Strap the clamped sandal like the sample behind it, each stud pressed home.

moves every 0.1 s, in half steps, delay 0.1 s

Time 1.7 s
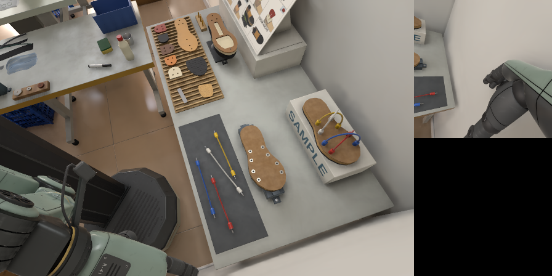C564 R467617245500600500590500457115t519487648i527625649m505626650r484626645e392629275

hold
B500500502
B501500506
B502500511
B502500517
B503500523
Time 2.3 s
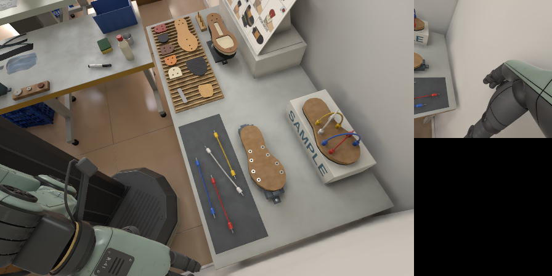C564 R469617249500600500592500460115t519487648i527625649m505626650r484626645e393629276

B504500528
R501500502 B505500533
B505500538
B506500543
B507500547
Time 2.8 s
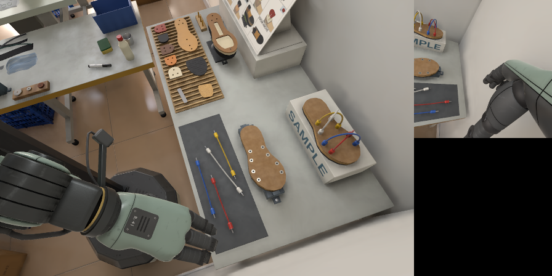C564 R476617262500600500596500471115t519487648i527625649m505626650r484626645e397629280

B507500550
B508500554
B508500558
R499500503 B509500561
B509501563
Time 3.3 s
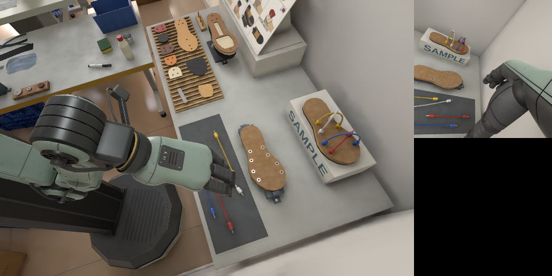C564 R484617288500600500600500491115t519487648i527625649m505626650r484626645e403629288

B509501565
B509501566
B510501567
B510501568
B510501569
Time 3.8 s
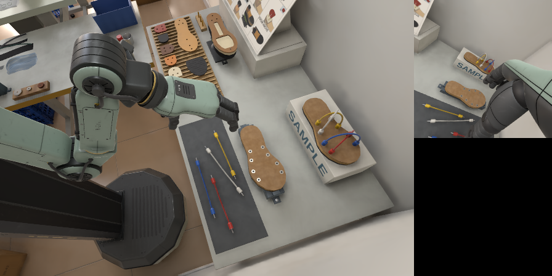C564 R486617322500600500599500517115t519487648i527625649m505626650r484626645e407629301

B510501568
B510501567
B509501565
B509501564
B509501562
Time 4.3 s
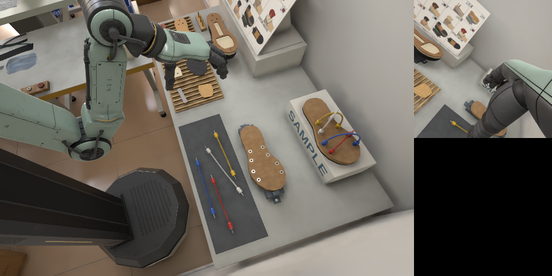C564 R479617355500600500591500542115t519487648i527625649m505626650r484626645e409629315

B509501560
B508501557
B507501554
B507501550
B507501546
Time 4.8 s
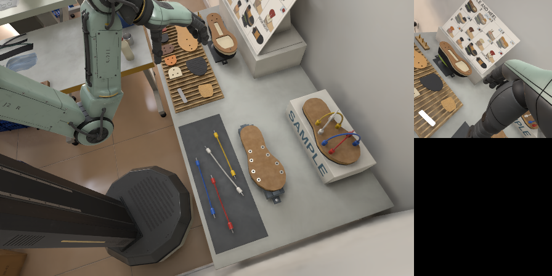C564 R467617382500600500579500561115t519487648i527625649m505626650r484626645e407629326

R502500499 B506500542
B505500537
B504500532
B504500527
B503500523
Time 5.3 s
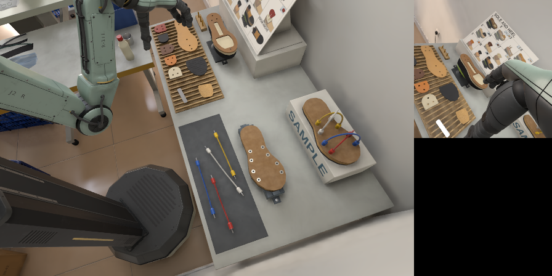C564 R456617397500600500569500572115t519487648i527625649m505626650r484626645e405629334

B502500517
R502500499 B501500511
B501500506
hold
hold
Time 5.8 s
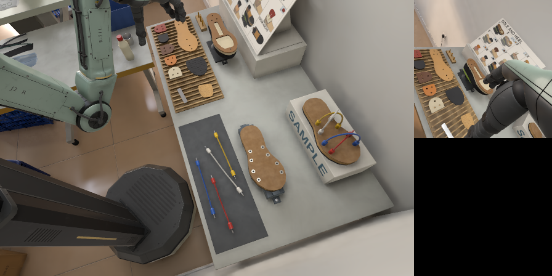C564 R452617401500600500566500575115t519487648i527625649m505626650r484626645e404629337

hold
Rm500498500
Ri497500500m500477498r500488501
Ri495500500m501448482r500451492
Ri493500499m502437455r502430465
Rm502455450r503442438
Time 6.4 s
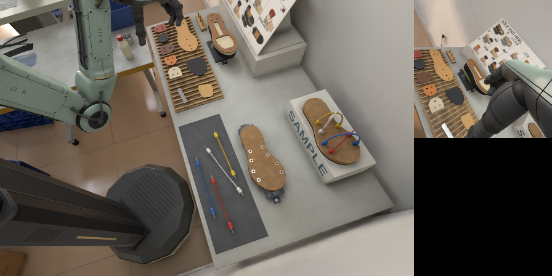C564 R452617401500600500566500575098t519487648i523624649m506584639r483590642e404629337

Rm502481466r503474446
Rm501496487
Rm500499493r500500492
Ri500501500m500500494
R503502493t500503501i500497500
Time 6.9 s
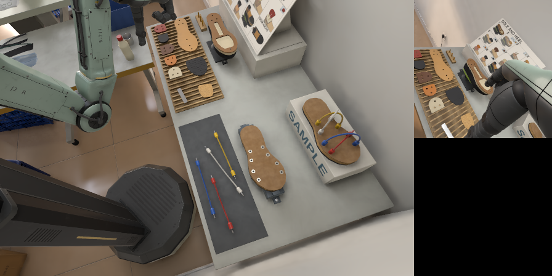C564 R452617401500600500566500575081t520487647i520621650m508553591r486548580e404629337

R505506482501504502500t500507501i500493500
R509512461504508502500t500510501i500491500
R515518441506510501500t500511500i500491500
R521526421505514504500t500510500i500490500
R525530406506516506500t500510500i500490498
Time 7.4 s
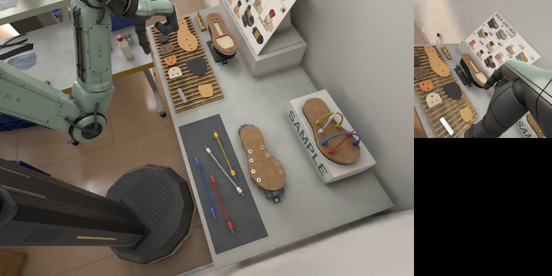C564 R455621391498600503570499571062t520500649i520609650m508553590r487548580e400631330

R526532403508518505500t500510500i500490492
R526530407507518503500t500510495i501490486
R524530411505518504500t500511488i502491484
R522530412505516504500t501509484i502491489
R524528414504516502500t502507486i502491495
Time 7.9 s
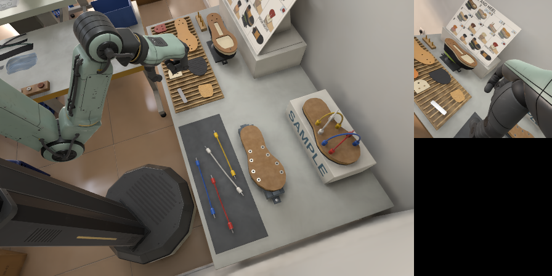C564 R462629365494599511581498558035t520517641i522591633m508553590r487548580e387633316

R525528413504516502500t501507491i500497498
R524528414505516504500t501509496i500497500
R524530414503516505500t500503498i500497500
R524530414503516505500
R524530411505516504500t501500500
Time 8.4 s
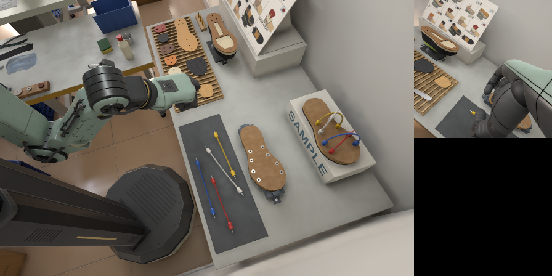C564 R469638339493598519590499544022t522527628i523582630m508553589r487548580e379633316

R526530407505518504500t500504500
R526530410505518504500t500503500i500496499m500500499r500500499
R522528419504516502500i500501500m500500501
R518522434502512503500t500501500i500501500m500500501
R514514455499508503500
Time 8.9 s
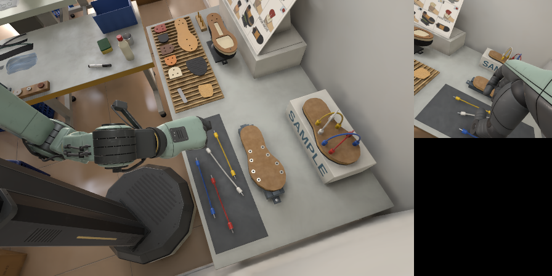C564 R475645318493596526595499531018t522530628i523581630m508553590r487548579e381633317

R508508476498504501500
hold
hold
R500500500500500500500
hold
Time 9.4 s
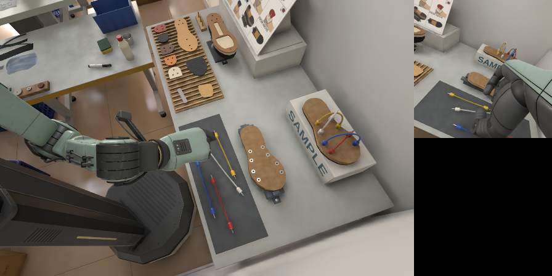C564 R476646313493596526596500528018t522530629i523582630m508553590r487548579e384633316

hold
R500502500
R500508500e500510500
R500520500e502522499
R500530500e502534499
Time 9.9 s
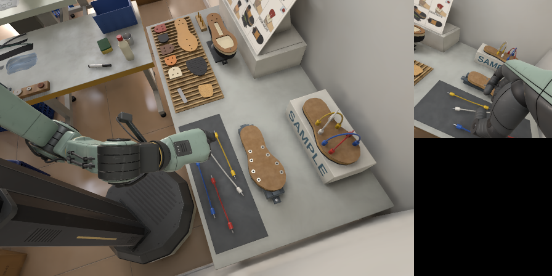C564 R476649313493596526596500528018t522530629i523582630m508553590r487548579e384635316

R500540500e500540500
R500550500e497542502
R500552500e495540503
R500544500e497540502
R500540500e500540500
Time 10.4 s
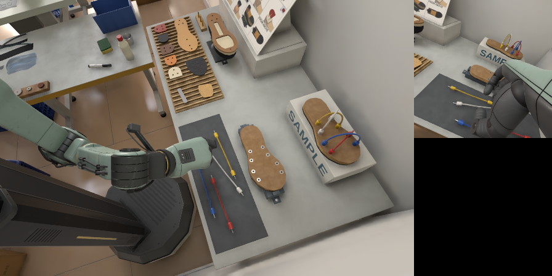C564 R476660313492596526596500528018t522530629i523582630m508553590r487548579e383644316

R500540500e500540500
R501536502e500540500
R501538502e500540500
R500540500e500540500
R498542501e498540501
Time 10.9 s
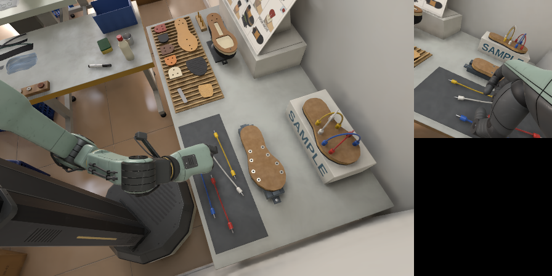C564 R476672313493596526596500528018t522530629i523582630m508553590r487548579e383656316

R500540500e500540500
R500538500e500540500
R500536500e502540499
R500538500e500540500
R500540500e500540500
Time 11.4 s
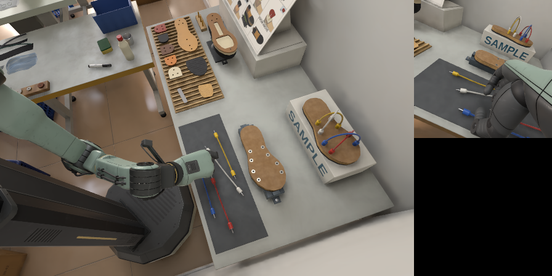C564 R476683313493596526596500528018t522530629i523582630m508553590r487548579e383667316

R500540500e500540500
R500536500e502540499
R500528500e505540497
R500518500e505530497
R500508500e503514498
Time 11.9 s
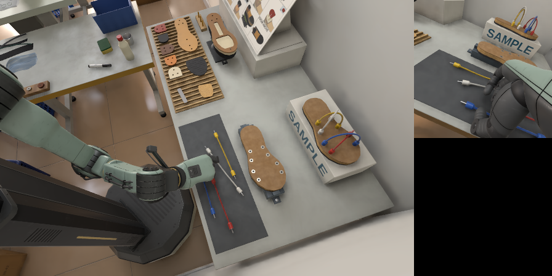C564 R476692313493596526596500528018t522530629i523582630m508553590r487548579e383678316

hold
hold
R495508510500498500500t500502500i500498500
R491516523500496500500t500505500i500495500
R491522523
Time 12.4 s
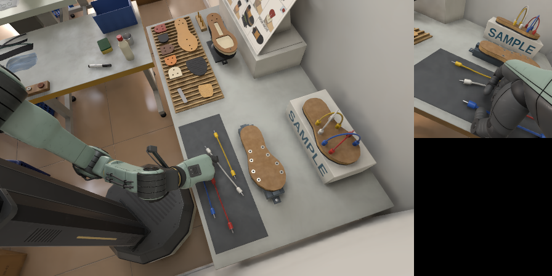C564 R475694315492596526596500529016t522531629i523581630m508553590r487548579e383680316

R494526516500498500500i501495500
R497522507t500502500i501495500
R499516503i501495500
R498510501t500502500i500495500
Rt500503500i500495500
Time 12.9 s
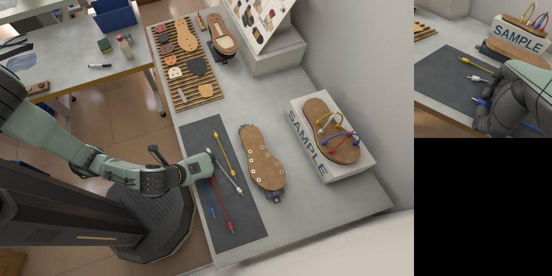C564 R474699318492596526595500530007t522537629i524572631m508553590r487548579e378679318

Rt500503500i500495500
Rt500503500i501495500
Rt500504500i501495500
Rt500503498i500497498m500500499
Rt501512494i502489493m500500496r500501497
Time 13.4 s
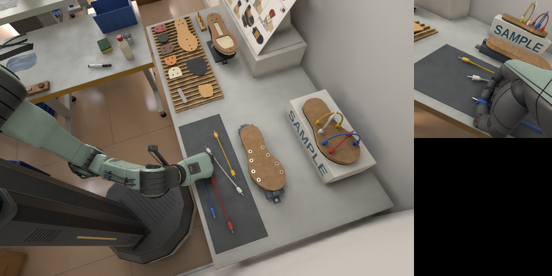C564 R474699318492596526595500530001t522540629i525567631m508553590r487548579e378679318

Rt503519489i504483488r500500496
Rt503521488i504481487m500500496
Rt503522488i504479487m500500496r500500497
Rm500500496r500500497
Rm500500496r500500497
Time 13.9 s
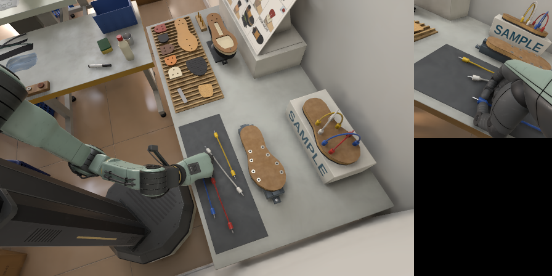C564 R474699318492596526595500530000t523542628i525566630m508553584r486548574e378679318

Rm500500496r500501497
Rm500500496r500501497
hold
R500498500m500501497r500501497
R500494500
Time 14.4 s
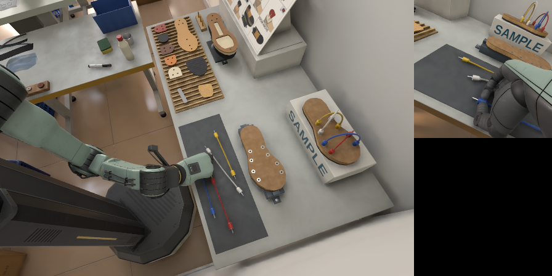C564 R474699318492596526595500530000t523541628i525566631m508553578r486550570e378679318

R502490499501500497500
R504484500501498490500r500502499
R506482498503498482500
R511480498508498471500
R514482496511498462500
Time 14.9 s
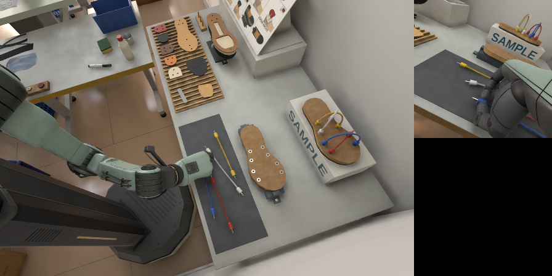C564 R476695318502596527594489531000t523541628i526566631m508554576r486552567e377679319

R516486495512498455500
R518488495512498452500
R518490495512498452500
R520490494512498452500
R520492494512498452500
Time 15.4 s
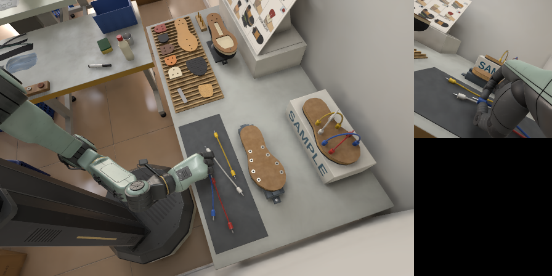C564 R482691317540583538580447530000t523541628i526566631m508554576r486552567e367678326

R520492494512498452500
R521492496512498452500
R523492495509498451500
R529490493506500454500
R536486494500502460500
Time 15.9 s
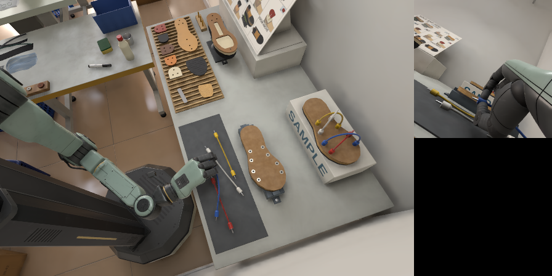C564 R490687316572552546547415524000t523541628i526566631m508554576r486552567e368677328

R550480492491508468500
R560476490481514477500
R571470488470520483500
R577466487465524486500
R579464486462526489500
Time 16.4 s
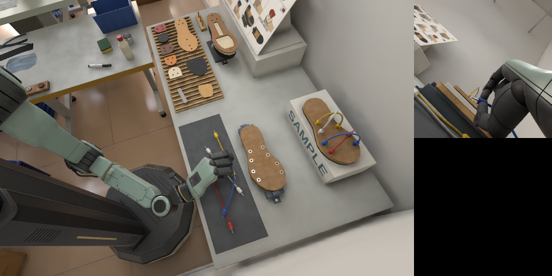C564 R507680312587539529528411535000t523541628i526566631m508554576r486552567e375679321

R579466486460526490500
R575468488463526490500
R569472489465526494500
R551480494469526500500
R536486496474524504500
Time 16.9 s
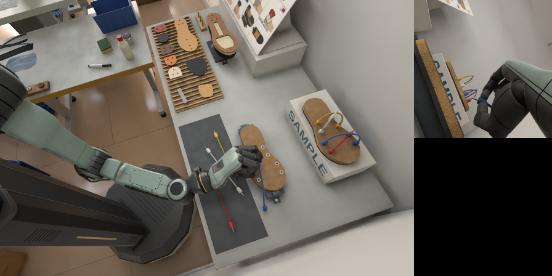C564 R529672307593537491535426558000t523541628i526566631m508554576r486552567e385680315

R525488498478522507500
R516494499485518507500
R509496499489514505500
R509498499490512506500
R509498499490512506500
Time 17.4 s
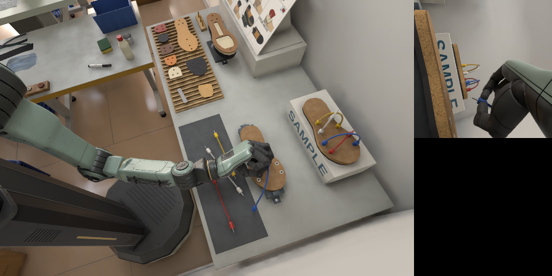C564 R534670306587540471549438561000t523541628i526566631m508554576r486552567e387680315

R507498500490512506500
R507498500490512506500
R508498502490512506500
R508500502490512506500
R509500499490512506500
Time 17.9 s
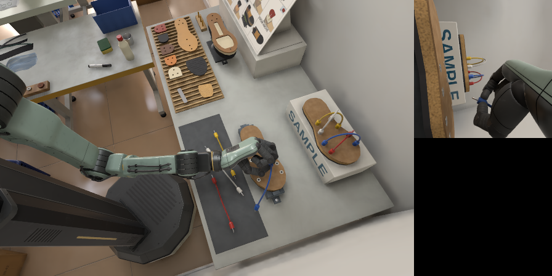C564 R536670305581541458559447561000t523541628i526566631m508554576r486552567e389680315

R509500499490512506500
R507500500490512506500
R509500499491514508500t504522488i504479485m500500499
R512500500489516509500
R514500500485518510500
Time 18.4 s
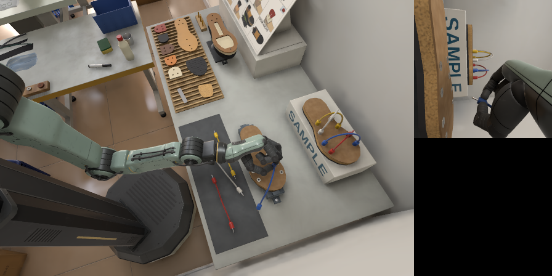C564 R538670305571542444570457557000t523542628i525566631m508554576r486552567e394679315

R514500500485520510500
R516502499482522513500
R521500499479526516500
R523502499475530516500
R523504499475532516500
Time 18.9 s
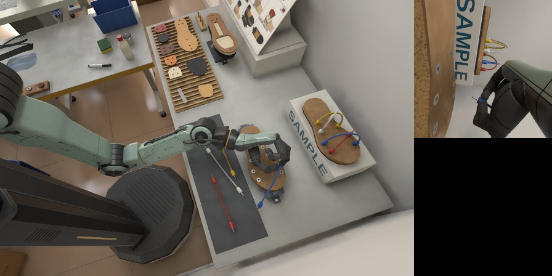C564 R542671303553538424585474547000t523542628i525566631m508554575r486552567e403678318

R521506499479528516500
R516508499486520511500
R509510499490512506500
R503508501
R500506500
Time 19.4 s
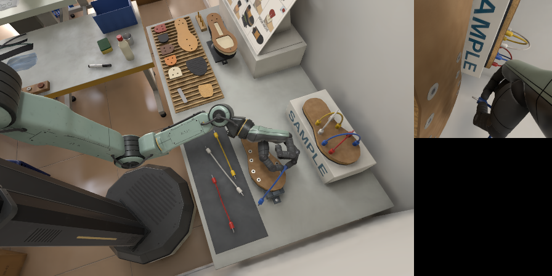C564 R546673303533530410594490532000t523542628i525566631m508554575r486552567e417675323

hold
hold
hold
hold
hold
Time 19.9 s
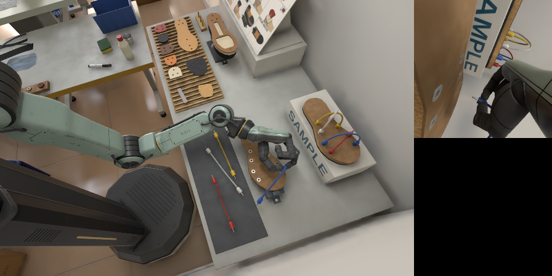C564 R546673303533530411594489532000t523542628i525566631m508554575r486552567e417675323

hold
hold
hold
hold
hold
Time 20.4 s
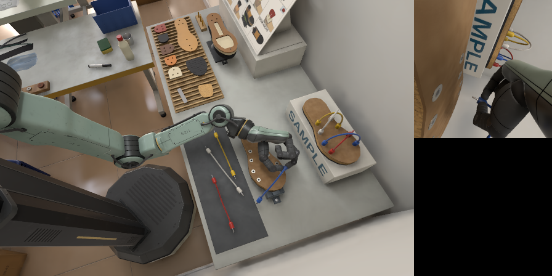C564 R546673303534530411594489532000t523542628i525566631m508554575r486552567e417675323

hold
hold
hold
hold
hold
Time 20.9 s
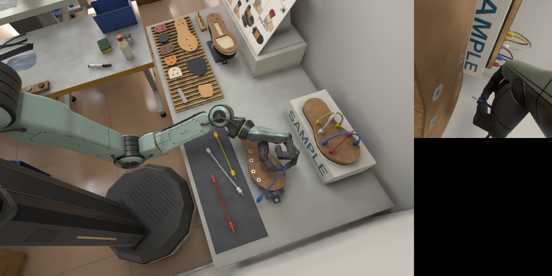C564 R546673303534530411594489532000t523542628i525566631m508554575r486552567e417675323

hold
hold
Rt503521489
hold
R500502500
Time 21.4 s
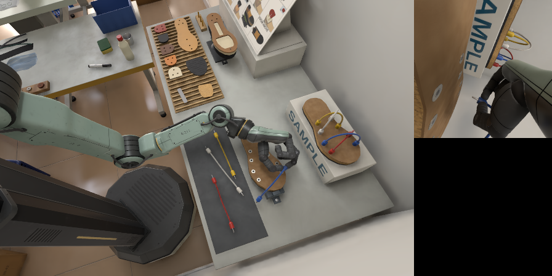C564 R546673303534530411594489532000t523542628i525566631m508554575r486552567e417675323

R500506500497500502500
R501514502493500507500
R499522503489500509500
R499526503486500509500
R500522504488500508500
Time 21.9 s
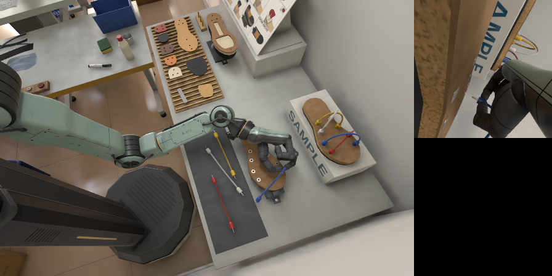C564 R546677303532526409595496532000t523542628i525566631m508554575r486552567e417674323

R502516503493500507500
R501512502494500506500
R501512502495500503500
R500512500
R499512498
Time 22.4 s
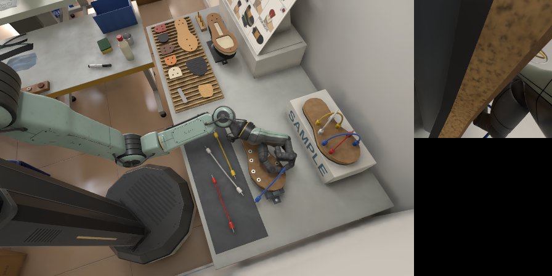C564 R546681303531520407595503532000t523542628i525566631m508554575r486552567e418674324

R499512498
R499512498
R499508498
hold
hold
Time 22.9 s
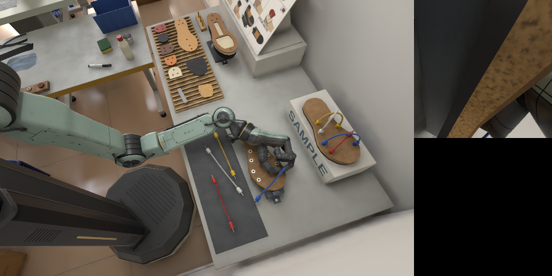C564 R546682303531520407595503532000t523542628i525566631m508554575r486552567e417674324

hold
hold
hold
hold
hold
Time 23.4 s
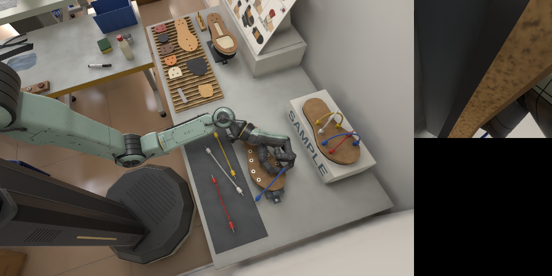C564 R546682303531521407595503532000t523542628i525566631m508554575r486552567e417674324

hold
hold
hold
hold
hold
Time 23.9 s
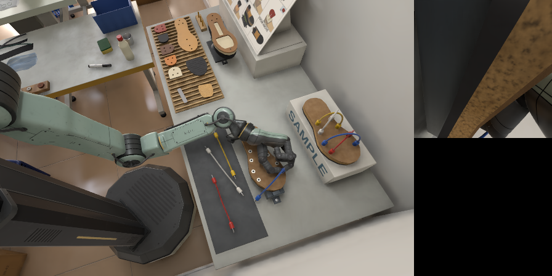C564 R546682303531521407595503532000t523542628i525566631m508554575r486552567e417674324

hold
hold
R499504498t501514494i503485491
R499502498t500503499i501496498
R499500498t500499500i499500500
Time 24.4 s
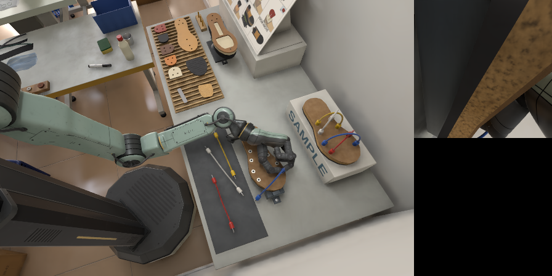C564 R546682303531521407595503532000t523541629i525566631m508554575r486552567e417674324

R501498497501500502500i500501500
R501488497515500505500t500500499
R501480497530502507500t500500499i500501499
R501478494535502506500t500497499i500503499
R501482494533500507500t500496500i499504500
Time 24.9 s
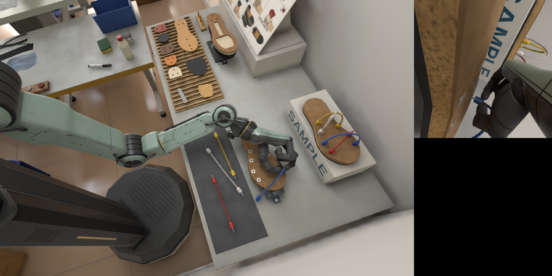C564 R546679303529538412595501532003t523539628i525569630m508554575r486552567e420673323

R501488497520500506500t500498500i499505500m500499506r500498505
Rt499501501m500498509r500499506
Rt499503501m500498509r500499506
Rm500500507r500499506
Ri500498500m500501506r500498507
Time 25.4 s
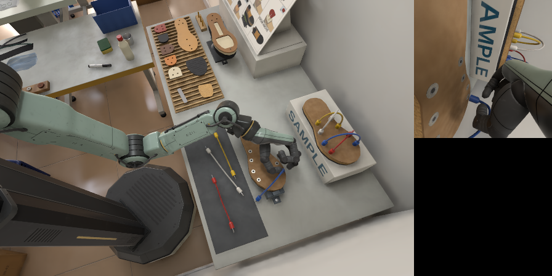C564 R546678303528547416595501532005t522538629i524574630m508551585r486550574e422673323

R502504499t500504500i501495500r500498505
R502506499t500504500
R500504500t500504500i501495500
Rt500503500i500495500
Rt500504500i500495500
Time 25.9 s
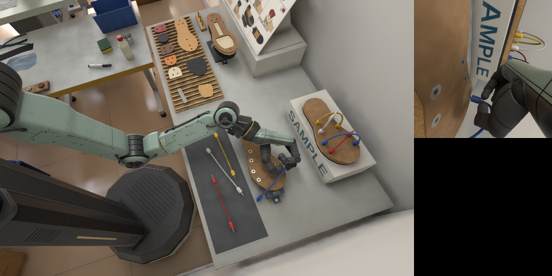C564 R546679303528547416595501532000t522543629i525568631m508553590r487548580e422673323

R501502497i500495500
R501506497t500505500i500498500
R501510497t501501499
R501514497t502509495i502491495m500500498r500500498
R501516497t504518489i504483489m500499496r500500496
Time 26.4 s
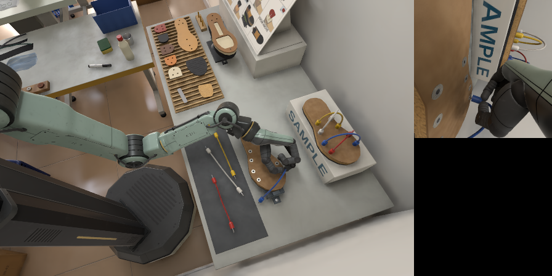C564 R546679303528547416595500532000t521544629i525565631m508553590r487548580e422673322

R500518500t505524486i505478485
R500520500m500500496r500500496
R497522499m500500496r500500497
R497524499m500500496r500500497
Rm500500496r500501497
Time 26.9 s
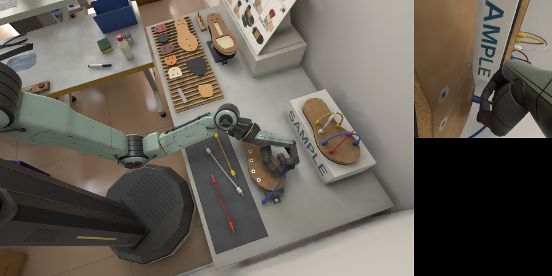C564 R546681302528547416595500532000t520549627i525562630m508552583r487548574e421673322

Rm500500496r500501497
Rm500500496r500501497
Rr500501497
Rm500501498
Rr500501498
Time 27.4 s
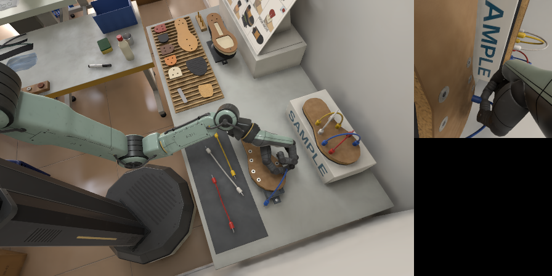C564 R546681302528547416595499532000t520549627i525563630m508552577r487550569e421673322

Rm500502498r500502499
hold
hold
hold
hold
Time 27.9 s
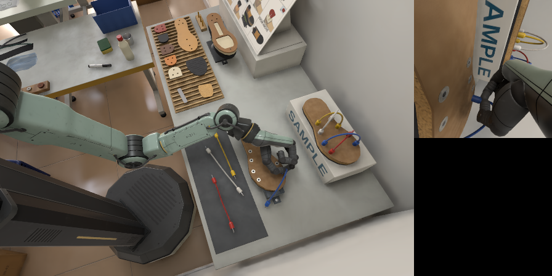C564 R546681302528547416595499532000t520549627i525563630m508554575r486552568e421673322

hold
hold
hold
hold
hold
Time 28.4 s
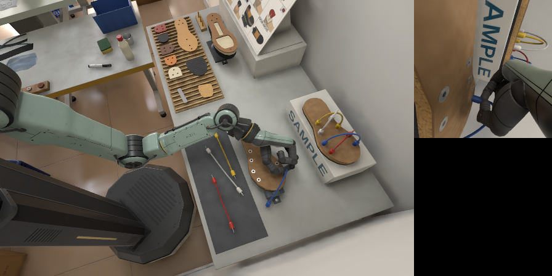C564 R546681302528547416595499532000t520549627i525563630m508554575r486552568e421673322

hold
hold
hold
hold
hold
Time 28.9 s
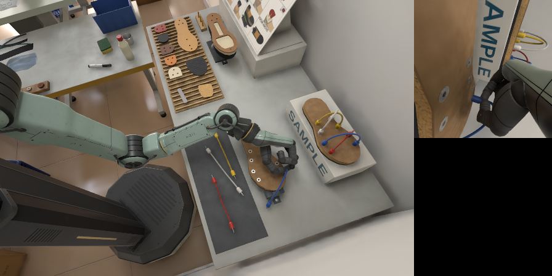C564 R546681302528547416595499532000t520549627i525563630m508554575r486552568e421673322

hold
R498514501t505518489i504481487m500500501
R498508501t504509494i502490492m500499504r500499503
R498504501t502494501i499507499m500497506r500497508
R498500501t502483502i498519500m500499511r500499508
R497496507500500500500t502482503i497520501m500500507r500499507
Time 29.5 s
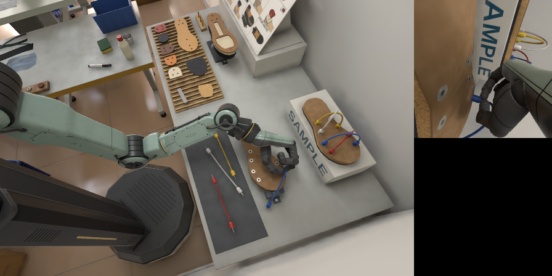C564 R546681302528547416595501532000t522542628i525570629m508552583r487549575e421673322

R496494512t501483503i497513501m500501507r500499505
R487490517504500502500t500495500i498503501
R477486517509500504500i499499500
R463484509521500508500t500503499i500499500
R452486499531500511500
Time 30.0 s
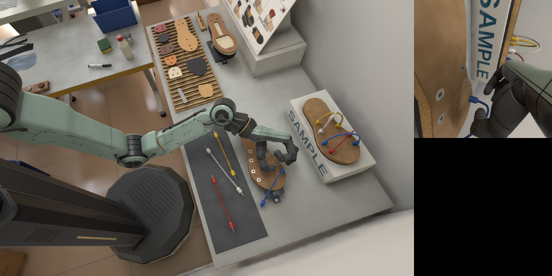C564 R542678306527552419595500532019t522529629i523582631m508553589r487548580e420673323

R443488489539500513500
R436490481546500516500
R435490480547502518500
R435492480547502518500
R434496478547500518500
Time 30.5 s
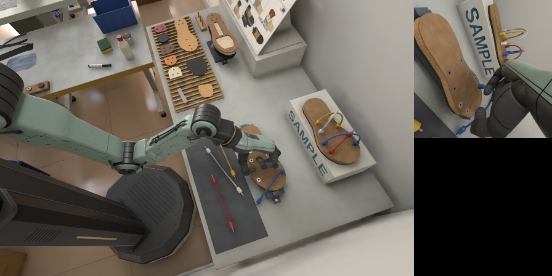C564 R525676304518582446595500533018t523531629i523582631m508553589r487548580e417675318

R434502478547500518500
R434508478547502518500
R434514478547502518500
R434522478548500519500
R434530478548500519500
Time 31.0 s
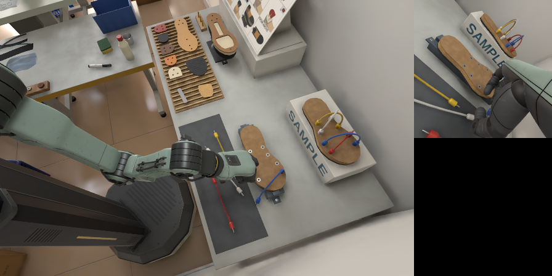C564 R506679300505599487594500533018t523531629i523582631m508553589r487548580e413676309

R439538479544500517500
R446544482539500513500
R456546487531500511500
R473540491519500507500
R488530496508500505500
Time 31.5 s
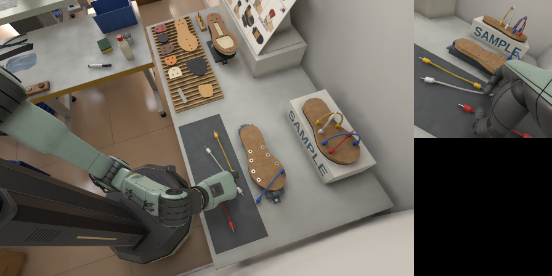C564 R491690297492597523594500534018t523531629i523582631m508553589r487548580e404678305

R496520498502502503500
hold
R500502500500500500500
hold
hold
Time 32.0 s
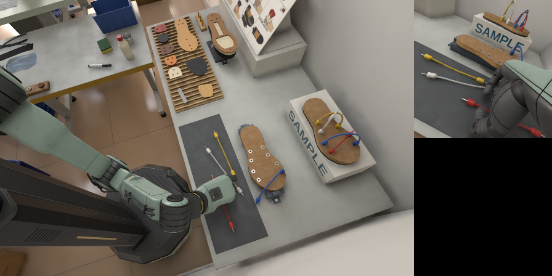C564 R490693297491596525594500533018t523531629i523582631m508553589r487548580e402678306

hold
hold
hold
R497506514500498500500i500498500
R493514526500494500500t500503500i501495500
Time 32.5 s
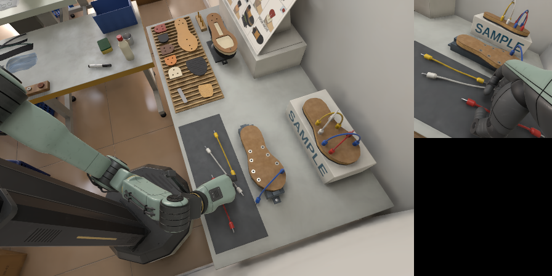C564 R490693297491596525594500533018t523531629i523582631m508553589r487548580e402678306

R493518523500494500500t500504500
R496520517i501495500
R498518508500498500500t499503500i500495500
R498512504i500495500
R500506500t500503500i501495500
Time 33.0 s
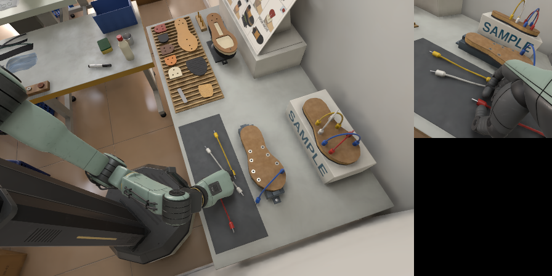C564 R489698302490596525593500537009t522535629i524574631m508553589r487548580e399679308

R500502500t500503499i500495500
Rt500503499i500495500
Rt500503500i500495500
Rt500503500i501495500
Rt500499500i500499500
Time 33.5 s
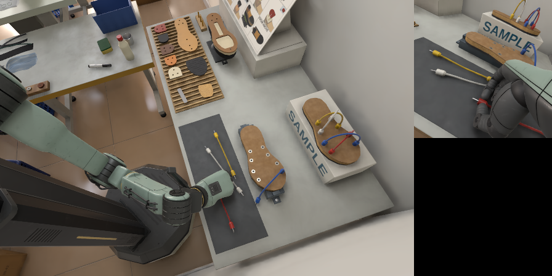C564 R489699302490596525593500537001t522539629i525567631m508553589r487548580e398679308

Rt501507496i501493495m500500498r500500498
Rt502516491i503485490m500499496r500500496
Rt503522488i504480486
Rt502520490i504482488m500500496r500500496
Rt502517492i503484490m500500496r500500497
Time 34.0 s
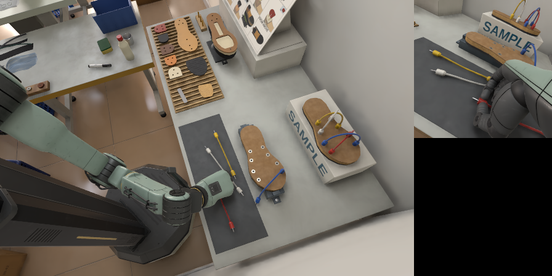C564 R489699302490596525593500537000t523541628i525566631m508552586r487549576e398679308

Rt501512495i502487493m500500496r500500497
Rt501510496i502489494m500500496r500501497
Rm500500496r500501497
Rm500500496r500501497
hold
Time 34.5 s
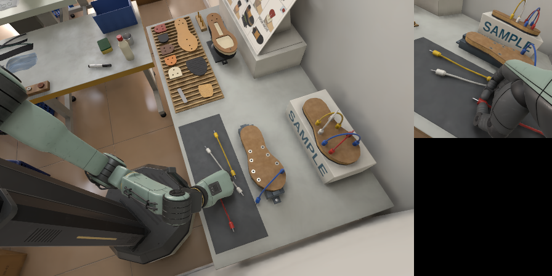C564 R489699302490596525593500537000t522541629i525566631m508552579r487550571e398679308

Rm500501498r500501497
hold
R500494500
R500488500501500497500
R503482501502500489500
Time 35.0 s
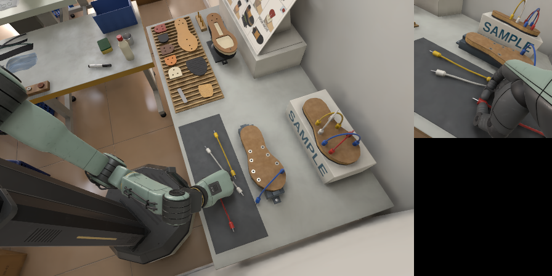C564 R489697302491596525593499537000t522541629i525566631m508553576r487551567e399679308

R507480503506500480500
R509480504510498470500
R510480505513496461500t501512495i502488493m500501499r500501500
R513484506513498454500t502514493i503486491
R516486506514498451500t502516492i504484490
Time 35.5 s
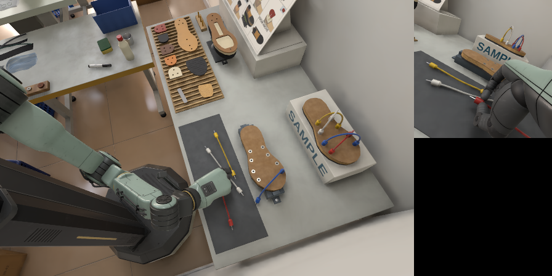C564 R493692303516593532588472537000t522541629i525566631m508554576r487551567e393679311

R517488508514496451500t502518490i504482488
R516488506515498453500t502521489i504481487
R516488506517498452500t503523487i505479485
R519488507512498452500
R524486508505504456500
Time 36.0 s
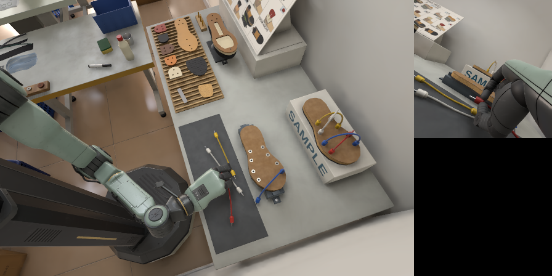C564 R499687306554571545564431533000t522541629i525566631m508554576r487552567e384680316

R529484512496510464500
R537478517484518475500
R543472520475526483500
R547470522468532487500
R546470520466534491500
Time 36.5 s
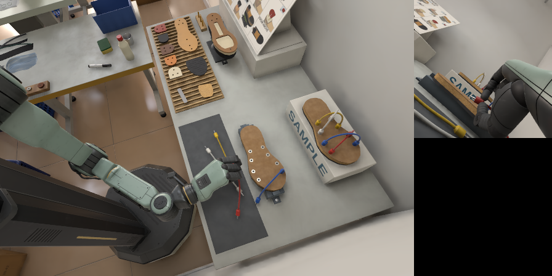C564 R510681309576559526550421535000t522541629i525566631m508554576r487552567e379680319

R540472518470530493500
R531476516475524494500
R530478514477522493500
R526482512482518495500
R518488510486514497500
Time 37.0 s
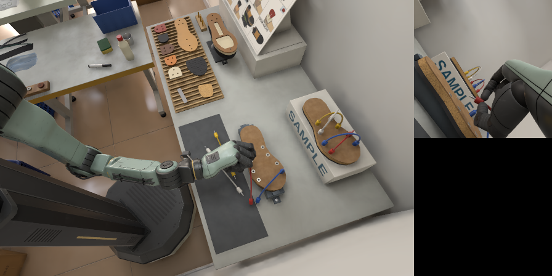C564 R521674311582557491555427541000t522541629i525566631m508554576r487552567e376679318

R514490508487514499500t502519489i504481487
R513490506490512499500t502515492i503485490m500500498r500501499
R515492505490512499500t501511494i502489493r500501498
R516492506490512499500t501510495m500500499r500501499
R514494508489510502500i502490494m500500501
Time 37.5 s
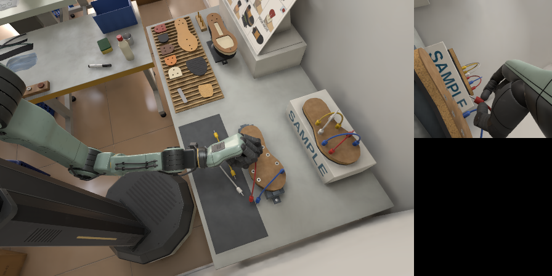C564 R525672312580554475559431542000t522541629i525566631m508554574r487553566e378679316

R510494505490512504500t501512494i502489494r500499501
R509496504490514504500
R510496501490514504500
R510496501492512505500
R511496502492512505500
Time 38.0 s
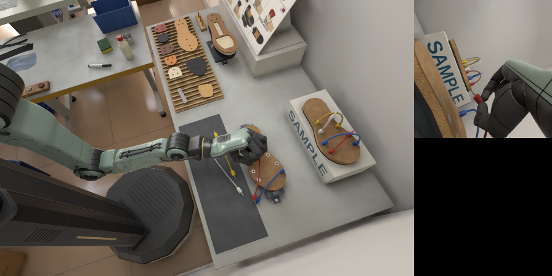C564 R528671313574554459567438540000t522541629i525564630m508554575r487552567e383680315

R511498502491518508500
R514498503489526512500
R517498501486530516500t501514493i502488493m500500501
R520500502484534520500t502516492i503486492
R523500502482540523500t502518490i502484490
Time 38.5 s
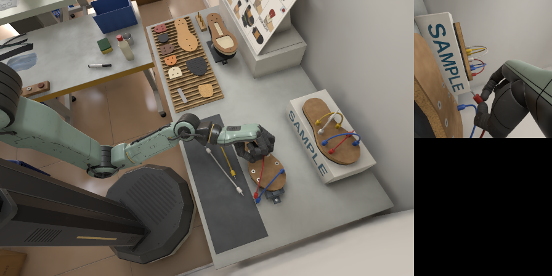C564 R532670312554556437583451528000t522544628i527561629m508554576r487552567e396679318

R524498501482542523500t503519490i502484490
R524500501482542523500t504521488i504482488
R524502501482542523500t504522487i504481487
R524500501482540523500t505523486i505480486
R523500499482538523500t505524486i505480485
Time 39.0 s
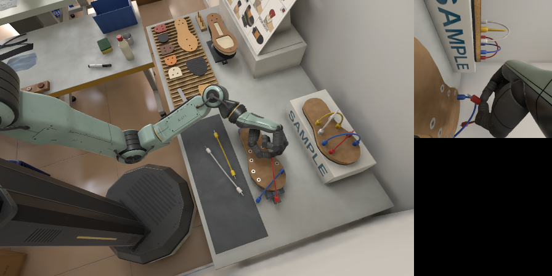C564 R536670311516551415596471501000t521544629i525561630m508554576r487552567e418674327

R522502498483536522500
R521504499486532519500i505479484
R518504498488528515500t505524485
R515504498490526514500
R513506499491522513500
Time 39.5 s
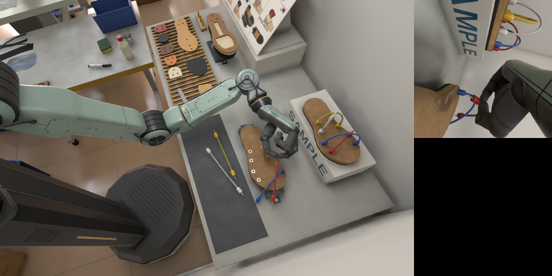C564 R540671311479537409595486473000t521545629i525561630m508554576r487552567e441661337

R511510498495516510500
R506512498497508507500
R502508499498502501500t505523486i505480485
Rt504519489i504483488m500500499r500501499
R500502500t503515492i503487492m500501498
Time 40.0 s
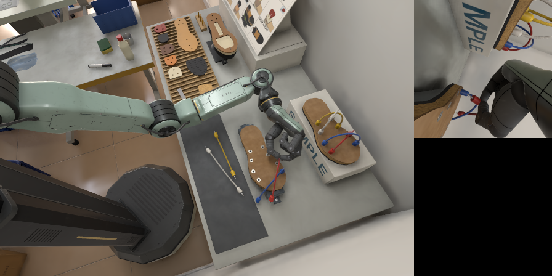C564 R541672310468531411593491463000t521544629i525561630m508554576r487552567e451652340

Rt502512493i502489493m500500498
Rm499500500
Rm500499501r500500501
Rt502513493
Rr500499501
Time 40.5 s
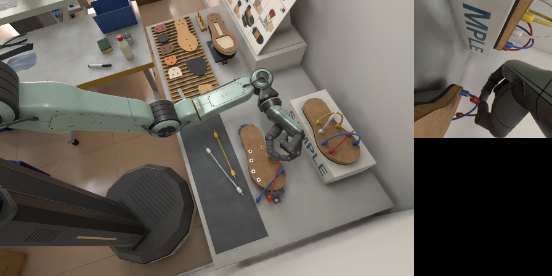C564 R541673310468531411593491464000t522544630i527561631m508554575r487553566e451652340

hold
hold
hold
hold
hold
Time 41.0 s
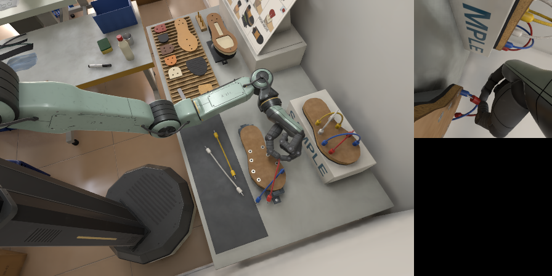C564 R541673310468531411593491464000t522544630i527561631m508554575r487552567e451652340

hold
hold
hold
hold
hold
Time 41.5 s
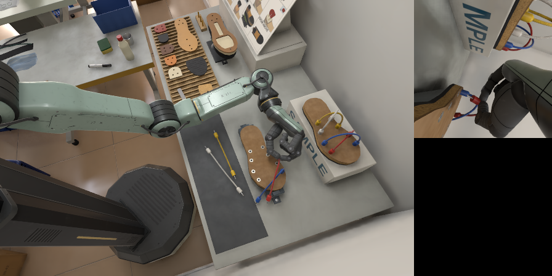C564 R541673310468531411593491464000t522544630i527561631m508554575r487552567e451652340

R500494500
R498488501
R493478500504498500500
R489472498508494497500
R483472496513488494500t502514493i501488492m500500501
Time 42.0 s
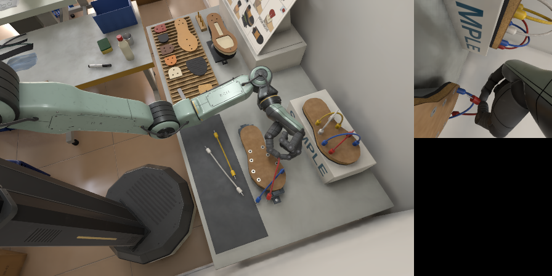C564 R540669310470535411593491465000t522544630i527561631m508554575r487552567e448654340

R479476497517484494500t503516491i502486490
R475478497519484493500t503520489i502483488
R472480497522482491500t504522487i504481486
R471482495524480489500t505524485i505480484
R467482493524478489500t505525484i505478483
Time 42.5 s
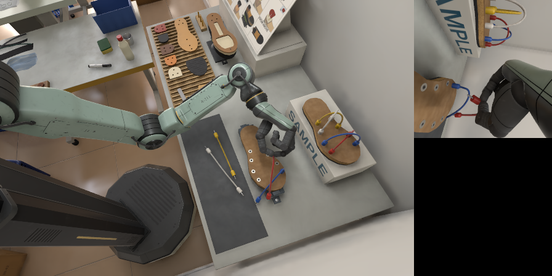C564 R535664310487552416597489479000t521545630i525561631m508554576r487552567e438663335

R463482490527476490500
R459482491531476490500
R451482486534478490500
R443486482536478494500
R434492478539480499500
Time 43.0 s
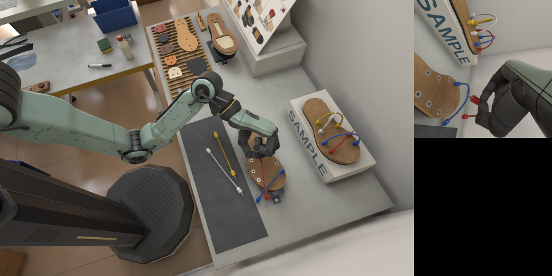C564 R524660308511575435599483497000t521545630i525561631m508554576r487552567e423672326

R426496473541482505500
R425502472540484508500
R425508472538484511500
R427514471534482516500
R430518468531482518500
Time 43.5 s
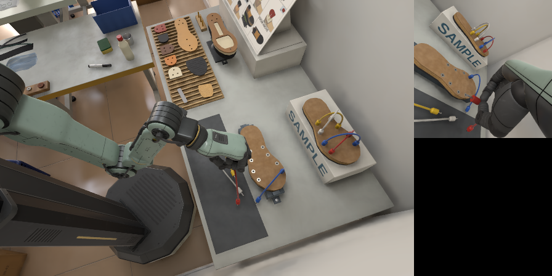C564 R504661302516594469599487510000t521545630i525561631m508554576r487552567e412676315

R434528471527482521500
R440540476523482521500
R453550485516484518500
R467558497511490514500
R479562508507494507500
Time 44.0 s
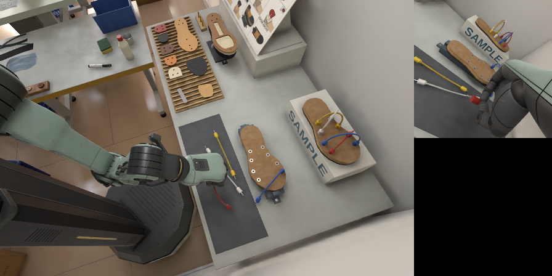C564 R487673298503600492597499526000t521545630i525561631m508554576r487552567e401678309

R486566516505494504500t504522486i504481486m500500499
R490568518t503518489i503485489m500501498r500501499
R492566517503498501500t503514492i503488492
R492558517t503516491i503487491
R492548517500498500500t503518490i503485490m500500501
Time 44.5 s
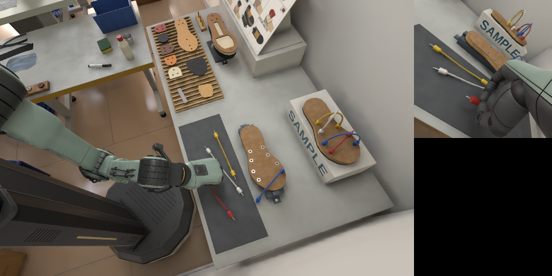C564 R484690302501600496596500529000t521544630i525561631m508555574r487553566e389680314

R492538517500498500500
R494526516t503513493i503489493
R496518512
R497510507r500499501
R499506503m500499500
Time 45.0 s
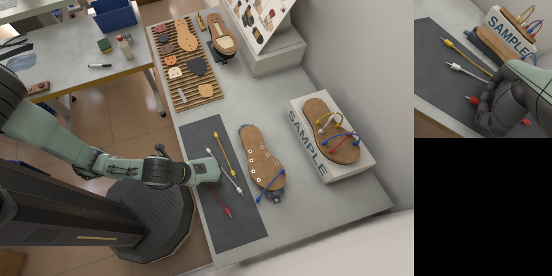C564 R482698306501600495595500530000t521544630i525561631m508555575r487553566e381680316

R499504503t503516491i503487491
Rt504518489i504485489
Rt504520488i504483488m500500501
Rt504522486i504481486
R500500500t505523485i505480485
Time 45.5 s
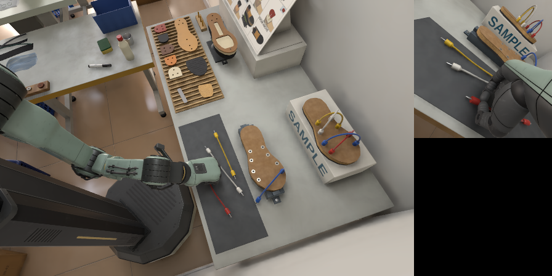C564 R482698306501600496595500530000t521544630i525561631m508554576r487552567e381680316

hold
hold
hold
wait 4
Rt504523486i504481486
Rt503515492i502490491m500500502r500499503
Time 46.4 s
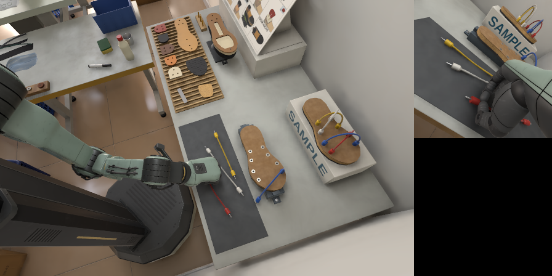C564 R482698306501600496595500530000t521545630i525561631m508554576r487552567e381680316

R499502503t502499496i500507497m500499505r500498506
Rt501488499i498520500m500498510r500497511
Rt501484500i496521501m499500509r500498509
Ri497514502m499500507r500499506
Rt500495500m500500504
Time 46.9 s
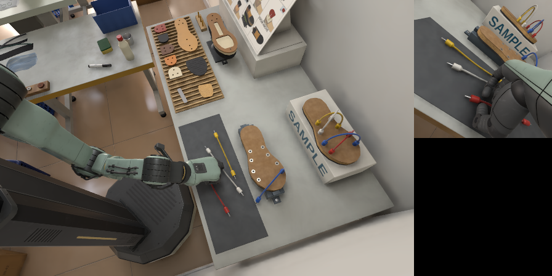C564 R482698307501600496595500530011t522535628i524578630m508552585r487548578e381680317

hold
Ri500499500
hold
R500496500
R502494499507500503500
R501490497515500505500
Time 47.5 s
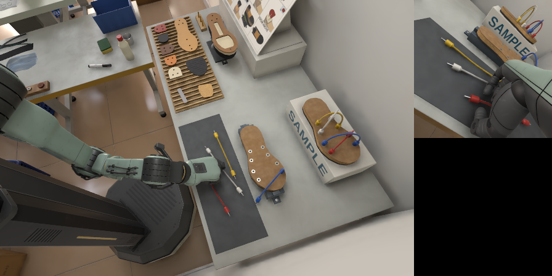C564 R482698307500600498595501530018t522530628i523582631m508552589r487548580e382680316

R501484494526500507500
R502480492535500511500
R502482492533500510500
R503488493524500508500
R501494497
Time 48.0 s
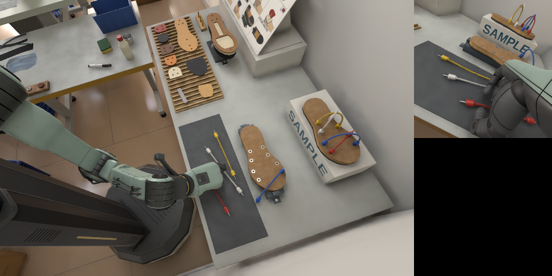C564 R482693306493597524595500530018t522530628i523582631m508552589r487548580e391680312

R500498500504500502500
hold
hold
R496504509500492500500t500501500i500498500
R493510519500486500500t500505500i501495500
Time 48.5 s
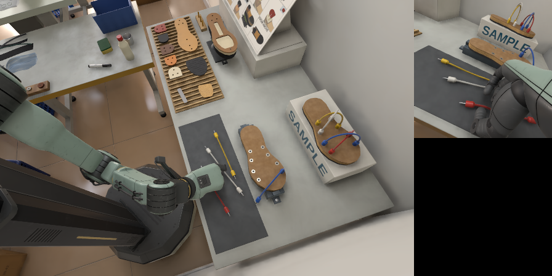C564 R482693306491596526595500531018t522530628i523582631m508552589r487548580e392679312

R492516521500486500500i501495500
R493518519500486500500i501495500
R494518513t500502500i501495500
R497516507500496500500t500502500i500495500
R499512503t500502500i500495500
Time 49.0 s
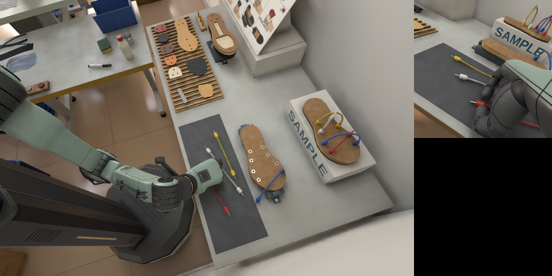C564 R480698311488596524591500542008t523536629i524573631m508552589r487548580e391680313

Rt500503500i500495500
Rt500503500i501495500
Rt500503500i501495500
Rt500504500i501495500
Rt500503498i500496498
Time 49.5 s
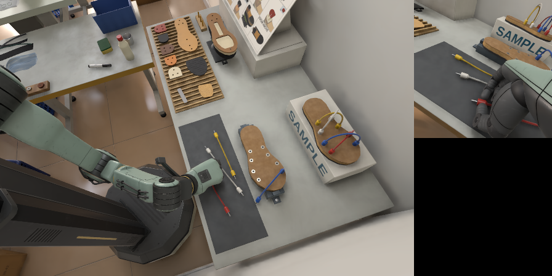C564 R480699311488596524591500542001t523539629i525567631m508552589r487548580e390680313

Rt501512494i502489493m500500497r500501497
Rt502520488i504483487m500500496r500500496
Rt503522488i505481486
Rt502522489i504480487m500500496r500500497
Rt501517492i503483490m500500496r500500497
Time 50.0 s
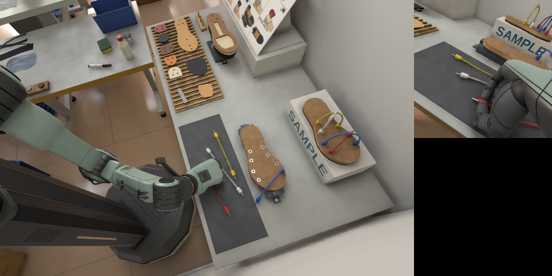C564 R480699311488596524591500542000t523541628i525566631m508552585r487548576e390680313

Rt501513494i503487493m500500496r500500497
Rt500510495i502489494m500500496r500501497
Rm500500496r500501497
Rm500500496r500501497
hold
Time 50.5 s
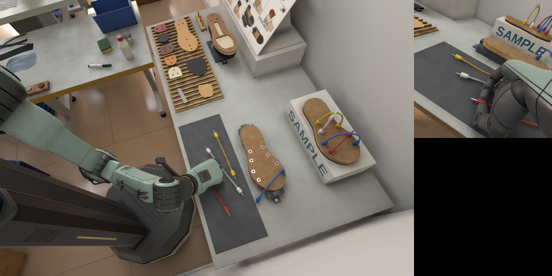C564 R480699311488596524591500542000t523541629i527566631m508553578r487549570e390680313

Ri500489493m500501498r500501497
hold
hold
Rr500501499
hold
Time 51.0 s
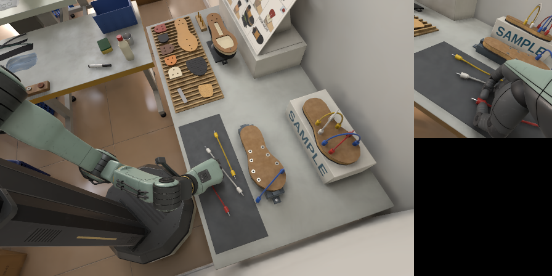C564 R480699311488596524591500542000t523541629i527566631m508554576r487551567e390680313

Rt501510495
Rt501504498i500495498
Rt500499500i500500501r500499500
Ri500501500
Rt500499500
Rt500499500i500501499
Rt500498500i500502500
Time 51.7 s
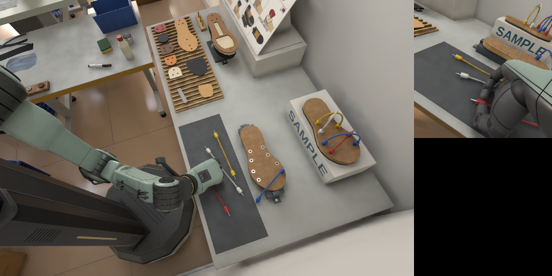C564 R480699311488596524591500542002t523539629i527567632m508554576r487550567e390680313

Rt500495500i500505500
Rt500496500i500504500
Rt500499500i499505500m500499506r500499506
Rt500502500i498503500m500498509r500498509
Rt500504499i498501499m500498509r500499509
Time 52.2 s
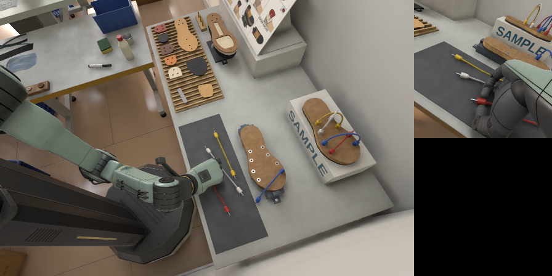C564 R480699311488596524591500542008t523535629i526572631m508553577r487550568e390680313

Rm500500507r500499506
R498500501t500502500r500500504
R498500504i499500500m500501503
R498500504
R498500504
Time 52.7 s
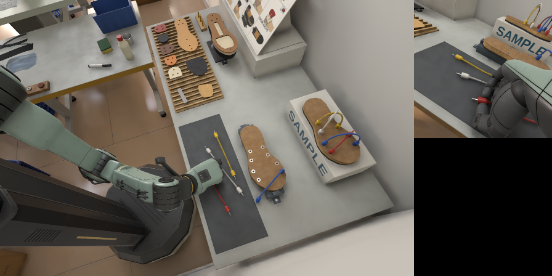C564 R480699312488596524591500542004t523539629i524573631m508552589r487548579e390680313

hold
hold
Ri500499500
R502500499t500504500i501496500
Rt500505500i501495500
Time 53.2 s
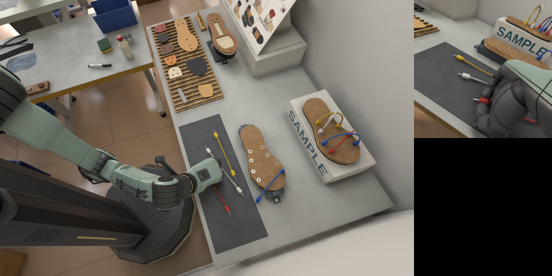C564 R480699312488596524591500542005t523539629i524573631m508552589r487548579e390680313

Ri501495500
Rt500499500i500499500
Rt500507495i501492495m500500498r500500499
Rt502516490i503485490m500500496r500500496
Rt503522487i505480486
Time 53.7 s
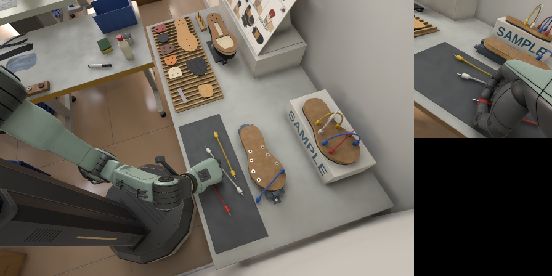C564 R480699312488596524591500542000t523543628i525569631m508552588r487549579e390680313

Rt502520488m500500496r500500496
Rt503521488i503478486m500500496r500500497
Rm500500496r500500497
Rm500500496r500501497
hold
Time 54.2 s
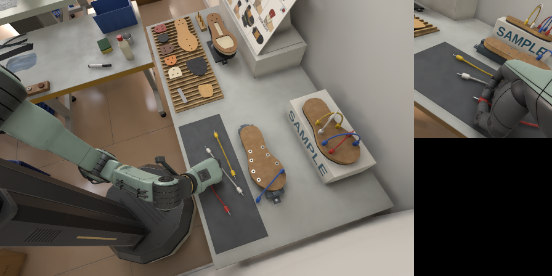C564 R480699312488596524591500542000t523543628i524569631m508552582r487549573e390680313

Ri505479486m500500496r500501497
hold
Rm500501497r500501497
hold
R500494500
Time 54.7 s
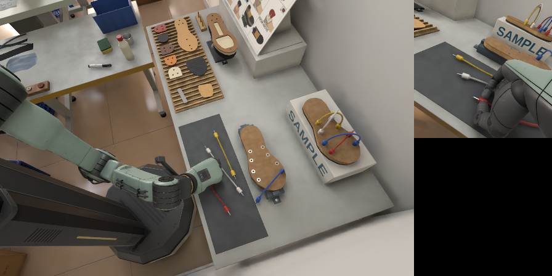C564 R480699312488596524591500542000t523543628i524568631m508553576r487550568e390680313

R502488499501500497500
R504482500502500489500
R507480500506498480500
R512478500511498469500
R517480501515498460500
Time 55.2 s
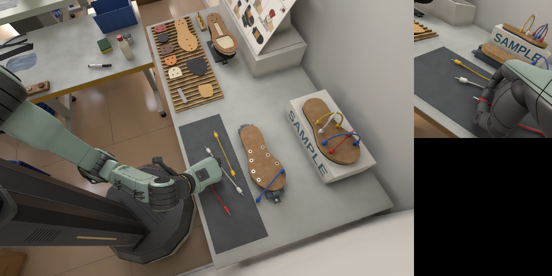C564 R482694312499596527590489543000t523543628i524568631m508553576r487551568e387680314

R518484503516496454500
R520488502518496453500
R522488500518498450500
R522488500518498450500
R522488500517498452500
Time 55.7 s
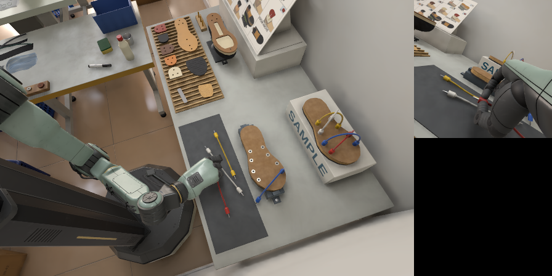C564 R489689313538582543573445540000t523543628i524568631m508553576r487551568e379679320

R524488501515500453500
R530486502506504458500
R538482504497512466500
R546476506485520476500
R555472508475528483500
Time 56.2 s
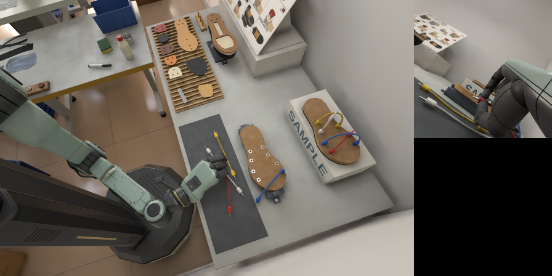C564 R500684313568559543549420534000t523543628i524568631m508553576r487551568e376679321

R559470507468534487500
R559470507465534489500
R552470507469532492500
R546474506473528491500
R541476505476524492500
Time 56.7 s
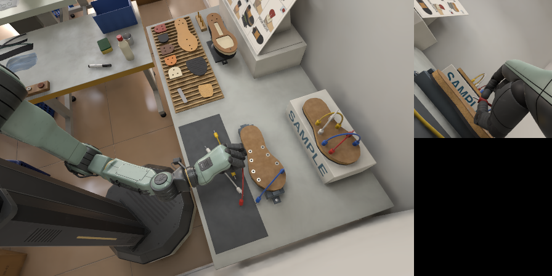C564 R516676313581559504552426542000t523543628i524568631m508553576r487551568e374679318

R531480504482520495500
R522486505486516497500
R519490504487514499500
R520490502487514499500
R520490502487514499500t502521489i505479485m500501500r500501500
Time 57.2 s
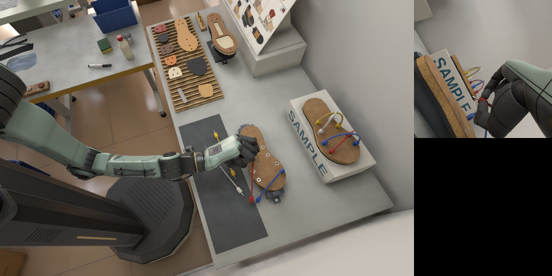C564 R523673313582555483557430544000t523543628i524568631m508553576r487551568e377679316

R517492504488512500500
R512494504492512503500
R511496502493514504500
R510496501490514504500
R510496501490512504500
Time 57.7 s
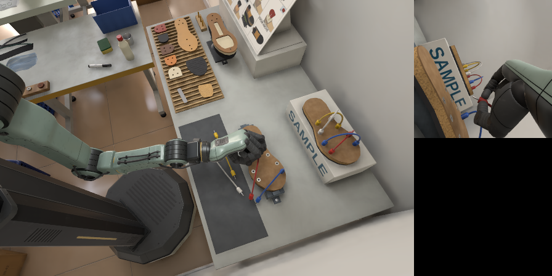C564 R527671314578554468563435543000t523544629i524569631m508554576r487552568e381680315

R510496501492512505500
R511498502491516508500
R513498501490522511500
R513498501489526512500
R515498502485530514500
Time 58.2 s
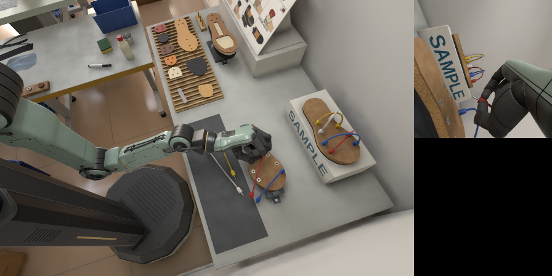C564 R530670313566556450575445537000t523544629i524569631m508554576r487552568e390680316

R520500502483536518500
R522500500481540522500
R523500502482542523500
R524500501482544523500
R524500501480544525500
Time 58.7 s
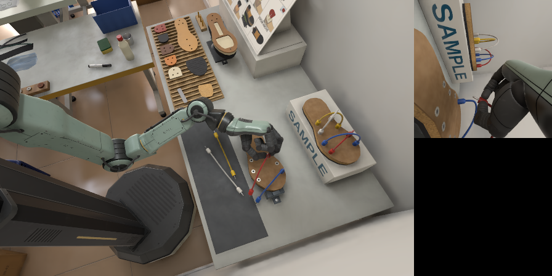C564 R534670312532554422592464513000t523544629i524568631m508554576r487552568e413675325

R524502501482542523500
R522502500482538521500
R521502499484534520500
R518502498487532517500
R517504496489530516500
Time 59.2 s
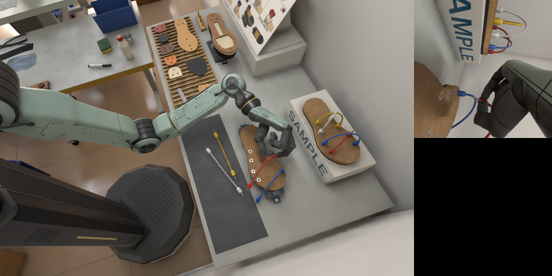C564 R538671311494543410597482484000t523544629i524568631m508554576r487552568e433666335

R515506498488526515500
R513510499490520511500
R509512499495514508500
R502508499
R500506500
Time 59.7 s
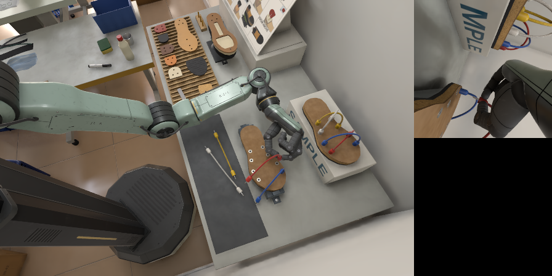C564 R541672311468532411593490464000t523544629i524569631m508554576r487552568e450653341

hold
hold
hold
R500500500498500501500
hold
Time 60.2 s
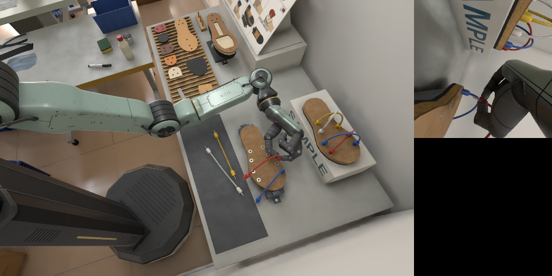C564 R541673311468532411593491463000t523544629i524569631m508554576r487552568e450652341

hold
hold
hold
hold
hold
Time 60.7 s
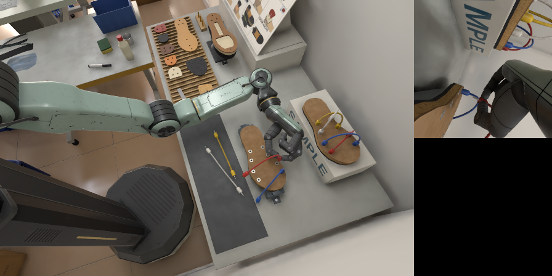C564 R541673311468531411593491464000t523544629i524569631m508554576r487552568e450652341

hold
hold
hold
hold
hold
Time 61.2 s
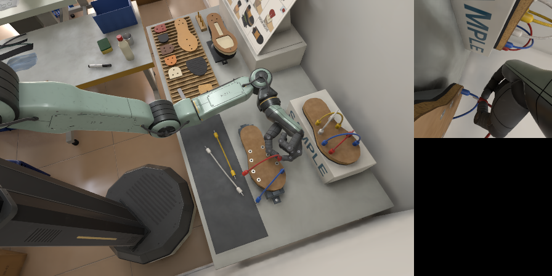C564 R541673311468531411593491464000t523544629i524569631m508554576r487552568e450652341

hold
hold
hold
hold
R500506500499500503500
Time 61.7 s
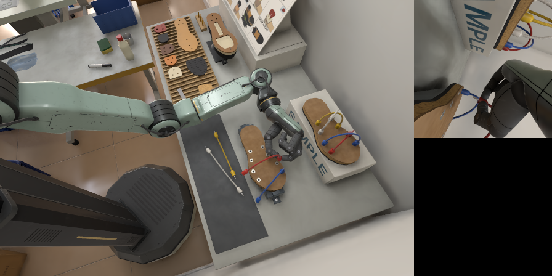C564 R541673311468531411593491464000t523544629i524569631m508554576r487552568e450652341

R500514500497500507500
R500522500496500512500
R501526502495500515500
R503522501494500513500
R500518500496500509500t501520488i505478484
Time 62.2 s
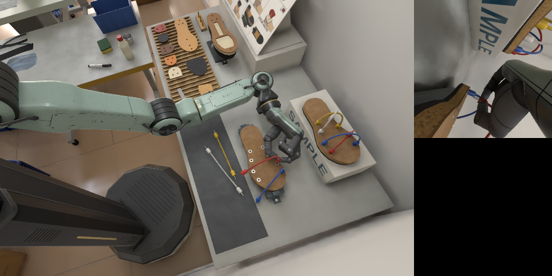C564 R541678311465525410593498464000t523544629i524569631m508554576r487552568e453649342

R500514500498500508500
R503512501499500506500
R503512501499500503500
R500512500
R497512499
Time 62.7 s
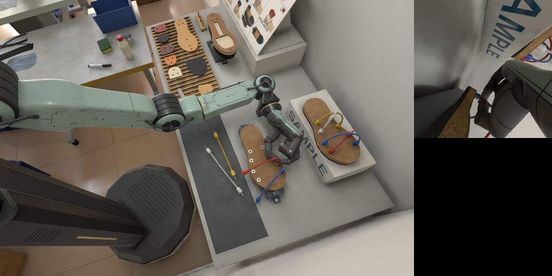C564 R541681311464521409593503463000t522544628i525569631m508554576r487552568e455647343

R497510499
R499506498
hold
hold
hold
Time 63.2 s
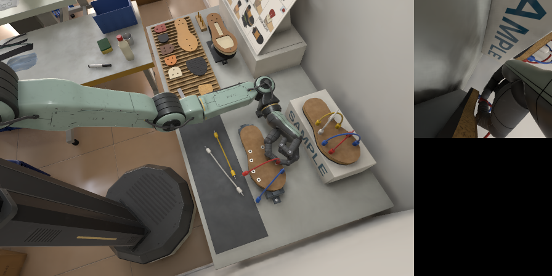C564 R541682311464521409593502463000t522544628i525569631m508554576r487552568e456646343

hold
hold
hold
hold
hold
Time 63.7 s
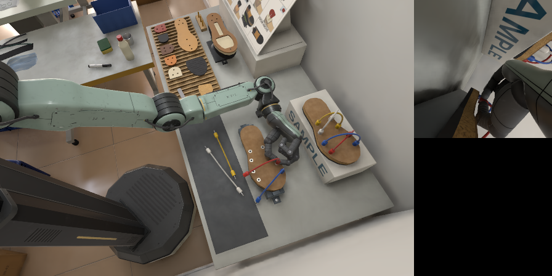C564 R541682311464521409593502463000t522544628i525569631m508554576r487552568e456647343

hold
hold
hold
hold
Rt503520489
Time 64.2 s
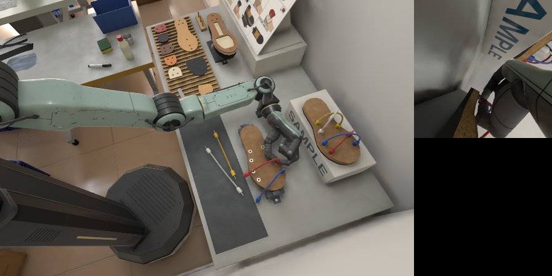C564 R541682311464521409593502463000t522544628i525569631m508554576r487552568e456647343

hold
Rt502512494i503486491
R497502499t500502499i500497499
R497500499t499499500i499500500
Rt500499500i498501500
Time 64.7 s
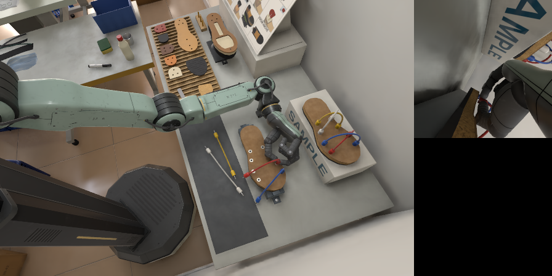C564 R541682311464521409593502463000t522543628i526569631m508554576r487552568e455647343

R499494498503500498500t500499500
R499486498515500493500t500499500i500501500
R500480496526500488500t500496500i499504500
R499480491531500485500i499504499
R501482490528500485500t500498500m500499503r500499503
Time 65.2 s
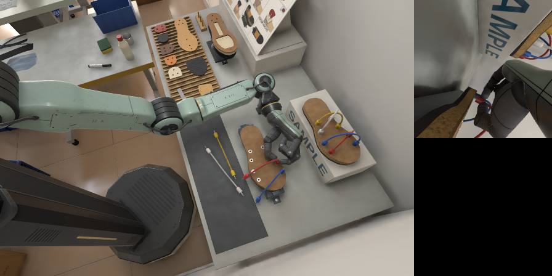C564 R541680311466536413593502464004t522540629i524572631m508554576r487552568e451652339

R501490494517500489500m500499507r500499506
Rm500500507r500499506
R500500500i500499500m499500507r500499506
Rm499499506r500499505
Rt500502500m500499506r500498505
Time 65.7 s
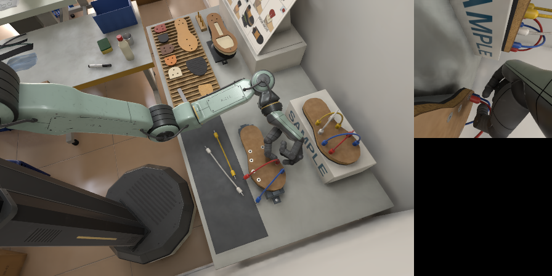C564 R541679310468547418593500464006t522539629i524574630m508553585r487550576e450654338

Rt500505500i500496500
R500502500i500495500
Ri501495500
Rt501503500i501495500
Rt501503500i501495500
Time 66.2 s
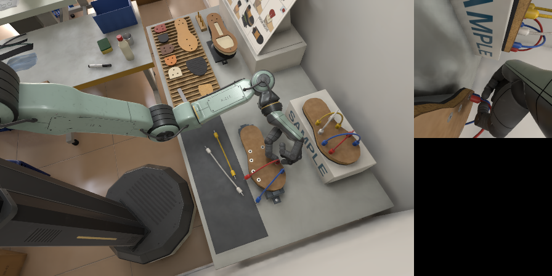C564 R541679310468547417593500464000t521543629i525568631m508552590r487548580e450654338

R500502500t501504500i501495500
R499506498t500504500i500495500
R499512498t500505500i500495499
R499516498t502505497i501495497m500500499
R499518498t503514492i503486491m500500497r500501497
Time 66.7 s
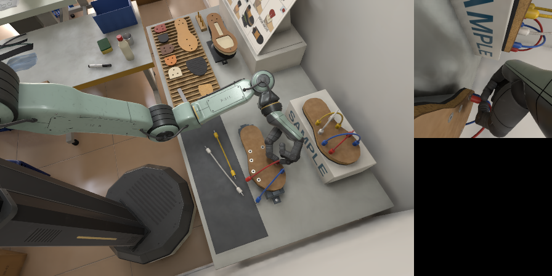C564 R541679310469547417593499464000t521545630i525564632m508552590r487548580e450654338

R499522498t505521487i504479486m500499496r500500496
R499524498t506523486i505478485m500500496
R498518501m500500496r500500497
Rm500500496r500500497
Rm500500496r500500497
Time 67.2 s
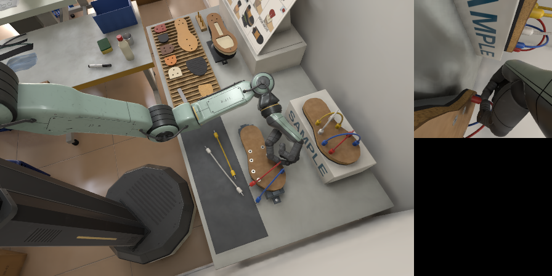C564 R541681309469547418593499464000t520549627i525562630m508552584r487548575e450654337

Rm500500496r500501497
Rm500500496r500501497
Rm500500496r500501497
Rm500501497r500501497
hold
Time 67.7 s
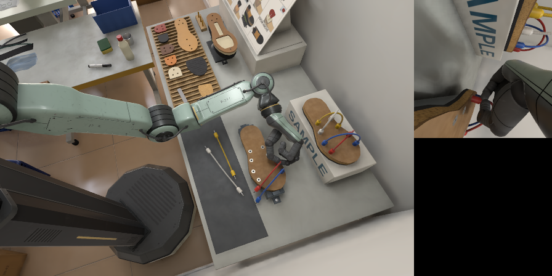C564 R541681309469547418593499464000t520549627i525562630m508552578r487549570e450654337

Rm500501499r500501498
Rr500502499
hold
hold
hold
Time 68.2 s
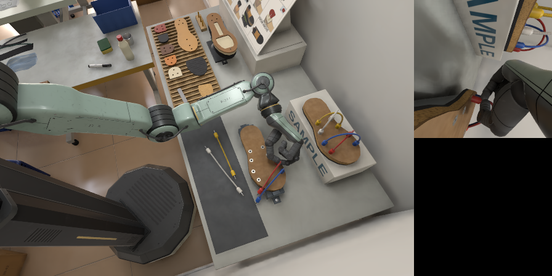C564 R541681309469547418593499464000t520549627i525562630m508554576r487552567e450654337

hold
R498516501
R498512501t505516490i504484488m500500501r500499501
R498508501t504502498i501499496m500501504r500498505
R498502501t503487503i498515500m500499510r500497509
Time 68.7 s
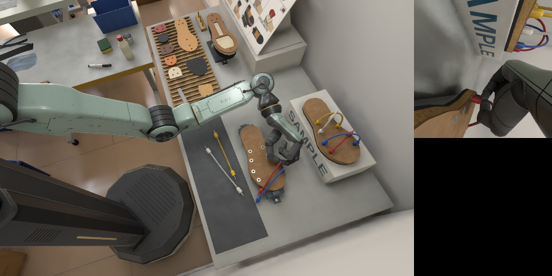C564 R541681309469547418593499464000t520549627i525563630m508554577r487551569e449654337

R499498503t502483502i497519501m499499511r500500508
R503496508t503482502i497518501m499499509r500499507
R505492511t501490500i499508500m500500503
R504486517501496502500t500497500i500502500m500500502
R498482520502488503500i500499500
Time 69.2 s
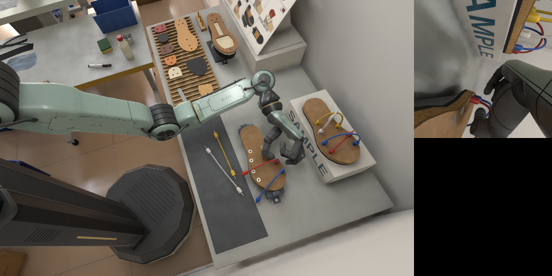C564 R542679311469547417593500464020t523529629i523583630m508553589r487549579e450653338

R491478515502478506500t500501500
R483476506503470508500t500501500
R477476498504466510500
R473476491504464510500
R470478490505460511500
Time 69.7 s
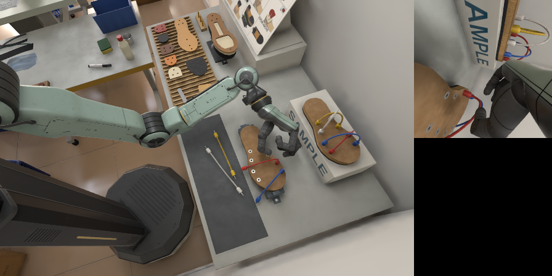C564 R539673313487548413599508490018t522530629i523582630m508553590r487549580e440661336

R467480490503456512500
R466482488503454512500
R464486488506454513500
R464490488506454513500
R465494486504452514500
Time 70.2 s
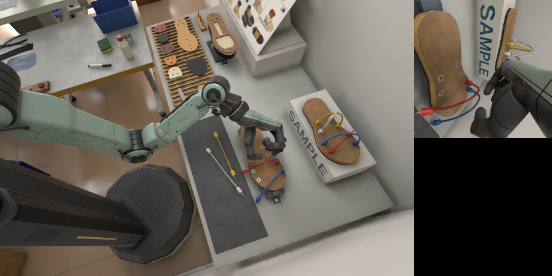C564 R530668310523553418590519538018t522530629i523582630m508553590r487549580e421673325

R465496486504452514500
R465500486506454513500
R465502486506454513500
R465504486504452514500
R465508486505452516500
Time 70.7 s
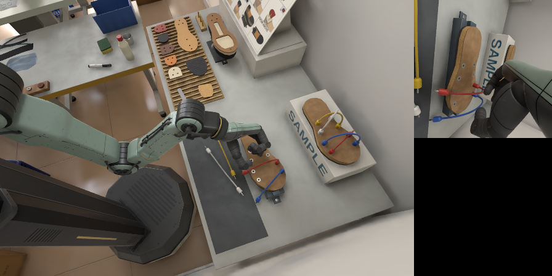C564 R522668308548559436564526572018t522530629i523582630m508553590r487549580e412676318

R467510485507454515500
R467510485507454515500
R464510485505452516500
R467508485504454514500
R473510487504460514500
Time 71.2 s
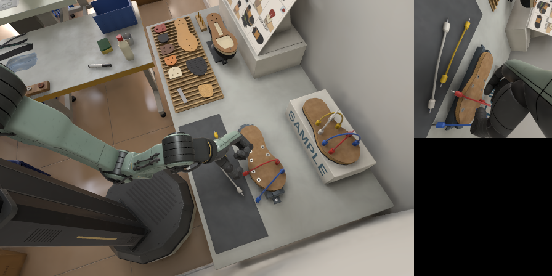C564 R513670306564568466522527594018t522530629i523582630m508553590r487549580e411676311

R478508488504466514500
R485506491504476510500
R491506494502488506500
R496504498500496504500
hold
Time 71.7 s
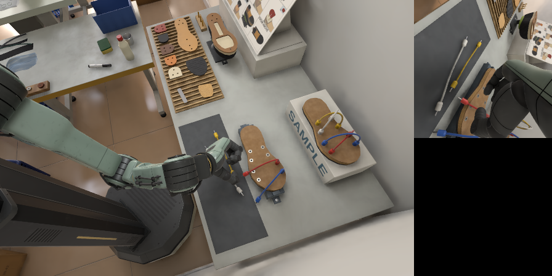C564 R508671305566574483497525597018t522530629i523582630m508553590r487549580e414675306

hold
R504506500504500502500
R507514500508498505500
R512526500511494507500
R516534499515492509500
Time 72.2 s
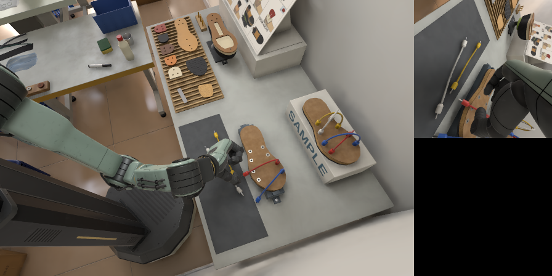C564 R509674305564576487495521598018t522530629i523582630m508553590r487549580e415675305

R518538498517494513500
R518538498516494511500
R513528499514494508500
R507518500508496505500
R503508501504498502500
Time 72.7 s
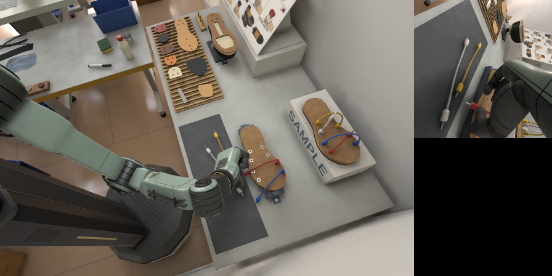C564 R513683306557582502487506599018t522530629i523582630m508553590r487549580e419673302

hold
hold
R503508501496500505500t500501500i500498500
R507516500495502510500t500504500i501495500
R513518501495502510500t500504500
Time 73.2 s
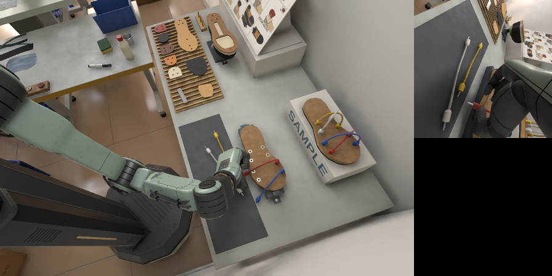C564 R514685306554584502486506599017t522531629i523581630m508553590r487549580e420673302

R514520500495500508500t500504500i501495500
R513516501498500504500i500495500
R510510501t500502500i500495500
R504506500t499502500i500495500
Rt500503500i501495500
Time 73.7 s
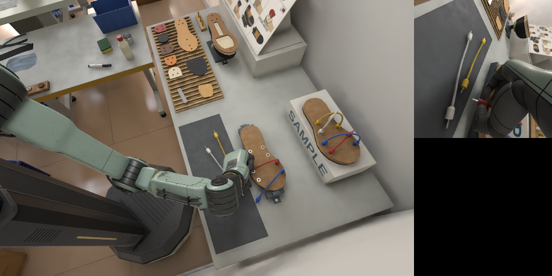C564 R517690306550587500487508599007t522536629i524573630m508553590r487549580e424671302

R500500500t500503500i501495500
Rt500503500i500495500
Rt500503500i500495500
Rt500504500i501495500
Rt501503498i501497498m500500499
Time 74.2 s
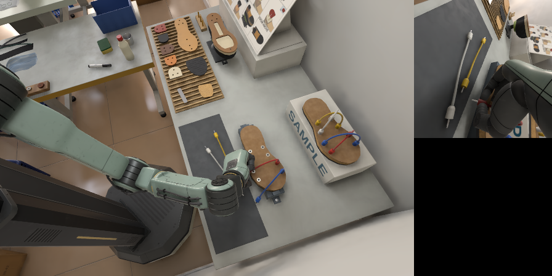C564 R517690306550587500487508599001t522540629i525567631m508553590r487549580e424671302

Rt501512493i502489492m500500497r500500497
Rt503520488i504482487m500499496r500500496
Rt503523487i505479485m500500496
Rt501519490i504483488m500500496r500500497
Rt501514493i503486491m500500496r500500497
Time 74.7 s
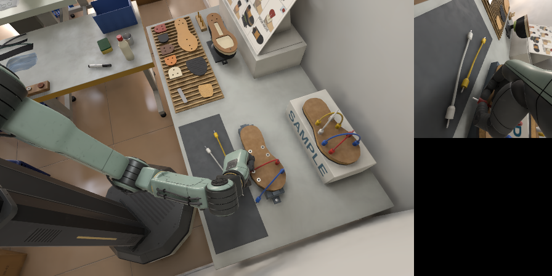C564 R517690306550587500487508599000t523541628i525566631m508553585r487549575e424671302

Rt500509496i502490494m500500496r500500497
Rm500500496r500501497
Rm500500496r500501497
hold
Rm500501497r500501497
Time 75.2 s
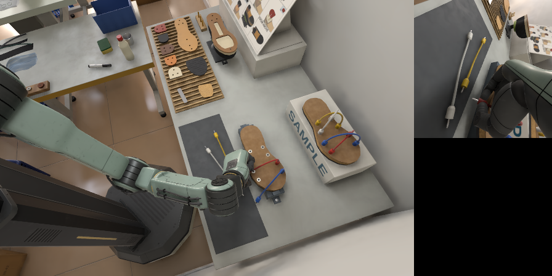C564 R517690306550587500487508599000t523541629i525567631m508552579r487550571e424671302

hold
hold
R500492500500502496500m500501499r500501499
R500484500500504488500
R502474499502508477500
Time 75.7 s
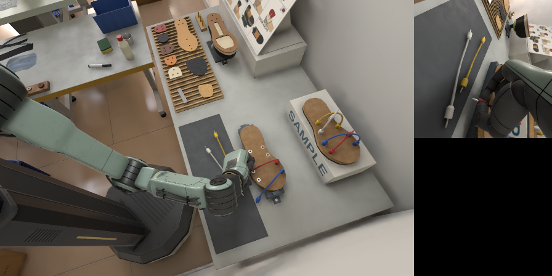C564 R517689306552586499488508599000t523541629i525567631m508554576r487551568e423672302

R503466498503510467500
R506464494503512460500t500510495i502489493
R511466491503514456500t500509495i502490493
R517474489503514453500t501511494i503488492
R520482487503514453500t501514493i503486491
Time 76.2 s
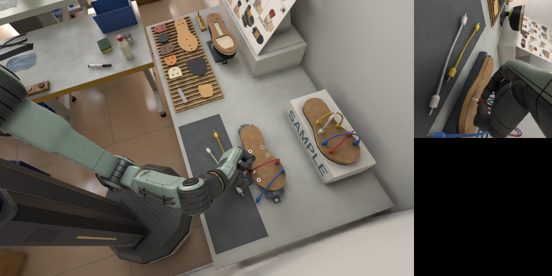C564 R521678304580560493503507600001t523541628i525566631m508554576r487551568e407677306

R521490484502514454500t502516492i503484489
R519496485503514456500t502518490i502482487
R517502489502512463500t503520489i504480486
R512504492501510471500t503521488i505479485
R507506496501506483500
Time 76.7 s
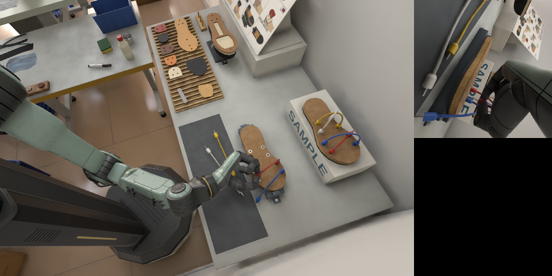C564 R527675300595528484517501599000t522541628i525566631m508554576r487551568e394679311

R502504496500502493500t502519490i504481487
R501502497t501515492i503485490m500500499r499501498
Rt501511495i502488493m500501498
Rt501509496i502490494m500500499
Ri502490494
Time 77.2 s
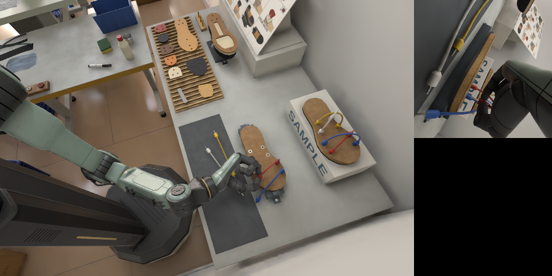C564 R527676299595525483518500598001t522541629i525566631m508555574r486552566e393679312

Rr500500501
R501506502501502497500
R503512501
R501516502502500499500
R501516502
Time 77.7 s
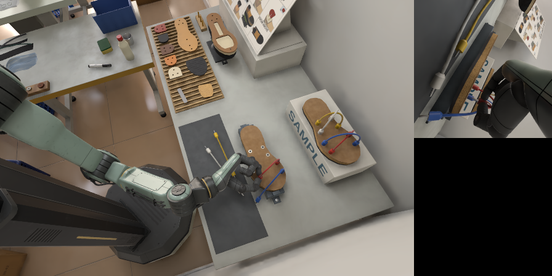C564 R527678299596524482518499598000t522541629i525566631m508554575r486552567e392680312

R500514500
R500512500
R500512500
R500514500t501510496i502489493m500500501
R502512499t501511495i502488492
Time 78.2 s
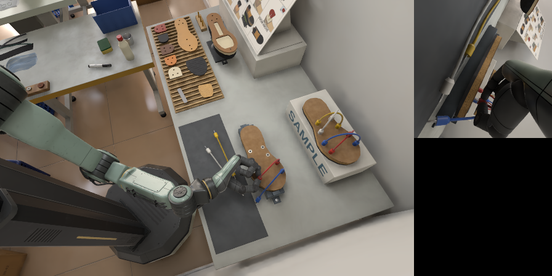C564 R527681299596524483518499598000t522541629i525566631m508554575r486552567e391680313

R502510499t502514493i503486490
Rt503516492i504484489
R500506500t503518491i504482488
Rt503520489i505480486
Rt503521488i505479485
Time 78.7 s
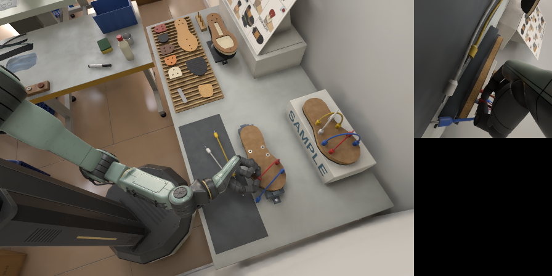C564 R527682299596524482518499598000t522541628i525566631m508554575r486552567e391680313

Rt502515492i503485490
R502504499t501505498i501495497
R502500499t500499500i499500500
Ri499501500
R503496501501500502500t500498500i500501500
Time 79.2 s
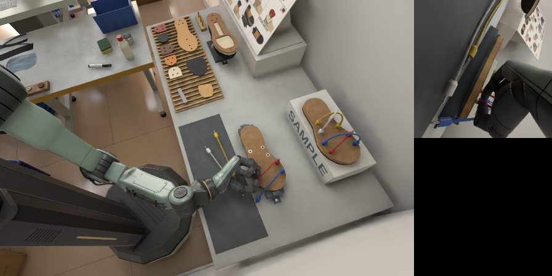C564 R527682299596524483518499598001t522540628i525567631m508554575r486552567e391680313

R503486501502500515500i500501500
R504480500503500527500t500496500i500504500
R508478497503500531500t500496500i499504500
R508482497505500530500t500498500i499504500m500499502r500499502
R504490500505500518500t500501500i499503500m500499507r501497507
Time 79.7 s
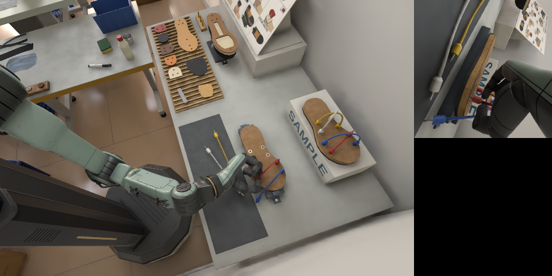C564 R528679299588545484518500598008t522536628i524572631m508554576r486552567e401678309

Rt500503501i500502500r501497508
Rm500500507r501498508
Rt500502500m500500507r500499506
Rt500502500i500497500m500499507r500500504
R499502498t500505500i501495500
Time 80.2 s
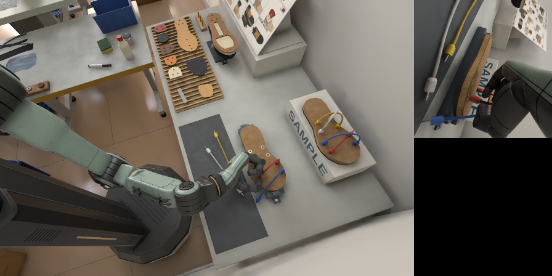C564 R528678299587547484518500598006t522539629i524574631m508553587r487548578e402678308

Ri501495500r500500501
R498502501t500504500i501494500
Rt500503500i500495500
Rt500503500i500495500
R502502499t500504499i500494499
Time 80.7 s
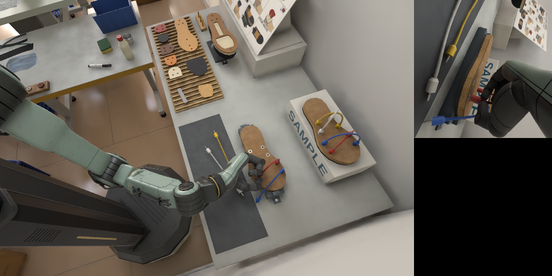C564 R528679299587547484518500598000t522544629i525566631m508552590r487548580e401678308

R502506499t500505499i501494498
R502510499t500501499i500498499
R502512499t502511494i502490494m500500498r500500498
R502516499t503519489i504482488m500499496r500500496
R500518500t505524485i505478484
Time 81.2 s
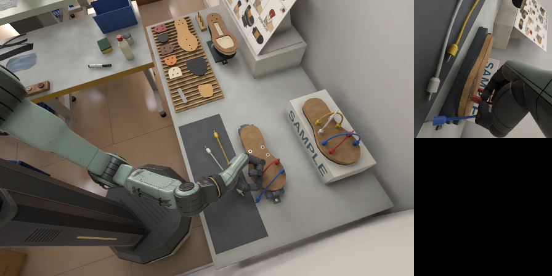C564 R528679299587547484518500598000t521545629i525564631m508552589r487549578e401678308

R500518500m500500496r500500496
R500516500t505521487i505479485m500500496r500500497
R497518499m500500496r500500497
Rm500500496r500501497
Rm500500496r500501497
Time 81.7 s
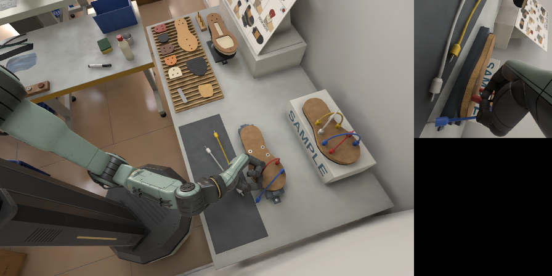C564 R529681299587546484518499598000t521548627i525563630m508552581r487549572e401678309

Rm500500496r500501497
Rm500501497r500501497
Rt505519488i505480486
R498512501t503510494i502490492m500500502r500500502
R498506501t502494500i499507498m500500505r500499506
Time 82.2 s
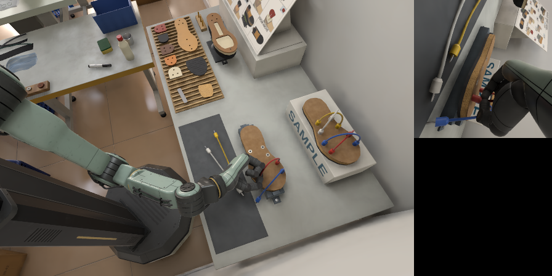C564 R529680299587546484518500598000t521548627i527563630m508552578r487550569e401678309

R497504499t501484502i497518500m500500507r500499507
R493498500t501482503i494519500m500500508r500499507
R492492503t501485503m500500507r500499506
R489492505t500495500i499504501
R481492507502502503500t500500499i500499500
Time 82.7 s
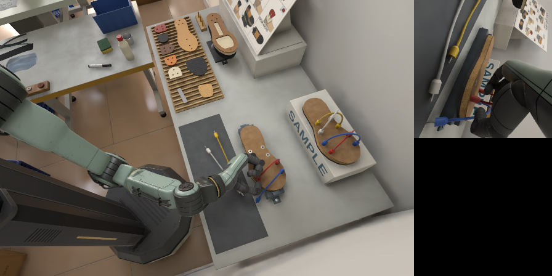C564 R527680300587547484518500598020t523529630i523584630m508552589r487548579e400679309

R474492512504504507500
R470494519510510512500i500499500
R468496528516516518500
R470502535521520525500
R475506539525524529500
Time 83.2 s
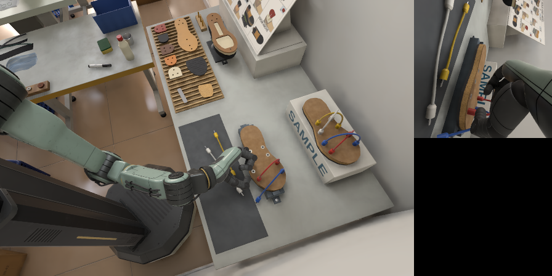C564 R519679306577561481530492595018t522530629i523582630m508552589r487548580e395679312

R476506541527526531500
R475506539527526531500
R475506539527524531500
R475508539527524531500
R475508539527526531500
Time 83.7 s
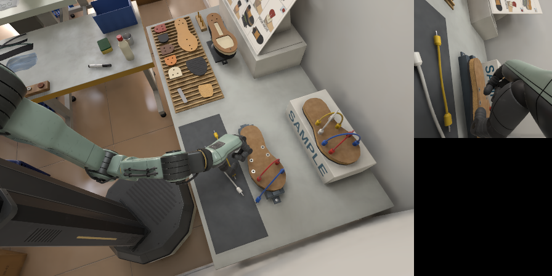C564 R511682316553583483554483582018t522530629i523582631m508552589r487548580e395679313

R475506539527526531500
R474508540528524532500
R475508539529524531500
R475508539527526531500
R475508539527526531500
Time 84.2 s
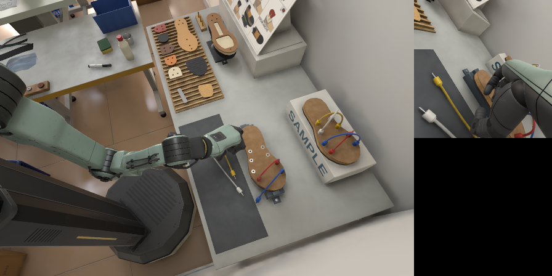C564 R503685327523597497577484561018t522530629i523582631m508552589r487548580e397679314

R474508538527524531500
R474510538527524531500
R476514537524524527500
R479518530521520525500
R483522522516514518500
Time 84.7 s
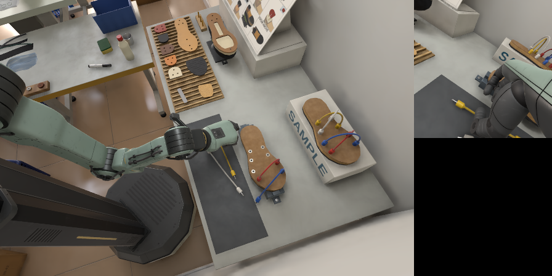C564 R494688339495598520593497537018t522530629i523582631m508552589r487548580e398679315

R491524515511508510500
R494520506505504504500
R498514501
R500508500
hold
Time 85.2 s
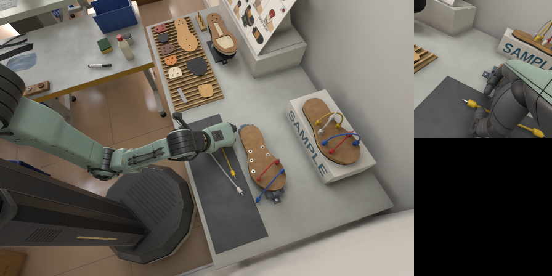C564 R493693342491596525594500533018t522530629i523582631m508552589r487548580e395679315

hold
R498500501
R496506512500498500500t500503500i501496500
R494512520t500505500i501495500
R494518520500498500500i501495500
R495520515500496500500i500495500
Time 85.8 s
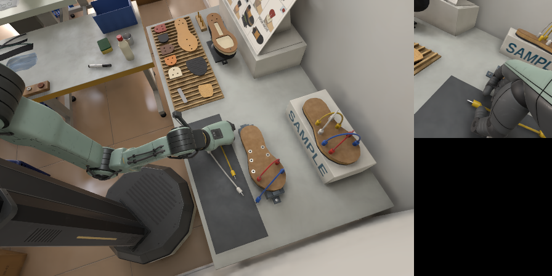C564 R492696345491596525594500534011t523534629i524577631m508552589r487548580e393680315

R496518509t500502500i500495500
R498514504i500495500
Rt500503500i501495500
Rt500503500i501495500
Rt500504500i501495500
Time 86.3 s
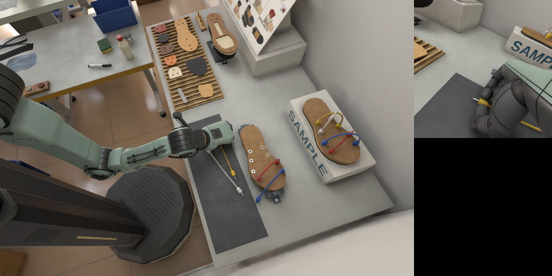C564 R491699346491596525594500535005t523537629i524570631m508552589r487548580e391680315

Ri500495500
Rt499504500i500495500
Rt500503498i501496498
Rt501512493i502489492m500500497r500500497
Rt503520488i504482486m500500496r500500496
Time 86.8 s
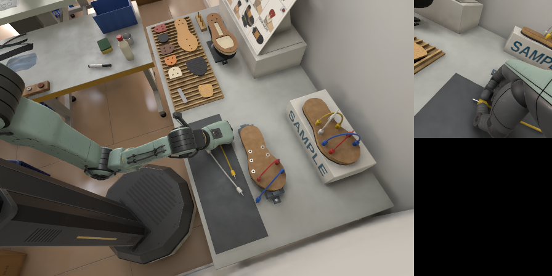C564 R491698346491596525594500535000t522540629i525566631m508552589r487548580e392680315

Rt503522487i505480485m500500496
R500500500t503523487i505478485m500500496r500500496
Rm500500496
Rm500500496r500500497
Rm500500496r500501497
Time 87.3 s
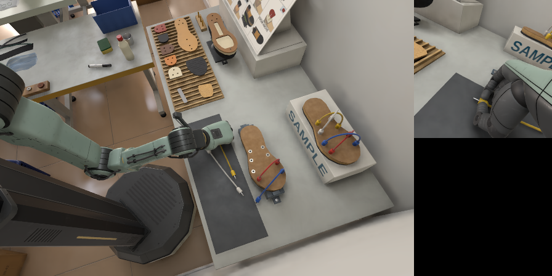C564 R491699346491596525594500535000t523541628i525566631m508553581r487548573e391680315

hold
Ri505478484m500500497r500501497
R500496500
R502490499501500497500m500501498r500501497
R502482496504500491500
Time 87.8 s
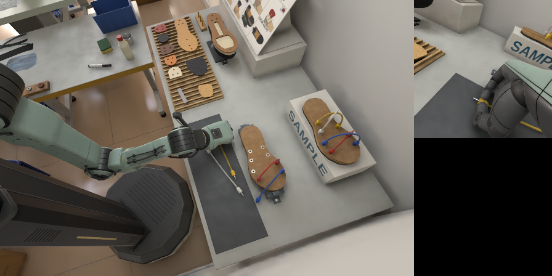C564 R491698346491596525594499535000t523541628i525566631m508553577r487550569e392680315

R504480495505500482500
R505480492508498471500m500501499r499501499
R508480490510498460500
R510482489512498455500
R510484489512496452500
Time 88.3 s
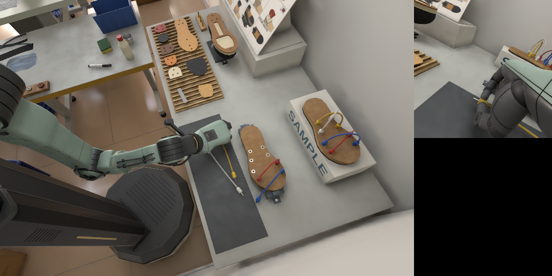C564 R494692344519593533588469536000t523541628i525566631m508554576r486551567e379680316

R510488486514496451500
R510490486515498453500
R511490488513500456500
R511492491510500460500
R513492487507500462500
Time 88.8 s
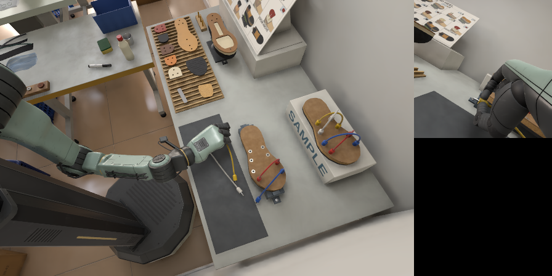C564 R498688342552574542568434532000t523541628i525566631m508554576r486551567e368678318

R517488482504504465500
R522482479494510468500
R528476477482520476500
R530474476476526484500
R527476476473526491500
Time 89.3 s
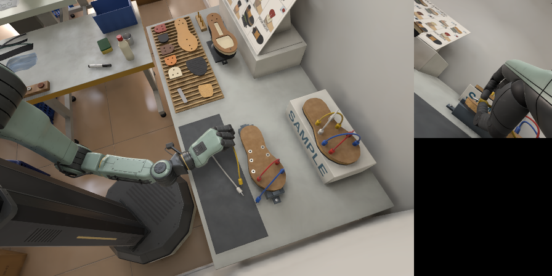C564 R507682335576559528550420532000t523541628i525566631m508554576r486551567e365678318

R525476477472524494500
R523478481477522493500
R519482485481518496500
R518486487483516496500t502522488i505478483
R518486487485516495500
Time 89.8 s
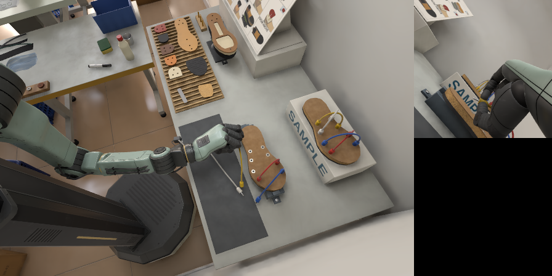C564 R512677329581558502553425539000t523541628i525566631m508554576r486551567e366678317

R516486488483516496500
R514488489485514498500
R512490490487514499500
R512490490487514499500
R512490490488512500500
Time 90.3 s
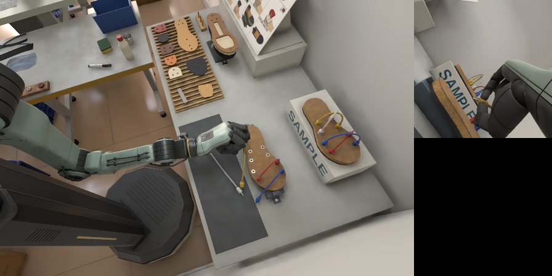C564 R517673325582555483557429541000t523541629i525566631m508554576r486551567e369678315

R514492491488512500500
R514492491488514500500
R513494494488516503500
R511496495487516506500
R511494495487518506500
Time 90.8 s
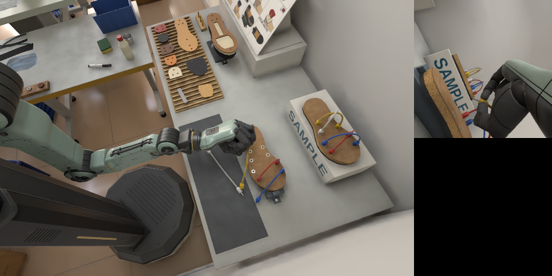C564 R520671322577554465564435540000t523541629i525566631m508554576r486551567e375679314

R511494495489518505500
R515496498486524511500
R520498502483534518500
R524500504482540521500
R524500504482542523500
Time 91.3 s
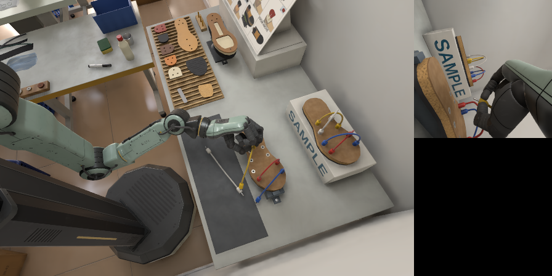C564 R524670321560555442579447531000t523541629i525566631m508554576r486551567e385680315

R523500502480542525500
R524500501480542525500
R524500501483542525500
R524502501483540525500
R526502500482540523500
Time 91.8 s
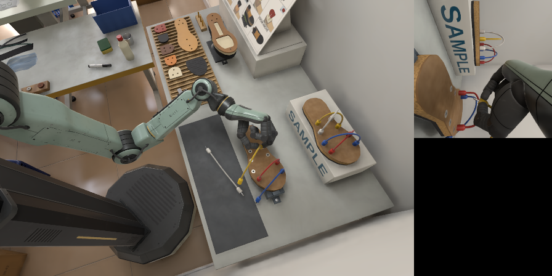C564 R529671319514550415596472499000t523541629i525566631m508554576r486551567e417673331

R523502499483538522500
R521502499485534521500
R519504497487532517500
R518506495489528516500
R515508498490522514500
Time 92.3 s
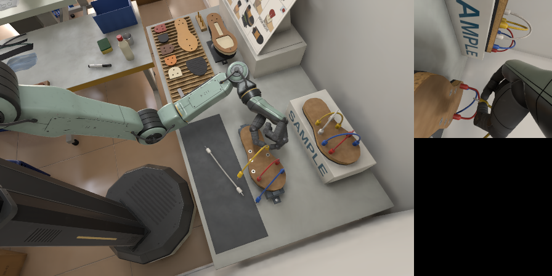C564 R533671319477536410595488471000t523541629i525566631m508554576r486551567e440660341

R509510499492516510500
R504510500498508504500
R502508499501502502500
R500504500
R500502500500500500500t502521489i505477482
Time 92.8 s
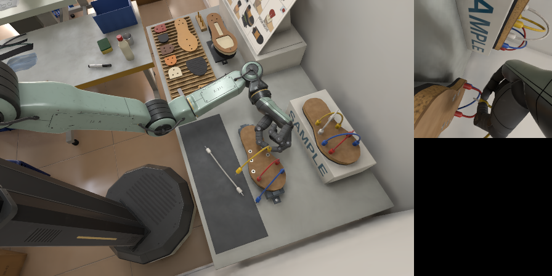C564 R534673318468532411593491463000t523541629i525566631m508554576r486551567e446655343

hold
hold
hold
hold
hold
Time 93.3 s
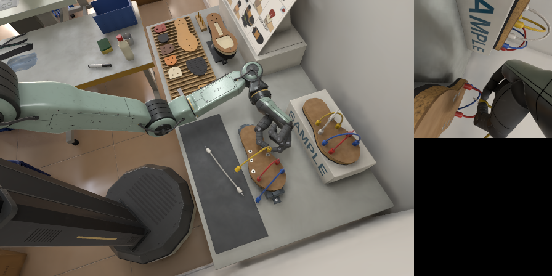C564 R534673318468532411593491463000t522542628i525566631m508554576r486551567e446655343

hold
hold
hold
hold
hold
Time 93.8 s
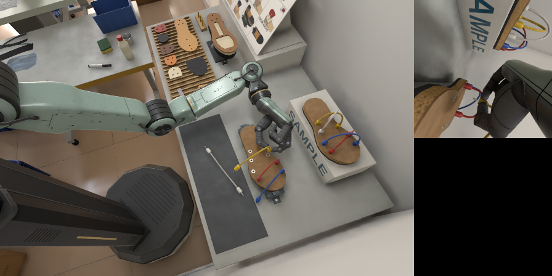C564 R534673318468532411593491463000t522542628i525566631m508554576r486551567e446655343

hold
hold
hold
hold
hold
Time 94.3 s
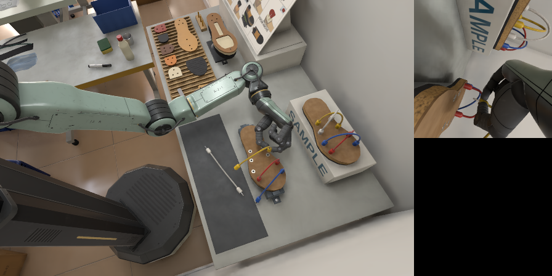C564 R534673318468532411593491463000t522542628i525566632m508554576r486551567e446655343

Rt502520491i505477481
hold
hold
R500506500499500503500
R501514502497500507500
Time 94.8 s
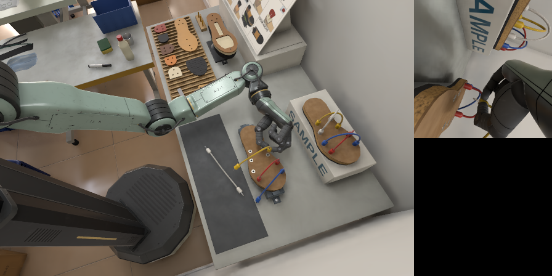C564 R534673318468531411593491463000t522542628i525566632m508554576r486551567e446655343

R503522501495500510500
R503526501495500510500
R503524501495500510500
R503518501496500509500
R500514500498500508500
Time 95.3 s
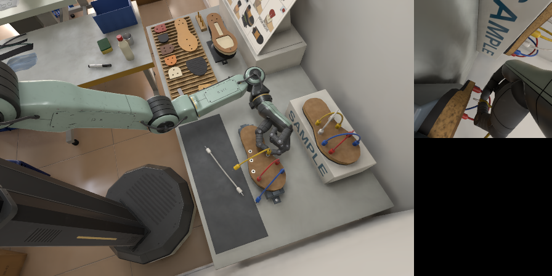C564 R535679319465523409593499463000t522542628i525566632m508554576r486551567e449652345

R500514500499500506500
R501512502499500503500
R500514500
R500512500t503520491i506476480
R497512499
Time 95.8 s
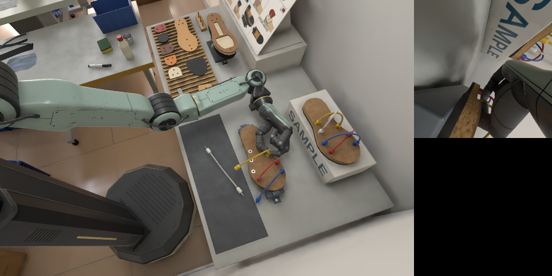C564 R535682319464522409593501463000t522542628i525566631m508554576r486551567e451650345

hold
hold
hold
hold
R500504500
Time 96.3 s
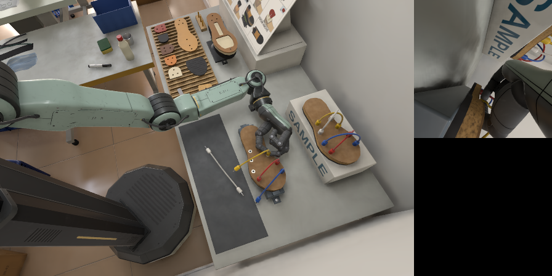C564 R535683319464522409593501463000t522541629i525566631m508554576r486551567e451650345

hold
hold
hold
hold
hold
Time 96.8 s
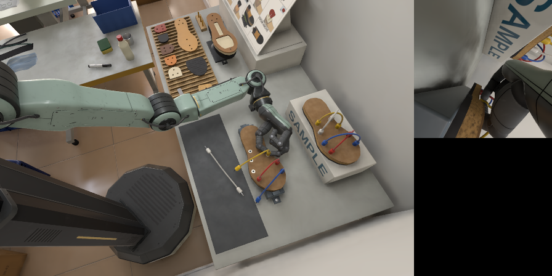C564 R535683319464522409593501463000t522541629i525566631m508554576r486551567e451650346

hold
hold
hold
hold
hold
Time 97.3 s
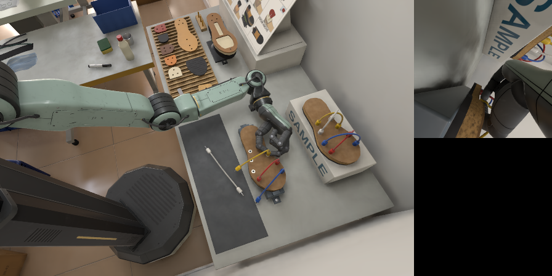C564 R535683319464522409593501463000t522541629i525566631m508554576r486551567e451650346

hold
hold
hold
hold
R499502498t502513495i504484489
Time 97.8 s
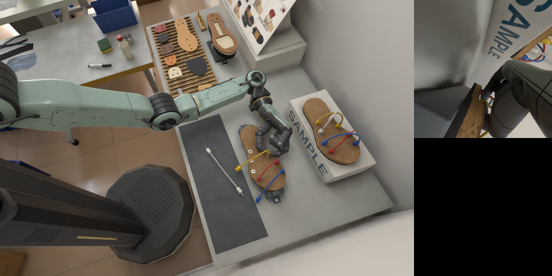C564 R535683319464522409593501463000t522541629i525566631m508554576r486551567e451650346

R499500498t500502499i500497498
Rt500499500i500501500
R499496498503500501500
R499488498513500494500t500499500i500501500
R498482497526500488500t500499500i500501500
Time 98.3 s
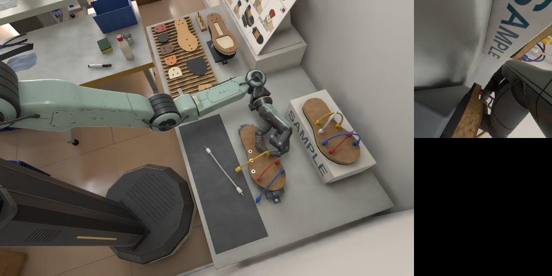C564 R535682319464524410593502463002t522540629i524567632m508554576r486551567e450651345

R497478492532500487500t500496500i500504500
R496480490529500486500t500495500i499508499m500499506r500498505
R497490495516500492500t500498500i499506499m500499507r501497507
Rt500501499i499502499m500500507r501498509
Rt500503500m499500507r500499507
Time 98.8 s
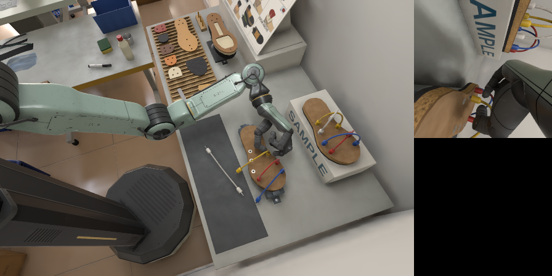C564 R535679318468547418593500464009t522536629i524575631m508553582r486549573e445656341

Rt500503500i500499500m499499506r500500505
hold
Rm500500502
Rr500500501
Ri500498500m500500501
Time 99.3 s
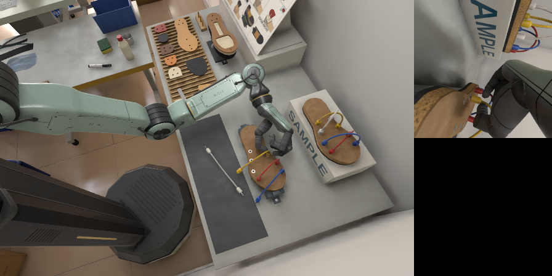C564 R535679318468546417593500464005t522539629i524574631m508553589r487548579e445656341

R500498500t500504500i501495500m500500501
Ri501495500
Rt500504500i500495500
Rt500504500i500495500
Ri500495500
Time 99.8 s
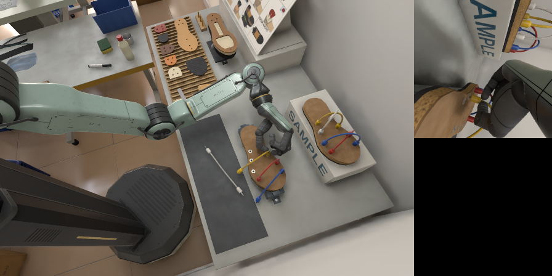C564 R535679318468546417593500464000t522544629i524567631m508552589r487548580e445656341

Rt500504499i501495499
Rt500505499i501494499
Rt500501499i500498499
Rt502510494i502490494m500500498r500500498
Rt503519489i504482488m500500496r500500496
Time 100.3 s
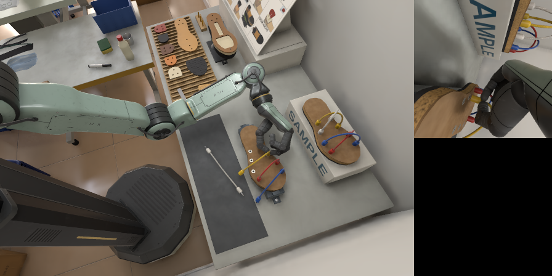C564 R535679318468546417593500464000t522545630i525565632m508552589r487548580e445656341

Rt504524485i505478484
Rm500500496r500500496
Rm500500496r500500497
R499502503502500499500m500500496r500500497
Rm500500496r500501497
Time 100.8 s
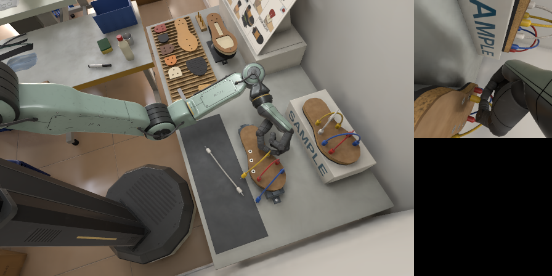C564 R535679317468547418593500464000t522548628i525563630m508553582r487548573e445656341

R500504500m500500496r500501497
R500508500r500501497
R498512501m500501497r500501497
R498518501
R500522500i504481487m500501498r500501498
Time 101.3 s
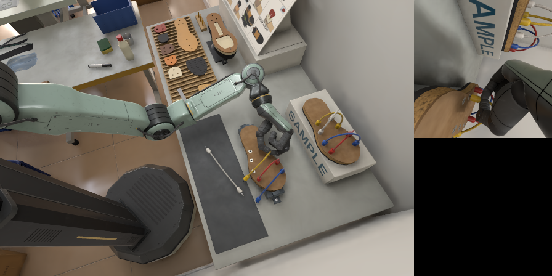C564 R534679317468547418593499464000t522549627i525562629m508553577r487550569e445656340

R501524502r500502499
R501522502
Rt504520488
R500520504499500503500
hold
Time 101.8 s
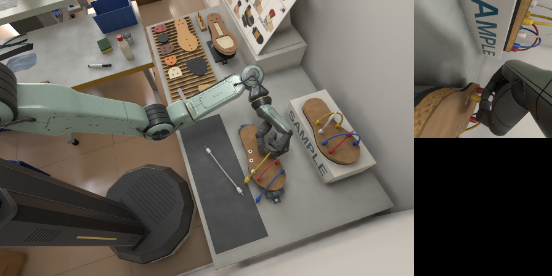C564 R534680317468548418593499463000t522549627i525562630m508554576r487552568e445657340

hold
Ri504480486
R501520502t504519488i504481487
R501514502t502509494i502490493m500500502r500498503
R501508502t501493501i499508499m500499508r500499506
R502504503t500483502i497519500m500498510r500496509
R502498506t500482503i497520501m500500507r500497508
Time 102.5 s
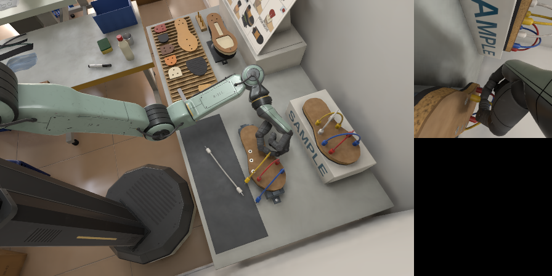C564 R534680317468547418593500463000t522548627i526564629m508553579r487551571e445657340

R502492506t501484503i498513501m500500506r500499506
R504490510t500494500i499504501m500500504
R502488515501496502500t500500499
R501486521502490503500i500499500
R495484515502480506500
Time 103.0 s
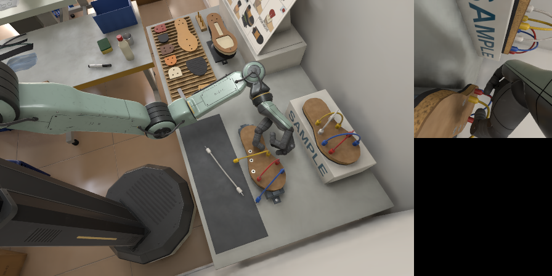C564 R535679320469547418594501465019t522529629i523583631m508552589r487549580e446656341

R485482507502472506500
R477480498503466508500
R475480490504462510500
R473482487502458511500
R470484486503456512500
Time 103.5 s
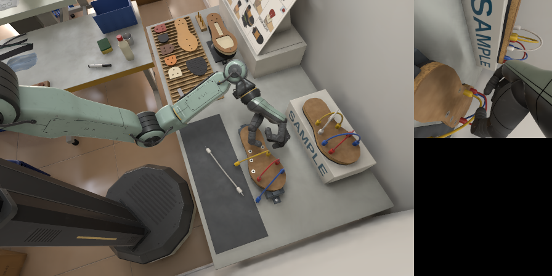C564 R531673320493548413600509497018t522531629i523582630m508552589r487549580e430667335

R467486485503454512500
R467490485503454512500
R467492485503454512500
R469494484505454511500
R469496484506454513500
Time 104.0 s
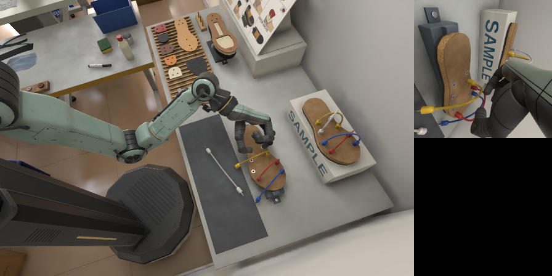C564 R524670317523551417591519537018t522531629i523582630m508552589r487549580e416674326

R467498485504454514500
R467500485503454512500
R469504484503454512500
R469506484504454514500
R469506484504456514500
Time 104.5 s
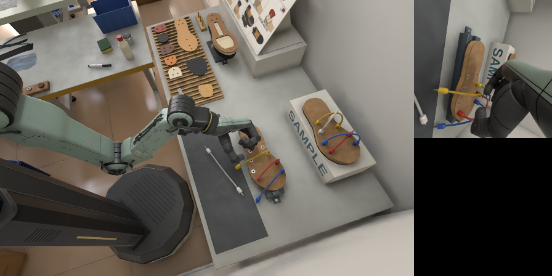C564 R516670314550558436563526573018t522531629i523582630m508552589r487549580e405678318

R469508484504456514500
R469508484504454514500
R470508483505454516500
R469508482505454516500
R470510483504456514500
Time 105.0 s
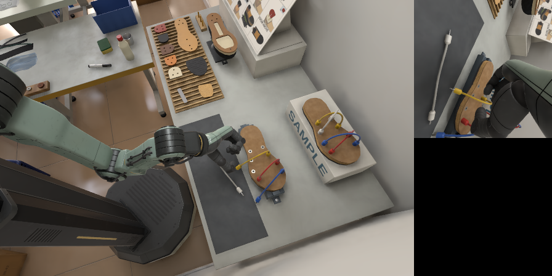C564 R508671312566567465521528594018t522531629i523582630m508552589r487549580e404678312

R477510486503462512500
R484508489502474511500
R490506492501484509500
R495504496502492506500
hold
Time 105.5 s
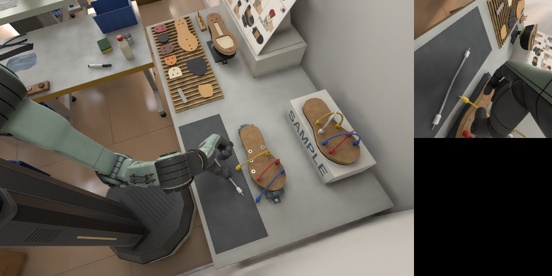C564 R502673310567573488489526596018t522531629i523582630m508552589r487549580e409677307

hold
hold
R503506501501498502500
R508516502507496503500
R514528503512496504500
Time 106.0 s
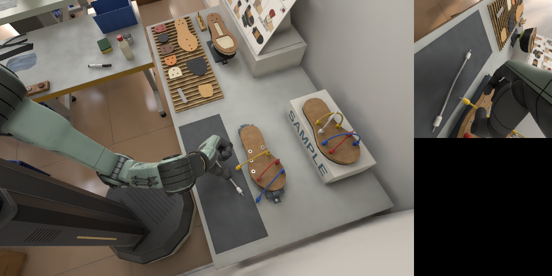C564 R503675310566575492486523596018t522531629i523582630m508552589r487549580e410676307

R518536505516494506500
R519540507517492508500
R518540505516492506500
R515530505512496504500
R509518504507498503500
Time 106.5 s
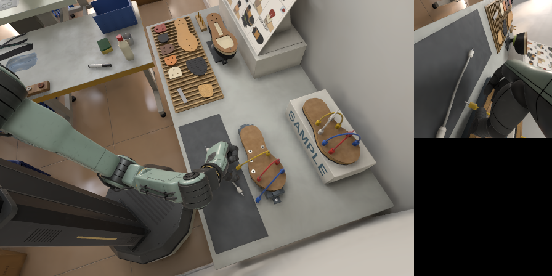C564 R507685312561579506479508597018t522531629i523582630m508552589r487549580e412676305

R503508501504498502500
R500502500
hold
hold
R502510499504494500500t500502500i500497500
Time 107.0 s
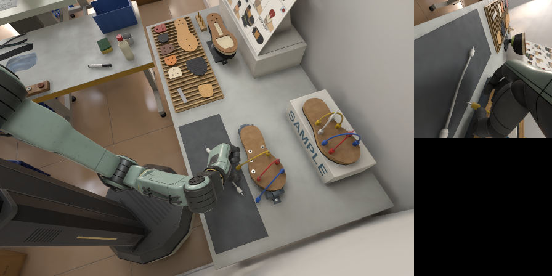C564 R508687312560580509478506597018t522531629i523582630m508552589r487549580e413676305

R505518497509488499500t500504500i500495500
R511520498507488500500
R514520500506492501500t500503500i501495500
R514516503503496501500i501495500
R509510504t500502500i501495500
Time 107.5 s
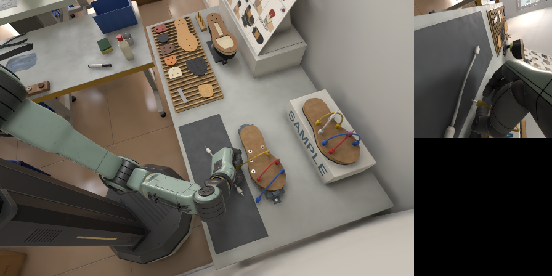C564 R510692312559579519470500595010t522535629i524576631m508552589r487549580e415675303

Rt500503500i500495500
R503500501i500495500
Rt500503499i500495500
R500500500t500503499i501495500
Rt500504500i501495500
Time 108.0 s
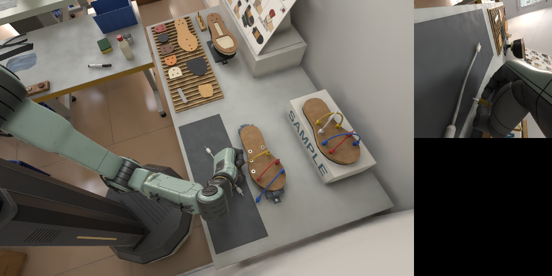C564 R511692313559579518470500595002t522539629i524568631m508552589r487549580e416674303

Rt500504500i501495500
Rt500503498i500496497
Rt501512493i502488492m500500497r500500497
Rt502520488i504481486m500500496r500500496
Rt503523486i505480485
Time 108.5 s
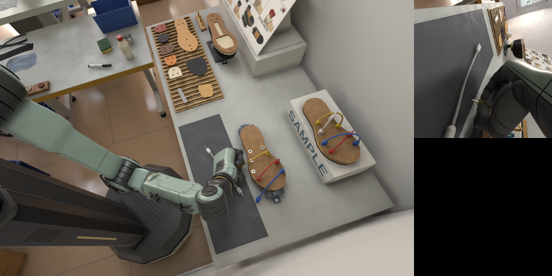C564 R511692313559579518470500595001t522540629i525566631m508552587r487549577e416674303

Rt503525486i505478485m500500496r500500497
R500494500501502497500m500500496r500500497
R501488502500504493500m500500496r500500497
R499478503501508487500t503525485m500500496r500501497
R500468504501512483500m500500496r500501497
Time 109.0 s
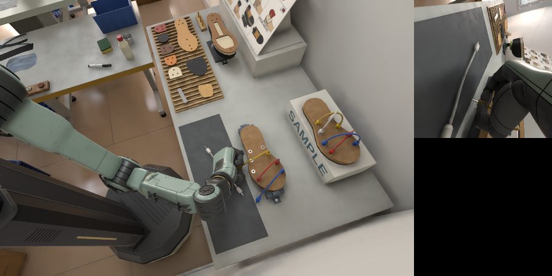C564 R511690313563576517473501596000t523540630i525566631m508553581r487549572e413675304

R503460508500516478500
R505458511502518473500m500501497r500501497
R510464515502520470500
R514470522503522467500
R519478530502524466500m500501499r500501499
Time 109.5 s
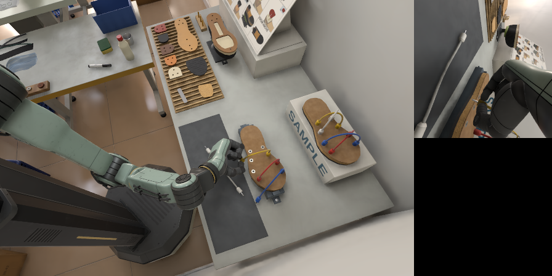C564 R514679315580560506490504599001t523540630i525566631m508553576r487551569e404678308

R521486534502524463500
R521494534502524463500
R519500530502522466500
R515504524502518473500
R511506517502512480500
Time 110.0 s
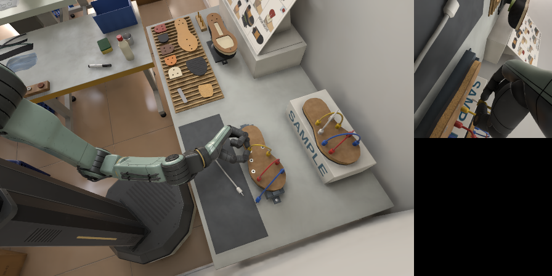C564 R520676323594532487513502599001t523540630i525566631m508554576r487551568e386680315

R506506510500508488500
R503506505498504494500
hold
hold
hold
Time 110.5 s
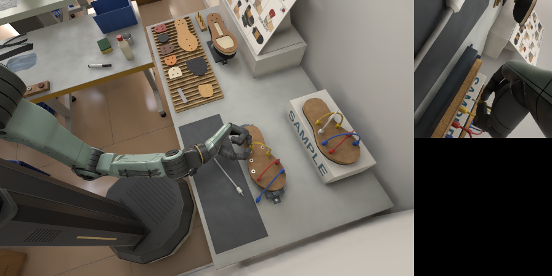C564 R522676325595524482518501598001t523540630i525566631m508554576r487551568e381680316

R500506500503500508500
R501510502502500515500
R501512502501500513500
R500514500502500511500
R500514500500500507500
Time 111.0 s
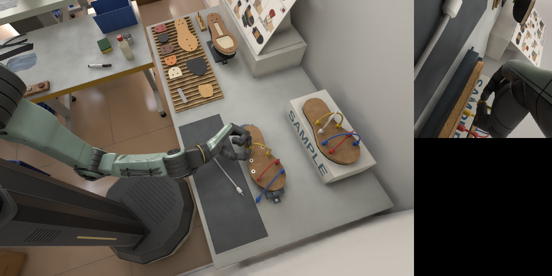C564 R522679325593532483518501598001t523540630i525566631m508554576r487551568e383680316

R500512500
R500512500
R500512500
R500512500
R500514500
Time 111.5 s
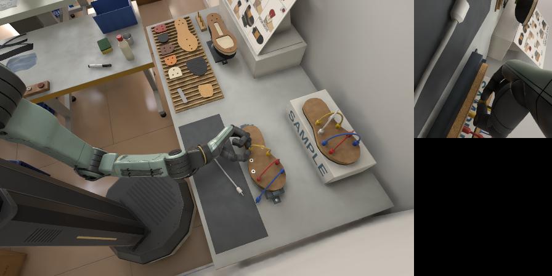C564 R522682325592534482518501598001t523540630i525566631m508554576r487551568e383680315

hold
hold
R500504500t502520489i503483490
R500500500t500507497i501494497
R500500500t500499500i499500500
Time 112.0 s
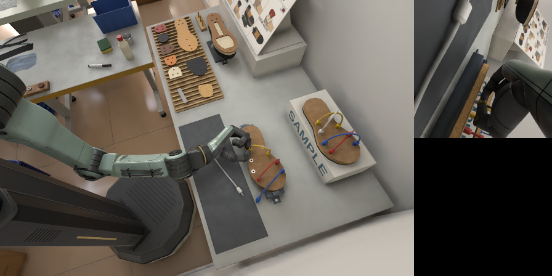C564 R522682325592534482518501598001t523540630i525566632m508554576r487551568e383680316

R500498500501500502500i499501499
R501488502503498508500t500498500
R504482500504500514500t500498500i500502500
R510482496504500517500t500496500i500503500
R511486495504500517500t500496500i499506500m500499504r500499503
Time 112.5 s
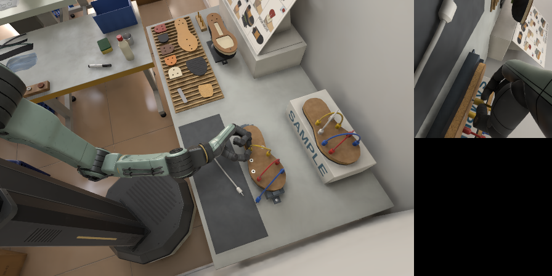C564 R522680325589541483518500598004t522538630i525568631m508554576r487551568e386680315

R507490496t500499499m500498508r500498507
Rt500502499m500498509r500497508
Rt500504499m500499508r500499507
Rm500500503r500499505
Ri501497499m500501504
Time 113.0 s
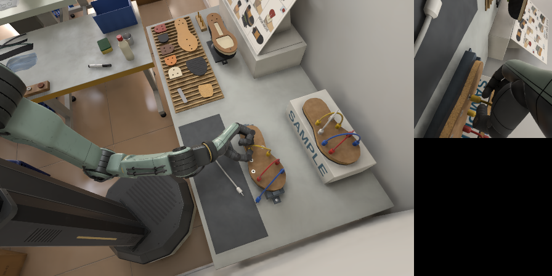C564 R523679324587547484518500598005t522539629i524573631m508552587r487549578e391680314

Rt500504500i501494499r500500502
hold
Rt499504500i500495500
Rt499503500i500496500
Rt500503500i501496500
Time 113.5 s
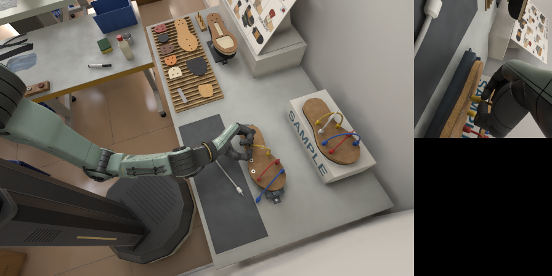C564 R523679324587547484518500598000t522543629i525567631m508553589r487549580e391680314

Rt500504500i500495500
Rt500505500i500499500
Rt500502499
R500502500t501508496i501492496m500500498r500500498
Rt501504497i501494497m500500496r500500497
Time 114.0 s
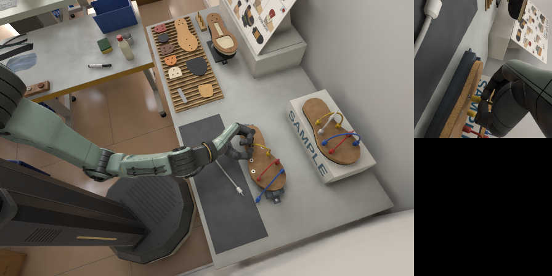C564 R523679324587547484518500598000t522545629i525565631m508553589r487549579e391680314

Rt501505497i501494497r500500496
Ri501494497m500500497r500500497
Rt501506497i501493497m500500497r500501497
Rt501507497
R502506499t501507496i501492496
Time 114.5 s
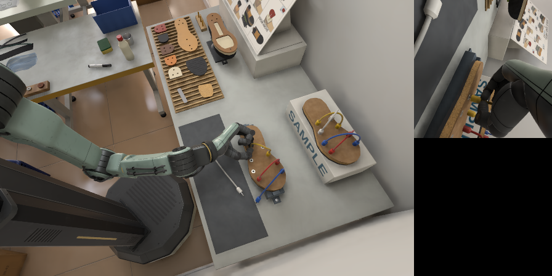C564 R523679325587547484518500598000t522544629i525565631m508553584r487549574e391680314

R502510499t501508496
R502514499t501509495i502491495
R500516500
R500518500t502509496i502490495
R500520500499500503500t503510495m500500499
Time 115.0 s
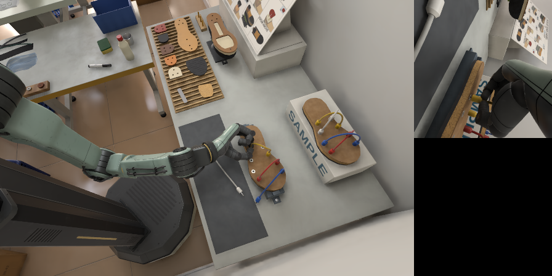C564 R523679324587546484518500598000t521545628i525564631m508553583r487550574e391680314

R500522500t503510495i502489494r500500499
R500524500t503511495
R500520500i502488493
Rt503512494m500500499r500500499
Ri500487492
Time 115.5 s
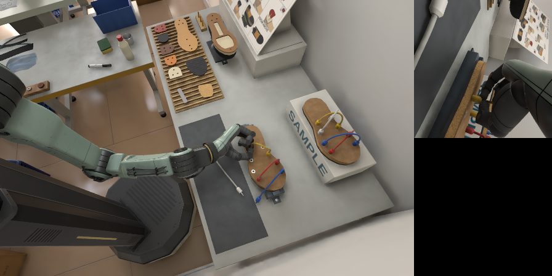C564 R524680325587546484518499598000t522546628i532564632m508553582r487550573e391680314

Rt502512494
R493520497m500500499
R494512499t502505497i496493494m500500501r500500501
R496506498t502493502i495506498m500499505r500499505
R496500498t502485502i495516499m499500507r500499507
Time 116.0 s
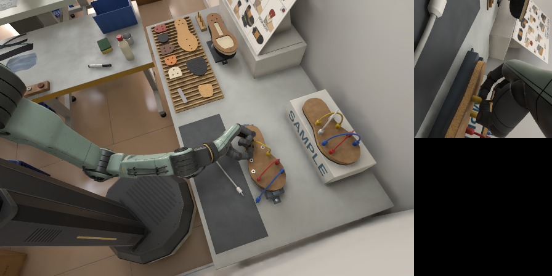C564 R524681325587547484518500598000t520546627i527565631m508553582r487549573e391680314

R497492499t503485503i498518500m499500507
R494488502t501489502i498512500r500500503
R489492502t500496499i499504500
R481494503502502503500i499500500
R473490505504504507500t500501499
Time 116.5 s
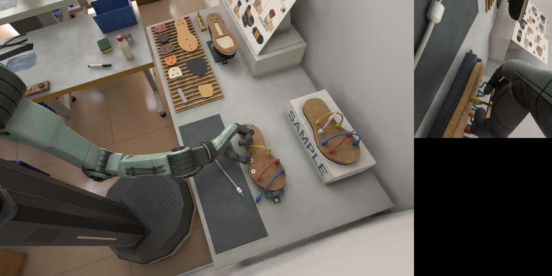C564 R521679325586548484518500598019t522530629i523583630m507553590r487549580e390680314

R467492504509508514500
R466498503514512522500
R469502503519516530500
R472506501523520535500
R471508499524522537500
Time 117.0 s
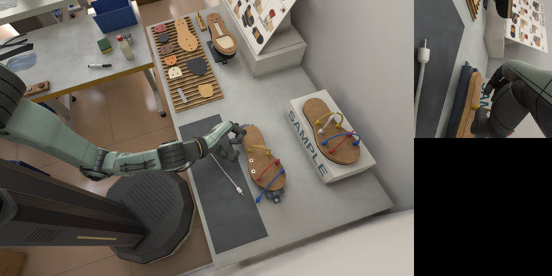C564 R511680325570569482532491594018t522531629i523583630m507552590r487549580e389680315

R471508499525520539500
R471508499525520539500
R473508498524522537500
R473508498524522537500
R471510499525520539500
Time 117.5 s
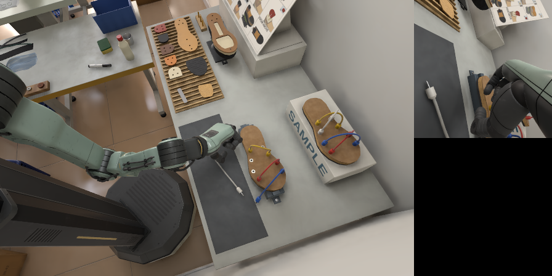C564 R503683326541590489553486584018t522531629i523583630m507552590r487549580e394679314

R471510499525520539500
R471508499524520537500
R471510499524520537500
R471510499524520537500
R473514498521520537500
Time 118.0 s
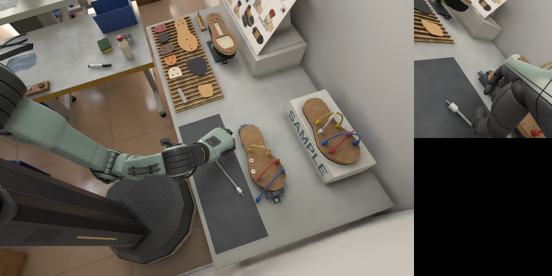C564 R492686326502600509574492567018t522531629i523583630m507552590r487549580e401679312

R476520499519518533500
R483524499515512524500
R490524499509508514500
R494522502504504507500
R497516502
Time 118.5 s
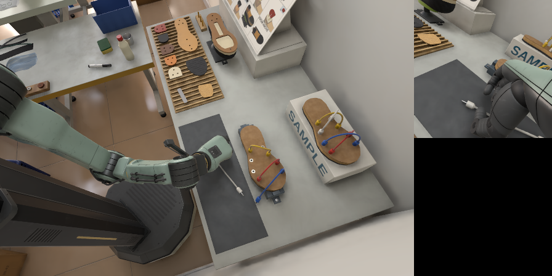C564 R487692327485597521581500558018t522531629i523583630m507552590r487549580e401679311

R500508500
hold
hold
hold
R492506510t500503500i500497500
R486514519500502500500t500504500i501495500
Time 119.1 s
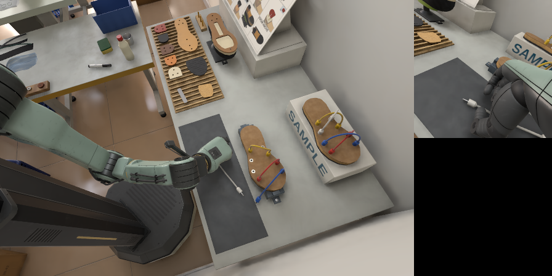C564 R487693327485596522582500558018t522531629i523583630m507552590r487549580e400679311

R486518519t500504500
R490520514i501495500
R495518508t500502500i500495500
R499514503t500502500i500495500
R500508500t499502500i500495500
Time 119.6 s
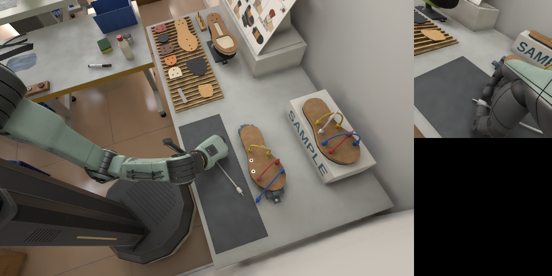C564 R484698331485596522582500557009t523536629i524575630m507552590r487549580e394679313

Rt500503500i501495500
Rt500503500i501495500
Rt500503500i500495500
Rt500503500i500495500
Rt500504500i500499500
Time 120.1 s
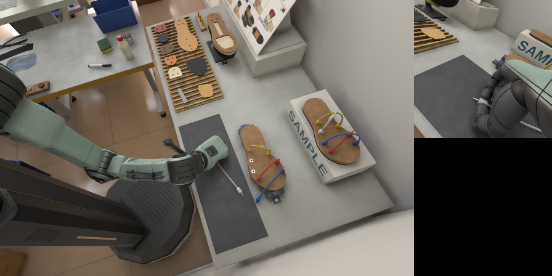C564 R484699331485596522582500557002t522540629i525568631m508552590r487549580e394679313

Rt501507496i502493496m500500498r500500498
Rt502515491i503485490m500499496r500500496
Rt503521487i504479485
Rm501500496r500500496
Rt502522488i503478485m501500496r500500497
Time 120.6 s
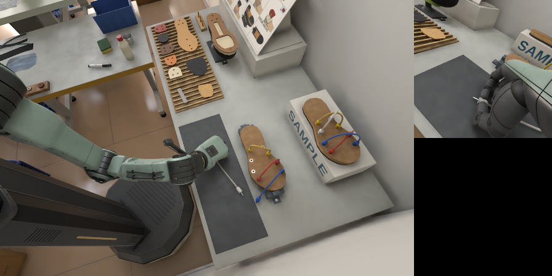C564 R484699330485596522582500557000t523542628i527567631m508552586r487549576e394679313

Rt502518491i503481489m500500496r500500497
Rt501513494i502485492m500500496r500501497
Rt501509495i502489493m500500496r500501497
Rt501510495i501489493m500500496r500501497
Rm500500496r500501497
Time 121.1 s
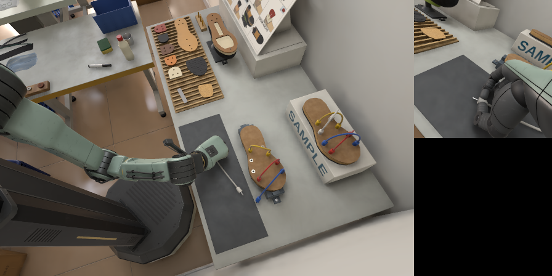C564 R484699331485596522582500557000t522542629i525567631m508552579r487550571e394679313

hold
Rm500502498r500501498
hold
R500498500
R500494500
R500488500501500497500
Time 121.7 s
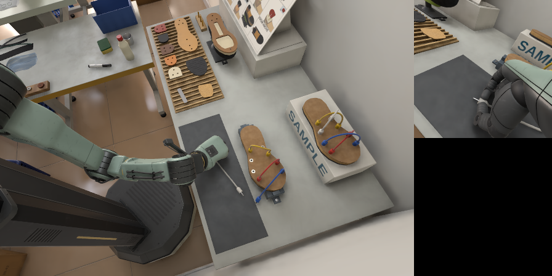C564 R484698331485596522582500557000t522541629i525566631m508554575r487551568e394679313

R503484501505500490500
R504480500512500481500
R506478498518498472500
R508482497521496463500t502511495i503488493r500501500
R511486498525498458500t502513494i503487492
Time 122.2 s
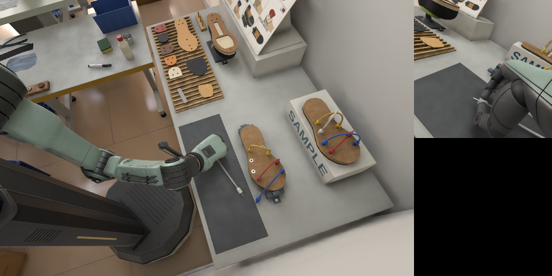C564 R486693331501595531579480557000t522542629i525566631m508554575r487551568e387680315

R512488500527498457500t502515493i503485490
R512488500526498455500t502517491i500483488
R513488499526498455500t503519489i501481486
R513490499526498455500t503522488i505479485
R515492498526498455500t503523487i505478484
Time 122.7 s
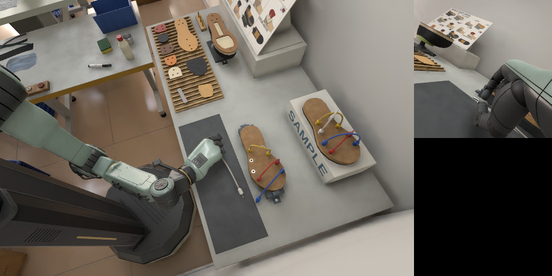C564 R490689331534579551563440550000t523541629i525566631m508554575r487552568e379680318

R518490498522500456500
R521486499513506461500
R522482500501514468500
R527478502489522476500t503520489i505480486
R533474503479532482500t503521488i505479485
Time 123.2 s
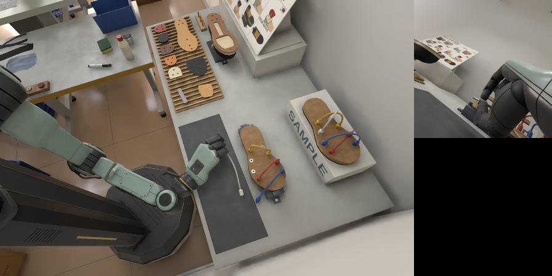C564 R498683331564551557535414538000t523542629i525566631m508554575r487552568e375679320

R534472502471538485500t503522487i505478484
R534472502470540486500
R534472502470540486500
R533474503471538488500
R530476502475534490500
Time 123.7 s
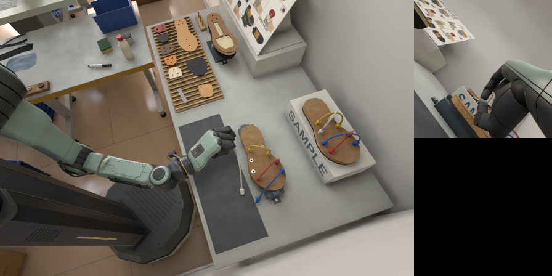C564 R508676330584551516539421548000t523542629i525566631m508554575r487552568e366678319

R524482501480526491500
R514488500487516494500
R508492502493512497500t503521489i505480485
R507494503494510499500t502517492i504483488m500501499r500500499
R506496501493508500500t502512494i503487491m500501498r500501498
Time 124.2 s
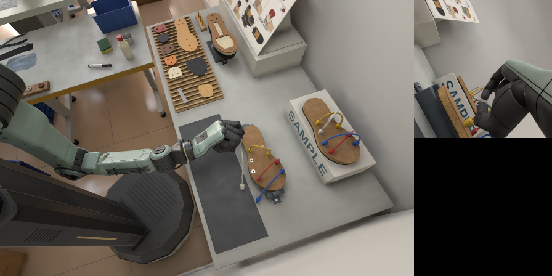C564 R513673329588548494544426550000t523542629i525566631m508554575r487552568e366678316

R507494500494508499500t501510496i502489493m500500499
R507494500494508499500r499500500
R507496500496510500500m500500501r500499501
R507498500496510500500
R507494503493508500500
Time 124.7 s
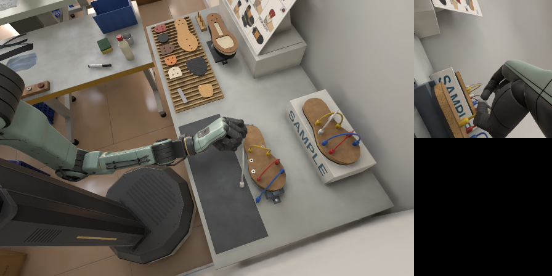C564 R515671329587547483549428550000t523541629i525566631m508555575r486552567e367678314

R505496504494508502500
R506498501495508503500
R504498500497508502500
R504498500497510502500
R504500502495510503500
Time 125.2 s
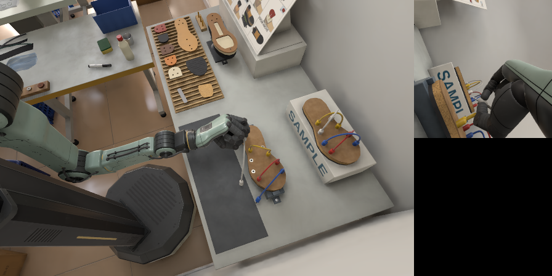C564 R517671329585547475553431550000t523541629i525566631m508555575r487552567e369678313

R504498500495508503500
R504496500497508502500
R506498501497510502500
R506498501495510503500
R507498500494514506500
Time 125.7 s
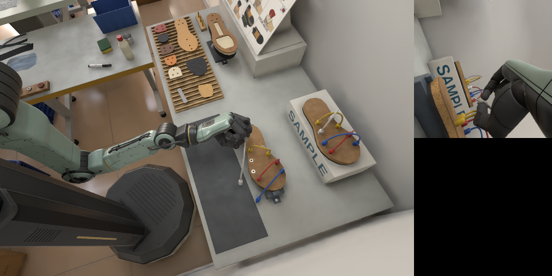C564 R518670329581548466559434547000t523541629i525566631m508555575r487552567e372679312

R510498501492524510500t501511495i503488492m500499501
R514498503488532515500t501514494i503486490
R517498504488536519500t501516492i503483488
R518500503487540520500t502518491i502482487
R518500503487542520500t503520490i503480485
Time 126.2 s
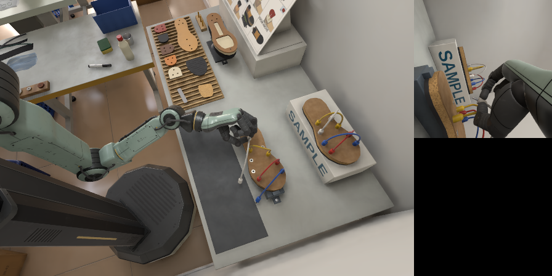C564 R521670328564552444576446536000t522542629i527566631m508554576r487552567e385680315

R520500502486544523500t503522488i504478483
R522500500484546524500i505478483
R523500502486546523500
R523502502486544523500
R521502499486544523500
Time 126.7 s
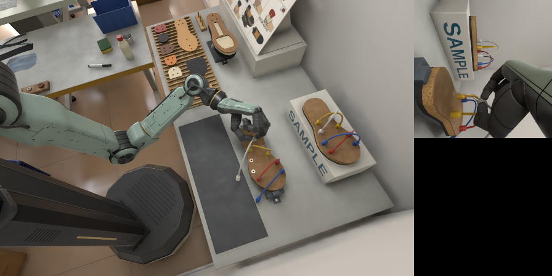C564 R525670327519551416595468502000t523542629i525566631m508554576r487552567e416673333

R521502499488542522500
R519502497488538519500
R518502495490536518500
R517504496491532515500
R515504498491528515500
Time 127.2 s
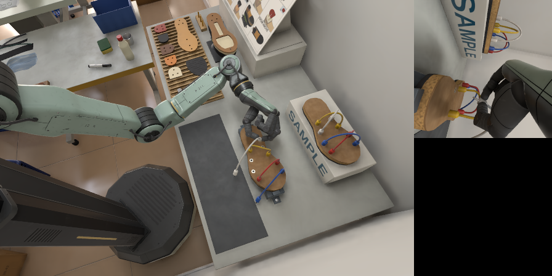C564 R528670326476540411593484468000t523542629i525566631m508554576r487552567e440659345

R512506497492524514500
R511508498495520510500
R508512497497516507500
R503510498
R500506500
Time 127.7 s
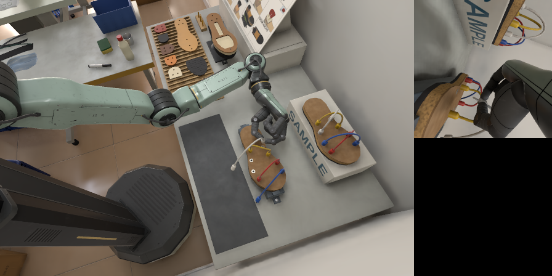C564 R530672326456531416587490451000t523542629i525566631m508554576r487552567e451648349

Rt502519490i504480485m500501499
Rt502515493i503484488m500501498r500501499
Rt501510495i502487491
Rt501509496i502488492
Rm500500501
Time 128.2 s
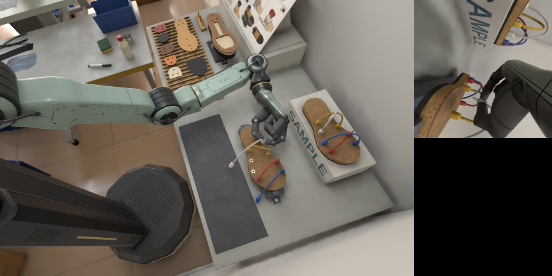C564 R530673326456531416587490451000t522541629i531565631m508555574r487553566e452648349

R500500500498500501500
Rt502511495r500499501
hold
hold
hold
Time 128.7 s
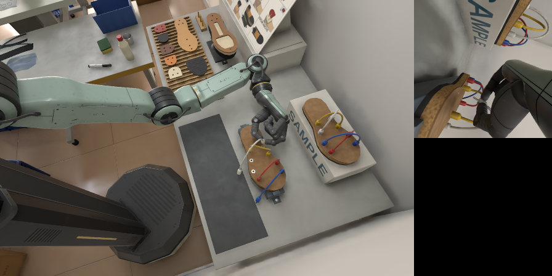C564 R530673326456531416587490451001t523540629i525566631m508555575r487552567e452647349

hold
hold
hold
hold
hold
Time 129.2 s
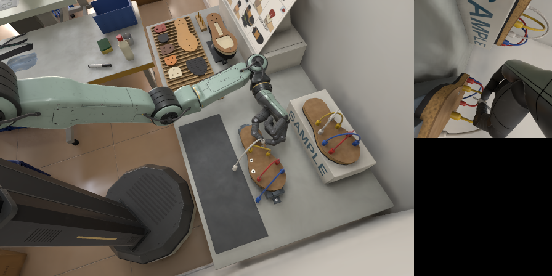C564 R530673326456531416587490451001t523540629i525566631m508555575r487552567e452647349

hold
hold
hold
hold
hold
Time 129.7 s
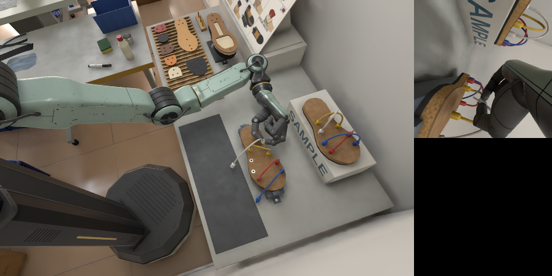C564 R530673326456531416587490451001t523540629i525566631m508555575r487552567e452647349

R500506500500500504500
R501514502500500512500
R503522501500500519500
R504526500501500521500
R504524500501500516500t501512494
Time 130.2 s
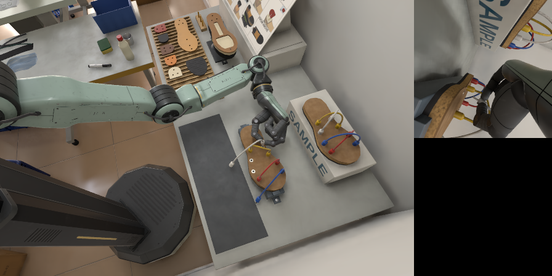C564 R530676326453527416587497451001t523540629i525566631m508555575r487552567e454645350

R503516501500500512500t501515493i503486491m500499501
R503514501501500509500t501516492i503485490
R503512501500500507500
R501512502
R501512502t502517492i503484489
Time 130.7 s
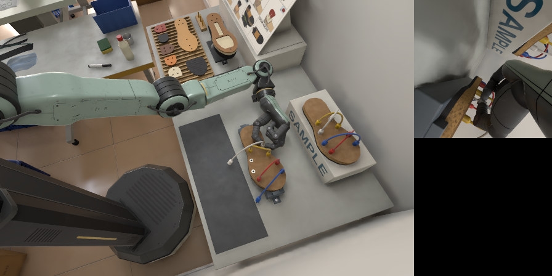C564 R531680326450520416587508451000t523541629i525566631m508554576r487552567e459638352

R499512503t503518491i503481487
R499510503t503521489i504480485
R498510501t504523487i505478483
hold
hold
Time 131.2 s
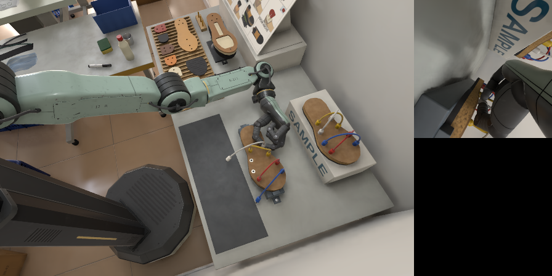C564 R531682326450521416587508451000t522541629i525566631m508554576r487552567e461636352

Rt504522488
hold
hold
hold
hold
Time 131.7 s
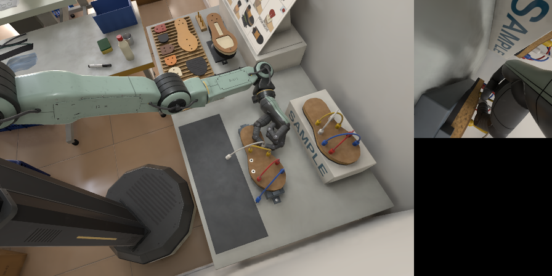C564 R531682326450521416587508451000t522541629i525566631m508554576r487552567e461636352

hold
hold
hold
hold
hold
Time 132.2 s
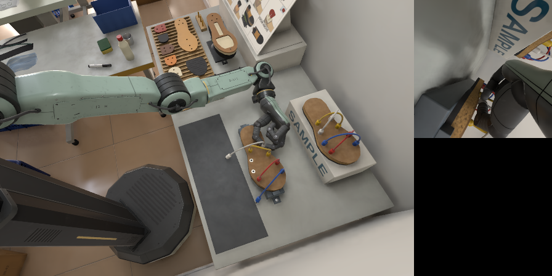C564 R531682326450521416587508451000t522541629i525566631m508554576r487552567e461636352

hold
hold
R498502501t503515493i503485490
Rt501504499i501496498
R498500501t500499500i500501500
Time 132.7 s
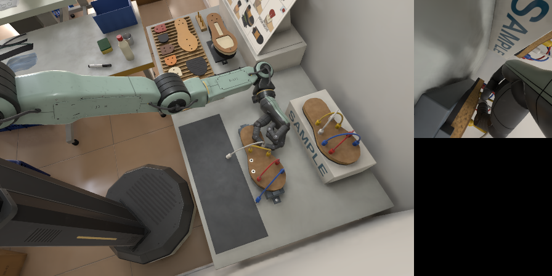C564 R531682326450521416587508451000t522541629i525566631m508554576r487552567e460636352

R500498500502500499500
R499494498507500493500t500499500i500501500
R499488498511500488500t500499500i500501500
R496486498515500486500t500496500i500504500
R497486495517502482500t499495500i499504500
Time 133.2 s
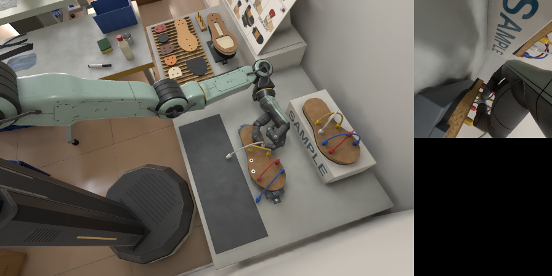C564 R531681326452527417587506451002t522540629i525568632m508554576r487552567e457642350

R496486493519502478500t500497500i499504500m500499503r500499502
R496486493517500482500t500501499i499503499m500499507r500498506
R495492496509500492500t500503499m500498509r500499506
Rm500499508r500499507
Rt500502500m500500506r500499506
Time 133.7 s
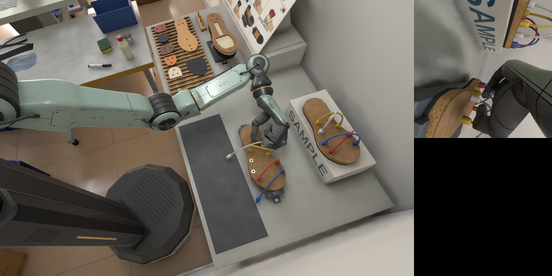C564 R530679325457547423587500451007t522537629i524574631m508552583r487550572e450650346

Rm500500503r500499505
Rt500502500i500497500m500501503r500499504
R501500502t500504500i501495500
R503502501i501495500r500500501
R503502501t500503500i501495500
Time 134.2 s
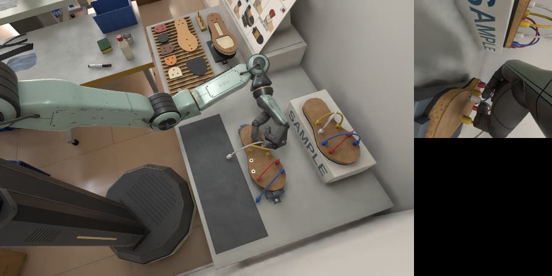C564 R531679325456547423587500451001t522541629i524571631m508552590r487548580e451650346

Rt500503500i500495500
Rt500503500i500495500
R499502498t500499500i500495500
R499506498t501502498i501497498
R499510498t502510495i502491494m500500497r500500497
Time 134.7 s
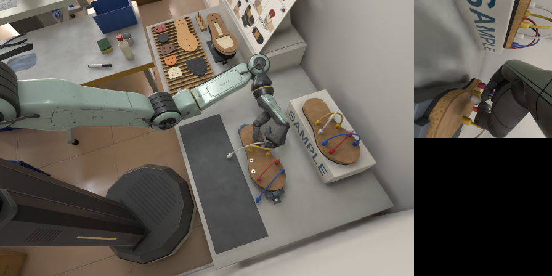C564 R531679325456546423587500451000t522543629i525565632m508552590r487548580e451650346

R499512498t503515493i503487492m500499496r500500496
R499516498t504519491i504483489
R500518500500500500500t505520489i504482487m500500496r500500497
R499520503t506521488i505480486m500500496r500500497
R498522504t506521487m500500496r500500497
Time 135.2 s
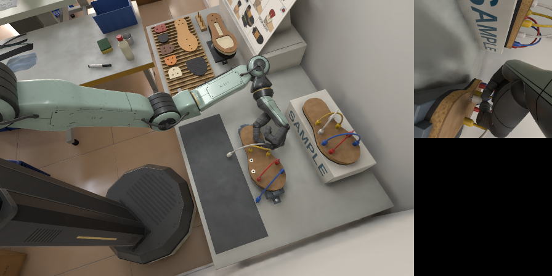C564 R531680324457547423587499451000t519546628i525563630m508552585r487549576e451650346

R498522504m500500496r500501497
R499516503t506520488i504480486m500500496r500501497
hold
Rm500501497r500501497
hold
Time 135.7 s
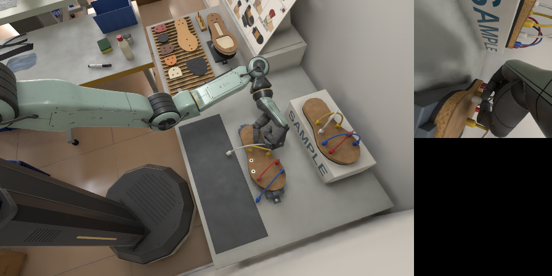C564 R531681324457547423587499451000t519547627i525563630m508552579r487550571e451650346

hold
R499512503t506518489i504481487r500501499
R499508503t504507496i501493494m500500504r500499503
R499502503t503492500i499510499m500500507r500499506
R499498503t503485502i498519500m500499506r500500508
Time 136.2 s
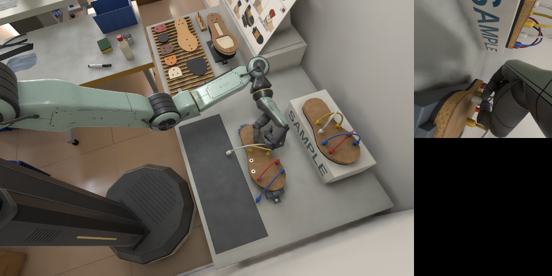C564 R531681324457547423587500451000t519547627i525564630m508553579r487550570e450650346

R503494508t503483503i497520501m500500503r500499507
R506492513t501487503i498511502m499500507r500499505
R506488517500494500500t500496500i499502501r500499503
R503484519503488501500t500500499i500499500
R495482515504480502500i500499500m500500501
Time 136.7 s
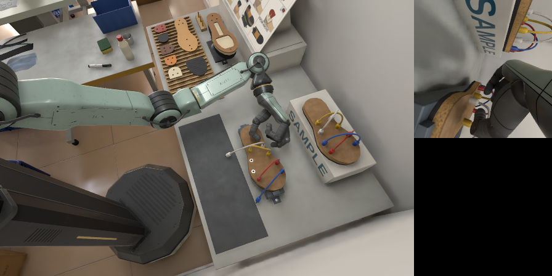C564 R532678328460547421589501455019t522530629i523583631m508552590r487549579e450650347

R488480508505472504500
R482480502505466504500
R477480498505464504500
R475482494505464504500
R473484496505462504500
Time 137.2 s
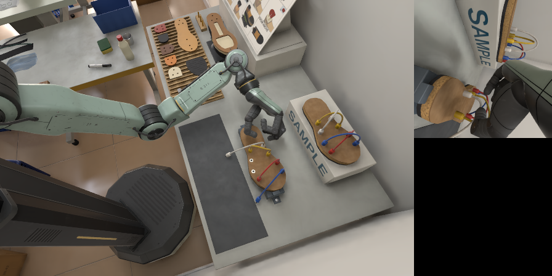C564 R529673329482550415598505482018t522530629i523582631m508552590r487549580e438661343

R472484494505460504500
R470484493508458505500
R469486492508454505500
R467488493506452506500
R467490493507452507500
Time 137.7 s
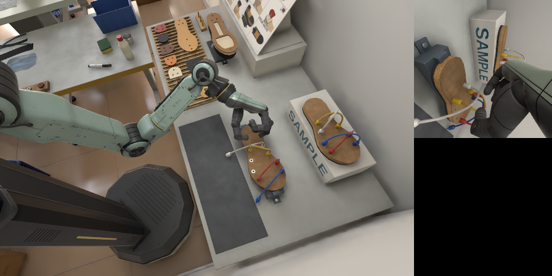C564 R521669327519556420595510529018t522530629i523582631m508552590r487549580e416674330

R469492492509450506500
R469498492508450505500
R469502492508452505500
R469506492509454506500
R469510492509454506500
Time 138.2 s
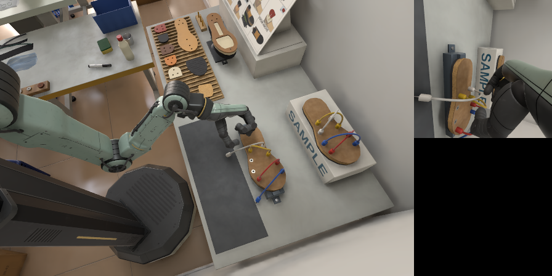C564 R513669326550563441570510571018t522530629i523582631m508552590r487549580e401678319

R471514492509454506500
R471516492507456507500
R471520492506456506500
R471526492509456506500
R470532490509454506500
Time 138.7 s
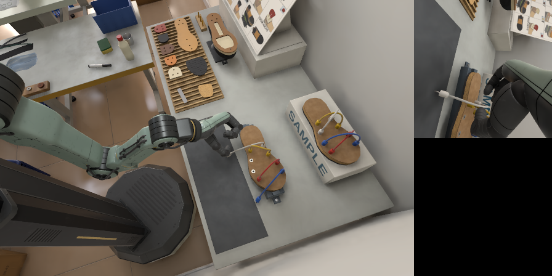C564 R505673326567569472532507594018t522530629i523582631m508552590r487549580e392680315

R470536490507452507500
R473542491507454507500
R480544491507458507500
R489542493504466507500
R498538497503478505500
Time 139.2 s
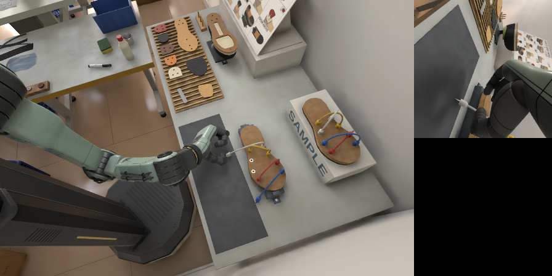C564 R499684325569573505492501600018t522530629i523582631m508552590r487549580e394679313

R503530498502490503500
R504520500
R503510501499500503500
hold
hold
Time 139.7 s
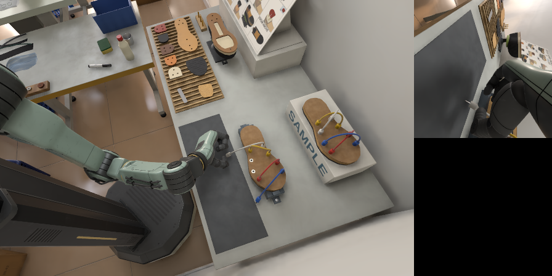C564 R500688326567574509487500599018t522530629i523582631m508552590r487549580e395679312

R503510501503506505500t500501500i500498500
R504520500504512510500t500504500i501495500
R510524501504512510500t500504500i501495500
R514522500503508508500t500504500i501495500
R514518500502504503500i500495500
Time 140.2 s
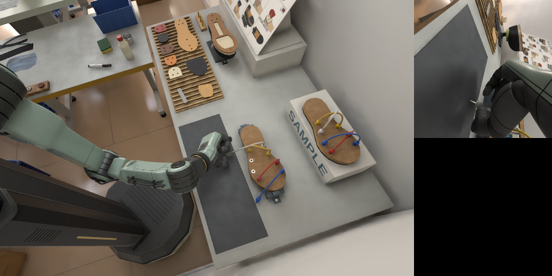C564 R501693325563578506494497600012t522534629i524578631m508552590r487549580e395679313

R512510500t500502500i500495500
R506504501t500502500i501495500
Rt500503500i501495500
R500500500t500503500i501495500
Rt500504500i500495500
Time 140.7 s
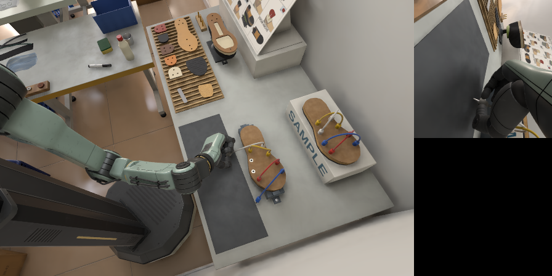C564 R503695326562578506495496600005t522538629i525570631m508552590r487549580e396679312

Ri500495500
Rt500501500i500499500
Rt501507496i502492495m500500498r500500499
Rt502516491i503485489m500500496r500500496
Rt502522488i504480486
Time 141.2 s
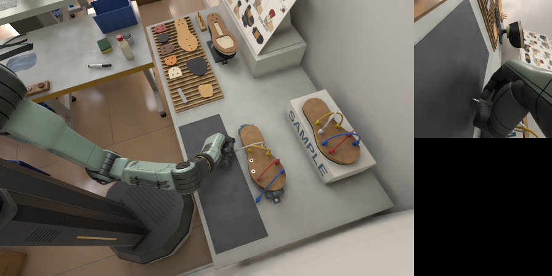C564 R503695326562578506495496600000t523540628i525566631m508552588r487549579e396679312

Rt502521488m500500496r500500496
Rt503523488i504478486m500500496r500500497
Rt502518490i503482489m500500496r500500497
Rt502514493i503485492m500500496r500501497
R500494500t501510495i502489493m500500496r500501497
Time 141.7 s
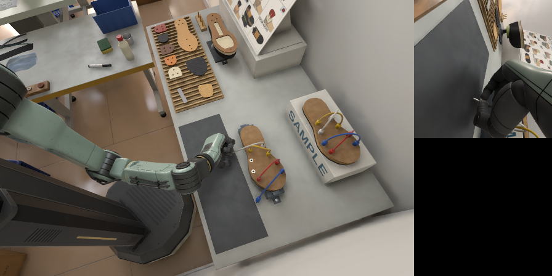C564 R503695326562578506495496600000t523541629i525566631m508552582r487549573e396679312

R500484500501498497500m500500496r500501497
R502472499502494492500m500500497r500501497
R502460496502492489500m500501497r500501497
R502450496503492486500
R503446498503492486500
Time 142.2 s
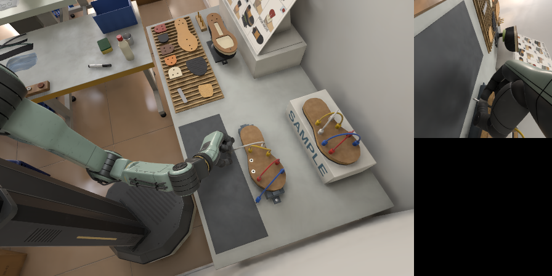C564 R504687325567574510491495599000t523541629i525566631m508553576r487551568e397679312

R505444497502490485500t501512494i503488492m500501500r500501499
R507444496504488483500t501513494i503487492
R511452491506486480500t501514493i502486491
R516460485506484475500t502516491i499484489
R527472478507482470500t503519490i500482488
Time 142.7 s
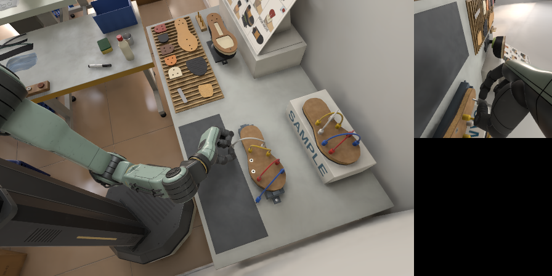C564 R506672324577560521478494597000t522541629i528566631m508554576r487552567e402678309

R533484474507480467500t503515492i501485490
R536498475506480468500i502486491m500500499
R537510476505482471500t501511495i502489494
R537522484506486475500
R532532491504490481500i502489493
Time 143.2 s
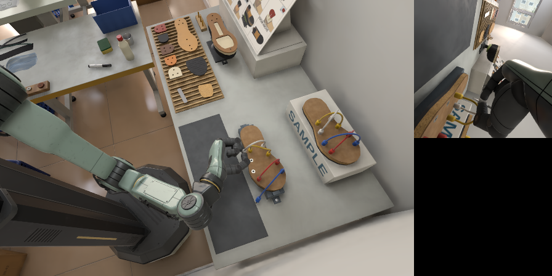C564 R517670318586532540459498591000t522541629i525566632m508554575r487552567e410676303

R526532493503492486500
R518528495501494490500
R511518498
R504510500499498498500
R503504501
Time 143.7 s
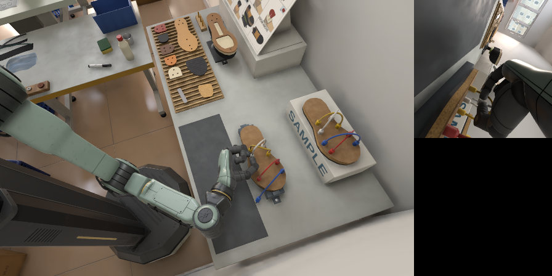C564 R522676317586524545453500589000t522541629i527566631m508554575r487552567e413675302

hold
hold
hold
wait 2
R498506501502500499500t503511494m500500501
R498512501
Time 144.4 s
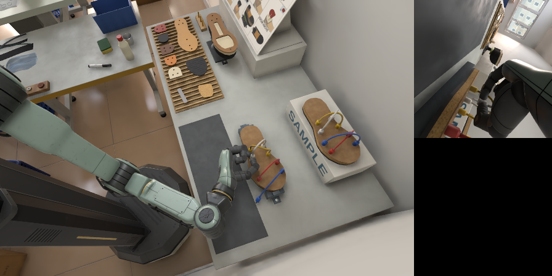C564 R522676317586524545453500588000t522541629i527566631m508554575r487552567e413675302

R498514501501500497500
R499512503
R501512502
R500512500
R500512500
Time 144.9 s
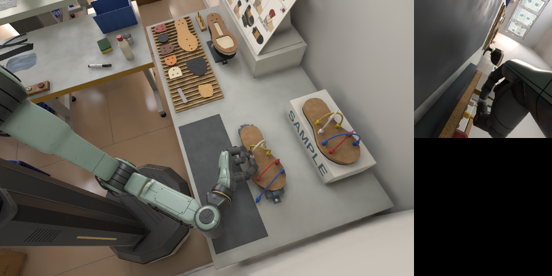C564 R522680318586523545453500588000t523540629i527566631m508554576r487552567e412675302

R500512500
R500512500t502513494i500487492
R502510499t503516492i501485490
R502508499t504518491i501483488
Rt505520489i503481487
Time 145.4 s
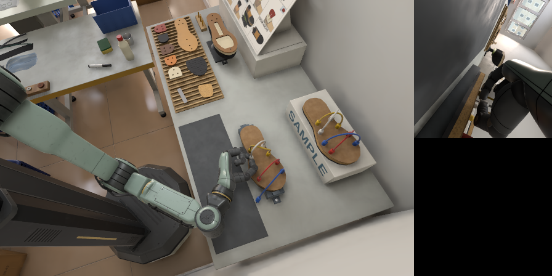C564 R522682318586523545453500588000t522541629i525566631m508554576r487552567e411676302

Rt505522488i505480486
Rt505523487i505479485
hold
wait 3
R499502503t503517491i503484490
Rt501505498i501495498
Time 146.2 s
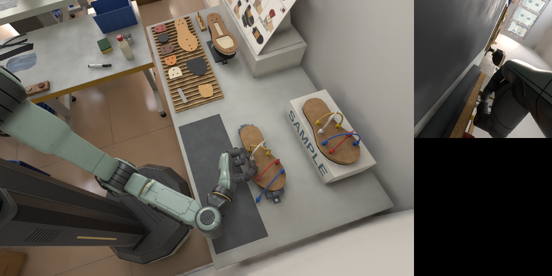C564 R522682317586523545453501588000t523541629i525566631m508554576r487552567e411676302

R501500502t500499500i499500500
R500498500499500503500i499501500
R501490502494502513500t501499500
R504482502487502525500t501499500i500502500
R507478503485500529500t500496500i499504500
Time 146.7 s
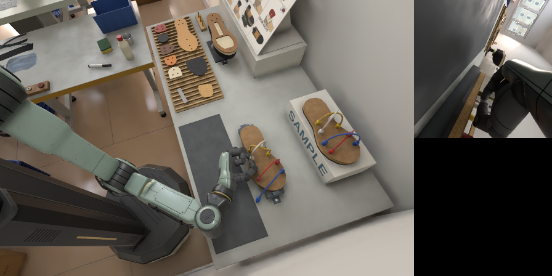C564 R521682318585527544454500589002t522539629i524567632m508554576r487552567e412675302

R508480502487500527500t500495500i500505500
R506488501492500517500t500497500
Rt499500500i500503499m500499505r500498504
Rt499502500m500499509r500498506
Rt500503500m500500511r500499508
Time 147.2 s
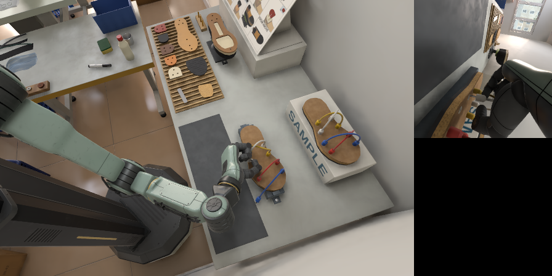C564 R523679318579547540454500589009t523535629i524572631m508554577r487551568e419673301

Rt500503500m500500512r500499507
Rm500500510r500499505
hold
Rm500500504
Rm500501501
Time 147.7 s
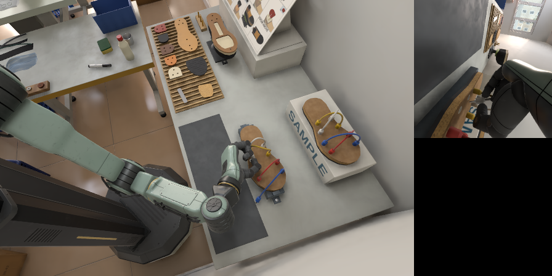C564 R523679318579547541454500589006t522539629i524574631m508553594r487549578e419673301

Rm500500498
Rm500500497
Rm500499497
Rm499500498
Rm499499499
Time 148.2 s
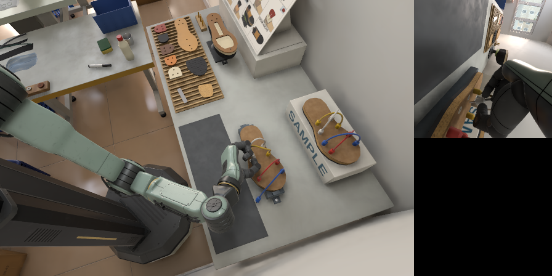C564 R522679318579547541454500589005t522539629i524574631m508553591r487549578e419673301

Rm500499498
R500498500501500497500
R500498500504500491500m500500498
R498496501508500483500m500500498
R496494500513500475500m500501499
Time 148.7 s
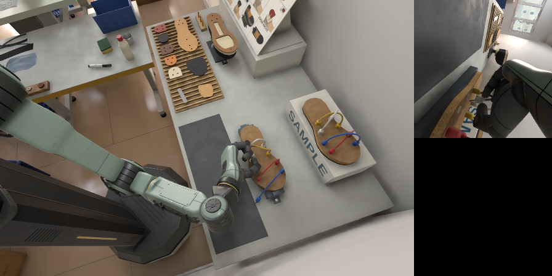C564 R523678318580544541454500589005t522539629i524574631m508552589r487549578e418673301

R496494500513500475500
R497496502512500481500
R498498501507500489500
hold
hold
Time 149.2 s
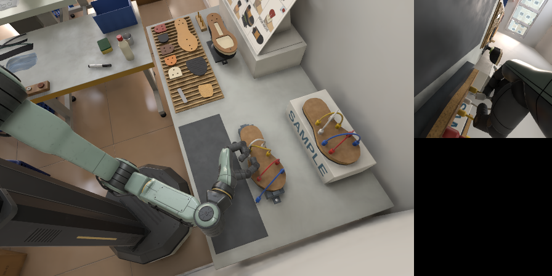C564 R522676318586524545454500589005t522539629i524574631m508553588r487549578e412675302

Ri500501500
R497500499t500496500i499504500m500500501r500500501
R493500500t500492501i499507500m500500502
R487500499499500503500t500492501i499507500r500500501
R482502497t500495500r500500501
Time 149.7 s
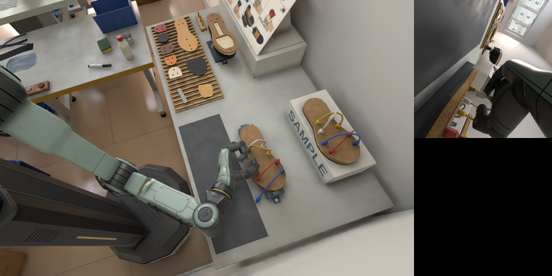C564 R521676318586524545454500589013t522534629i523579631m508553589r487549579e411676302

R476504499497504507500
R469504500495506510500
R463504502494508516500
R460508504492512524500
R457508506490514530500
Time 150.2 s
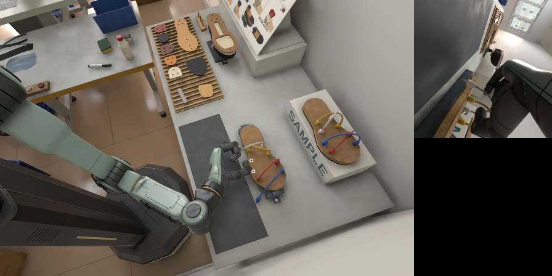C564 R514677318586533540458499591018t522531629i523582631m508553590r487549579e406677305

R454510510488516534500
R458512512488518536500
R465512515489518538500
R473514517488518536500
R482512516489516531500
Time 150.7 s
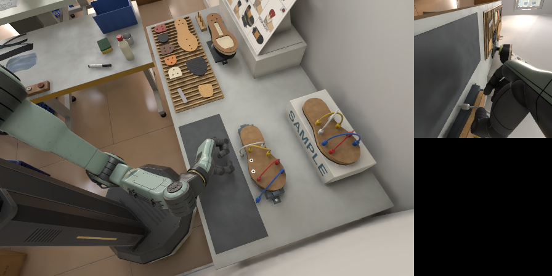C564 R501682320573566519476499597018t522531629i523582631m508553590r487549579e399679310

R489508512493510523500
R495504508495506515500
R498502504497504507500
hold
hold
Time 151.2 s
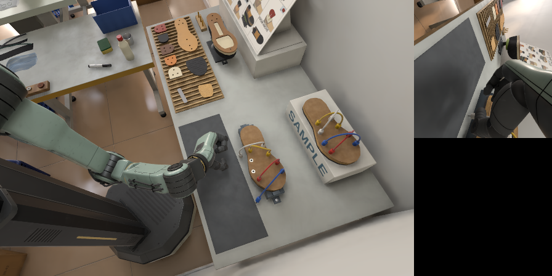C564 R498685322563577509484502599018t522531629i523582631m508553590r487549579e400679310

R500500500
hold
R503504501501498497500
R504508500502496492500
R509512499502494485500
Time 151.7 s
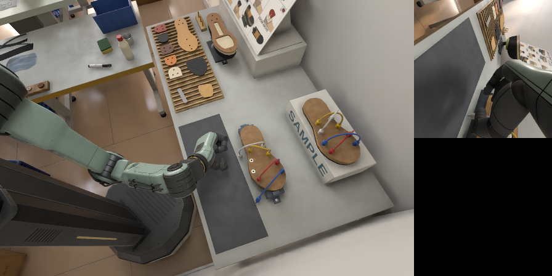C564 R498685322564576510483501599018t522531629i523582631m508553590r487549579e400679310

R516518499502490477500
R521524499502488470500
R523528499502488466500
R521526499503488467500
R518522498503490472500
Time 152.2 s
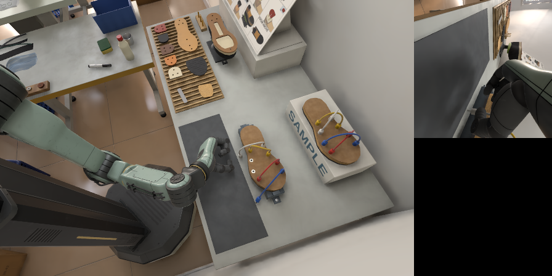C564 R505690322580557519474505596018t522531629i523582631m508553590r487549579e394679312

R513514499503494482500
R507508500501496490500
R503504501498498494500
hold
hold
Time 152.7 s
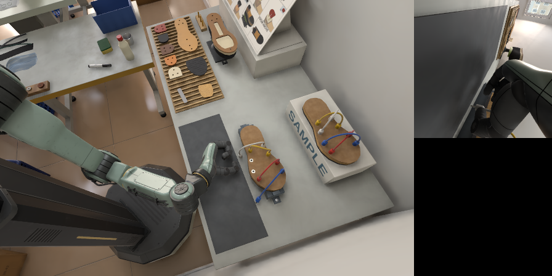C564 R507693322586546524470508595018t522531629i523582631m508553590r487549579e393679312

hold
R508504502498500494500t500502500i500498500
R515510505496500490500t500505500i500495500
R519508507496500490500
R523504509497500492500i501495500
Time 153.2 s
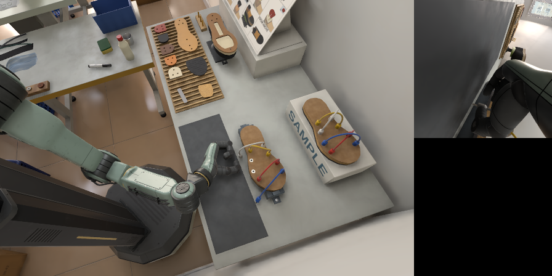C564 R510694323588542523470511595013t522534629i523579631m508553590r487549579e392680312

R521500508498498497500t500502500i501495500
R515498505i501495500
R507500503499500498500t500502500i500495500
Rt500503500i500495500
Rt500503500i500495500
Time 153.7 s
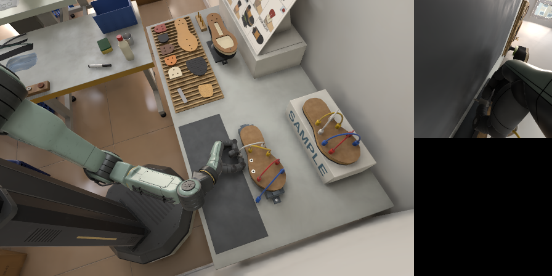C564 R514694324589540523470513594006t522537629i524572631m508553590r487549579e395679312

Rt500503500i501495500
Rt500504500i501494500
Rt500503498i501496498m500500499
Rt501512493i502489492m500500497r500500497
Rt503520488i504482487m500500496
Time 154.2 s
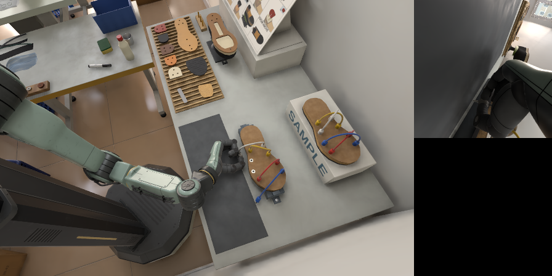C564 R514694324589539523470513594001t522540629i525566631m508553589r487549579e395679312

Rt503521488i504481487m500500496r500500496
Rt503521489i504480487m500500496r500500497
R500498500t502517492i503484490m500500496r500500497
R500492500501500502500t501513494i502487493m500500496r500500497
R502484499t501510495i501489494m500500496r500501497
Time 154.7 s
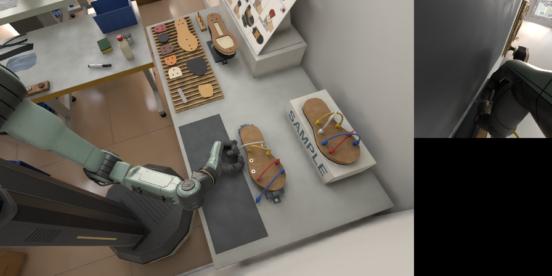C564 R514693324589540523470513595000t522541629i525566631m508553582r487549573e395679312

R502472499501498502500m500500496r500501497
R502460499501496502500
R503448498502496503500m500501497r500501497
R503444498502496503500
R502442496500496504500
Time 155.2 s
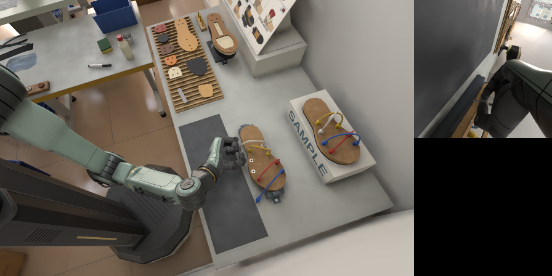C564 R514682324587542526467511594000t522541629i525566631m508554577r487550569e400678310

R502442496500496504500t502511495r500501499
R507446489503492505500t502512494i502488493m500500499
R509456480505490508500t502510495i502489494
R514474474506490510500t502513494i503487492
R520492475505490508500t502514493
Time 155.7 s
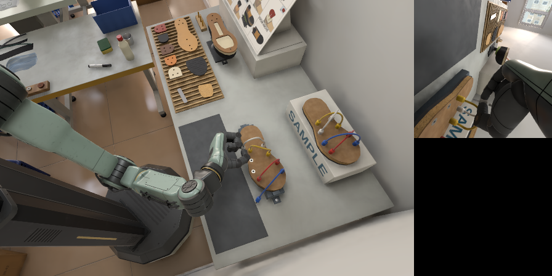C564 R516669320582546533460505591000t522541629i525566631m508554575r487551568e413675304

R523510481503490508500
R523526488503492508500t502510495i501489494r500501499
R521532492
R516528495501498502500
R509520499t502512495i502489493
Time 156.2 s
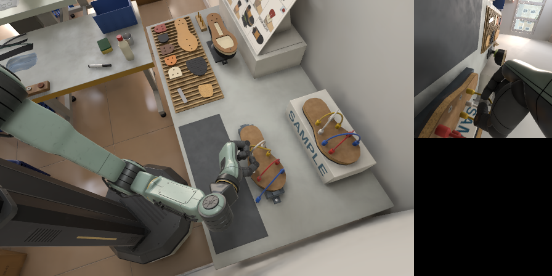C564 R521675317577550539454501589000t522541629i525566631m508554575r487552567e420673300

R503510501
R500504500r500499500
hold
hold
R501504502499500503500
R501506502499500506500
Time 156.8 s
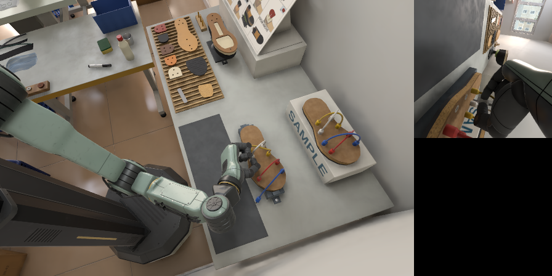C564 R522677317577550540454500589000t522541629i525566631m508554575r487552567e420672300

R501510502495500508500
R499512503495500508500
R499512503497500507500
R500508500497500507500
R500504500
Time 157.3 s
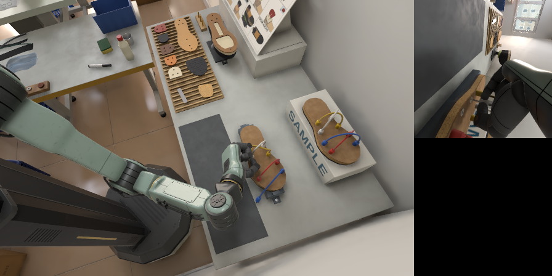C564 R522681317573557538454500589000t522541629i525566631m508554575r487552567e422672300

hold
R500500500
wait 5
R502502499
R502504499
R500506500
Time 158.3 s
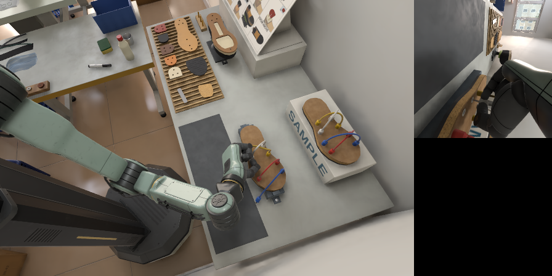C564 R522681317573557538454500589000t522541629i525566631m508554575r487552567e422672300

R500506500
R500506500t503513494i503487492
Rt503515493i503485491
Rt504517491i504483489
R500506500t504519490i504481487
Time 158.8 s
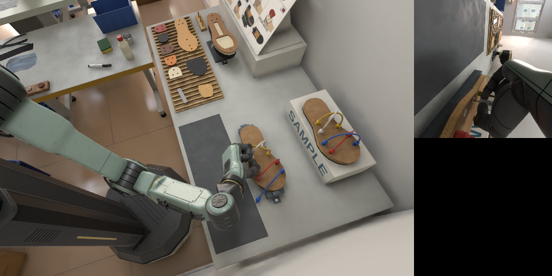C564 R522682317573557538454500589000t522541629i525566631m508554575r487552567e422672300

Rt504521488i504479485
Rt504522488
R500502500
R501498502
R504496502
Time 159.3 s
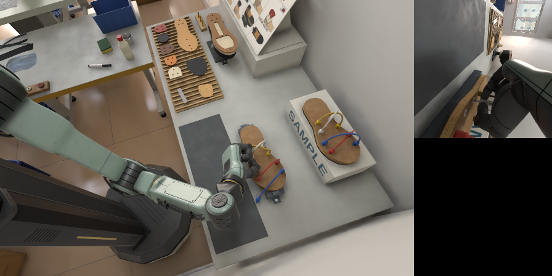C564 R522682317573557538454500589000t522541629i525566631m508554575r487552567e422672300

R502498503t504521489i504480486
R501502502t503517492i503483489m500501499r500501499
R501504502t503512495i502487492m500501498
R501506502t503510495i502489493m500501499
R500506500
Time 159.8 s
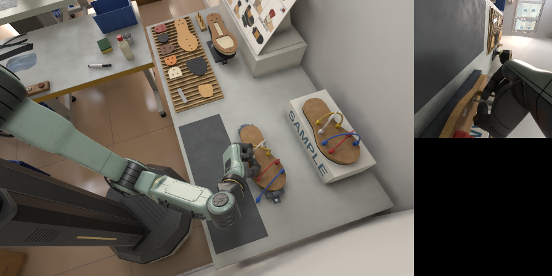C564 R523682318573557538454500589000t523541629i525566631m508555574r487552566e422672300

R500504500t502511495i502488493m500499501r500500501
hold
Rt503514494i503486492
Rt503516492i504484490m500500501
Rt503519490i504481487r500499500
R500504500t504521489i505480486
R499506498t504522488i505479485
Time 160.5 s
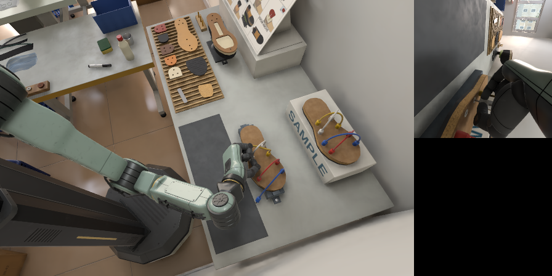C564 R522682318573557538454500589000t523541629i525566631m508554575r487552567e422672300

R499508498
R499510498
R497512499
R499512498
R499508498
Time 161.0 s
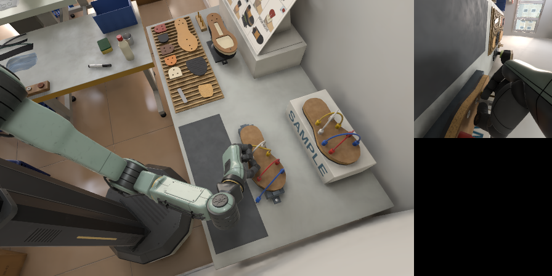C564 R522683318573557538454500589000t522541629i525566631m508554576r487552567e421672301

hold
hold
hold
hold
R499502498t504517492i504483489
R499500498t501506498i501494497
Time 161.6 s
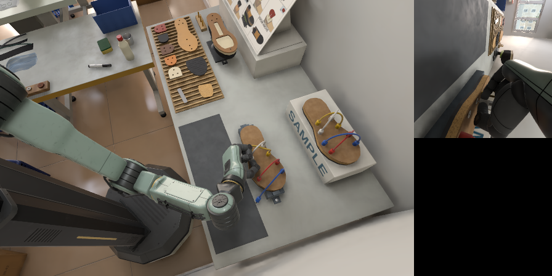C564 R522684318573557538454500589000t522541629i525566631m508554576r487552567e421672301

Rt500499500i500501500
R500496500
R500488500503500493500t500499500i500501500
R500482500506500487500t500499500
R500482500506500487500t500497499i500503499
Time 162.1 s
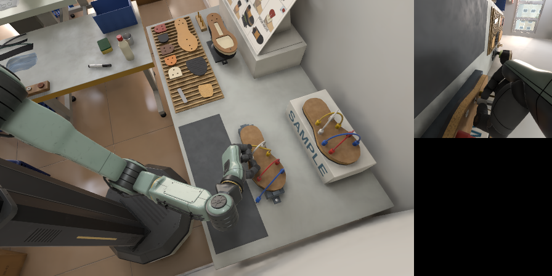C564 R522682317575554539454500589003t522540629i524568632m508554576r487552567e421672300

R503484501507500489500t500496499i500504499
R503490501505500492500t500498500i499504500m500499502r500499502
Rt500500501i499503500m500499507r500498506
Rt500502501m500498509r500497508
Rt500502500m500499509r500498508
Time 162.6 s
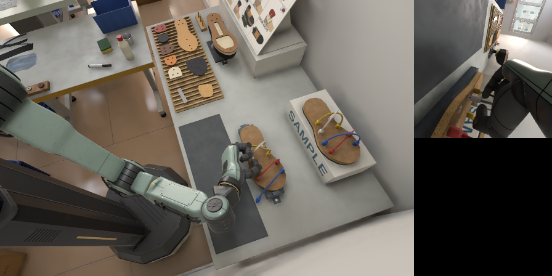C564 R523679318578547540454500589007t522537629i524574631m508552582r487549573e419673300

Rt500502500i500498500m500500508r500499507
R499502503t500505500i501495500m500501505
Ri501495500
Rt500504500i501495500
Rt500503500i500495500
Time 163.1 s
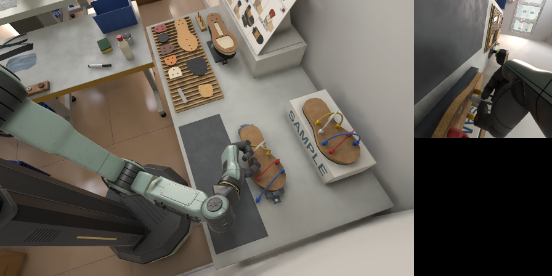C564 R523679318578547541454500589000t522542629i525569631m508553590r487548579e419673301

Rt500504500i500495500
R501502502t500504499i500495499
R501506502t500505499i501494499
R501510502t500501499i500499499
R501514502t502509495i502491495m500500498r500500499
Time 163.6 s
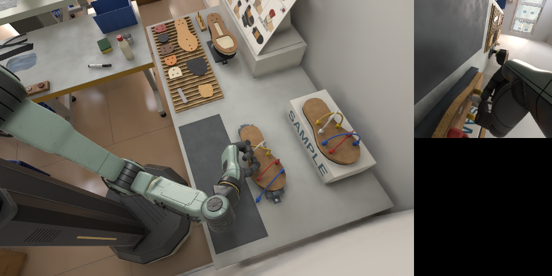C564 R523679318579547541454500589000t521544630i525565632m508553590r487548579e419673301

R503516501t504518490i504483489m500499496r500500496
R502518499t505524485i505477484
R500520500t506523486i505478485m500500496r500500496
R499522498m500500496r500500497
R499524498m500500496r500500497
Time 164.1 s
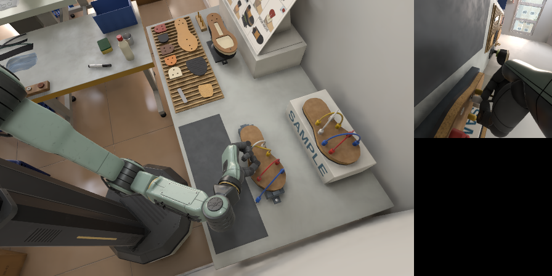C564 R523680318579546541454500589000t519547628i525563630m508552584r487548574e419673301

R501524497m500500496r500501497
Rm500500496r500501497
Rm500500496r500501497
Rm500500497r500501497
Rt506520488i505480486
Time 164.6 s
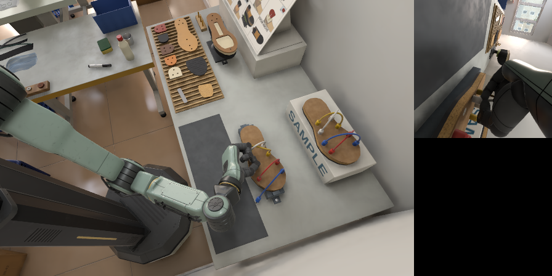C564 R523681318579547541454500589000t519548627i525563630m508552578r487550569e419673301

R499512498t505512493i503489491m500500502r500500501
R499508498t503496499i499505498m500498505r500499507
R498502497t503485501i498518500m500500508r500500509
R496496498t503484502i497519501m500500506r500499508
R493492497t502486502i498514501r500499505
R490492495t500495501i499504501m500501505
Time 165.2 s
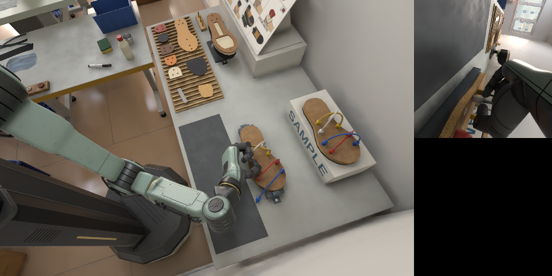C564 R523681318578547541454500589014t522533628i523581630m508552585r487549578e418673301

R485494484497498499500
R481496470494498502500i500499500
R483498451488498503500
R488504436482498502500
R497510421475496502500
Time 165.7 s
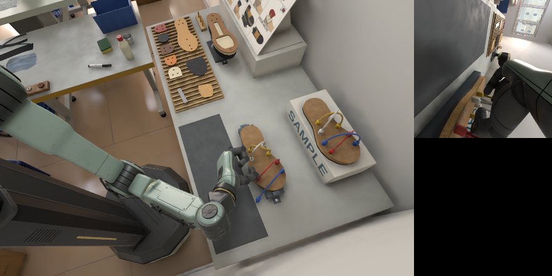C564 R519680311577550539453504588018t522530629i523582630m508553590r487548580e418673299

R502518413472496504500
R507520417474496504500
R508524431476496503500
R509526451481498503500
R511526469487500501500
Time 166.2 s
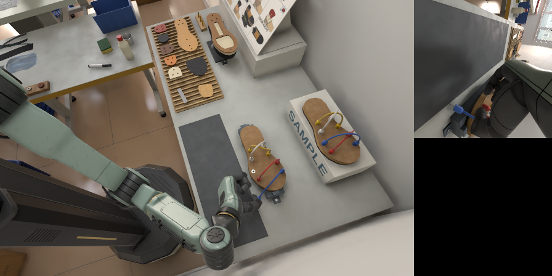C564 R519685288575560529449525582018t522530629i523582630m508553590r487548580e426668290

R509520485492500503500
R507514496497500502500
R504508502
hold
hold
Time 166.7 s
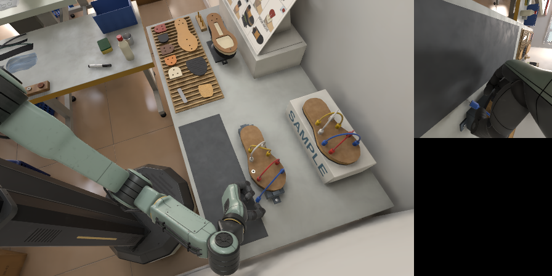C564 R521690285574562527448527581018t522530629i523582630m508553590r487548580e427667290

hold
R503508501500506500500t500503500i500497500
R508516502501512502500t500505500i500495500
R515518505501512502500
R518518505501508502500i500495500
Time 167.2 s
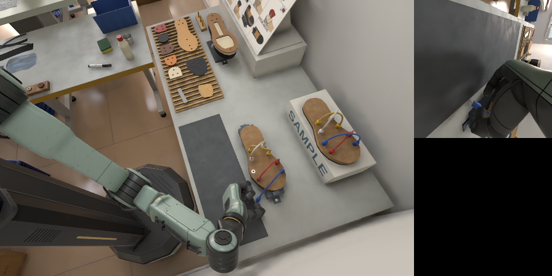C564 R522692285575562523452527583014t522533629i523579630m508553590r487548580e426668291

R516514506501506502500t500502500i500495500
R512508504i501495500
R507504503t500502500i501495500
Rt500503500i501495500
Rt500504500i500495500
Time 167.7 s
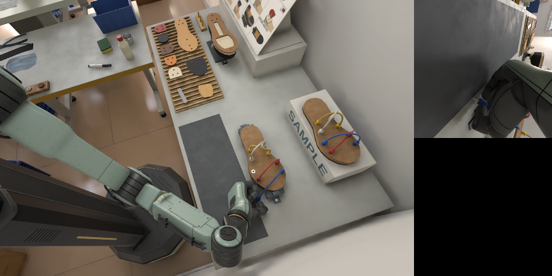C564 R526695286575563520455526586007t522537629i524572631m508553590r487548580e427668292

Ri500495500
Rt500504500i500495500
Rt501503498i501497498m500500499
Rt501512493i502489493m500500497r500501497
Rt503519488i504482487m500499496r500500496
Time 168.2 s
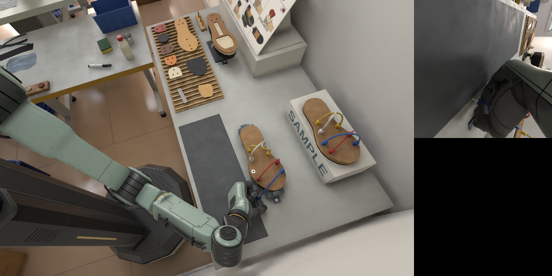C564 R526695286575563520455526586000t522540629i525567631m508553590r487548580e427668292

Rt503522488i505480486m500500496
Rt503523487i505478485m500500496r500500497
R498498501m500500496r500500497
R498492501502500499500m500500496r500500497
R498484501502500496500m500500496r500501497
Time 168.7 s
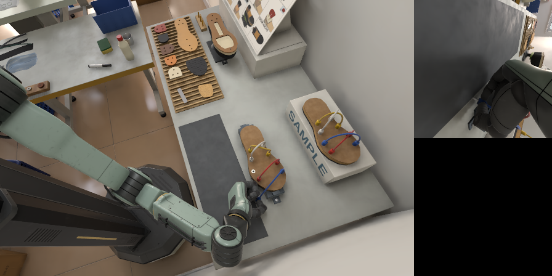C564 R526695286575563520455526586000t523541629i525566631m508553583r487549574e427668292

R498470501504502495500m500500496r500501497
R499458503507502496500
R500450504510502494500m500501497r500501497
R499444506511504491500
R499442506511504491500
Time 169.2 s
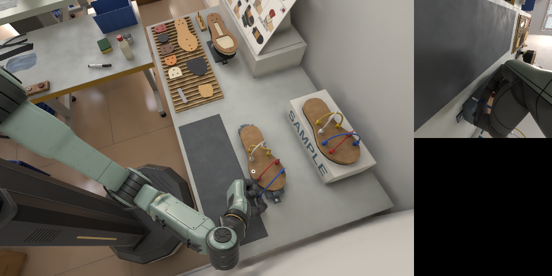C564 R526684287579557522458523588000t523541629i525566631m508553577r487550569e426668291

R498442508511504491500m500501499r500501498
R495450515512504490500
R489460524516504488500
R485472536519506485500
R481484545520506483500
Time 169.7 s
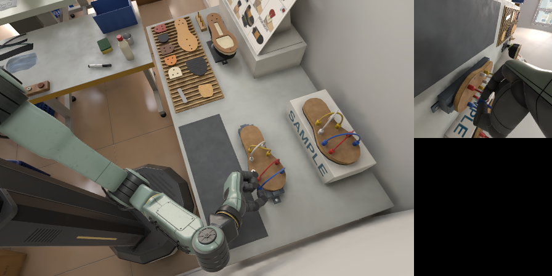C564 R524670290584548525464517592000t523541629i525566631m508554576r487551567e423669291

R482496547520506483500
R487506544518506484500
R496520538516504485500
R502532532514504489500
R504534526511504491500
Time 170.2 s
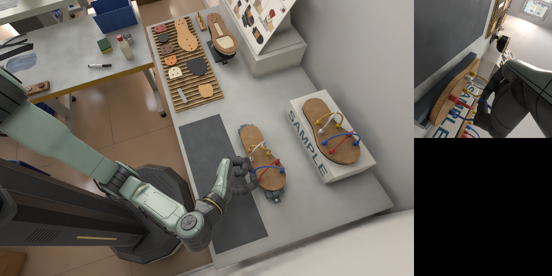C564 R521669302591531526471505596000t523542628i525566631m508554576r487551567e411675300

R505530518507502493500t502521488i505478484
R505520511
R503512505502500499500
hold
hold
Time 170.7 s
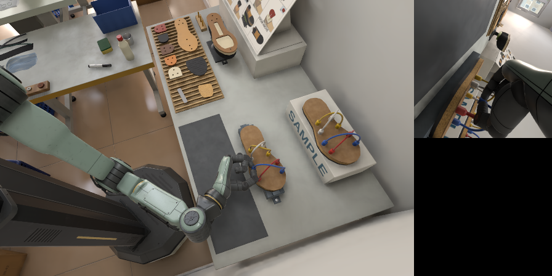C564 R523676307593525526473500596000t523542628i525566631m508554576r487551567e406677303

hold
R501504502499500498500
R501510502
R501514502501500497500
R502516503
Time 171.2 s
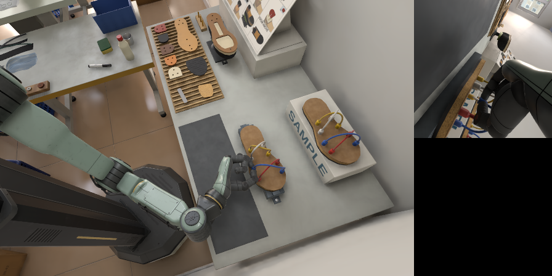C564 R523678307594524526473501596000t523542628i525566631m508554576r487551567e406677304

R501514502499500498500
R498512501
R498508501t501521489i505478483
R500506500
R500504500
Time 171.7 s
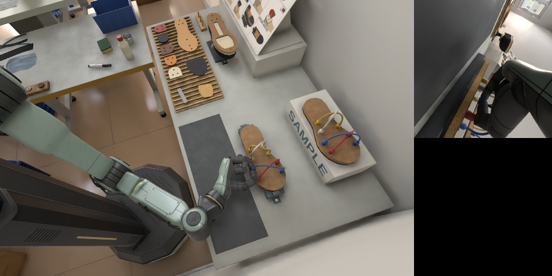C564 R523681308594522526473501596000t522542628i525566631m508554576r487551567e405677304

hold
hold
hold
hold
hold
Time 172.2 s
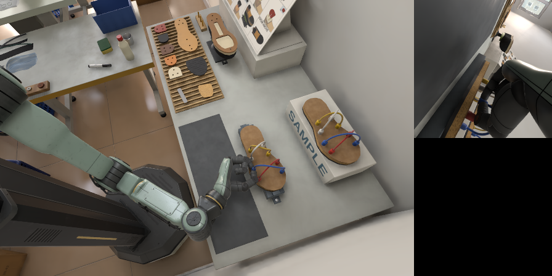C564 R523681308594523526473501596000t522542628i525566631m508554576r487551567e405677304

hold
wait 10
R500504500
R498508501
R498510501
R500512500
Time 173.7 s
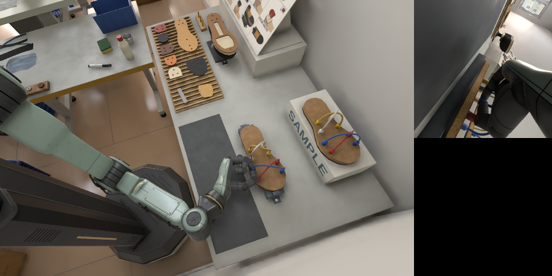C564 R523681308594522526473501596000t522542628i525566631m508554576r487551567e405677304

Rt503521489i505477482
hold
hold
hold
hold
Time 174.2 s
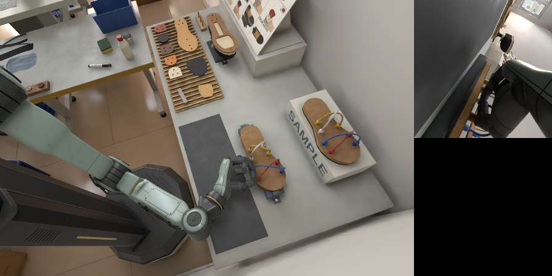C564 R523682308594523526473501596000t521542629i525566631m508554576r487551567e405677304

hold
R499502498t502511495i503487492
R499500498t499500500i500499500
R500498500t500499500i500501500
R500496500499500503500
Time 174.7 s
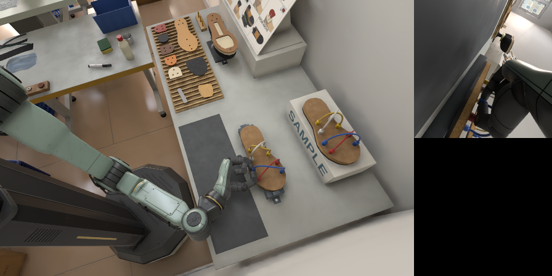C564 R523682307594523526473501596001t521541629i524567632m508554576r487551567e405677304

R501488502497500514500t500499500i500501500
R504480502493500526500t500499500
R507478500492500531500t500495499i500505499m500500501r500500501
R507480500493500530500i499507499m500499506r500498506
R504488500496502519500t500498500i499505499m500499507
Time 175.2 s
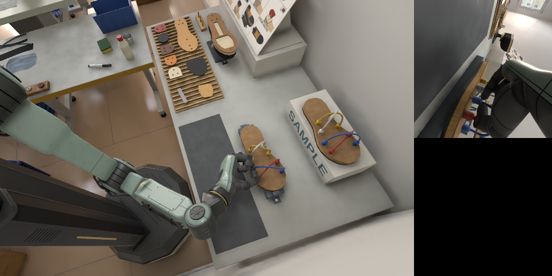C564 R523679307588542524473501596006t522537628i524571631m508554576r487551568e410676302

Rt501502501m500500507r500499507
Rt501503501m499500507r500499507
Rm499499506
Rm500500503
Rm500500502r500500501
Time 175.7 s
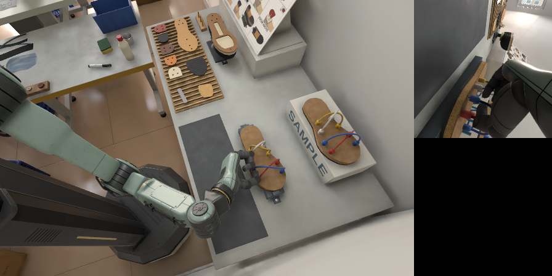C564 R524678307585547523474501596006t522539629i524574630m508553588r487548579e413675301

R501500502r500500501
R501502502500498500500
Ri500499500
hold
hold
hold
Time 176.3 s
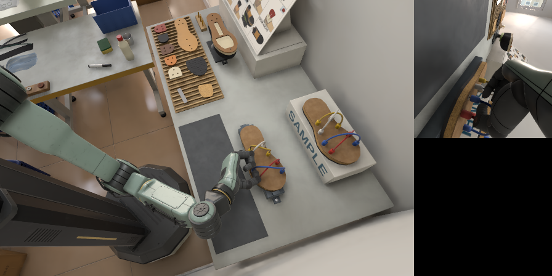C564 R524679308585547524473500596005t522539629i524573630m508553589r487548580e413675301

R501502502t500503499i501497500
R501504502t500505499i501495500
Rt500504500
Rt500503500i500495500
Rt500503500i500495500
Rt500503500i500495500
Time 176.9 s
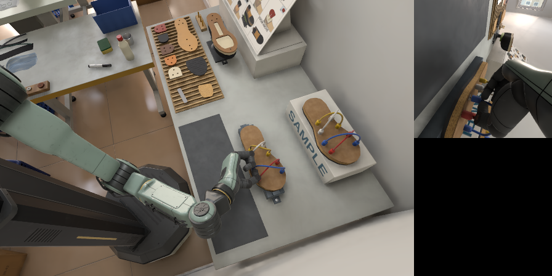C564 R524679308585547524473500596000t522543629i525567631m508553589r487548580e413675301

R503504501t500499500i500495500
R503510501t501506497i501493497m500500499r500500499
R501514502t502512494i502489493m500500496r500500496
R500518500t503518491i503485490
R500522500t504519489i504483488m500500496r500500496
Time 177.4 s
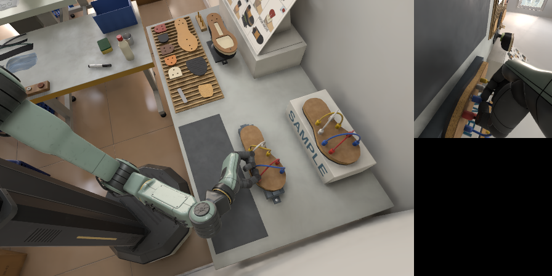C564 R524680308585546524473501596000t520545628i525564630m508553586r487548576e413675301

R500524500t505520488i504481487m500500496r500500497
Rt505521487i504480486m500500496r500500497
Rm500500496r500501497
Rm500500496r500501497
Rt506520488r500501497
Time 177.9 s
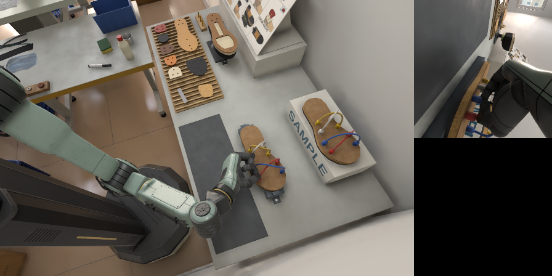C564 R524681308585546524473501596000t520548627i525563630m508553580r487549572e413675302

Rm500500498
R499512498t505513493i503487491m500500501r500500501
R499506498t503501498i500500497m500499506r500499506
R499502498t503492501i499509500r500499509
R496498498t503491502i499511501m500500509
R489494498t503492503i498510502r500500504
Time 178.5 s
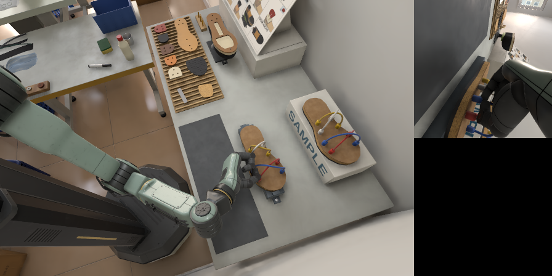C564 R524681308585547524473501596000t521543627i525568629m508552584r487548577e413675301

R483490496t501496501i499507501m500500503
R475486494t500499500i500501500m500500501
R469484492t499501500i500498500m500500501
R471488492
R480492494t500501500
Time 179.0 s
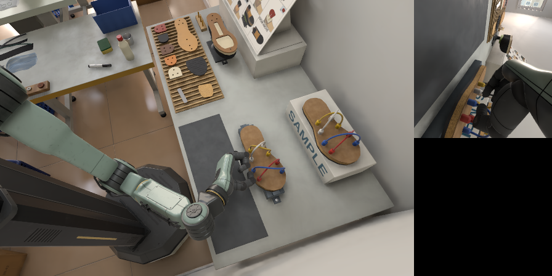C564 R518678306585547524473501596006t522539629i524575631m508552589r487549579e409676302

R491494496
R497498499
hold
hold
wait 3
R501500497
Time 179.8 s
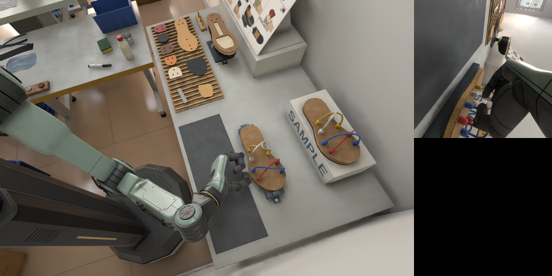C564 R516677306585547524473500596005t522539629i524574631m508552589r487549579e408676302

hold
hold
hold
R494494499t500496500i500504500
R489488498t500492500i499507500
R478480495t500489502i499510500
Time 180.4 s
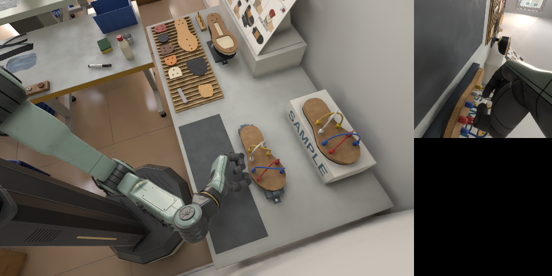C564 R516676305585547524473500596006t522538629i524575631m508552590r487549579e408676302

R470470493t500489502i499510500
R463462490t499489502i498510502
R459458488i499507502
R463462490t499496501i499504502
R469468492
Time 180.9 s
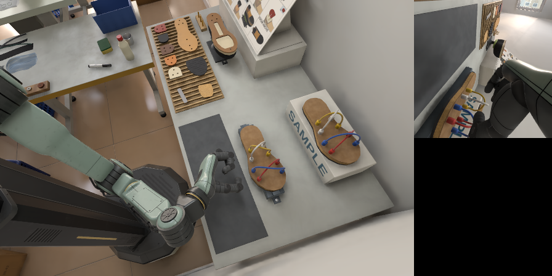C564 R507667303585547524473501596030t522522631i521590633m508552590r487549579e406677302

R478476495
R486486497
R493494497
hold
hold
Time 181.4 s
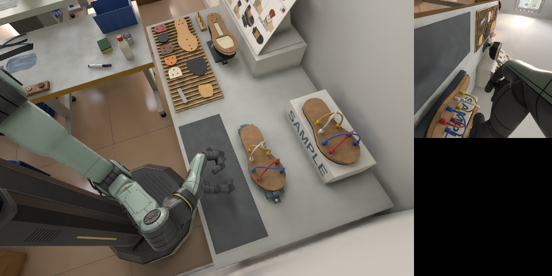C564 R501662301585547524473500596032t521521632i521592633m508552590r487549579e405677301

hold
hold
hold
hold
hold
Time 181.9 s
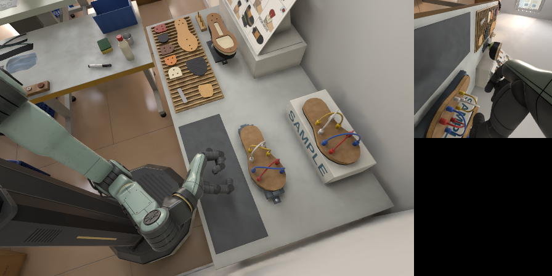C564 R501662301585547524473500596032t521521632i521592633m508552590r487549579e405677301

hold
hold
hold
hold
hold
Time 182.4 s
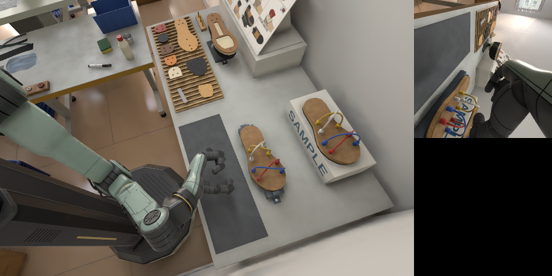C564 R501662301585547524473500596032t521521632i521592633m508552590r487549579e405677301

done
